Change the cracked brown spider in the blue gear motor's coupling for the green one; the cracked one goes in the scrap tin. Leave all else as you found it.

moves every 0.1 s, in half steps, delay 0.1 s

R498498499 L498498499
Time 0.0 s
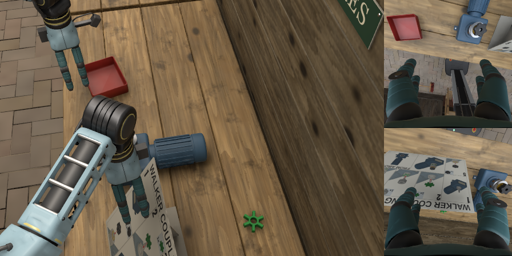C552 R464692359500600500465500594112t519434631i519566631m481566631r481434631e425650294 L424687442500600500535500406112t519566631i519434631m481434631r481566631e357650475

B502500501
B509498504
L497500500 B517497509
B525496513
B533494516
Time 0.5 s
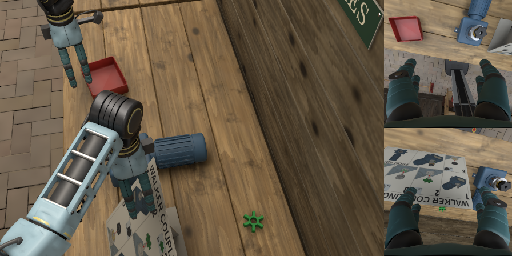C552 R469691362500600500463500593112t519434631i519566631m481566631r481434631e430650297 L427686444500600500537500407112t519566631i519434631m481434631r481566631e359650475

R502502501 B539493519
B543493521
L497498497 B547492523
B549492524
B549492524
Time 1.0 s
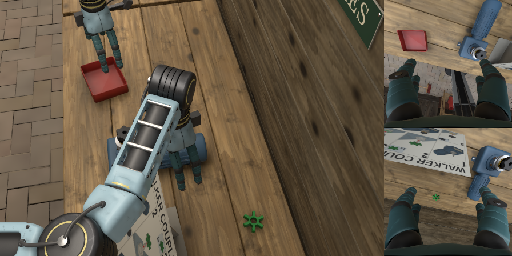C552 R494692381500600500455500589112t519434631i519566631m481566631r481434631e462650313 L445687459500600500545500411112t519566631i519434631m481434631r481566631e375650485

B548492524
B546493523
B542493521
B537494518
B530495515
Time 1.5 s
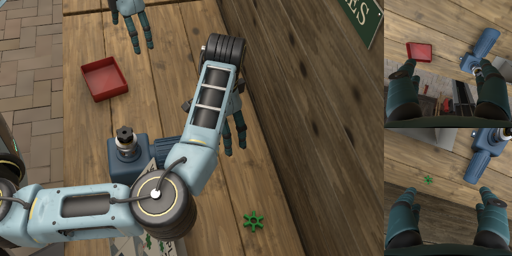C552 R516692401500600500448500585112t519434631i519566631m481566631r481434631e489650330 L461687474500600500552500415112t519566631i519434631m481434631r481566631e388650494

B522496511
B514497507
hold
hold
hold
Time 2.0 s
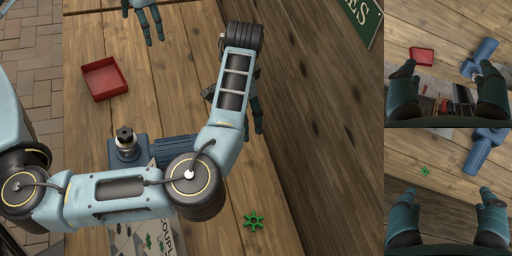C552 R522692407500600500446500584112t519434631i519566631m481566631r481434631e497650335 L465687479500600500554500416112t519566631i519434631m481434631r481566631e392650497

hold
hold
hold
hold
hold
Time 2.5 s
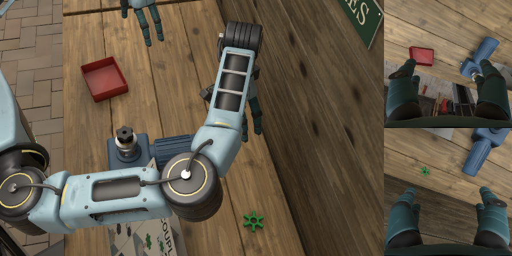C552 R521692407500600500446500584112t519434631i519566631m481566631r481434631e497650335 L465687479500600500554500416112t519566631i519434631m481434631r481566631e392650497

hold
L492504485500510500500t500489500i500511500m500511500r500489500
L492514470500522500500t500488500i500512500m500512500r500488500
L485526444500548500500t500489500i500512500m500512500r500488500
L481536424500574500500t500489500i500511500m500511500r500489500
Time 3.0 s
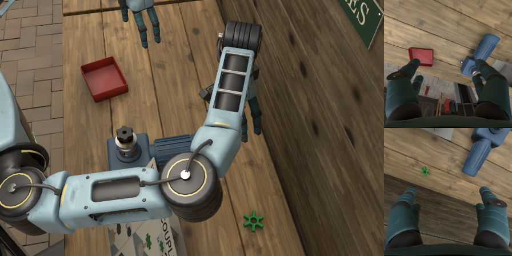C552 R521692407500600500446500584112t519434631i519566631m481566631r481434631e497650335 L464688476500600500548500412097t519556631i519443631m481443631r481557631e392650497

L476540409500596500500t500489500i500511500m500511500r500489500
L476542406500610500500t500489500i500511500m500511500r500489500
L476542409500616500500t500489500i500511500m500511500r500489500
L477540413498618501500t500489500i500511500m500511500r500489500
L477538416498618501500t500490500i500511500m500511500r500489500
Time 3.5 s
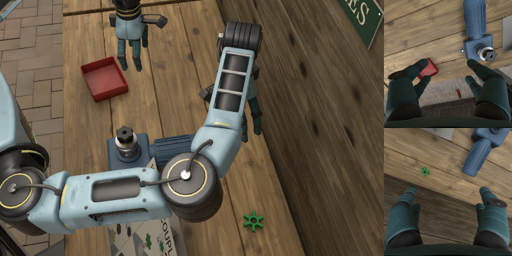C552 R521692406500600500446500584112t519434631i519566631m481566631r481434631e497650335 L460696458500600501480501402067t519541631i519458631m481458631r481542631e394654496

L477536419498620501500t500498500i500503500m500503500r500497500e525516489
L477536419497620500500t500494499i500510499m500510499r500490499e529516485
L478538418497620500500t500498499i500502499m500502499r500498499e529518485
L479540415498620501500t500494499i500507499m500508499r500492499e537516478
L476542412500618500500t500500501i500501500m500501500r500499500e540522476
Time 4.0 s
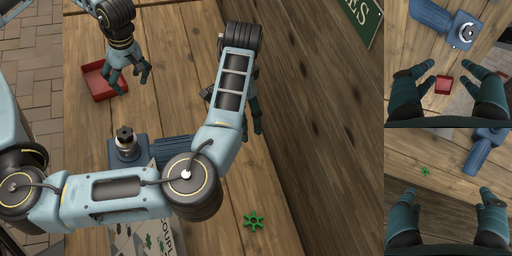C552 R521692406500600500446500584112t519434631i519566631m481566631r481434631e497650335 L456704442500600500413500450048t519532631i519468631m481468631r481532631e400658494

L476542406500614500500t500501500i500500501m500500501r500500501e546524470
L475542408500604500500i500499500m500498500r500502500e545520466
L478536421500582500500t500501500i500499500
L483528438497556500500
L488516462497532500500
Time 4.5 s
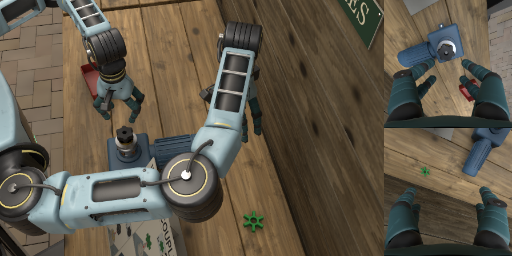C552 R521692406500600500446500584112t519434631i519566631m481566631r481434631e497650335 L452713424500600501402500520048t519532631i519468631m481468631r481532631e409661488

hold
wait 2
L497498500500500500500
hold
L499506498
L500518500500502500500
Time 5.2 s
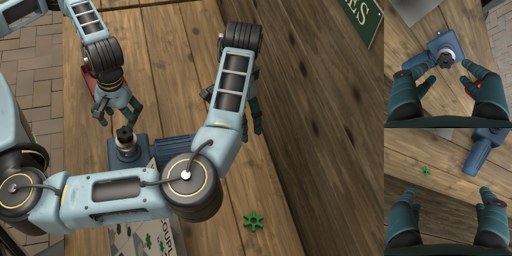C552 R521692406500600500446500584112t519434631i519566631m481566631r481434631e497650335 L451714421500600500404500530048t519532631i519468631m481468631r481532631e411662486

L504536502500506500500
L507550502500510500500
L506558500500510500500
L503556500500508500500
L500548500
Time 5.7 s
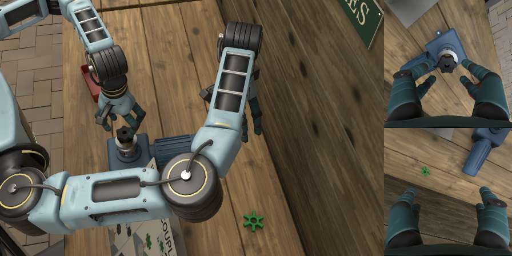C552 R521692406500600500446500584112t519434631i519566631m481566631r481434631e497650335 L453721421500600500406500534048t519532631i519468631m481468631r481532631e412666485

L499536498
L497524500
L497514500
hold
hold
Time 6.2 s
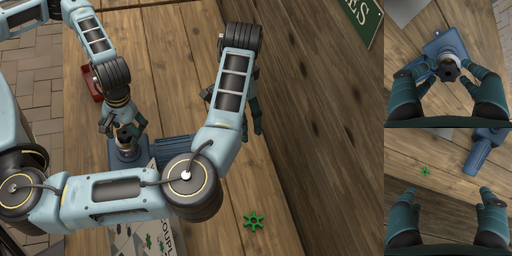C552 R521692406500600500446500584112t519434631i519566631m481566631r481434631e497650335 L453729421500600500406500535048t519532631i519468631m481468631r481532631e412669485

hold
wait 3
L494498500
hold
hold
hold
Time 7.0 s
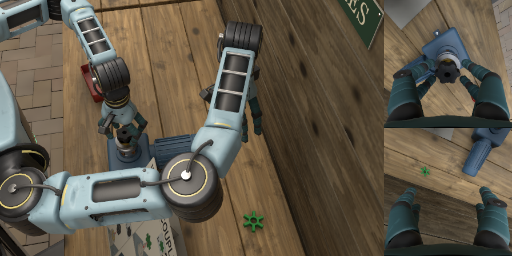C552 R521692406500600500446500584112t519434631i519566631m481566631r481434631e497650335 L452729421500600500406500535048t519532631i519468631m481468631r481532631e411669485

hold
L500498500502498499500t500488500i500512500m500512500r500488500
L500496500
Lt500488500i500512500m500512500r500488500
Li500505500m500505500r500495500
Lt500499500i500501500m500501500r500496500
Lt500495498i500508498m500507498r500493498
Lt500489496i500516494m500515495r500485495
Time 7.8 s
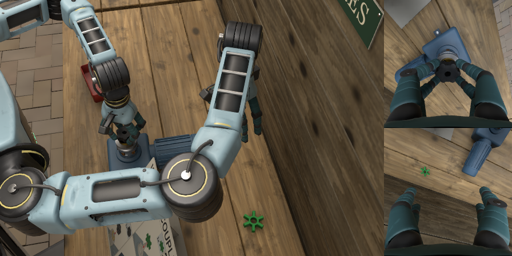C552 R521692406500600500446500584112t519434631i519566631m481566631r481434631e497650335 L453729421500600501406500534026t519520631i519479631m481479631r481521631e412669485

Lt500485494i500523490m500522491r500479491
Li500522491m500521492r500480492
L499498498500494500500
L499498498500464500500
L499498498500428500500
L497498500499392498500
L497498500499366498500
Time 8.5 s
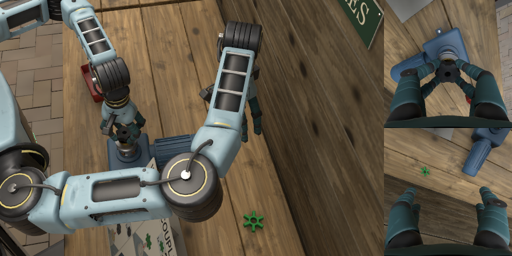C552 R521692407500600500446500584112t519434631i519566631m481566631r481434631e497650335 L453729421500600501401500511023t519519631i519480631m481480631r481520631e412670484

L497498500499350498500
L497498500500344500500
L497498500500342500500
L497498500500340500500
L497498500500340497500
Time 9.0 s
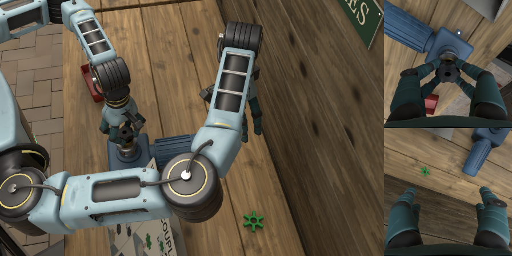C552 R521692406500600500446500584112t519434631i519566631m481566631r481434631e497650335 L453729421500600500432500427023t519519631i519480631m481480631r481520631e411672484

L497498500500340497500
L497498500500340497500
L497498500500340500500
L497498500500340500500
L497498500500342500500
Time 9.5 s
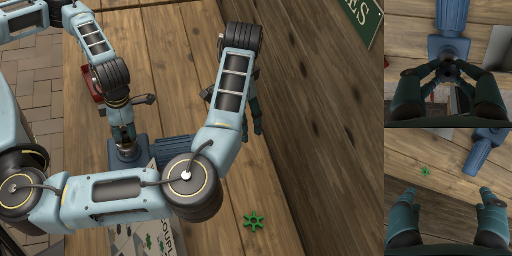C552 R521692406500600500446500584112t519434631i519566631m481566631r481434631e497650335 L453729420500600500536500407023t519519631i519480631m481480631r481519630e411675484

L497498500502342499500
L497498500502342499500
L497498500500340497500
L497498500500340497500
L497498500500340500500
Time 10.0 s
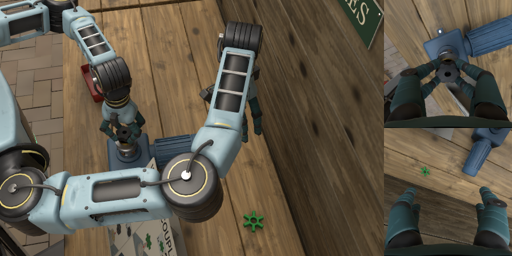C552 R521692406500600500446500584112t519434631i519566631m481566631r481434631e497650335 L453729421500600500600500491023t519519631i519480631m481480631r481519630e410679483

L497498500500340500500
L497498500500340500500
L497498500500340500500e500504497
L497498500500340500500
L497498500500350500500
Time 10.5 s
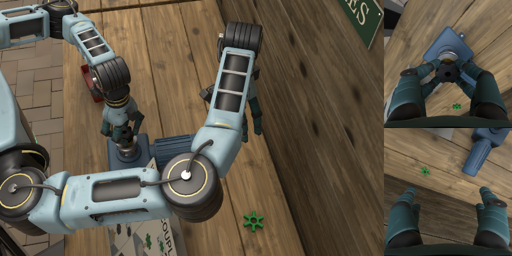C552 R521692406500600500446500584112t519434631i519566631m481566631r481434631e497650335 L453729421500600500551500586023t519519631i519480631m481480631r481520630e409684482

L497498500500390500500
hold
hold
hold
hold
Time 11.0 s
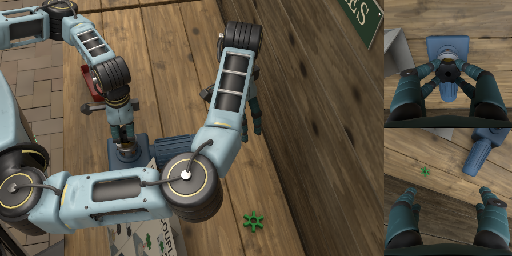C552 R521692406500600500446500584112t519434631i519566631m481566631r481434631e497650335 L453729421500600500483500599023t519519631i519480631m481480631r481519630e409685482

hold
Lt500493498i500511497m500510497r500490497
L497498500500502500500t500501500i500501500m500501500r500501500
L497498500500506500500t500502500i500498500m500498500r500502500
L497498500500514500500t500504500i500496500m500496500r500504500
L497498500500538500500t500507500i500493500m500493500r500507500
L497500500500566500500t500507500i500493500m500493500r500507500
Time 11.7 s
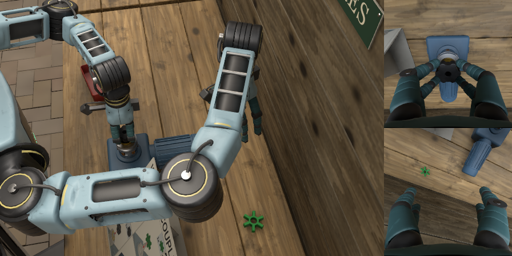C552 R521692406500600500446500584112t519434631i519566631m481566631r481434631e497650335 L453728421500600500488500599030t519523631i519477631m481477631r481523631e409685482

L497500500502600499500i500495500m500495500r500505500
L497500500500628500500t500502500i500498500m500498500r500502500
L497498500500646500500
L497498500500656500500
L499498498500658500500
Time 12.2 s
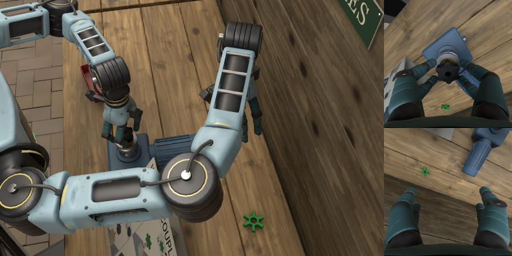C552 R521692406500600500446500584112t519434631i519566631m481566631r481434631e497650335 L453729421500600500552500585041t519529631i519471631m481472631r481528631e410682483

L497498500500660500500
L497500500500660500500
L497500500500660500500
L497500500500658500500
L497498500500658500500
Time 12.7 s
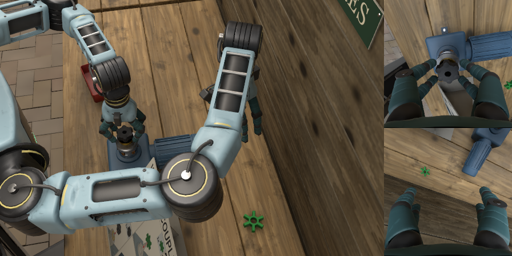C552 R521692406500600500446500584112t519434631i519566631m481566631r481434631e497650335 L453729421500600500599500490041t519529631i519471631m481472631r481528631e410677484

L497498500500658500500
L497498500500660500500
L497498500500660500500
L497498500500660500500
L498500501500658500500
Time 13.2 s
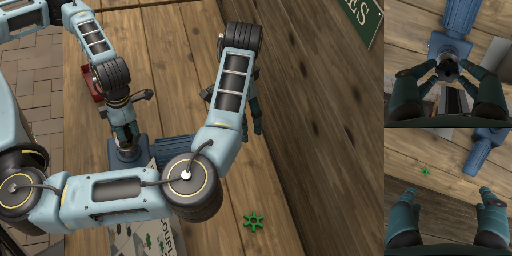C552 R521692406500600500446500584112t519434631i519566631m481566631r481434631e497650335 L453728420500600500535500406041t519529631i519471631m481472631r481528631e411673484

L497500500500658500500
L497500500500658500500
L497498500500660500500
L497498500500660500500
L498498501500660500500
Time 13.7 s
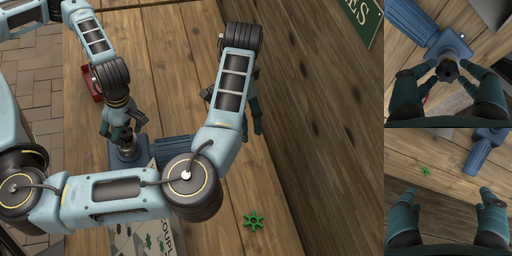C552 R521692406500600500446500584112t519434631i519566631m481566631r481434631e497650335 L453729420500600501431501428041t519529631i519471631m481472631r481528631e412670484

L498500501500660500500
L498500501501650502500
L497500500501610502500
hold
hold
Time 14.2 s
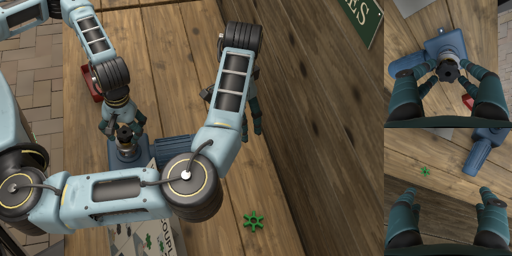C552 R521692406500600500446500584112t519434631i519566631m481566631r481434631e497650335 L453729421500600501403500524041t519529631i519471631m481472631r481528631e412668485

hold
hold
hold
Lt500489500i500511500m500511500r500489500
Lt500497499i500505499m500504499r500496499
Lt500497500i500504500m500504500r500496500
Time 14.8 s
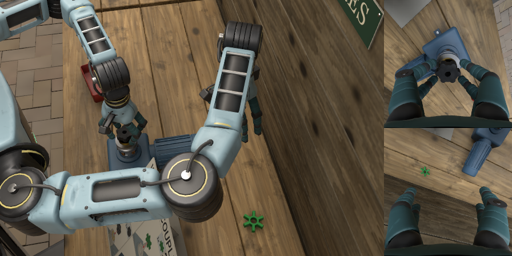C552 R521692406500600500446500584112t519434631i519566631m481566631r481434631e497650335 L453729421500600501406500534038t519527631i519473631m481473631r481527631e412667484

Lt500496500i500505500m500505500r500495500
Lt500496501m500504501r500496501
Lt500496500i500505500m500504500
Lt500499499i500503499m500503499r500497499
Lt500495498i500509497m500509497r500491497
Lt500491497i500515495m500514495r500486495
Li500515495m500515495r500485495
L497498500500482500500m500514495
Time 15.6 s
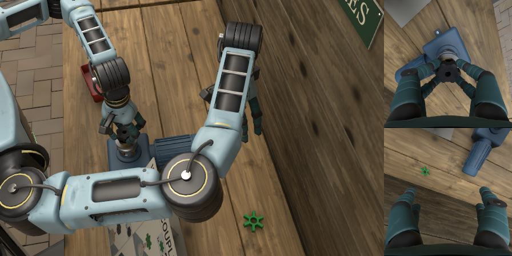C552 R521692406500600500446500584112t519434631i519566631m481566631r481434631e497650335 L453729421500600501406500534025t519521631i519480631m481480631r481521631e412667484

L497498500499448498500i500514495
L497498500499410498500
L497498500499378498500
L497498500500356500500
L497498500500346500500
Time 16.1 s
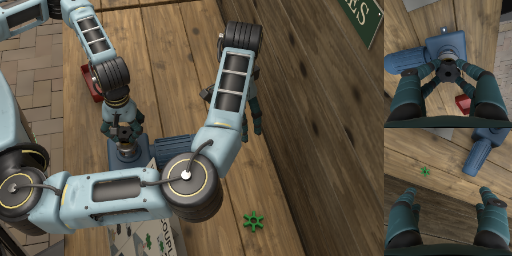C552 R521692406500600500446500584112t519434631i519566631m481566631r481434631e497650335 L453728421500600500400500494024t519521631i519480631m481480631r481520631e412668485

L497498500500342500500
L497498500500342497500
L497498500500340497500
L497498500500340497500
L497498500499340498500
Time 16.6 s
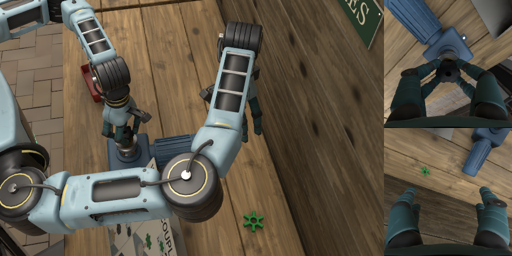C552 R521692406500600500446500584112t519434631i519566631m481566631r481434631e497650335 L453728421500600501470501405024t519521631i519480631m481480631r481520631e411672484

L497498500500340500500
L497498500500342500500
L499498498500342500500
L499498498502340499500
L499498498502340499500
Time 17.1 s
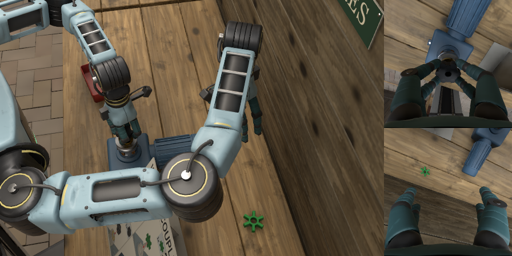C552 R521692406500600500446500584112t519434631i519566631m481566631r481434631e497650335 L453728421500600500564500424024t519520631i519480631m481480631r481520631e411675484

L497498500502340499500
L497498500502340499500
L497498500499340498500
L497498500499340498500
L497498500500342500500
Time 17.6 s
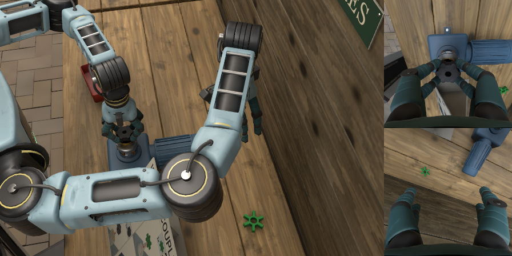C552 R521692406500600500446500584112t519434631i519566631m481566631r481434631e497650335 L453728421500600500593500536024t519521631i519480631m481480631r481520631e410679484

L497498500500342500500e500514494
L497498500500340500500
L497498500500340500500
L497498500500366500500
L497498500500414500500
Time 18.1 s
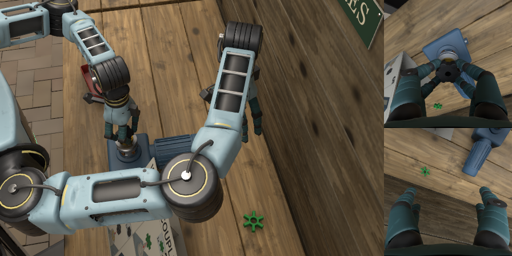C552 R521692406500600500446500584112t519434631i519566631m481566631r481434631e497650335 L453728420500600500520500598024t519521631i519480631m481480631r481520631e410682483

hold
hold
hold
hold
Lt500494498i500511496m500510496r500489496
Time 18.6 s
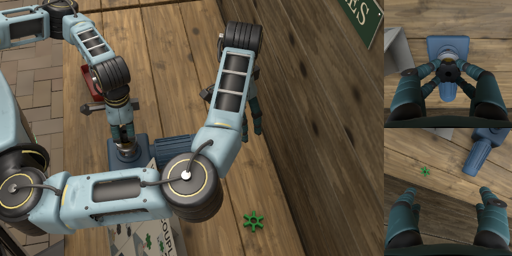C552 R521692406500600500446500584112t519434631i519566631m481566631r481434631e497650335 L453728420500600500483500598024t519521631i519480631m481480631r481520631e409684482

L497498500500502500500t500498499i500504499m500504499r500496499
L497498500500508500500t500501500i500499500m500499500r500501500
L497498500500516500500t500503500i500497500m500497500r500503500
L497500500500538500500t500505500i500495500m500495500r500505500
L497500500500566500500t500508500i500492500m500492500r500507500
L497500500500600500500t500505500m500494500
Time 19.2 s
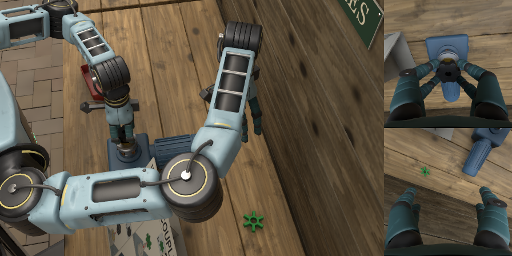C552 R521692406500600500446500584112t519434631i519566631m481566631r481434631e497650335 L453728420500600500496500600032t519525631i519476631m481476631r481524631e410684482

L497498500500628500500i500496500r500503500
L498498501500646500500
L497498500500656500500
L497498500500658500500
L497500500500660500500
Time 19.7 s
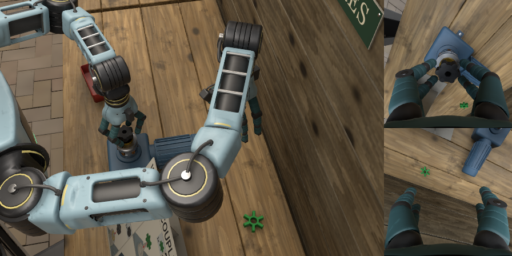C552 R521692406500600500446500584112t519434631i519566631m481566631r481434631e497650335 L453728420500600500584500554041t519528631i519471631m481471631r481528631e410679484

L497500500500660500500
L497500500500660500500
L497498500500658500500
L498498501500658500500
L497498500500658500500
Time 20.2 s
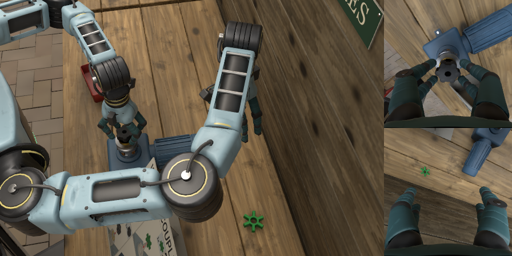C552 R521692406500600500446500584112t519434631i519566631m481566631r481434631e497650335 L453728420500600500591500458041t519529631i519471631m481471631r481528631e411676484

L497500500500660500500
L497500500500660500500
L497498500500660500500
L497498500500658500500
L497498500500658500500
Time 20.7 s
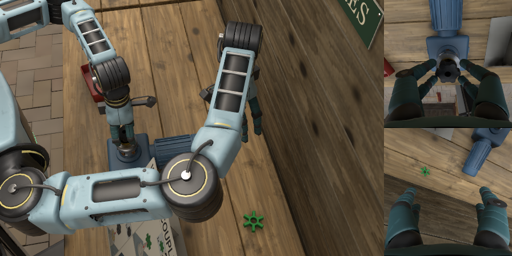C552 R521692406500600500446500584112t519434631i519566631m481566631r481434631e497650335 L453728420500600501502501400041t519529631i519471631m481471631r481528631e411672484

L498498501500660500500
L498500501500660500500
L497500500500660500500
L497500500500658500500
L497498500500658500500
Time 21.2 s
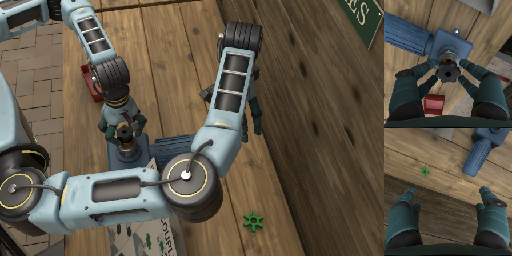C552 R521692406500600500446500584112t519434631i519566631m481566631r481434631e497650335 L453728420500600500411501455041t519529631i519471631m481471631r481528631e412669485

L497498500501650502500
L497500500501610502500
L497500500500562500500
L497500500500526500500
hold
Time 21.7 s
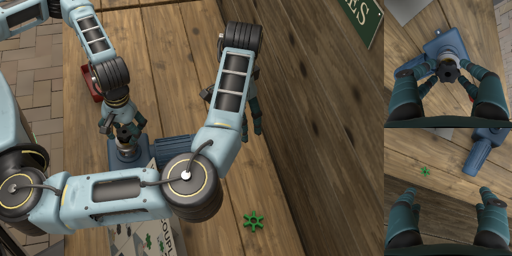C552 R521692406500600500446500584112t519434631i519566631m481566631r481434631e497650335 L453728420500600500405500532041t519528631i519471631m481471631r481528631e412667485

L498498501
hold
hold
Lt500489500i500511500m500511500r500489500
Lt500498500i500505499m500504499r500495499
Lt500497500i500504500m500503500r500496500
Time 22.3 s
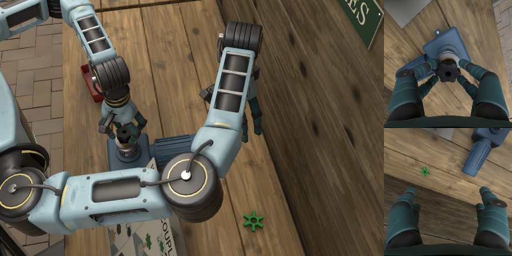C552 R521692406500600500446500584112t519434631i519566631m481566631r481434631e497650335 L453728421500600501406500534033t519524631i519475631m481475631r481525631e412667485

Lt500496500i500506500m500504500r500495500
Lt500496500i500505500
Lt500496500i500505500
Lt500499500i500503499m500501500r500498499
Lt500496499i500508497m500507498r500492497
Lt500492497i500514495m500512496r500487495
Lt500490497i500516494m500515495r500484494
L497500500500482500500
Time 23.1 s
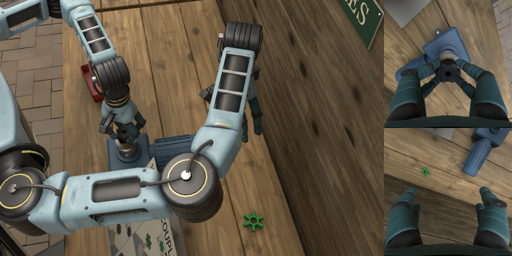C552 R521692406500600500446500584112t519434631i519566631m481566631r481434631e497650335 L453728421500600501406500534025t519521631i519480631m481480631r481520631e412667485

L497498500500448500500r500485495
L497498500500410500500
L497498500499376498500
L497498500499356498500
L497498500499346498500
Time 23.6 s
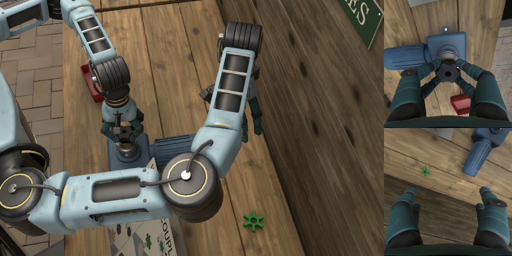C552 R521692406500600500446500584112t519434631i519566631m481566631r481434631e497650335 L453728421500600500401500484024t519521631i519480631m481480631r481520631e412668485

L499498498500342500500
L499498498500342500500
L499498498500340500500
L499498498500340497500
L499498498502340499500
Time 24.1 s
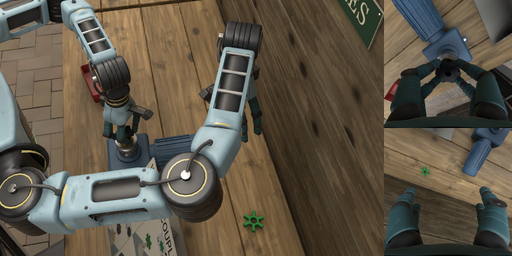C552 R521692406500600500446500584112t519434631i519566631m481566631r481434631e497650335 L453728421500600500470500405024t519521631i519480631m481480631r481520631e411671484

L499498498502340499500
L499498498500340500500
L497498500499342498500
L497498500500342497500
L497498500502340499500
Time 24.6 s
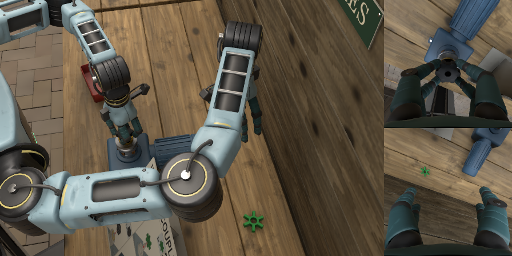C552 R521692406500600500446500584112t519434631i519566631m481566631r481434631e497650335 L453728421500600500573500431024t519521631i519480631m481480631r481519631e411674484

L497498500500340500500
L497498500500340500500
L497498500500340500500
L497498500502340499500
L497498500500340500500
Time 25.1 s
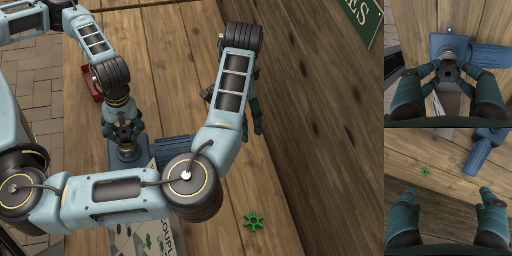C552 R521692406500600500446500584112t519434631i519566631m481566631r481434631e497650335 L453728420500600500593500536024t519521631i519480631m481480631r481519631e410678484

L497498500500342500500
L497498500500342500500
L497498500500340500500
L497498500502366499500
L497498500502414499500
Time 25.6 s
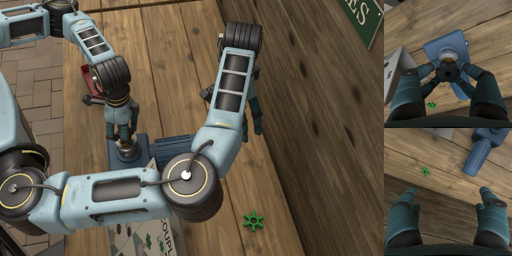C552 R521692406500600500446500584112t519434631i519566631m481566631r481434631e497650335 L453728421500600500510500600024t519521631i519480631m481480631r481519631e410683483

hold
hold
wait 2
Lt500493498i500511497m500511497r500490497
L497498500500502500500t500498499i500504499m500504499r500496499
L497498500500506500500t500501500i500499500m500499500r500501500
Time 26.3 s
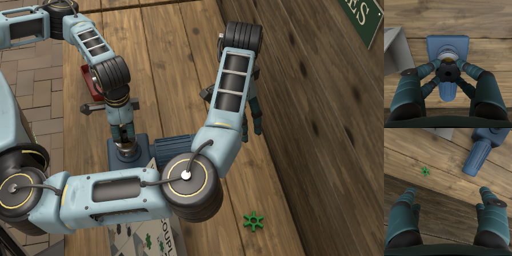C552 R521692406500600500446500584112t519434631i519566631m481566631r481434631e497650335 L453728421500600501483499598024t519521631i519480631m481480631r481520631e410684482

L497500500500514500500t500503500i500497500m500497500r500503500
L497500500500538500500t500505500i500495500m500495500r500505500
L497500500500566500500t500507500i500492500m500492500r500508500
L497500500500602500500t500505500m500494500
L497498500500630500500i500496500r500504500
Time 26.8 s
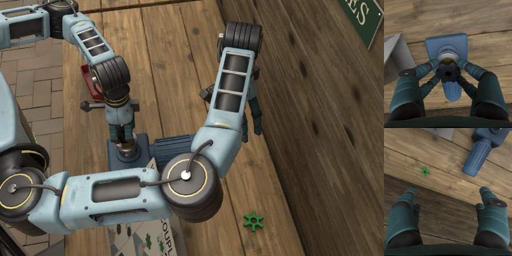C552 R521692406500600500446500584112t519434631i519566631m481566631r481434631e497650335 L453728421500600501501499600035t519526631i519475631m481475631r481525631e410683482

L497498500500646500500m500499500r500501500
L497498500500654500500
L497500500501658502500
L497498500501660502500
L497500500500660500500
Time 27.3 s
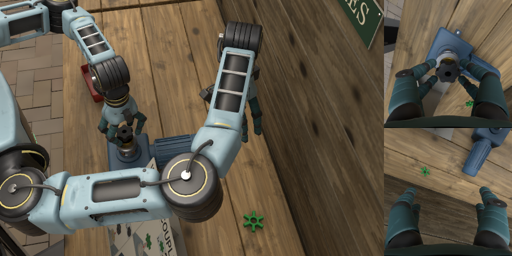C552 R521692406500600500446500584112t519434631i519566631m481566631r481434631e497650335 L453728421500600500584500554041t519529631i519471631m481471631r481529631e410679484

L497498500500660500500
L497498500500658500500
L497498500500658500500
L497500500500658500500
L497500500500660500500
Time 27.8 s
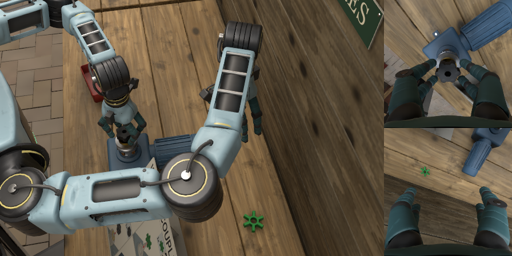C552 R521692406500600500446500584112t519434631i519566631m481566631r481434631e497650335 L453728420500600500579500439041t519529631i519471631m481471631r481529631e411674484

L497500500500660500500
L498498501500660500500
L498498501500660500500
L497498500501658502500
L497498500501658502500
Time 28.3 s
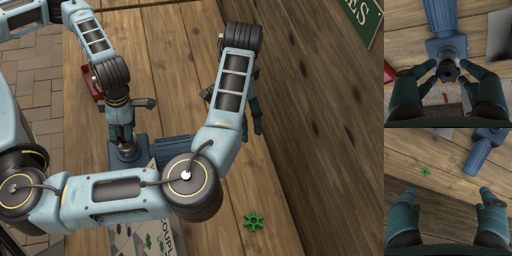C552 R521692406500600500446500584112t519434631i519566631m481566631r481434631e497650335 L453728420500600500491500400041t519529631i519471631m481471631r481529631e411672484

L497500500500658500500
L497500500500660500500
L497500500500660500500
L497498500500660500500
L497498500501652502500
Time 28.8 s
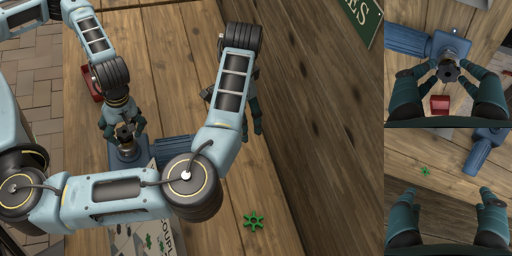C552 R521692406500600500446500584112t519434631i519566631m481566631r481434631e497650335 L453728420501600501403501476041t519529631i519471631m481471631r481529631e412668485

L497500500501610502500
hold
L498500501500524500500
hold
L497498500
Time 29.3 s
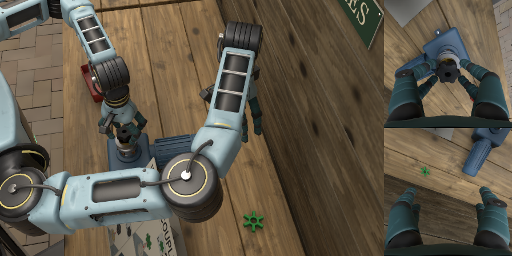C552 R521692406500600500446500584112t519434631i519566631m481566631r481434631e497650335 L453728420500600501406500533041t519529631i519471631m481471631r481529631e412667484

hold
hold
Lt499495500i500506500m500506500r500494500
Lt499498500i500502500m500502500r500498500
Lt500496499i500508498m500507498r500492498
Lt500496500i500505500m500505500r500495500
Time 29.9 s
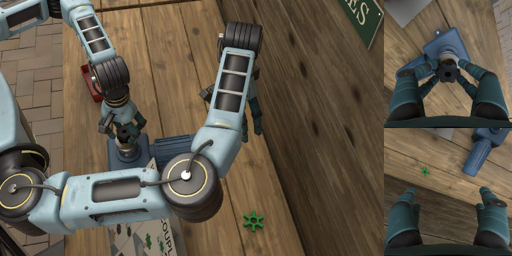C552 R521692406500600500446500584112t519434631i519566631m481566631r481434631e497650335 L453728420500600501406500534035t518526631i519474631m481474631r481526631e412667485

Li500505500
Lt500497501i500504501m500503501r500497501
Lt500496500i500504500m500498500r500496500
Lt500499500i500502500m500502500r500498500
Lt500496499i500507498m500508498r500492498
Lt500493497i500513495m500514496r500487495
L498500501500496500500t500494498i500511496m500510497r500490496
L497500500500466500500
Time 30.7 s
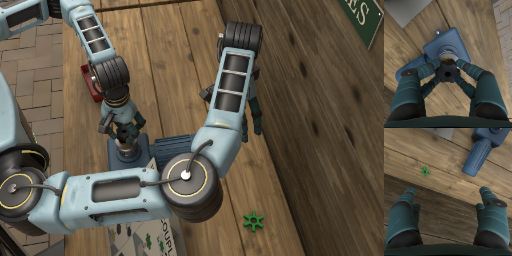C552 R521692406500600500446500584112t519434631i519566631m481566631r481434631e497650335 L453728420500600501406500534025t519521631i519480631m481479631r481520631e412667485

L497498500500430500500r500490497
L497498500499392498500m500510497
L497498500499366498500t500494498
L497498500499350498500t500493498i500512496m500512496r500488496
L497498500500344500500t500492498i500513496m500513496r500486496
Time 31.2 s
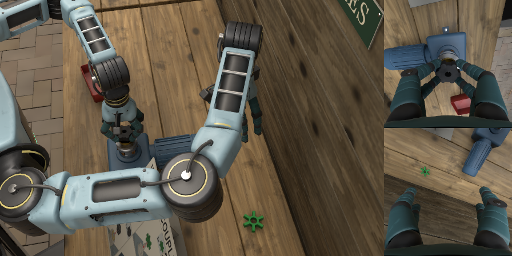C552 R521692406500600500446500584112t519434631i519566631m481566631r481434631e497650335 L453728420500600500403500474024t519521630i519481631m481479631r481520631e412669485

L497498500500340500500i500513495r500486495
L497498500500340500500
L497498500499340498500
L497498500500340497500
L497498500500340497500
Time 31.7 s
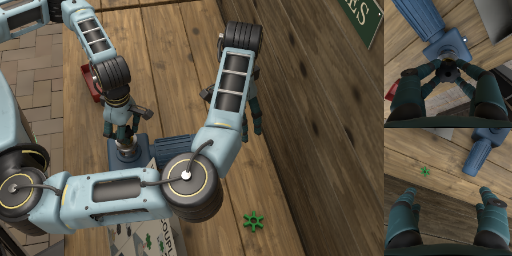C552 R521692406500600500446500584112t519434631i519566631m481566631r481434631e497650335 L453728421500600500470500405024t519521630i519481631m481479631r481519631e411671484

L497498500500340500500
L497498500500342500500
L497498500500342500500
L497498500502340499500
L497498500502340499500
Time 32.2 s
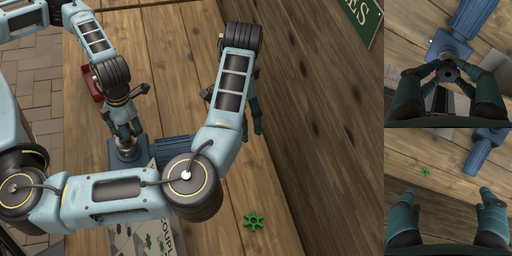C552 R521692406500600500446500584112t519434631i519566631m481566631r481434631e497650335 L453728421500600500573500431024t519521631i519481631m481479631r481519631e411674484

L497498500502340499500e499510498
L499498498499340498500
L499498498499340498500
L499498498500340500500
L499498498500342500500
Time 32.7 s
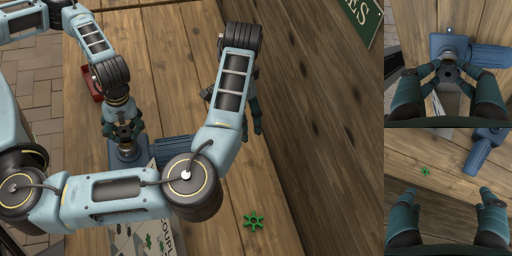C552 R521692406500600500446500584112t519434631i519566631m481566631r481434631e497650335 L453728421500600500593500536024t519521631i519481631m481479631r481519631e410677484

L499498498500342500500
L499498498502342499500
L499498498500348500500
L499498498500390500500
L497498500500438500500
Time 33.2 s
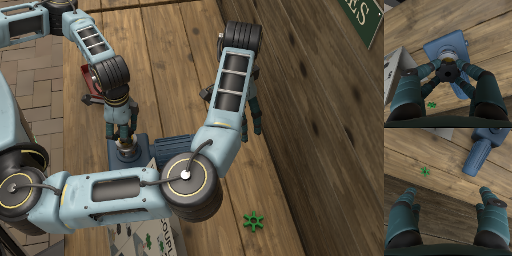C552 R521692406500600500446500584112t519434631i519566631m481566631r481434631e497650335 L453728421500600500510500599024t519521631i519481631m481479631r481519631e410682483

hold
hold
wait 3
Lt500496499i500507498m500507498r500493498
L499500498500502500500t500501500i500501500m500499500r500499500
L499500498500506500500t500502500i500498500m500498500r500502500
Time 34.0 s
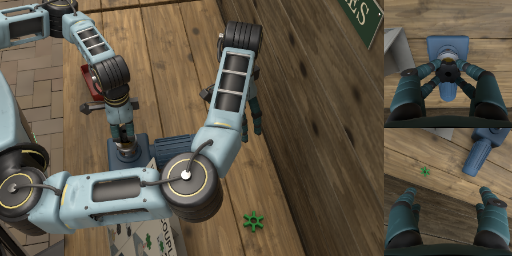C552 R521692406500600500446500584112t519434631i519566631m481566631r481434631e497650335 L453728421500600500483500599024t519521631i519481631m481479631r481520631e410683482

L497500500500514500500t500504500i500496500m500496500r500504500
L497500500500538500500t500506500i500492500m500493500r500507500
L498498501500566500500t500506500i500492500m500494500r500508500
L498498501500600500500t500503500i500494500m500496500r500505500
L497498500500628500500
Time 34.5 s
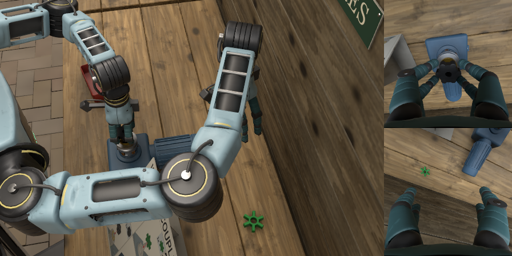C552 R521692406500600500446500584112t519434631i519566631m481566631r481434631e497650335 L453728420500600500501500600037t519527631i519474631m481473631r481526631e410682483

L497500500500646500500i500499500
L497500500500656500500
L497498500500658500500
L497498500500660500500
L497498500500660500500
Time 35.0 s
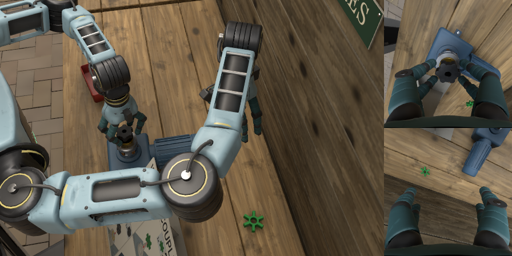C552 R521692406500600500446500584112t519434631i519566631m481566631r481434631e497650335 L453728421500600500584500554041t519528631i519471631m481471631r481529631e410678484

L497500500500660500500
L497500500500658500500
L497498500500658500500
L497498500500658500500
L497498500500660500500
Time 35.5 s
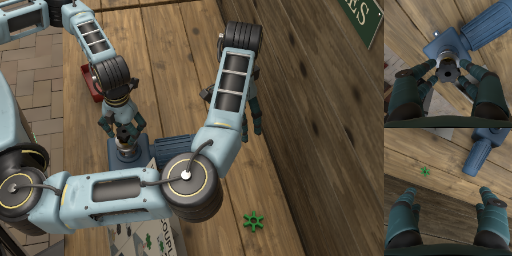C552 R521692406500600500446500584112t519434631i519566631m481566631r481434631e497650335 L453728420500600500586500448041t519528631i519471631m481471631r481529631e411674484

L497500500500660500500
L497498500500660500500
L497500500500658500500
L497498500500658500500
L498498501500658500500
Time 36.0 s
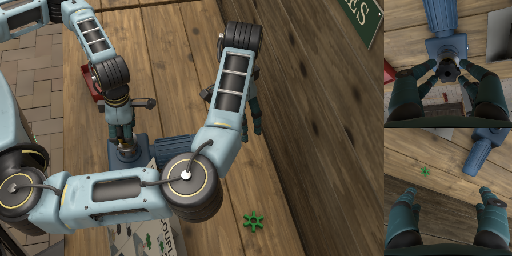C552 R521692406500600500446500584112t519434631i519566631m481566631r481434631e497650335 L453728420500600501491501400041t519528631i519471631m481471631r481529631e411671484

L498500501500660500500
L497500500500660500500
L497500500500660500500
L497498500501660502500
L497498500501650502500
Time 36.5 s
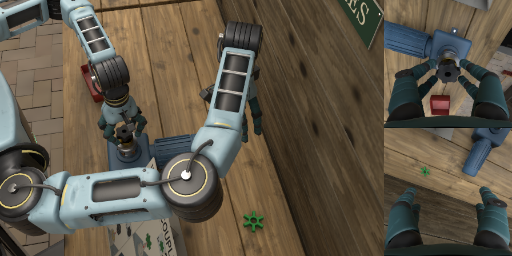C552 R521692406500600500446500584112t519434631i519566631m481566631r481434631e497650335 L453728420501600500406501465041t519528631i519471631m481471631r481529631e412668485

L497498500501610502500
hold
hold
hold
hold
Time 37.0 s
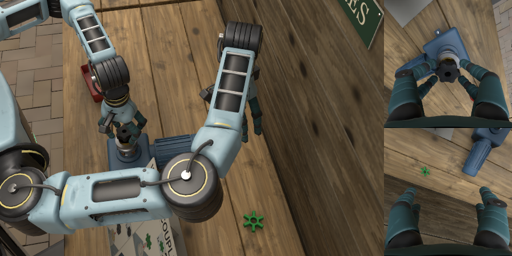C552 R521692406500600500446500584112t519434631i519566631m481566631r481434631e497650335 L453727420500600501406500533041t519528631i519471631m481471631r481529631e412667484

hold
Lt500489500i500511500m500511500r500489500
Lt500497499i500505499m500504499r500495499
Lt500497500i500504500m500504500r500496500
Li500505500m500505500r500495500
Lt500501501i500504501m500504501
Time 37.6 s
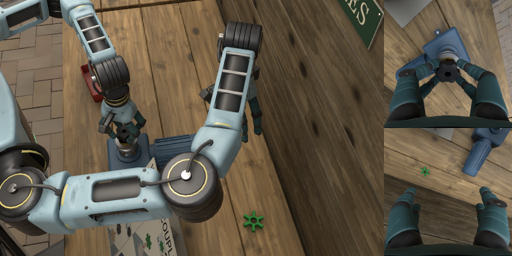C552 R521692406500600500446500584112t519434631i519566631m481566631r481434631e497650335 L453727420500600501406500534030t519524630i519477631m481476631r481523631e412667484

Lm500501500
L497500500t500498500i500502499m500503499r500498499
Lt500494498i500507497m500509497r500492497
Lt500490497i500513495m500514495r500486495
Li500514495m500515495r500486495
L497500500499482498500r500486495
L497498500499448498500
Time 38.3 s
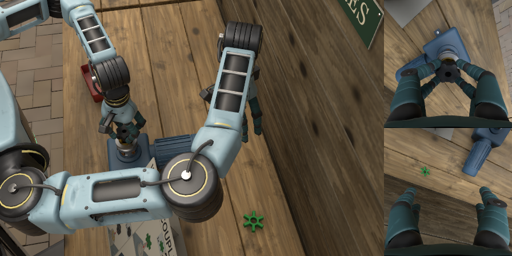C552 R521692406500600500446500584112t519434631i519566631m481566631r481434631e497650335 L453728420500600501406500534024t519521630i519481630m481479631r481520631e412667484

L497498500499412498500i500512496
L497498500500382500500
L497498500500364500500
L497498500500354500500
L497498500499352498500
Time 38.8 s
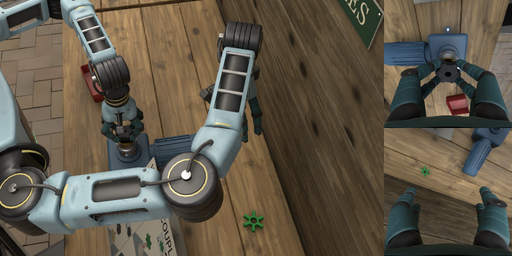C552 R521692406500600500446500584112t519434631i519566631m481566631r481434631e497650335 L453728421500600501403500475024t519521630i519481630m481479631r481519630e412668484

L497498500499350498500
L497498500499350498500
L497498500500350500500
L497498500502350499500
L497498500502350499500
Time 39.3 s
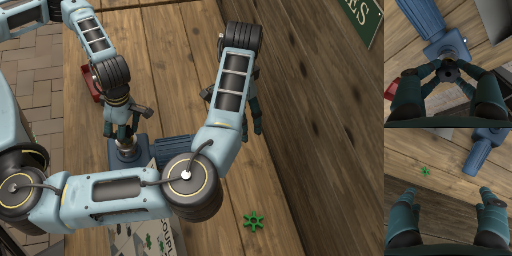C552 R521692406500600500446500584112t519434631i519566631m481566631r481434631e497650335 L453728421500600500473500404024t519521630i519481630m481479631r481519630e411671485

L497498500502350499500
L497498500499350498500
L497498500499350498500
L497498500502350499500
L499498498502348499500
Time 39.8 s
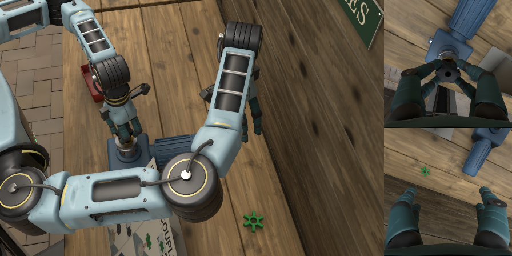C552 R521692406500600500446500584112t519434631i519566631m481566631r481434631e497650335 L453727421500600500570500429024t519521630i519481630m481479631r481519630e411674484

L499498498500348500500
L499498498500350500500
L499498498500350500500
L499498498502350499500e500510497
L497498500502350499500
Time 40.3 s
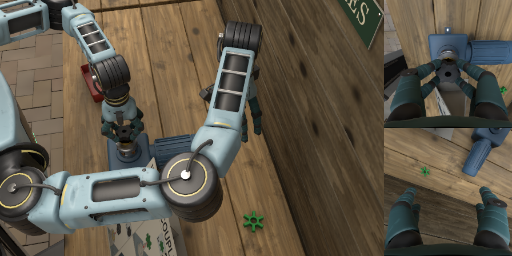C552 R521692407500600500446500584112t519434631i519566631m481566631r481434631e497650335 L453727421500600500593500536024t519521630i519481630m481479631r481519630e410678484

L497498500502350499500
L497498500499350498500
L497498500499350498500
L497500500499350498500
L497498500500374500500
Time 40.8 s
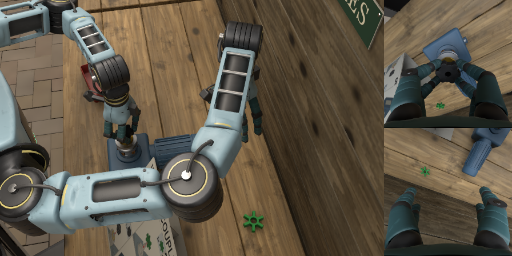C552 R521692406500600500446500584112t519434631i519566631m481566631r481434631e497650335 L453727421500600500525500597024t519521630i519481630m481479631r481519630e410680483

L497496500500420500500
L497494500
L497494500500486500500
L497494500
hold
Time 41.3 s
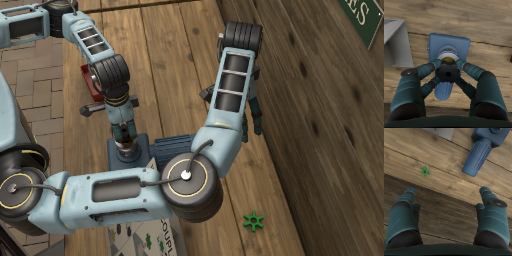C552 R521692406500600500446500584112t519434631i519566631m481566631r481434631e497650335 L453727420500600500470500595024t519521630i519481630m481479631r481519630e410683482

hold
hold
R481506503500496500500t500506500i500494500m500494500r500506500 L497482500
R463512506500492500500t500512500i500488500m500488500r500512500 L497468503
R432524514500480500500t500512500 L495456512
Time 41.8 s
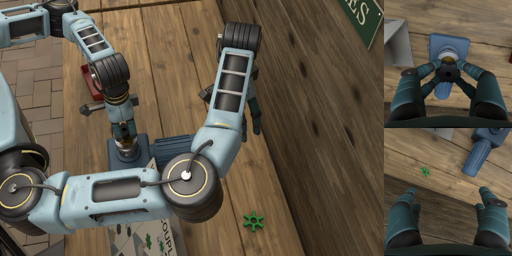C552 R520692407500600500445500583110t519437631i519563631m481563631r481437631e497650335 L453725420500600500469500595024t519521630i519481630m481479631r481519630e410682482

R405534519500468500500t500511500i500489500m500489500r500511500 L491458529
R378546525500454500500t500511500i500489500m500489500r500511500 L484482554
R359554528500442500500t500511500i500489500m500489500r500511500 L479514579
R349558531500432500500t500511500i500489500m500489500r500511500 L475550602
R345562532498424501500t500501500i500499500m500499500r500501500 L473574614
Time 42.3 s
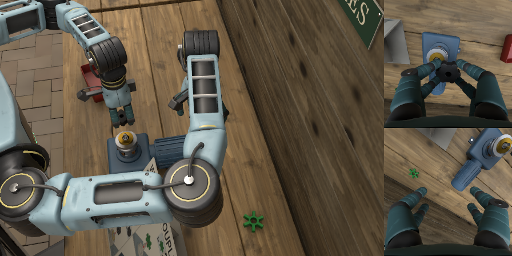C552 R499701411501600500424501565075t519456631i519546632m481546632r481454632e497653334 L451721430500600500469500595024t519521630i519481630m481479631r481519630e405680487

R345564532500422503500t500504500i500493500m500493500r500507500 L469592620
R346566531500422503500i500496500m500496500r500504500 L468600618
R349566528500428503500i500496499m500496499r500504499 L471602613
R357568525501434502500t500501500 L473602606
R375566522501446502500t500506499i500492499m500492499r500508499 L477596595
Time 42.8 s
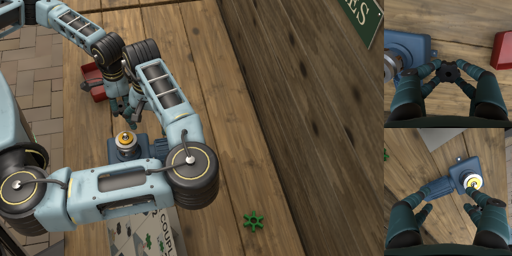C552 R469714417501600500402501519063t519461631i519540631m481540631r481460631e497658345 L445741453500600500469500595024t519521630i519481630m481479631r481519630e384684497

R398564517501460502500t500500499i500499500m500499500r500501500 L478590581
R433566511500476503500 L483580563
R463568503501486502500t500497500 L487574543
R485568498i500502500m500502500r500498500e493528514 L493562525
R495564497e497524505 L496550511
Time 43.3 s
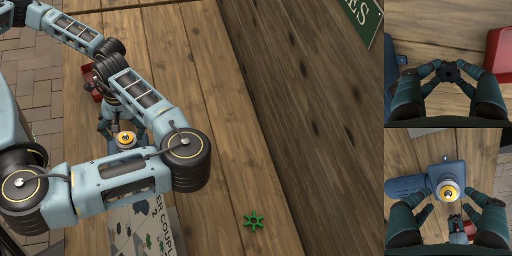C552 R453728421501600500400500496061t519461631i519538631m481538631r481462631e494665357 L442758468500600500469500595024t519521630i519481630m481479631r481519630e374687498

R499552496 L498536501
R499540498 L499526498
R499524498
hold
hold
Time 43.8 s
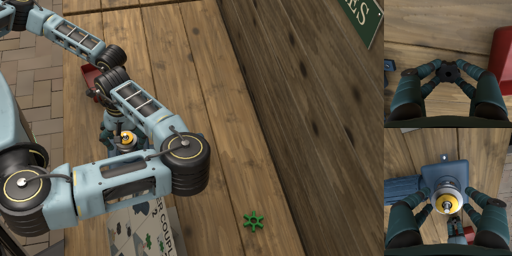C552 R452737421500600500400500495062t519461631i519539631m481539631r481461631e494669358 L441765469500600500469500595024t519521630i519481630m481479631r481519630e373689497

R499500496
hold
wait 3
R499498496 L500498497
L502498496
hold
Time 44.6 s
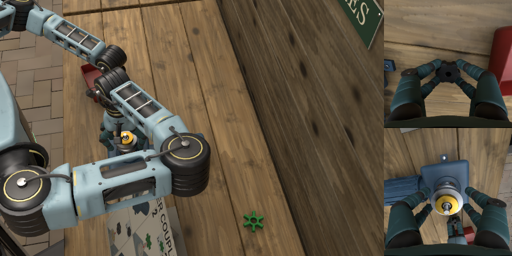C552 R452737420500600500400500495062t519461631i519539631m481539631r481461631e494669357 L442765469500600500469500595024t519521630i519481630m481479631r481519630e373689497

hold
hold
R500498500t500506500i500494500m500494500r500506500 Lt500495498i500509497m500511496r500490497
R501498502t500502500i500498500m500498500r500502500 Lt500498500i500503499m500504499r500497499
R501498502498500501500t500505500i500492500m500492500r500508500 Lt500501500i500499500m500499500r500501500
Rt500505500i500495500m500495500r500505500 Lt500503500i500497500m500497500r500503500
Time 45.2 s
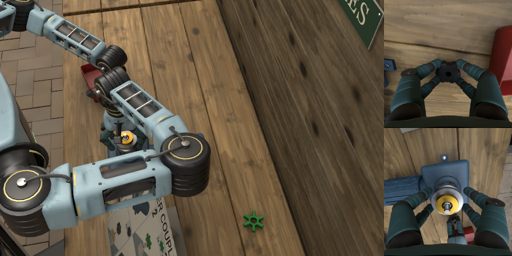C552 R453737420500600500400500495056t519464631i519536631m481536631r481464631e494669357 L442765469500600500469500595025t519522630i519481630m481479631r481520631e374689497

R500500497i500495500m500495500r500505500 Lt500505500i500495500m500495500r500505500
Rt500505500i500495500m500495500r500505500 Lt500516500i500482500m500484500r500517500
Rt500505500i500495500m500495500r500505500 Lt500513500i500484500m500486500r500515500
Rt500502500i500497500m500497500r500503500 Lt500509500m500490500
Rt500505499i500492498m500492498r500509498 Li500495500r500505500
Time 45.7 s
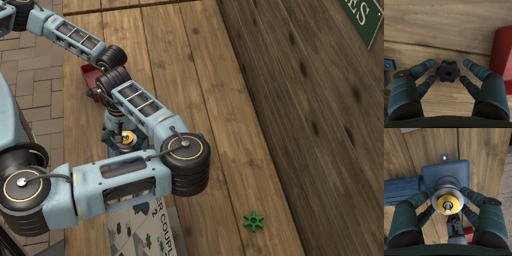C552 R453737420500600499400500495043t519470631i519530631m481530631r481470631e494669357 L442765469500600500469500595054t519536631i519466631m481465631r481534631e374689497

R499496498t500508499i500486497m500486497r500515497 L497496497
R499484498t500509498i500485496m500485496r500516496 L497482497
R499468498m500486497 L497464497500502500500e501482507
R499444498 L494440487500508500500
R499424498 L488422471500520500500
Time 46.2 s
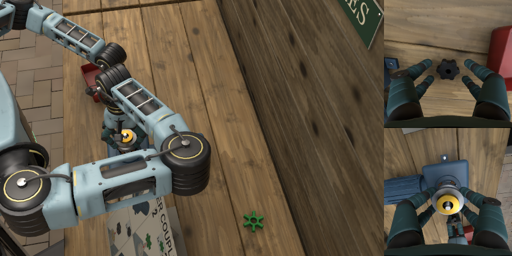C552 R453734421500600500400500495040t519472631i519528631m481528631r481471631e494668357 L442762469500600500470500595058t519537631i519463631m481464631r481537631e373688498

R499416496 L476410439500538500500
R503416495 L464404407500556500500
R521432487 L460404381501574502500
R541450477 L466406367501588502500
R573474465 L492408363500596503500
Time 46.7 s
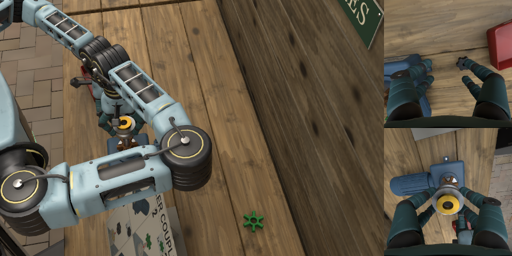C552 R454719420500600500400500495040t519472631i519528631m481528631r481471631e495661356 L436743453501600501503499600058t519537631i519463631m481464631r481537631e374683499

R599492453 L521408367500598503500e627478466
R620508443 L555412377500594503500e644472448
R629518438 L577418387500586500500
R630532436 L579440405500568500500
R627546439 L569464424500550500500
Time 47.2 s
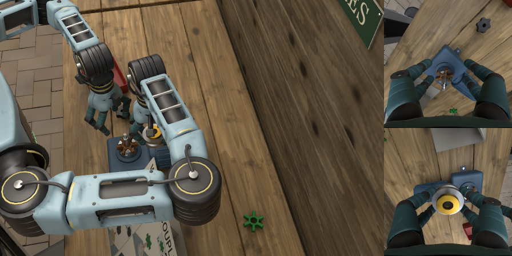C552 R479720409499600500400499495040t519472631i519528631m481528631r481471631e498662335 L446725427500600501566499575058t519537631i519463631m481464631r481537631e403678489

R618566444 L547502448499532498500
R605584450 L527534471499520498500
R585602460e495530470 L511558488
R564612470500500497500 L503570497
R543612479 L498572501
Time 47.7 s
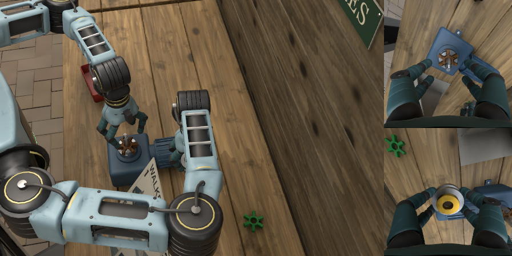C552 R500738400499600500400499495040t519472631i519528631m481528631r481471631e497668325 L453731420500600501577500564058t519537631i519463631m481464631r481537631e410680483

R527606485 L496566501
R513594491 L497554500
R505582496 L496542501
R500566500 L497524500
R497552500 L496512501
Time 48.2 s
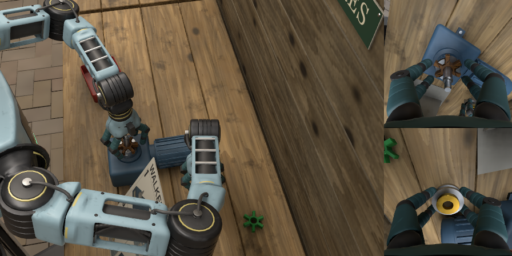C552 R504756398499600500400499495040t519472631i519528631m481528631r481471631e496674326 L453741420500600501577499564058t519537631i519463631m481464631r481537631e409685482

R496538501
R496526501
R496514501
hold
hold
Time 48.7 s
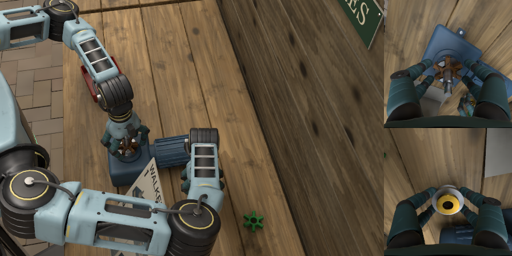C552 R504763398500600500400500495040t519472631i519528631m481528631r481471631e496678328 L453742420500600501577499564058t519537631i519463631m481464631r481537631e409685482

hold
hold
hold
L497500503
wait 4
Rt500504500i500493499m500493499r500507499 Lt500495500i500505500m500505500r500495500
Rt500499500i500499500m500499500r500499500
Rt500498500i500502500m500502500r500498500 Lt500495500i500505500r500495500
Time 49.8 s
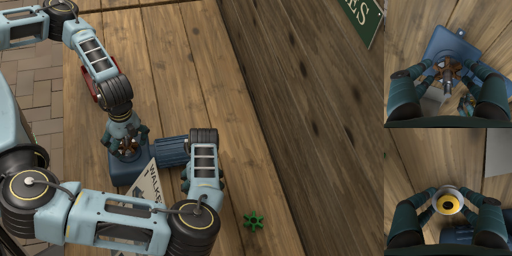C552 R504763398500600500400500495040t519472631i519528631m481528631r481471631e496678328 L453742421500600501577499564057t519536631i519464631m481464631r481536631e408685483

R499500498t500496500i500504500m500504500r500496500 Lt500495500i500505500m500505500r500495500
Rt500491500i500510500m500510500r500491500 Lt500495500i500505500m500505500r500495500
Rt500490500i500510500m500511500r500490500 Lt500498500i500503500m500503500r500497500
Rt500493500i500507500m500508500r500494500 Lt500496500i500508499m500508499r500492499
Rt500498500m500503500 Lt500492498i500514497m500514497r500486497
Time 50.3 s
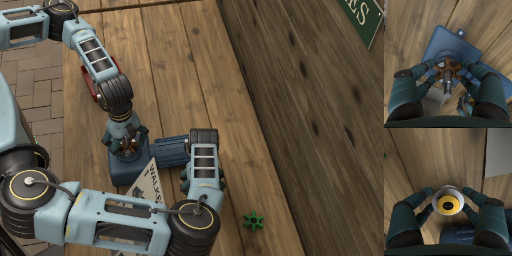C552 R504763398500600500400500495057t519463631i519536631m481536631r481463631e495678328 L453742421500600501577499564045t519530631i519469631m481469631r481531631e408685483

Lt500491498i500515496m500515496r500485496
Li500514497m500514497
R498490501 L497490500r500486497
R498472501 L497476500
R499454498 L497456500
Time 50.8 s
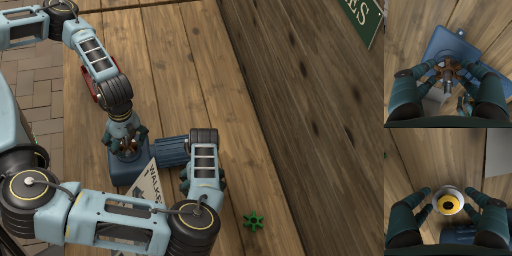C552 R504761398500600500400500495062t519461631i519539631m481539631r481461631e496677327 L453741421500600501577499564042t519529630i519471631m481471631r481529631e409685483

R502440496 L497438500
R520442483 L497424500
R546456462 L497418500
R578476437 L494424508500498500500
R605492416e490486453 L490440525500492500500
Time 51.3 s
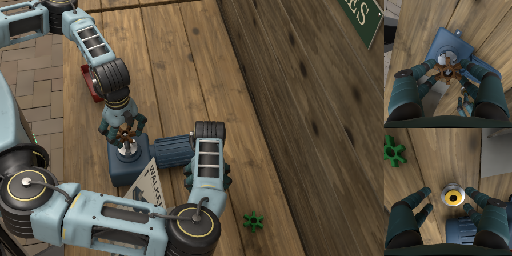C552 R509752394500600500400500495062t519461631i519539631m481539631r481461631e496673324 L453728421501600500577499564042t519529630i519471631m481471631r481529631e410680484

R617504406e490490458 L481464551498484501500
R618512404e492492470 L470488585498474501500
R602514416e494498481 L460510612498462501500
R579512436e498502494 L450528631501452502500
R551506458e499504498 L447540640501442502500
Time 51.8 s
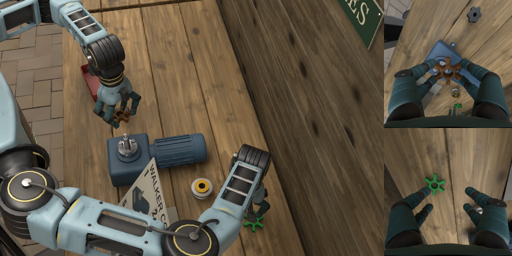C552 R531754377499600500400499495062t519461631i519539631m481539631r481461631e494672316 L448724435500600499565500576042t519529630i519471631m481471631r481529631e401677491

R526504478 L445548641501436502500
R509500489 L447552642501432502500
L448554641501430502500
L448558641501430502500
L447560640503430500500
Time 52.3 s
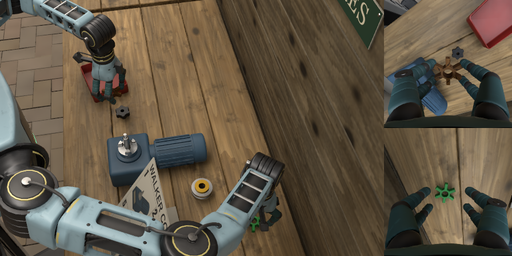C552 R537754373499600500400499495062t519461631i519539631m481539631r481461631e494672315 L438734464500600499525501597042t519529630i519471631m481471631r481529631e374678501

L447560640503432500500
L448560638503436500500
L452558633502444499500
R499500498 L454556623502452499500
L461546604503464500500
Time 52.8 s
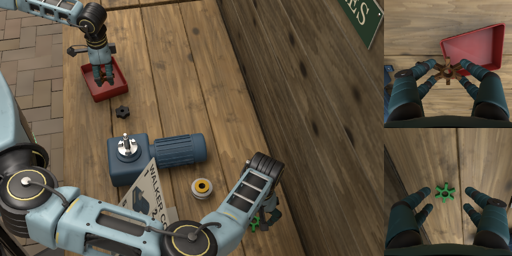C552 R536754373500600500400500495062t519461631i519539631m481539631r481461631e494672315 L428746491500600499480501598042t519529630i519471631m481471631r481529631e355676501

L471534579503476500500
L480522550503486500500
hold
L495504510
hold
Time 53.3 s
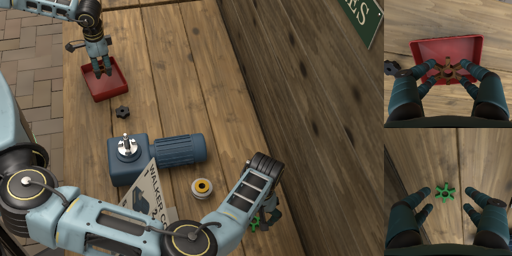C552 R537754373500600500400500495062t519461631i519539631m481539631r481461631e494672315 L423752505500600500466500594042t519529630i519471631m481471631r481529631e350675500

hold
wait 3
R497498500 L499498496
hold
hold
hold
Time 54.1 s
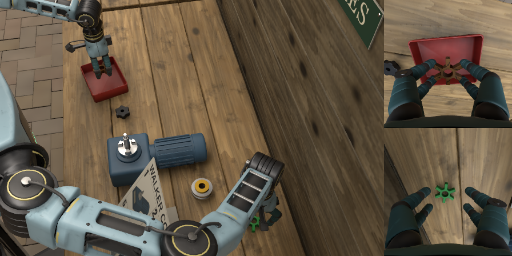C552 R536754373500600500400500495062t519461631i519539631m481539631r481461631e494672315 L423753505500600500466500594042t519529630i519471631m481471631r481529631e350675500

R504516507500510500500t500501500i500499500m500499500r500501500 L499512498
R508532515500520500500t500505500i500493500m500493500r500507500 L497526497499500498500
R510550518502526499500t500501500i500499500m500499500r500501500 L496542498
R509556516502524499500t500504500i500493500m500493500r500507500 L497552500e517510501
R505554509502518499500t500499500i500502500m500501500r500499500 L499552498e518516500
R503542503 L499546498500500500500e518514500
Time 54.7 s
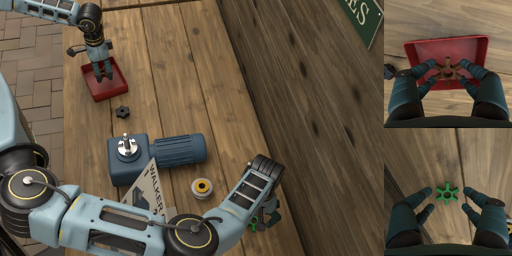C552 R538761376500600500400500507056t519464631i519536631m481536631r481464631e495675320 L423758505500600500466500594042t519529630i519471631m481471631r481529631e351677500

R500526500i500503500 L497534497
Rr500498500 L497524497
R497504500499500498500 L499514498
hold
hold
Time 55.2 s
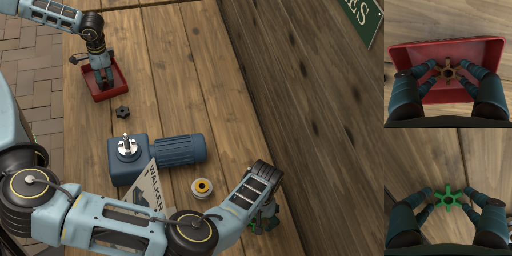C552 R538767376500600500401500511058t519463631i519537631m481536631r481463631e495678323 L423766504500600500466500594042t519529630i519471631m481471631r481529631e353679500

R499498498
Rm500501500
hold
Rt500505500i500495500m500495500r500505500 Lt500496500i500507499m500507499r500493499
Lt500499500i500499500m500499500r500499500
Rt500505500i500495500r500505500 Lt500502500i500498500m500498500r500502500
Rt500505500i500495500m500495500r500505500 Lt500504500i500496500m500496500r500504500
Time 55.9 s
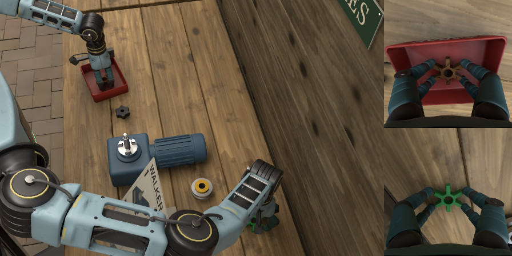C552 R539767376500600500401500511049t519467631i519533631m481533631r481467631e495678323 L423766505500600500466500594045t519530631i519469631m481469631r481530631e353679500

Rt500505500i500495500m500495500r500505500 Lt500507500i500494500m500494500r500507500
Rt500502500i500496500 Lt500507500i500494500m500494500r500507500
Rt500505499i500491498m500491498r500508498 Lt500504500i500496500m500496500r500505500
Rt500509498i500485497m500486497r500514497 Lr500502500
R499490498t500510498i500485497m500485497 L499490498
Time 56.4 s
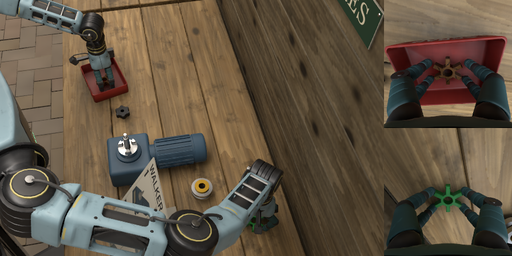C552 R539767376500600500401500511044t519470631i519530631m481530631r481470631e495678323 L423766505500600500466500594058t519537631i519463631m481463631r481537631e353679500

R497474500m500486497r500514497 L499476498
R486452512i500486497 L499458498
R467436532500502500500 L497440500
R442426559501504502500 L501436492
R419422584501506502500 L508440479
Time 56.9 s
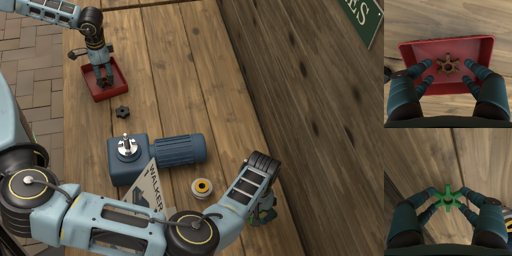C552 R534758381500600500401500512043t519471631i519530631m481529631r481471631e495674321 L423758504500600500466500594058t519537631i519463631m481463631r481537631e351676500

R404422603501508502500 L521454455
R393426612500510500500 L536470426498502501500
R385430609498512501500 L552482399500504500500
R377432602498512501500e510478563 L560492378500504500500
R369434593501512502500e507476563 L564500372500504500500e584534498
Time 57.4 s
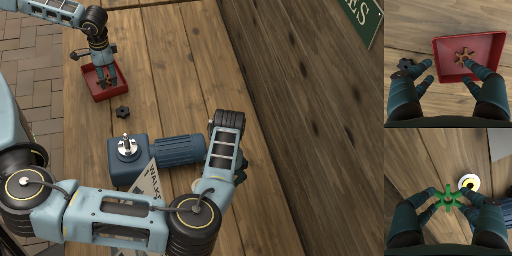C552 R516744400501600500402501518043t519471631i519530631m481529631r481471631e496671327 L430752492500600500467500594058t519537631i519463631m481463631r481537631e355677501

R361432582501512502500 L560504378
R354432567501512502500 L549504396499504498500
R348432554500512503500 L538504422
R341434541500510503500 L523504448
R338436530500510503500
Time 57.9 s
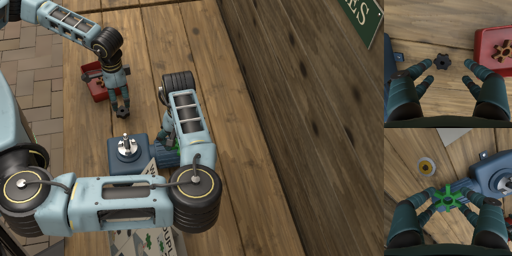C552 R487731415501600500404500526043t519471631i519530631m481529631r481471631e497666338 L441752471500600500469500595058t519537631i519463631m481463631r481537631e370683500

R341446522501510502500
R349458518 L499500496500500500500
R374476514500506503500
R407498510
R443510505 L500498497
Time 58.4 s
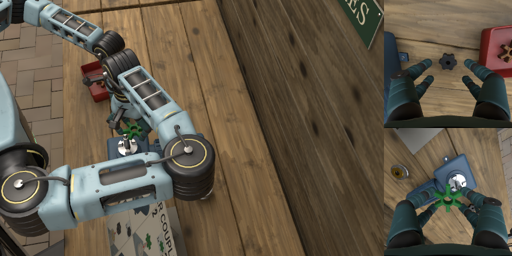C552 R456722420501600500405500532043t519471631i519530631m481529631r481471631e495663354 L442753469500600499469501595058t519537631i519463631m481463631r481537631e373684499

hold
hold
hold
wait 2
R499500498
R500502500
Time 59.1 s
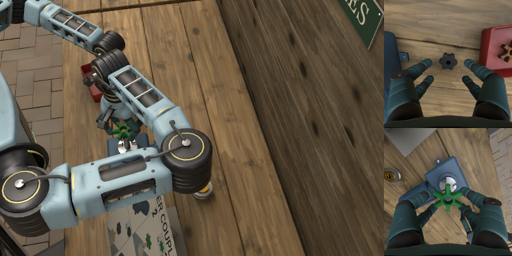C552 R453723420499600500405499532043t519471631i519530631m481529631r481471631e494664356 L442753469500600499469501595058t519537631i519463631m481463631r481537631e373684499

R498506501500500497500
R498510501
R499512498
R499512498
R500514497
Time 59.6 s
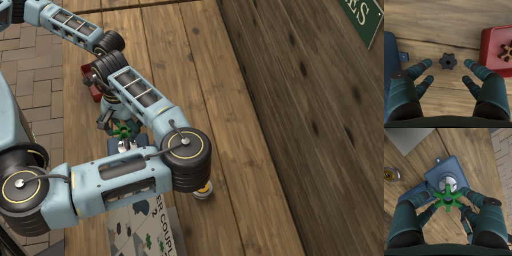C552 R453725421500600500405500532043t519471631i519530631m481529631r481471631e494664357 L442753469500600499469501595058t519537631i519463631m481463631r481537631e373684499

R500514497
R500514497
R499514498
R499514498
R497514497
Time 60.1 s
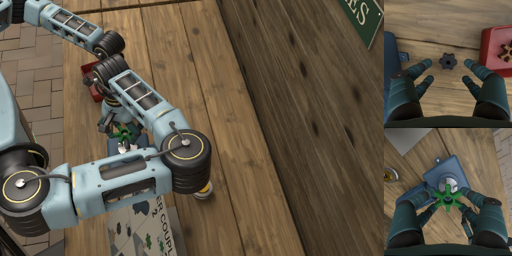C552 R453728421501600500405500532043t519471631i519530631m481529631r481471631e494666357 L442753469500600499469501595058t519537631i519463631m481463631r481537631e373684499

R497514497
R499514496
R500514497
R500514497
R499514498
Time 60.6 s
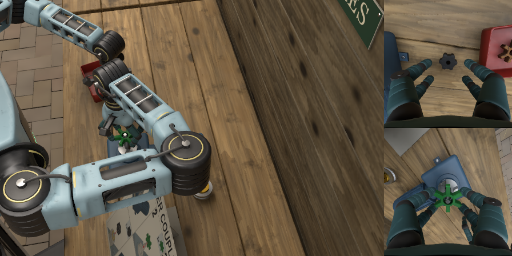C552 R453731421501600500405500532043t519471631i519530631m481529631r481471631e494667357 L442753469500600499469501595058t519537631i519463631m481463631r481537631e373684499

R499514498
R499514498
R499514498
R499514496
R499514496
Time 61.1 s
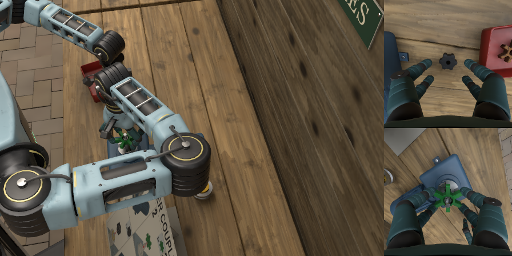C552 R453735421500600500405500532043t519471631i519530631m481529631r481471631e494669357 L442753469500600499469501595058t519537631i519463631m481463631r481537631e373684499

R500514497
R499514498
R499516498
R499516498
R500514497
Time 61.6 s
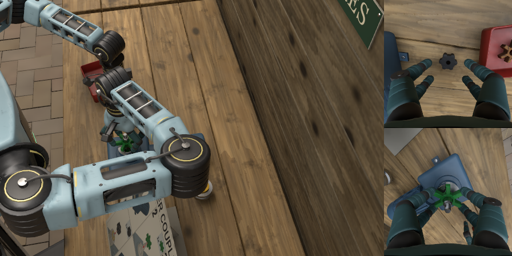C552 R453738421500600500405500532043t519471631i519530631m481529631r481471631e494670357 L442753469500600499469501595058t519537631i519463631m481463631r481537631e373684499

R500514497
R497514497
R497514497e498500504
R499514498
R500512497
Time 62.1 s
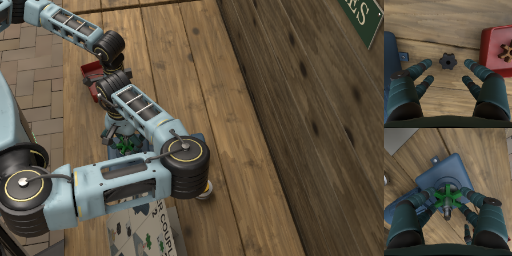C552 R453741421500600500405500532043t519471631i519530631m481529631r481471631e493671358 L442753469500600499469501595058t519537631i519463631m481463631r481537631e373684499

R500508497
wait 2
Rt499508498i501487497m501488497r501512497 Lt499497500i500502500m500502500r500498500
Rt500503499i500494499m500495499r500505499 Lt499498500i500503500m500503500r500497500
Rt500499500i500501500m500501500r500499500 Li500501500m500501500r500499500
Rt500497500i500503500m500503500r500497500 Lt500498500i500504500m500504500r500496500
Rt500496500i500505500m500504500r500496500 Lt500499500i500501500m500501500r500499500
Rt500491500i500509500m500509500r500491500 Lt500497500i500504500m500504500r500496500
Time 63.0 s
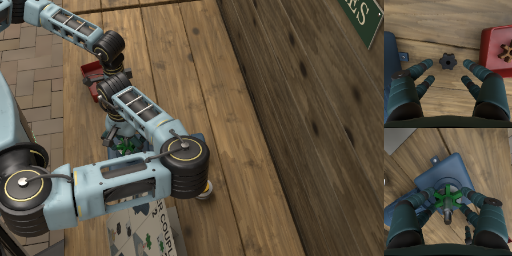C552 R453742421500600500405500532046t519469631i519531631m481531631r481469631e493671358 L442753469500600499469501595054t518535631i519465631m481465631r481535631e373684499

Lt500499500i500501500m500501500r500499500
Rt500495500i500505500m500506500r500494500 Lt500497500i500505500m500505500r500495500
Lt500499500i500501500m500501500r500499500
hold
Li500499500m500499500
R499488498 L499512498500504500500
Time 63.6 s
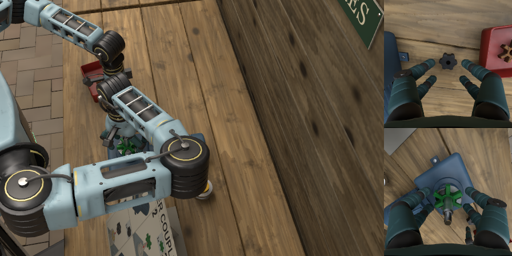C552 R453742421501600500405500532062t519461631i519539631m481539631r481461631e493671358 L442753469500600499469501595047t518532631i519469631m481469631r481532631e373684499

R499472498 L499530498500510500500
R499448498 L499548498502514499500
R499430498 L499558498502514499500
R500420497 L499556498
R500416497 L499546498
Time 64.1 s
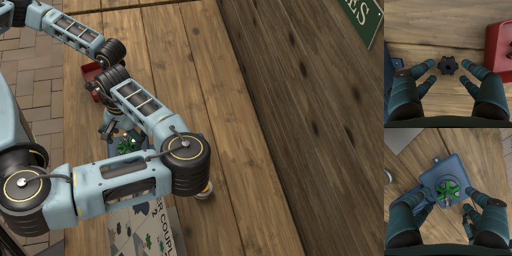C552 R453734421501600500405500532062t519461631i519539631m481539631r481461631e494668357 L442760469500600500476500597048t518532631i519468631m481468631r481532631e373687498

R514426498 L499530498
R538444501
R573472508
R606500511
R632522504 L500500497
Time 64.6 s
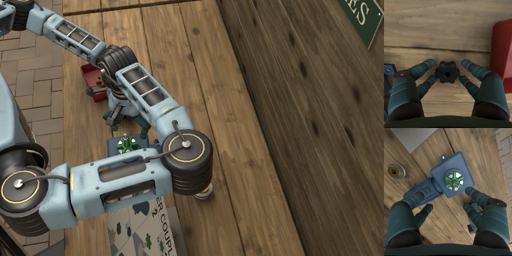C552 R463722422500600500405500532062t519461631i519539631m481539631r481461631e495663353 L442766469500600500477500597048t518532631i519468631m481468631r481532631e374689497

R645538493
R644546464
R636550434
R620554406
R605560386e500512391
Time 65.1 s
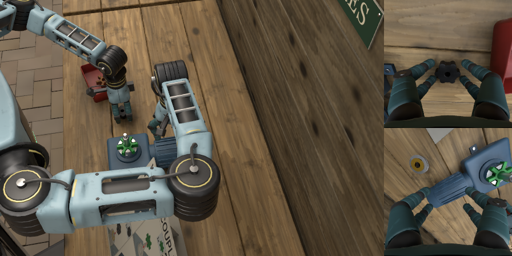C552 R488730417500600500405500532062t519461631i519539631m481539631r481461631e497666343 L442766469500600500477500597048t518532631i519468631m481468631r481532631e374689497

R582572391
R561584406
R540584436
R521572463
R508548482
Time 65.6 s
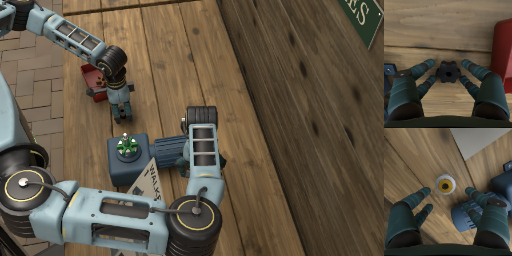C552 R503745399500600500405500532062t519461631i519539631m481539631r481461631e496670326 L442766469500600500477500597048t518532631i519468631m481468631r481532631e374689497

hold
hold
R499502498
hold
hold
R498516501
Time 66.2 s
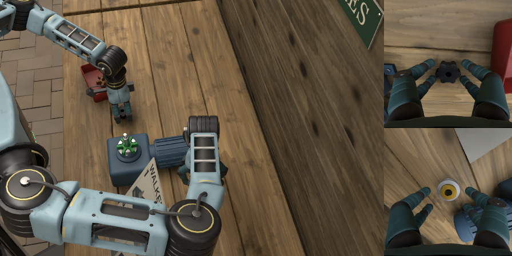C552 R504750398500600500405500532062t519461631i519539631m481539631r481461631e496672325 L442766469500600500477500597048t518532631i519468631m481468631r481532631e374689497

R498534501
R497550500
R497558500
R499552498500500500500
R497540500
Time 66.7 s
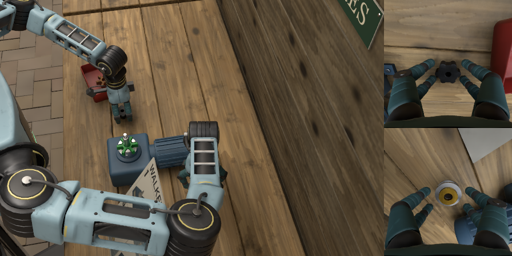C552 R504758398500600500405500532062t519461631i519539631m481539631r481461631e496676327 L442766469500600500477500597048t518532631i519468631m481468631r481532631e374689497

R499524498
hold
hold
hold
hold
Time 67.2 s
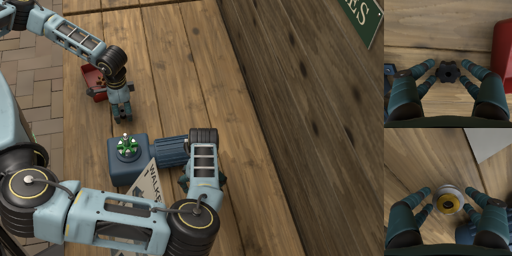C552 R504763398500600500405500532062t519461631i519539631m481539631r481461631e495677328 L442766469500600500477500597048t518532631i519468631m481468631r481532631e374689497

Rt500512500i500488500m500488500r500512500
Rt500504500i500495500m500495500r500505500
Rt500504500
Rt500505500i500495500m500495500r500505500
Rt500505500
hold
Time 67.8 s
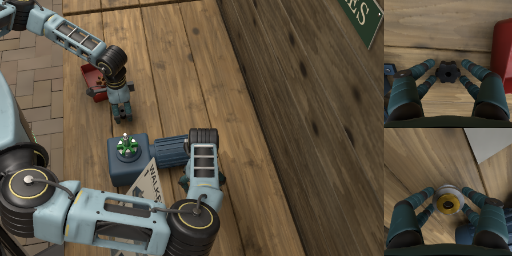C552 R504762398500600500405500532045t519470631i519531631m481531631r481469631e495677328 L442766469500600500477500597048t518532631i519468631m481468631r481532631e374689497

Rt500501500
Rt500505499i500492498m500492498r500508498
Rt500509498i500486497m500486497r500514497
Rt499510498i500484496m500484496r500515496
R497492500
R497478500m500486497
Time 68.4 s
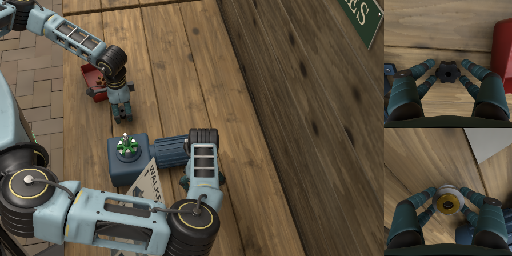C552 R504762398500600500405500532041t519472630i519529631m481529631r481471631e495677328 L442766469500600500477500597048t518532631i519468631m481468631r481532631e374689497

R497456500i500486497
R496432501
R489406502
R481382509e506450489
R468372512
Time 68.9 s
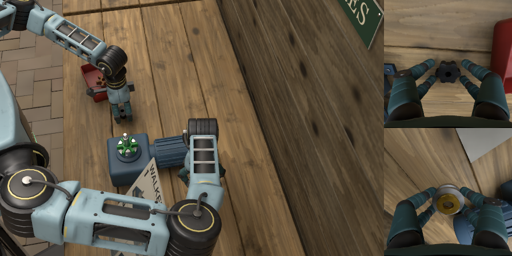C552 R503751398500600500405500532041t519472630i519529631m481529631r481471631e496674326 L442766469500600500477500597048t518532631i519468631m481468631r481532631e374689497

R452370521
R436376527
R420388533
R405402541
R392416547
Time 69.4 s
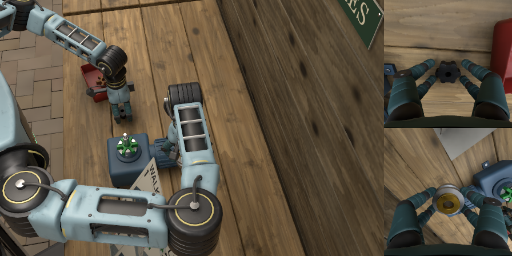C552 R492726403501600500405501532041t519472630i519529631m481529631r481471631e497664326 L442766469500600500477500597048t518532631i519468631m481468631r481532631e374689497

R385430551
R379442553500500503500e499474586
R375456554e494474593
R376470553
R386490546
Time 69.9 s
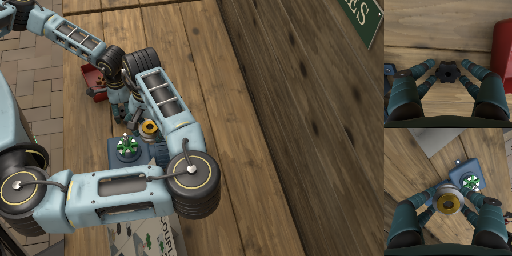C552 R469714414500600500405500532041t519472630i519529631m481529631r481471631e497659341 L442766469500600500477500597048t518532631i519468631m481468631r481532631e374689497

R404510539
R430526527
R458534516
R478530506
R490520501
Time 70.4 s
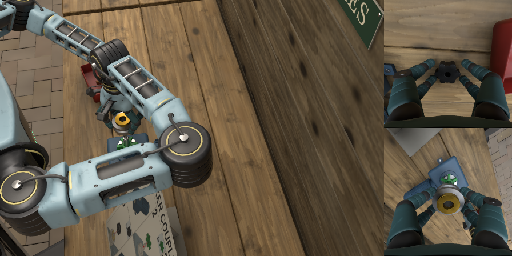C552 R453717421500600500405500532041t519472630i519529631m481529631r481471631e494658356 L442766469500600500477500597048t518532631i519468631m481468631r481532631e374689497

hold
hold
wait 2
R500500497
R502502496
R502506496
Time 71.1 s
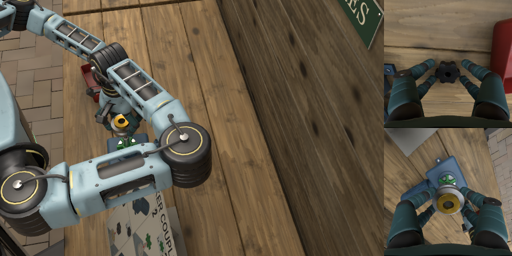C552 R453719421499600500405499532041t519472630i519529631m481529631r481471631e494660357 L442766469500600500477500597048t518532631i519468631m481468631r481532631e374689497

R499508496500500497500
R499512496
R497512497
R497514497
R499512498
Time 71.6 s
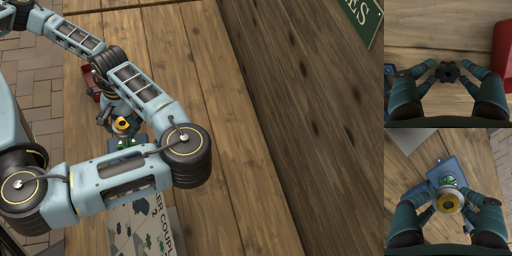C552 R453722421501600500405501532041t519472630i519529631m481529631r481471631e494661357 L442766469500600500477500597048t518532631i519468631m481468631r481532631e374689497

R500512497
R500512497
R499514496
R497514497
R497512497
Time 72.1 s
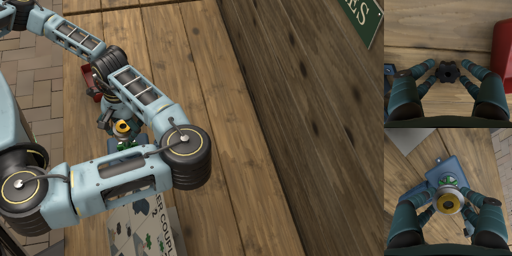C552 R453725421501600500405501532041t519472630i519529631m481529631r481471631e494662357 L442766469500600500477500597048t518532631i519468631m481468631r481532631e374689497

R499512498
R500512497
R500514497
R500514497
R499512498
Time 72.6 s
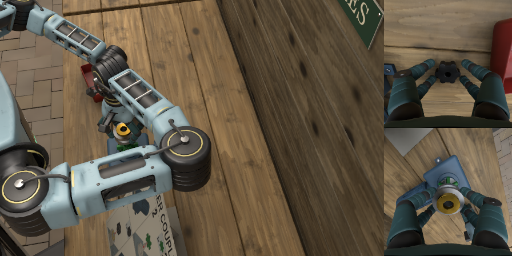C552 R453728421501600500405501532041t519472630i519529631m481529631r481471631e494664357 L442766469500600500477500597048t518532631i519468631m481468631r481532631e374689497

R499512498
R497512497
R497514497
R500514497
R500514497
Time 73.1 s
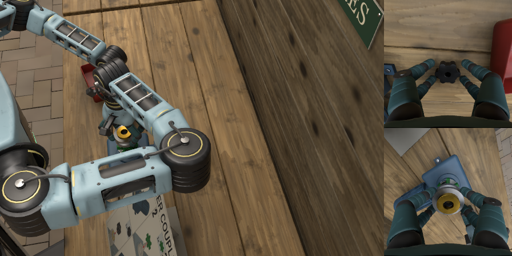C552 R453731421501600500405501532041t519472630i519529631m481529631r481471631e494665357 L442766469500600500477500597048t518532631i519468631m481468631r481532631e374689497

R500512497
R499512498
R499512498
R499514498
R500514497
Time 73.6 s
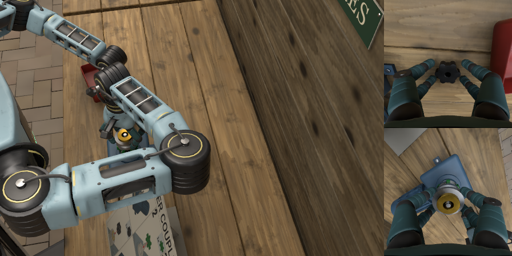C552 R453734421501600500405501532041t519472630i519529631m481529631r481471631e494667357 L442766469500600500477500597048t518532631i519468631m481468631r481532631e374689497

R500514497
R500512497
R499510498
hold
hold
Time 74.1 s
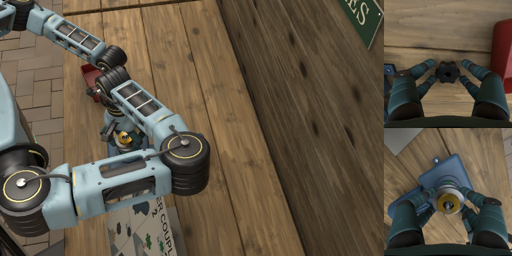C552 R453737421501600500405501532041t519472630i519529631m481529631r481471631e494668358 L442766469500600500477500597048t518532631i519468631m481468631r481532631e374689497

hold
R500502497t500504500i499493499m499493499r499507499 Lt500488500i500512500m500512500r500488500
Rt500501500i500501500m500501500r500501500
Rt500498500i500502500m500502500r500498500 Lt500488500i500512500m500512500r500488500
Rt500496500i500504500m500504500r500496500 Lt500498500i500504499m500504499r500496499
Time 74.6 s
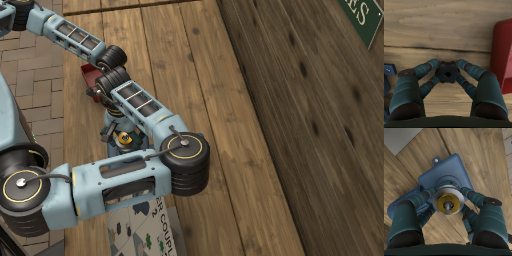C552 R453737421501600500405501532043t519471631i519531631m481530631r481471631e494668358 L442766469500600500477500597029t518522631i519477631m481477631r481523631e374689497

Rt500490500i500509500m500509500r500490500 Lt500495498i500508497m500508497r500492497
R497500497t500489500i500509500m500510500r500490500 Lt500492497i500514495m500514495r500487495
Rt500493500i500506500m500506500r500493500 Lt500491497i500514495m500514495r500486495
Ri500502500r500497500
R499490498 Lm500513496r500487496
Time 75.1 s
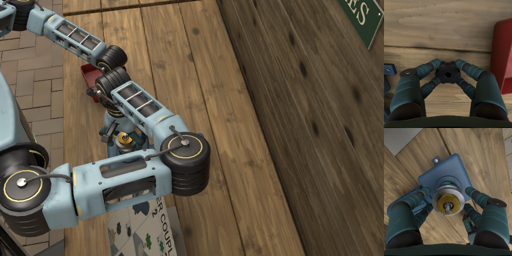C552 R453738421501600500405501532063t519460631i519539631m481540631r481461631e494669358 L442766469500600500477500597024t518520630i519480630m481480630r481520630e374689497

R499476498
R500456497 L500490497
R500438497 L500474497
R504430499 L502448490500502500500
R513432499 L504420478
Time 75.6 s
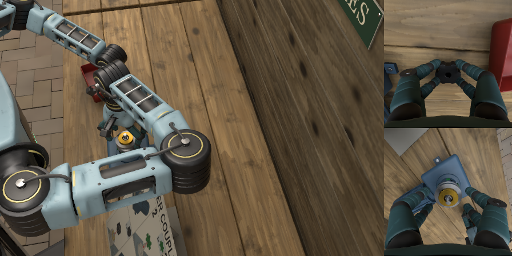C552 R453731421501600500405501532063t519460631i519539631m481540631r481461631e494666357 L442764469500600500477500597024t518520630i519480630m481480630r481520630e374689498

R537442502 L507396457e524470506
R570452507 L513382433501504502500
R604464512 L517378410
R631472516 L521382394500506503500
R645478517 L523388384500506503500
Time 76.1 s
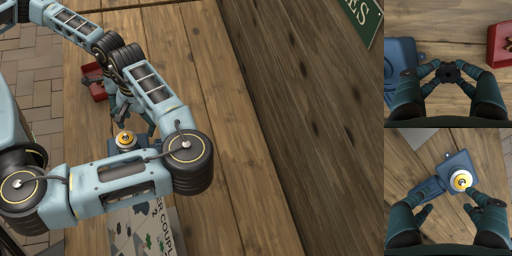C552 R468720423500600500405500532063t519460631i519539631m481540631r481461631e496660352 L445740456501600500479500598024t518520630i519480630m481480630r481520630e381683498

R652484518 L525392377
R649488518 L525400374500506500500
R639490516 L524410373
R618492513 L521432381500504500500
R589494510 L518460396498504501500
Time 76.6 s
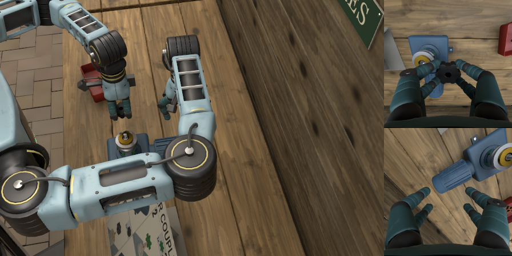C552 R497717427499600500405500532063t519460631i519539631m481540631r481461631e496660351 L451721431500600501483499599024t518520630i519480630m481480630r481520630e404679489

R558498505 L512490423
R530500503 L507516451
R510500502 L502526475
L498520489
hold
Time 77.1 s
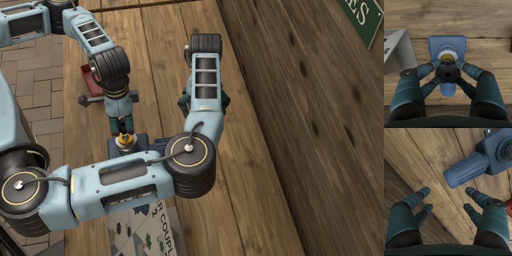C552 R505717428500600500405500532063t519460631i519539631m481540631r481461631e496660352 L453722421499600500484500599024t518520630i519480630m481480630r481520630e411681482

hold
hold
hold
L497500500499494498500
L497504500500480497500
L497508500500474497500
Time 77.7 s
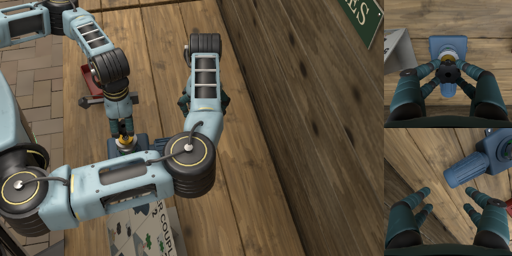C552 R505717428501600500405501532063t519460631i519539631m481540631r481461631e496660352 L453722420500600500481500598024t518520630i519480630m481480630r481520630e410681483

L497510500
L497512500
L497514500
L497514500
L497514500
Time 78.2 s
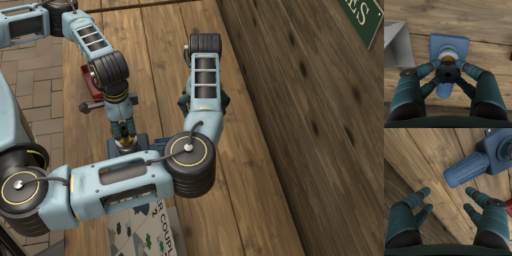C552 R505717428501600500405501532063t519460631i519539631m481540631r481461631e496660352 L453725421501600500472500596024t518520630i519480630m481480630r481520630e410682483

L497514500
L499514498
L499510498
hold
hold
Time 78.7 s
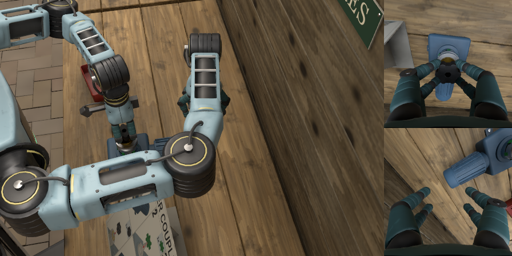C552 R505717428501600500405501532063t519460631i519539631m481540631r481461631e496660352 L453728421501600500472500596024t518520630i519480630m481480630r481520630e409683483

hold
L497500500500512500500
L497500500500524500500
L497500500500544500500
L497498500500562500500
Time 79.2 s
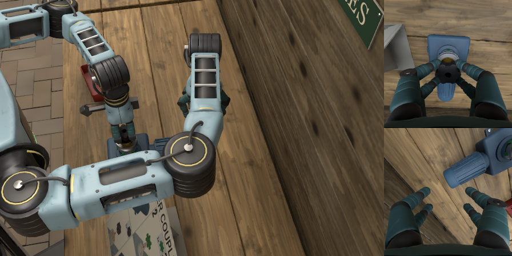C552 R505717428501600500405501532063t519460631i519539631m481540631r481461631e496660352 L453728421501600500480500598024t518520630i519480630m481480630r481520630e409683483

L497498500500592500500
L498498501500618500500
L498500501502636499500
L498500501502644499500
L498498501502646499500
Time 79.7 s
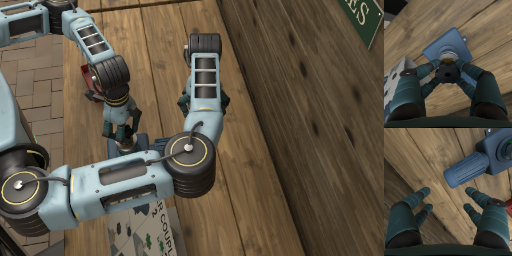C552 R505717428501600500405501532063t519460631i519539631m481540631r481461631e496660352 L453728421501600500550500587024t518520630i519480630m481480630r481520630e410681483

L498498501500648500500
L498498501500648500500
L500498500502648499500
L500498500502648499500
L500498500502648499500
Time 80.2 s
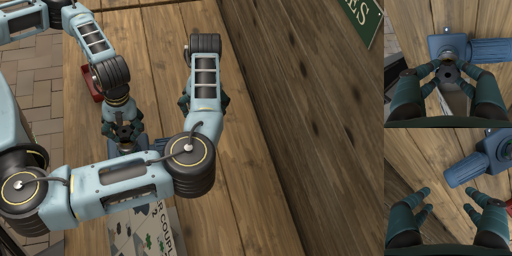C552 R505717428501600500405501532063t519460631i519539631m481540631r481461631e496660352 L453728421500600500600500501024t518520630i519480630m481480630r481520630e410677484

L500498500502648499500
L500498500500648500500
L500498500500650500500
L500498500500650500500
L502498499502650499500
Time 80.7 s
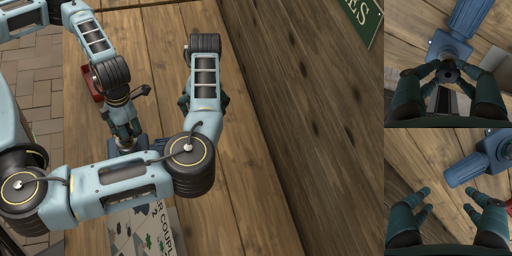C552 R505717428501600500405501532063t519460631i519539631m481540631r481461631e496660352 L453728421500600500551500414024t518520630i519480630m481480630r481520630e411673484

L502498499502648499500
L500498497502648499500
L500498497500648500500
L499498498500648500500
L499498498500648500500
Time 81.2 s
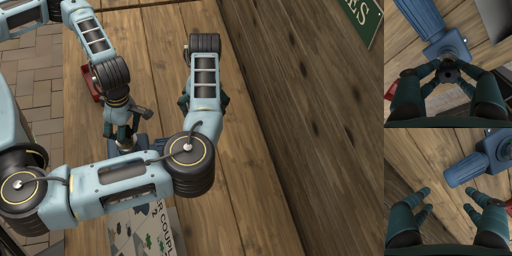C552 R505717428501600500405501532063t519460631i519539631m481540631r481461631e495660352 L453728421500600500443500418024t518520630i519480630m481480630r481521630e412670484

L499498498500650500500
L499498498500650500500
L499498498500650500500
L499498498500640500500
L499498498500602500500
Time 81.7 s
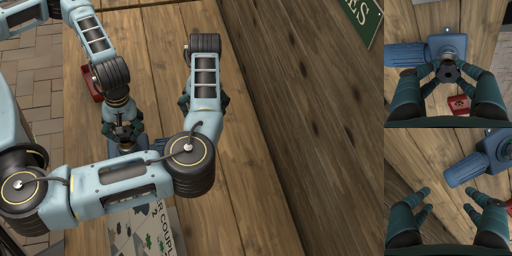C552 R505717428501600500405501532063t519460631i519539631m481540631r481461631e496660352 L453728421500600500400500498024t518520630i519480630m481480630r481521631e412668485

L499498498500558500500
hold
hold
hold
hold
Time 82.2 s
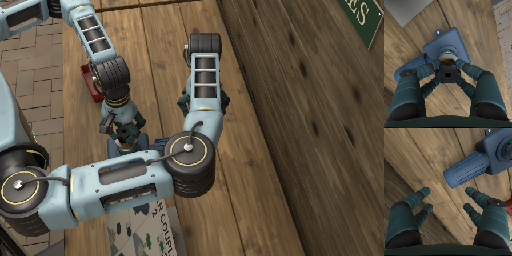C552 R505717428501600500405501532063t519460631i519539631m481540631r481461631e496660352 L453728421500600500405500532024t519520630i519480630m481480630r481521631e412667485

Lt500496499i500507498m500506498r500493498
L499498498500498500500t500499500i500499500m500499500r500499500
L499498498500494500500t500502500i500498500m500498500r500502500
L499498498500484500500t500504500i500496500m500496500r500504500
L499498498499462498500t500506500i500494500m500493500r500506500
L499500498499434498500t500507500r500506500
L497500500500400500500t500504500r500504500
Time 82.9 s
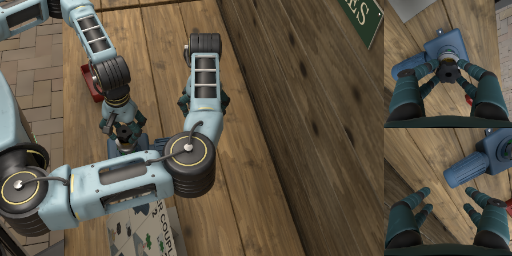C552 R505717428501600500405501532063t519460631i519539631m481540631r481461631e496660352 L453728420500600500402500519034t519525631i519475631m481475631r481525631e412667484

L497500500500372500500
L497500500500352500500i500499500
L497500500500344500500e498504501
L497498500500342500500
L497498500500342500500
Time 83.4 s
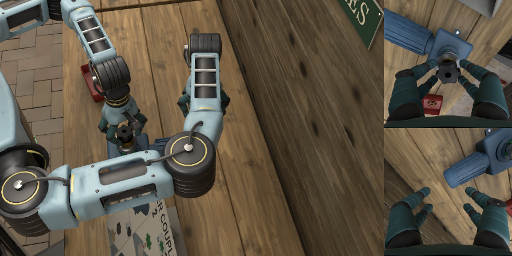C552 R505717428501600500405501532063t519460631i519539631m481540631r481461631e496660352 L453728421500600500426500433040t519528631i519472631m481472631r481528631e412669485

L497498500500342500500
L497500500500340500500
L497500500500340500500
L499500498500340500500
L499498498502340499500
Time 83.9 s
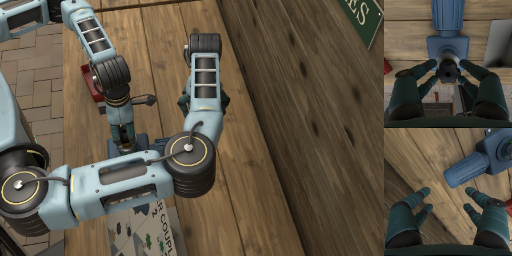C552 R505717428501600500405501532063t519460631i519539631m481540631r481461631e496660352 L453728421500600500528500404040t519528631i519472631m481472631r481528631e411671485

L499498498502342499500
L497500500500342500500
L497500500499342498500
L497500500500340500500
L497500500500340500500
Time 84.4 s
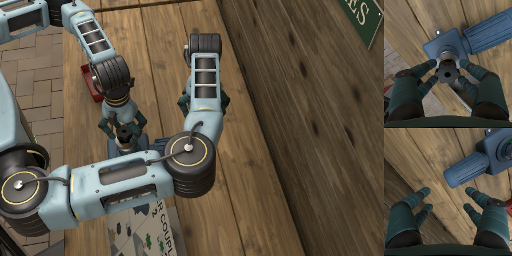C552 R505717428501600500405501532063t519460631i519539631m481540631r481461631e496660352 L453728421500600500600500494040t519528631i519472631m481472631r481528631e411675484

L499500498500340500500
L499498498500340500500
L499498498500342500500
L497498500500342500500
L497500500500342500500
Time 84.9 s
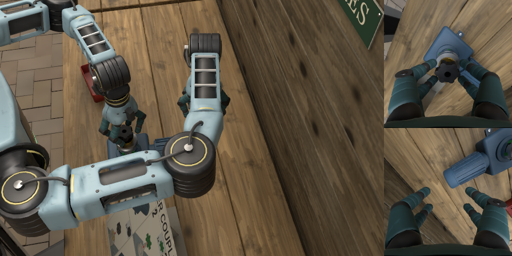C552 R505717428501600500405501532063t519460631i519539631m481540631r481461631e496660352 L453728421500600500549500587040t519528631i519472631m481472631r481528631e410679483

L497500500499348498500
L499500498499390498500
L499500498500438500500
hold
L497498500500492500500
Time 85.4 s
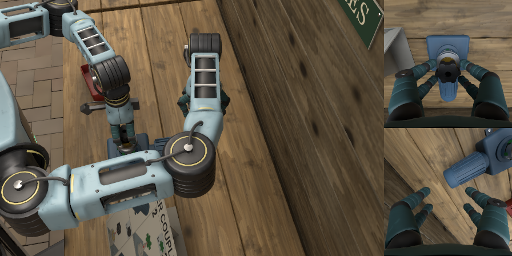C552 R505717428501600500405501532063t519460631i519539631m481540631r481461631e496660352 L453728421500600500482500598040t519528631i519472631m481472631r481528631e410682483

L497498500
hold
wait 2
Lt500495500i500505500m500505500r500495500
Lt500499500i500501500m500501500r500498500
Lt500496500i500507499m500507499r500493499
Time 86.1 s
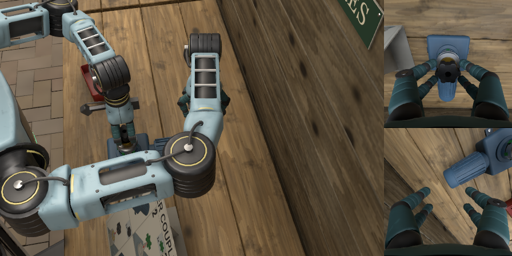C552 R505717428501600500405501532063t519460631i519539631m481540631r481461631e496660352 L453728421500600500480500598035t519526631i519474631m481474631r481526631e410682483

Lt500496500i500504500m500504500r500496500
Lr500496500
Lt500496501i500503501m500503501r500496501
Lt500496501i500499501m500504501r500496501
Lt500496500r500501500
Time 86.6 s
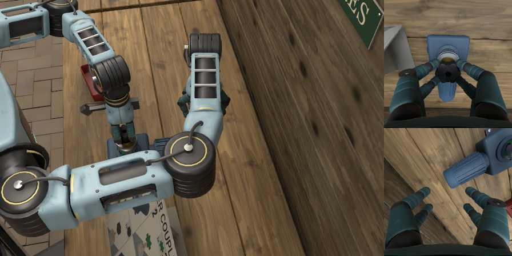C552 R505717428501600500405501532063t519460631i519539631m481540631r481461631e496660352 L453728421500600500480500598028t519522631i519478631m481478631r481522631e410682483

Lt500498499i500504499m500503499r500497499
Lt500495498i500510497m500509497r500491497
Lt500492497i500515495m500514495r500485495
Lt500491497i500515496m500514495r500485495
L499500498500506500500i500514496
L499500498500534500500
L497500500500570500500
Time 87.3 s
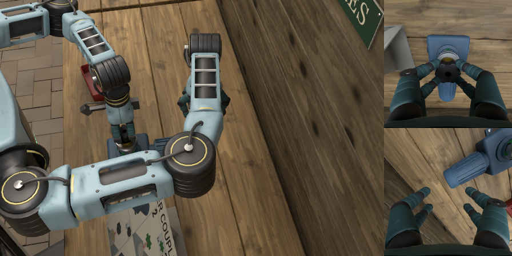C552 R505717428501600500405501532063t519460631i519539631m481540631r481461631e496660352 L453728421500600500481500598024t519520631i519479631m481480631r481520631e410682483

L497500500500608500500
L497500500500634500500t500495498i500509497m500509497r500490497
L497498500502650499500t500494498i500511497m500510497r500488496
L497500500502656499500t500493498i500512496m500512496r500487496
L497500500502658499500t500492497i500514495m500514495r500485495
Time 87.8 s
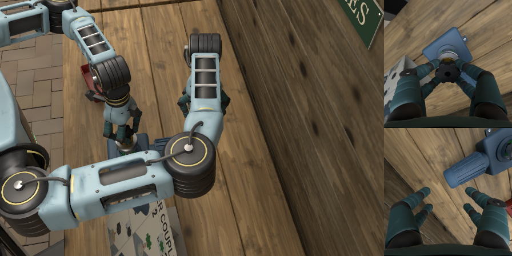C552 R505717428501600500405500532063t519460631i519539631m481540631r481461631e496660352 L453728421500600500550500586025t519520630i519479631m481480631r481520631e410679484

L497500500502660499500
L497500500500660500500
L498498501500660500500
L498498501502660499500
L498498501502660499500
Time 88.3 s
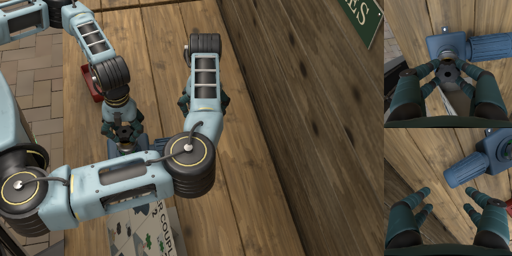C552 R505717428501600500405501532063t519460631i519539631m481540631r481461631e496660352 L453728420500600500600500493024t519519630i519479631m481480631r481520631e411675484

L498498501502660499500
L498498501502658499500
L500498500502658499500
L500498500500658500500
L500498500500660500500
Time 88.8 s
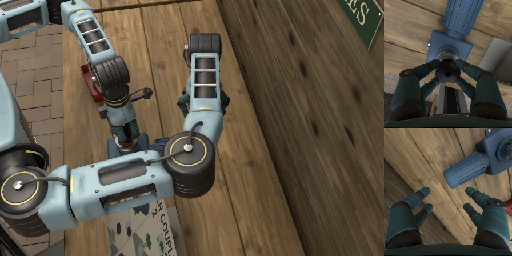C552 R505717428501600500405501532063t519460631i519539631m481540631r481461631e496660352 L453728420500600500537500407024t519519630i519479631m481480631r481520631e411672485

L500498500500660500500
L500498500502660499500
L500498500502660499500
L500498500500660500500
L502498499500660500500
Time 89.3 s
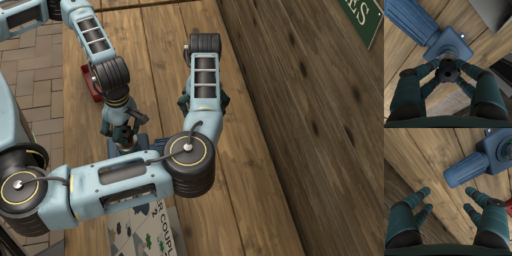C552 R505717428501600500405501532063t519460631i519539631m481540631r481461631e495660352 L453728421500600500433500426024t519519630i519479631m481480631r481520631e412669485

L502498499500660500500
L500498497500650500500
L500498497500610500500
hold
L499498498
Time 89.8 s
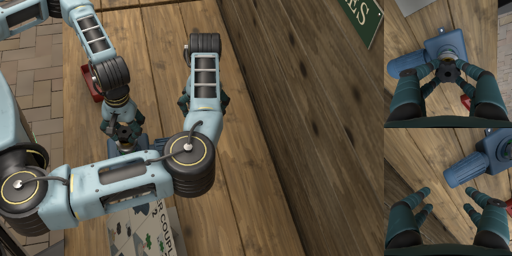C552 R505717428501600500405501532063t519460631i519539631m481540631r481461631e496660352 L453728421500600500402500521024t519520630i519479631m481481630r481520631e412667485

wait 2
Lt500495499i500509498m500509497r500490497
Lt500498500i500504499m500504499r500495499
Lt500499500i500501500m500501500r500499500
L499498498500496500500t500502500i500498500m500498500r500502500
L499500498500492500500t500504500i500496500m500496500r500504500
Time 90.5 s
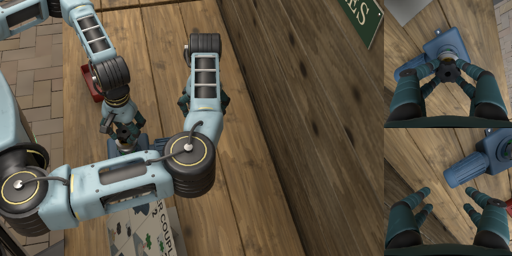C552 R505717428501600500405501532063t519460631i519539631m481540631r481461631e496660352 L453728421500600500405500531026t519521631i519478631m481480631r481521631e412667485

L499500498500474500500t500507500i500493500m500493500r500507500
L499500498499450498500t500507500i500495500m500493500r500507500
L499498498499416498500t500504500r500504500
L497498500499384498500
L497498500500360500500i500499500
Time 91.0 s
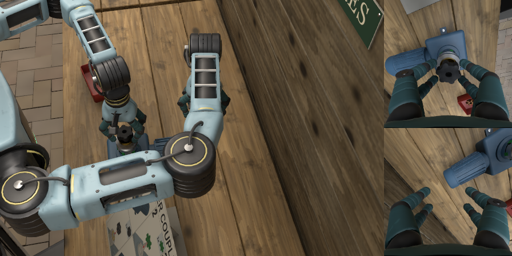C552 R505717428501600500405501532063t519460631i519539631m481540631r481461631e496660352 L453728421501600500400501499040t519528631i519472631m481472631r481528631e412667485

L497500500500348500500
L497500500500344500500
L497500497500342500500
L497500500499342498500
L499500498499340498500
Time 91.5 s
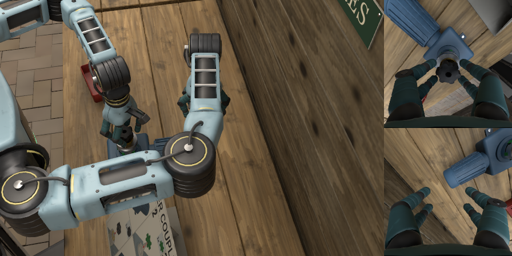C552 R505717428501600500405501532063t519460631i519539631m481540631r481461631e496660352 L453728421500600500452500412041t519528631i519472631m481471631r481528631e412670485

L497500500499340498500e499508498
L497498500500340500500
L497498500500342500500
L499498498500342500500
L499500498500340500500
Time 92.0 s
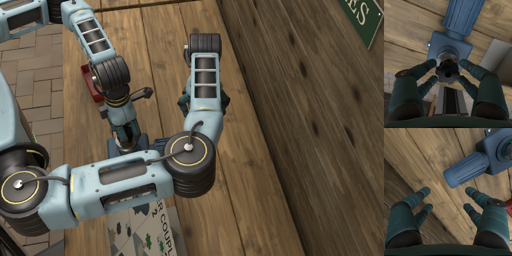C552 R505717428501600500405501532063t519460631i519539631m481540631r481461631e496660352 L453728421500600500558500418041t519528631i519472631m481471631r481528631e411672485

L499500498500340500500
L497500500500340500500
L496500498500342500500
L497500500500342500500
L499500498499340498500
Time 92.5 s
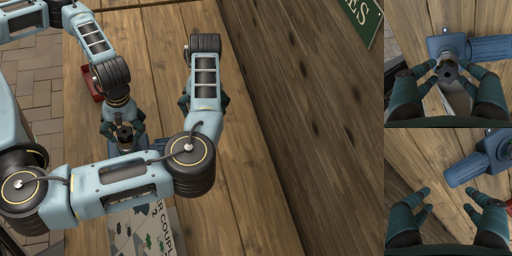C552 R505717428501600500405501532063t519460631i519539631m481540631r481461631e496660352 L453728421500600500599500516041t519528631i519472631m481471631r481528631e411676484

L499498498499340498500
L497498500500340500500
L497498500500342500500
L497500500500342500500
L499500498500368500500
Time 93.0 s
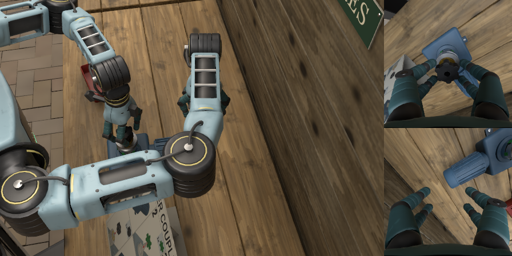C552 R505717428501600500405501532063t519460631i519539631m481540631r481461631e496660352 L453728421500600500518500598041t519528631i519472631m481471631r481528631e410681483

L499500498500414500500
hold
hold
hold
hold
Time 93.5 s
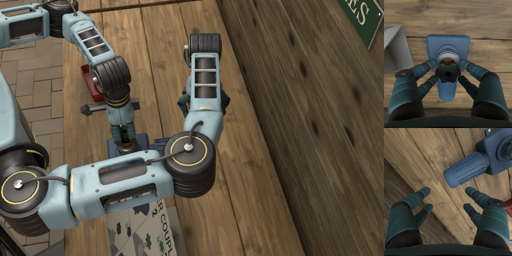C552 R505717428501600500405501532063t519460631i519539631m481540631r481461631e496660352 L453728421500600500480500598041t519528631i519472631m481471631r481528631e410683482

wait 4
L496500501
hold
hold
hold
Lt500495500i500506500m500506500r500494500
L499498498t500499500i500502500m500502500r500497500
Lt500496499i500507498m500507498r500492498
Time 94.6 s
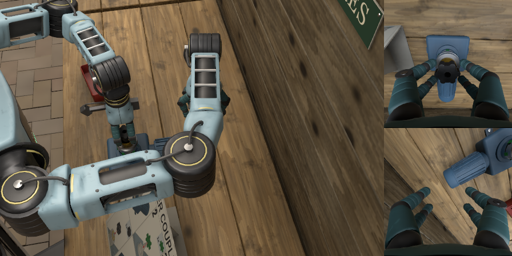C552 R505717428501600500405501532063t519460631i519539631m481540631r481461631e496660352 L453728421500600500480500598039t519528631i519472631m481472631r481528631e409683483

Lt500496500i500505500m500505500r500495500
Lr500495500
Lt500497501i500498501r500497501
Lt500496500m500504500r500501500
L497500500t500498500i500501500m500502500r500499500
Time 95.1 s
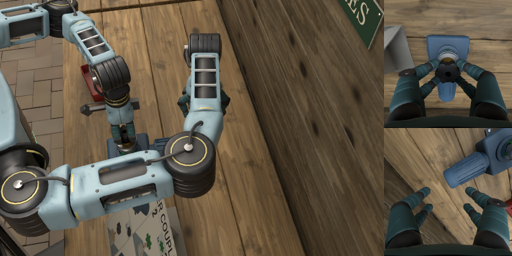C552 R505717428501600500405501532063t519460631i519539631m481540631r481461631e496660352 L453728421500600500480500598029t519521631i519476631m481479631r481522631e410683483

Lt500497499i500507499m500505499r500493498
Lt500495498i500513497m500510497r500488496
L497500500500506500500t500493498i500514496m500513496r500486496
L497500500500534500500r500487496
L497500500500570500500t500494498r500487496
L497500500500608500500i500513496m500512496r500486496
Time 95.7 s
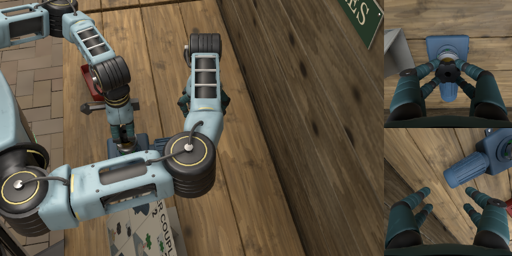C552 R505717428501600500405501532063t519460631i519539631m481540631r481461631e496660352 L453728421500600500490500599025t519519630i519478631m481480631r481520631e409683483

L497500500500634500500t500494498m500513496
L497500500500650500500t500493498i500514495m500514495r500485495
L497498500500656500500
L497500500500660500500
L497500500502660499500
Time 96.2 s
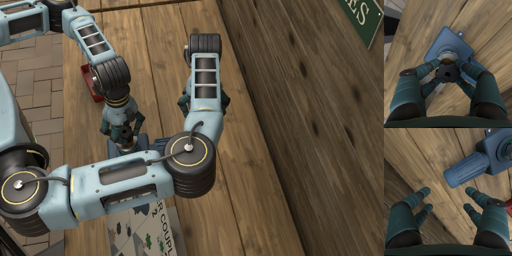C552 R505717428501600500405500532063t519460631i519539631m481540631r481461631e496660352 L453728421500600500576500565024t519519630i519479631m481481631r481520631e410679484

L497500500502660499500
L497498503502660499500
L498498501500660500500
L498500501500660500500
L498500501500658500500
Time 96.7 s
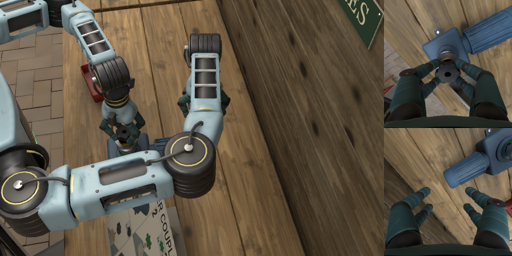C552 R505717428501600500405501532063t519460631i519539631m481540631r481461631e496660352 L453729420500600500592500460024t519519630i519479631m481481630r481520631e411675484

L498500501502658499500
L498498501502660499500
L498498501502660499500
L498500501500660500500
L498500501500660500500
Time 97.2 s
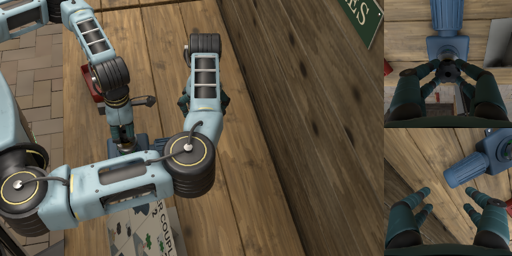C552 R505717428501600500405501532063t519460631i519539631m481540631r481461631e496660352 L453729421500600500504500400024t519519630i519479631m481481630r481520631e411671485

L498498501500660500500
L498498501502660499500
L500498500502658499500
L500500500500658500500
L500500500500660500500
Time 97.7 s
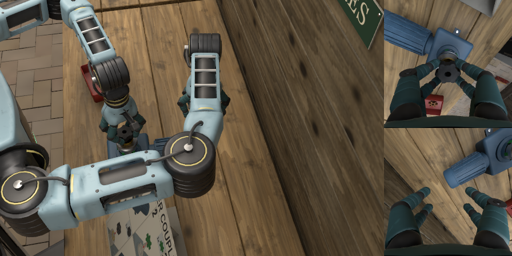C552 R505717428501600500405501532063t519460631i519539631m481540631r481461631e496660352 L453729421500600500412500452024t519519630i519479631m481481630r481520631e411669485

L500500500500652500500
L499498498500610500500
L499498498500562500500
hold
hold
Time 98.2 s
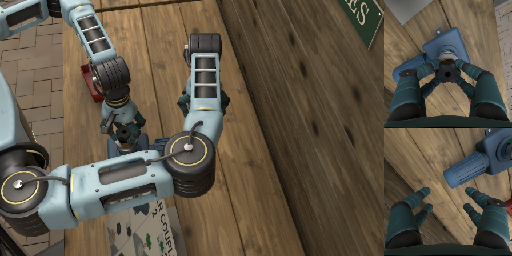C552 R505717428501600500405501532063t519460631i519539631m481540631r481461631e496660352 L453729421500600500405500530024t519519630i519479631m481481630r481520631e412667485

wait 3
Lt500497499i500507498m500506498r500492498
L497500500500498500500t500499500i500499500m500501500r500499500
L497500500500494500500t500502500i500498500m500498500r500502500
L497500500500486500500t500504500i500496500m500496500r500504500
L499500498500462500500t500508500i500493500m500493500r500508500
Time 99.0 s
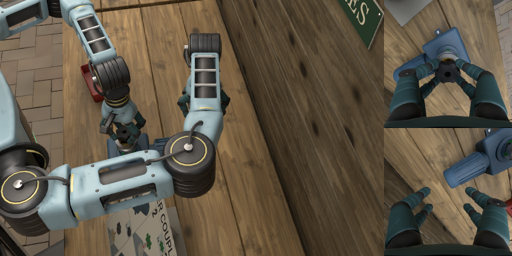C552 R505717428501600500405501532063t519460631i519539631m481540631r481461631e496660352 L453729421500600500404500529029t519521631i519476631m481478631r481522631e412667485

L499500498499434498500t500508500m500492500
L499498498499402498500t500505500i500497500m500495500r500505500
L497498500500378500500
L497498500500362500500
L497500500500356500500
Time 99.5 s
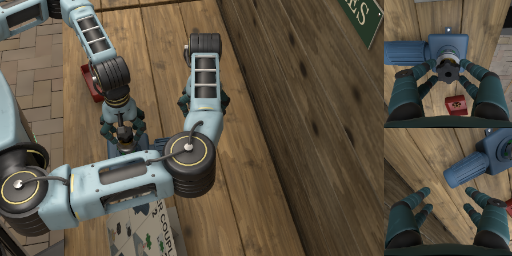C552 R505717428501600500405501532063t519460631i519539631m481540631r481461631e496660352 L453729421500600500407500464041t519528631i519471631m481472631r481529631e412668485

L497500500500354500500
L497500500500354500500
L497498500500352500500
L499498498500352500500e500504500
L499500498500352500500
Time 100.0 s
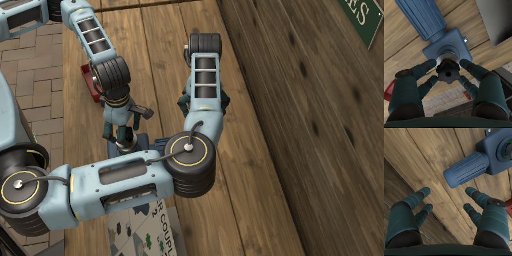C552 R505717428501600500405501532063t519460631i519539631m481540631r481461631e496660352 L453729421500600500473500404041t519528631i519471631m481472631r481529631e411671485

L499500498500352500500
L497500500500352500500
L497498500500352500500
L497498500500354500500
L497500500500354500500
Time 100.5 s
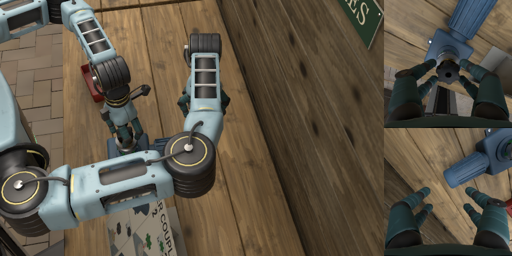C552 R505717428501600500405501532063t519460631i519539631m481540631r481461631e496660352 L453729421500600500576500436041t519528631i519471631m481472631r481529631e411673485

L499500498500352500500
L499500498500352500500
L499498498500352500500
L497498500500352500500
L497500500500352500500
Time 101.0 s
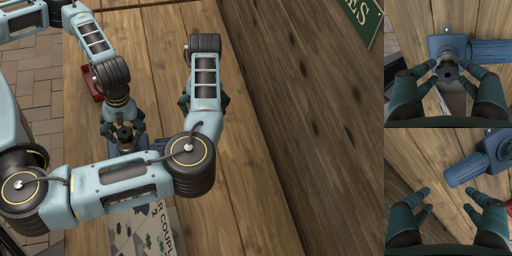C552 R505717428501600500405501532063t519460631i519539631m481540631r481461631e496660352 L453729421500600500594500533041t519528631i519471631m481472631r481529631e410676484

L497500500500352500500
L497500500500354500500
L499500498500354500500
L499500498500352500500
L499500498500360500500
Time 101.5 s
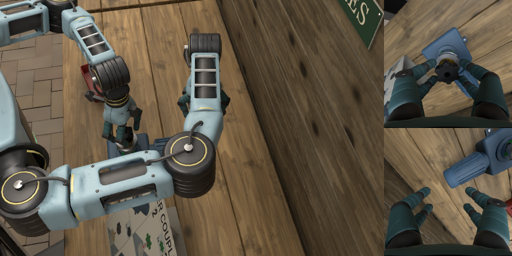C552 R505717428501600500405501532063t519460631i519539631m481540631r481461631e496660352 L453729421501600500530500595041t519528631i519471631m481472631r481529631e410679484

L496500498500398500500
L497498500
hold
hold
L499500498500498500500
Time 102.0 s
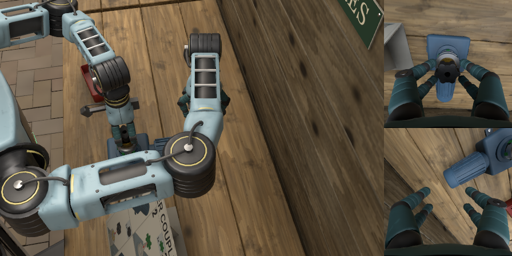C552 R505717428501600500405501532063t519460631i519539631m481540631r481461631e496660352 L453729421500600500476500597041t519528631i519471631m481472631r481529631e410682483

hold
hold
Lt499489500i500511500m500511500r500489499
L497498500t499498500i500505499m500504499r500495499
Lt500497500i500504500m500503500r500496500
Lt500496500i500505500m500504500r500495500
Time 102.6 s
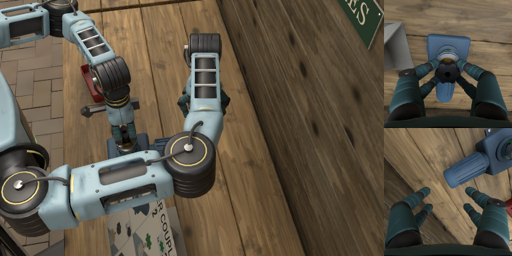C552 R505717428501600500405501532063t519460631i519539631m481540631r481461631e496660352 L453729421500600500475500597030t518523631i519477631m481477631r481523631e410682483

Lt500496500i500504500
Lt500496500i500499500
Lt500499500i500503500m500502500r500498500
Lt500496499i500509498m500507498r500493498
Lt500492497i500515495m500513495r500487495
Lt500491497i500516495m500515495r500485495
L497500500500518500500r500486495
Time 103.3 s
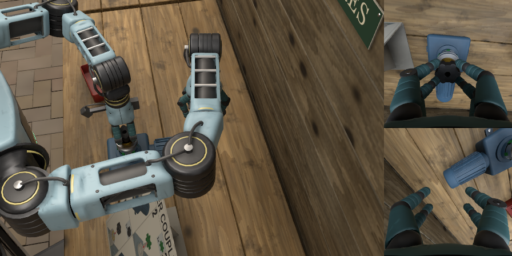C552 R505717428501600500405501532063t519460631i519539631m481540631r481461631e496660352 L453729421500600500475500597025t519520630i519479631m481479631r481520631e410682483

L497498500500552500500i500515495
L497498500500588500500
L497500500500618500500
L497500500500634500500
L497498500500642500500
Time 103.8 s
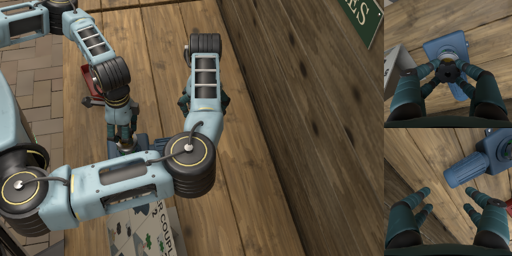C552 R505717428501600500405501532063t519460631i519539631m481540631r481461631e496660352 L453729421500600500534500594024t519519630i519479631m481480631r481520631e410680483

L497500500500646500500
L497498500500648500500
L497498500502648499500
L497500500502648499500
L497500500502648499500
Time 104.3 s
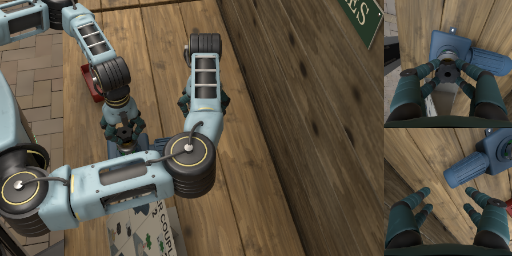C552 R505717428501600500405501532063t519460631i519539631m481540631r481461631e496660352 L453729421500600500595500530024t519519630i519479631m481480631r481520631e410677484

L497500500500648500500
L498498501500648500500
L498498501500646500500
L498500501500646500500
L498500501500648500500
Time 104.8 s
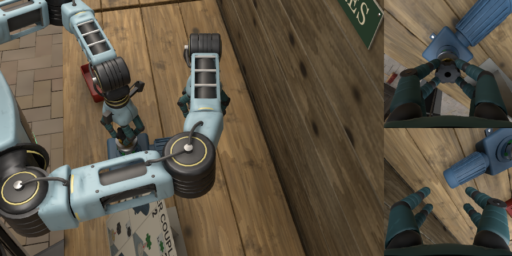C552 R505717428501600500405501532063t519460631i519539631m481540631r481461631e496660352 L453729420500600500574500433024t519519630i519479631m481480631r481520631e411673484

L498500501502648499500
L498498501502648499500
L498498501500648500500
L498500501500648500500
L498500501500648500500
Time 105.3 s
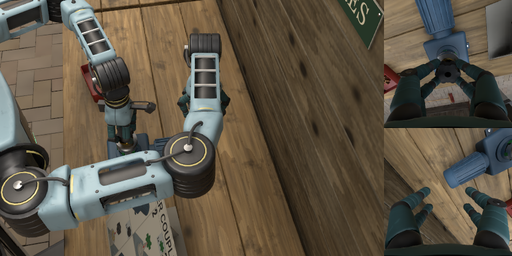C552 R505717428501600500405501532063t519460631i519539631m481540631r481461631e496660352 L453729421500600500480500402024t519520630i519479631m481480631r481520631e411671485

L498500501500646500500
L498498501500646500500
L498498501500648500500
L498500501500648500500
L498500501500648500500
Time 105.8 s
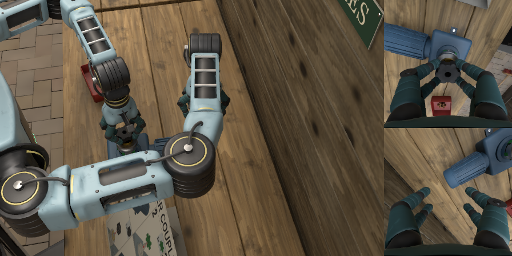C552 R505717428501600500405501532063t519460631i519539631m481540631r481461631e496660352 L453729421500600500406500467024t519520630i519479631m481480631r481520631e412668485

L500498500500622500500
L499498498500578500500
hold
hold
hold
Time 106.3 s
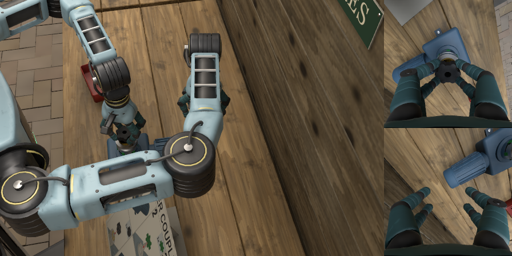C552 R505717428501600500405501532063t519460631i519539631m481540631r481461631e496660352 L453729421500600500405500530024t519520630i519479631m481480631r481520631e412667485

hold
Lt500494498i500511496m500510497r500489496
Lt500498499i500504499m500503499r500496499
L497500500500494500500t500501500i500499500m500499500r500501500
L497500500500486500500t500503500i500497500m500497500r500503500
L497500500500462500500t500505500i500495500m500495500r500505500
L497500500499434498500t500507500i500493500m500493500r500508500
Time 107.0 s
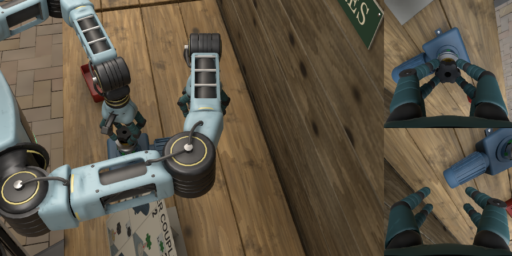C552 R505717428501600500405501532063t519460631i519539631m481540631r481461631e496660352 L453729421500600500403500523030t519523630i519477631m481477631r481523631e412667485

L497498500499398498500i500495500m500494500r500506500
L497498500500370500500m500496500
L499498498500354500500r500501500
L499500498500346500500
L499500498500342500500
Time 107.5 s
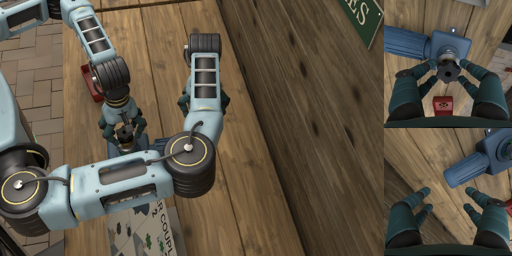C552 R505717428501600500405501532063t519460631i519539631m481540631r481461631e496660352 L453729421500600500413500450041t519528631i519472631m481471631r481529631e411669485

L497500500500340500500e498504501
L497498500500340500500
L497498500500342500500
L499498498500342500500
L499500498500342500500
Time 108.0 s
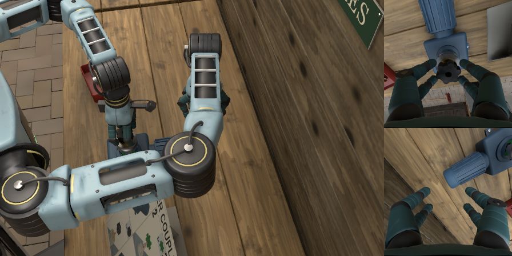C552 R505717428501600500405501532063t519460631i519539631m481540631r481461631e496660352 L453729421500600500506500400041t519528630i519472631m481471631r481528631e411670485

L497500500500340500500
L497500500500340500500
L497500500500340500500
L497500500500340500500
L499500498500342500500
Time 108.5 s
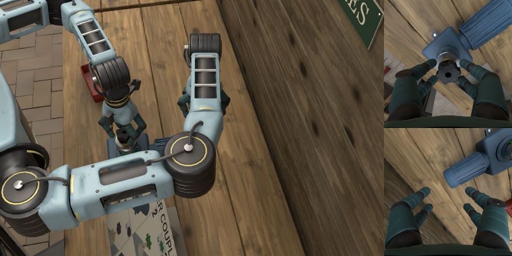C552 R505717428501600500405501532063t519460631i519539631m481540631r481461631e496660352 L453729421500600500593500462041t519528630i519472631m481471631r481528631e411673485

L499498498500342500500
L499498498500342500500
L497498500500340500500
L497500500500340500500
L497500500500340500500
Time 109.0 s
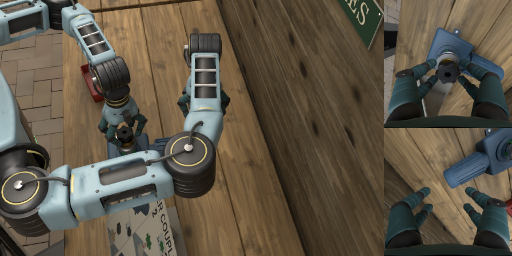C552 R505717428501600500405501532063t519460631i519539631m481540631r481461631e496660352 L453729421501600500575500567041t519528630i519472631m481471631r481528631e410677484

L499500498500340500500
L499500498500350500500
L499500498500390500500
hold
hold
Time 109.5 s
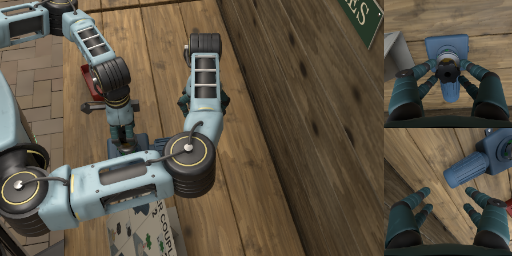C552 R505717428501600500405501532063t519460631i519539631m481540631r481461631e496660352 L453729421500600500486500599041t519528630i519472631m481471631r481528631e410682483

hold
hold
hold
Lt500489500i500512500m500511500r500488500
hold
Lt500492500i500508500m500508500r500492500
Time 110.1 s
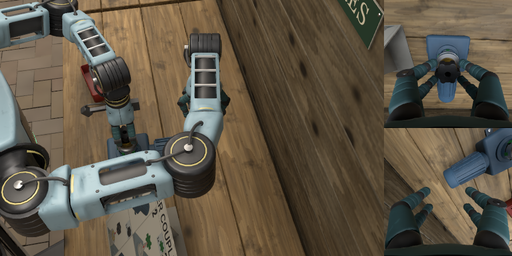C552 R505717428501600500405501532063t519460631i519539631m481540631r481461631e496660352 L453729421500600500480500598027t519521631i519478631m481478631r481522631e410682483

Lt500499499i500505498m500504498r500496498
Lt500494498i500514495m500512496r500488495
Lt500489495i500522490m500520492r500479491
L497498500500518500500t500488496i500522491
L497498500500552500500
L497498500500586500500
L496498501500610500500
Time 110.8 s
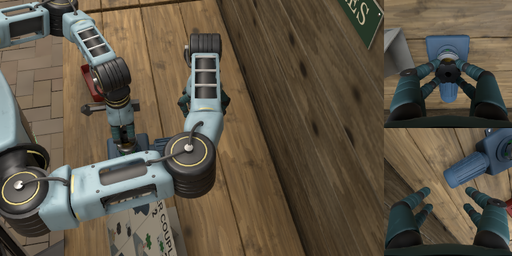C552 R505717428501600500405500532063t519460631i519539631m481540631r481461631e496660352 L453729421500600500490500599024t519519630i519479631m481481630r481520630e410682483

L496498501500624500500
L496498501500630500500
L496498501500632500500
L496498501502632499500
L496498501502634499500
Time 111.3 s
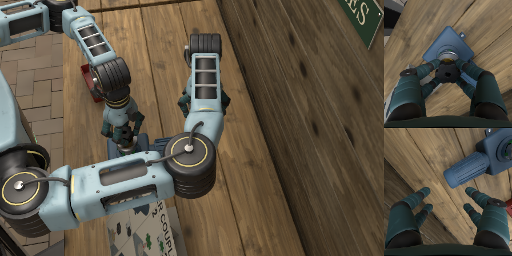C552 R505717428501600500405500532063t519460631i519539631m481540631r481461631e496660352 L453729420500600500567500574024t519519630i519479631m481481630r481520630e410678484

L497498503500634500500
L497498503500634500500
L497498503500632500500
L497498503502632499500
L498498501502632499500
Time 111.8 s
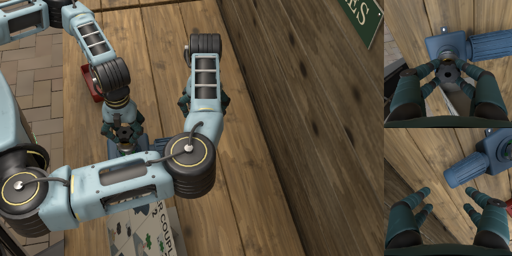C552 R505717428501600500405500532063t519460631i519539631m481540631r481461631e496660352 L453729420500600500598500481024t519519630i519479631m481481630r481520630e411675484

L498498501502634499500
L498498501500634500500
L500498503500634500500
L500498503500632500500
L498498501502632499500
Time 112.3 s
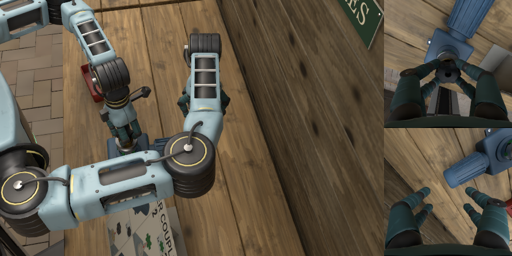C552 R505717428501600500405501532063t519460631i519539631m481540631r481461631e496660352 L453729420500600500551500414024t519519630i519479631m481481630r481520630e411672485

L498498501502632499500
L500498500502630499500
L500498500500624500500
L500498500500614500500
L500498500500602500500
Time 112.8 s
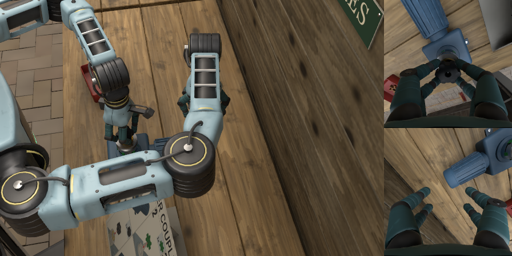C552 R505717428501600500405501532063t519460631i519539631m481540631r481461631e495660352 L453729421500600500463500407024t519519630i519479631m481481630r481520630e411670485

L500498500500590500500
L500496500500578500500
L500496500500568500500
L499498498500564500500
L499498498500562500500
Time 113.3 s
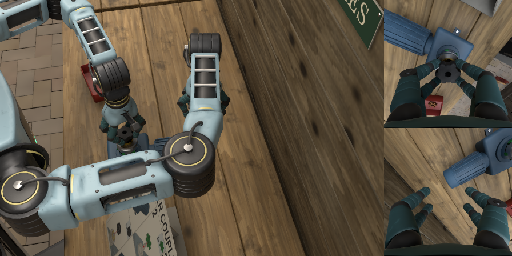C552 R505717428501600500405501532063t519460631i519539631m481540631r481461631e496660352 L453729421500600500413500450024t519519630i519479631m481481630r481520630e412668485

L499498498500562500500
L499498498500562500500t499494498i500514495m500510496r500487495
L499496498500562500500t499493497i500517494m500512495r500484494
L499498498500562500500t499491497i500519493m500515495r500482493
L499498498499562498500t500489496i500521491m500517493r500479491
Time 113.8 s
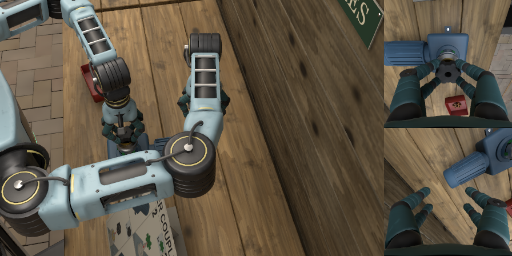C552 R505717428501600500405501532063t519460631i519539631m481540631r481461631e496660352 L453730421500600500401500487024t519520630i519479631m481481630r481521630e412668485

L497498500499562498500
L497496500502562499500
L499496498502556499500m500516494r500479492
L499496498500544500500
L497498500500496500500
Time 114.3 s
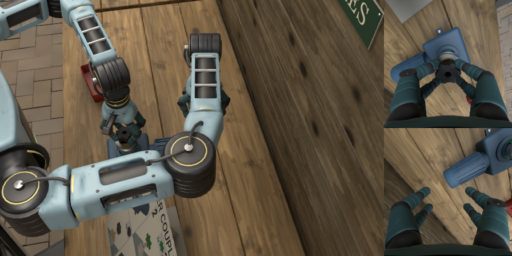C552 R505717428501600500405501532063t519460631i519539631m481540631r481461631e496660352 L453730421500600500404500529024t519518629i519478631m481482630r481521630e412667485

Lt499491497i500523490m500514494r500478491
hold
hold
hold
Lt500492497i500519493m500513495r500483493
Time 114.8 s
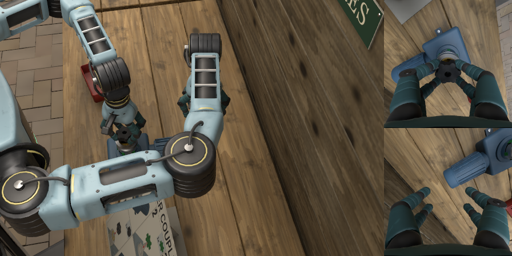C552 R505717428501600500405501532063t519460631i519539631m481540631r481461631e496660352 L453730421500600500404500528025t519519629i519478631m481481630r481521630e412667485

Lt500497499i500508498m500506498r500493498
Lt500501500i500499500m500499500r500501500
Lt500503500i500497500m500497500r500503500
Lt500504500i500495500m500496500r500505500
Lt500515501i500486500m500484500r500515500
L499500498t500515501i500486500m500483500r500515500
Lt500512501i500490500m500487500r500511500
Lm500494500
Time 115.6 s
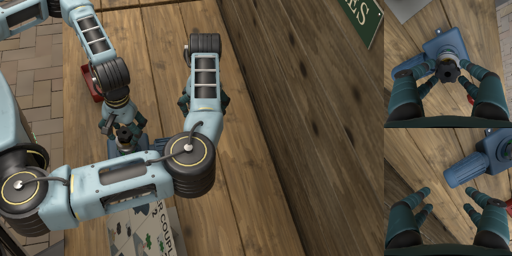C552 R505717428501600500405501532063t519460631i519539631m481540631r481461631e496660352 L453729421500600500404500527052t519534631i519465631m481467630r481534631e412667485

hold
L497498500
L497486500t500501500
L497468500
L495448507
L493432517
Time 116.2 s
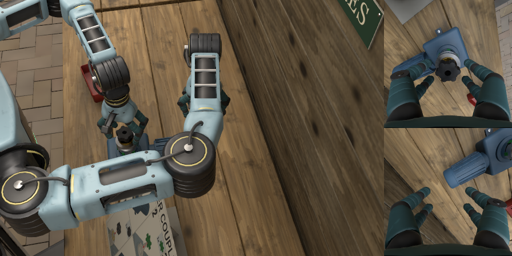C552 R505717428501600500405501532063t519460631i519539631m481540631r481461631e496660352 L453727421500600500404500528058t519537631i519463631m481464630r481536631e411665485

L487422549
L479420582
L473424609
L471434619
L475448605
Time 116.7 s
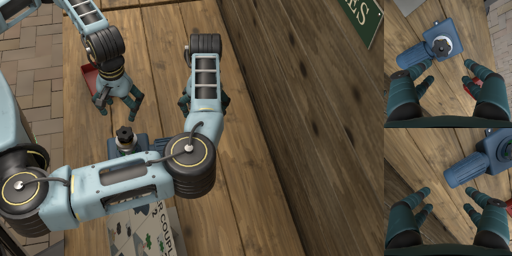C552 R505717428501600500405500532063t519460631i519539631m481540631r481461631e496660352 L450713432501600500404501528058t519537631i519463631m481464630r481536631e403660492

L479462579
L487478549
L493488525
hold
L498498501
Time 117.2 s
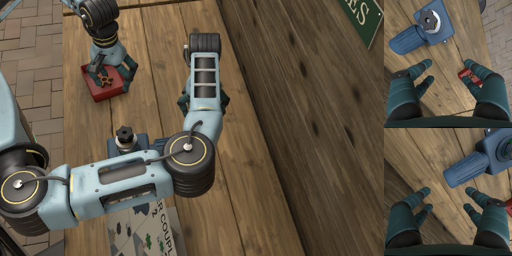C552 R505717428501600500405501532063t519460631i519539631m481540631r481461631e496660352 L447706448501600500404501528058t519537631i519463631m481464630r481536631e390658499

hold
hold
hold
hold
hold
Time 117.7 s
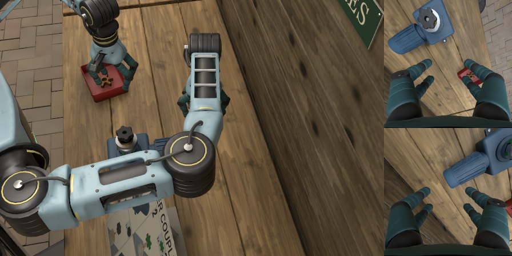C552 R505717428501600500405501532063t519460631i519539631m481540631r481461631e496660352 L447706448500600500404500527058t519537631i519463631m481464630r481536631e390658498

hold
hold
hold
hold
hold
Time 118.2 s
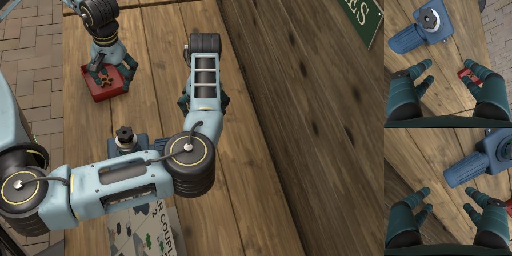C552 R505717428501600500405501532063t519460631i519539631m481540631r481461631e496660352 L447706448500600500404500527058t519537631i519463631m481464630r481536631e390658498

done
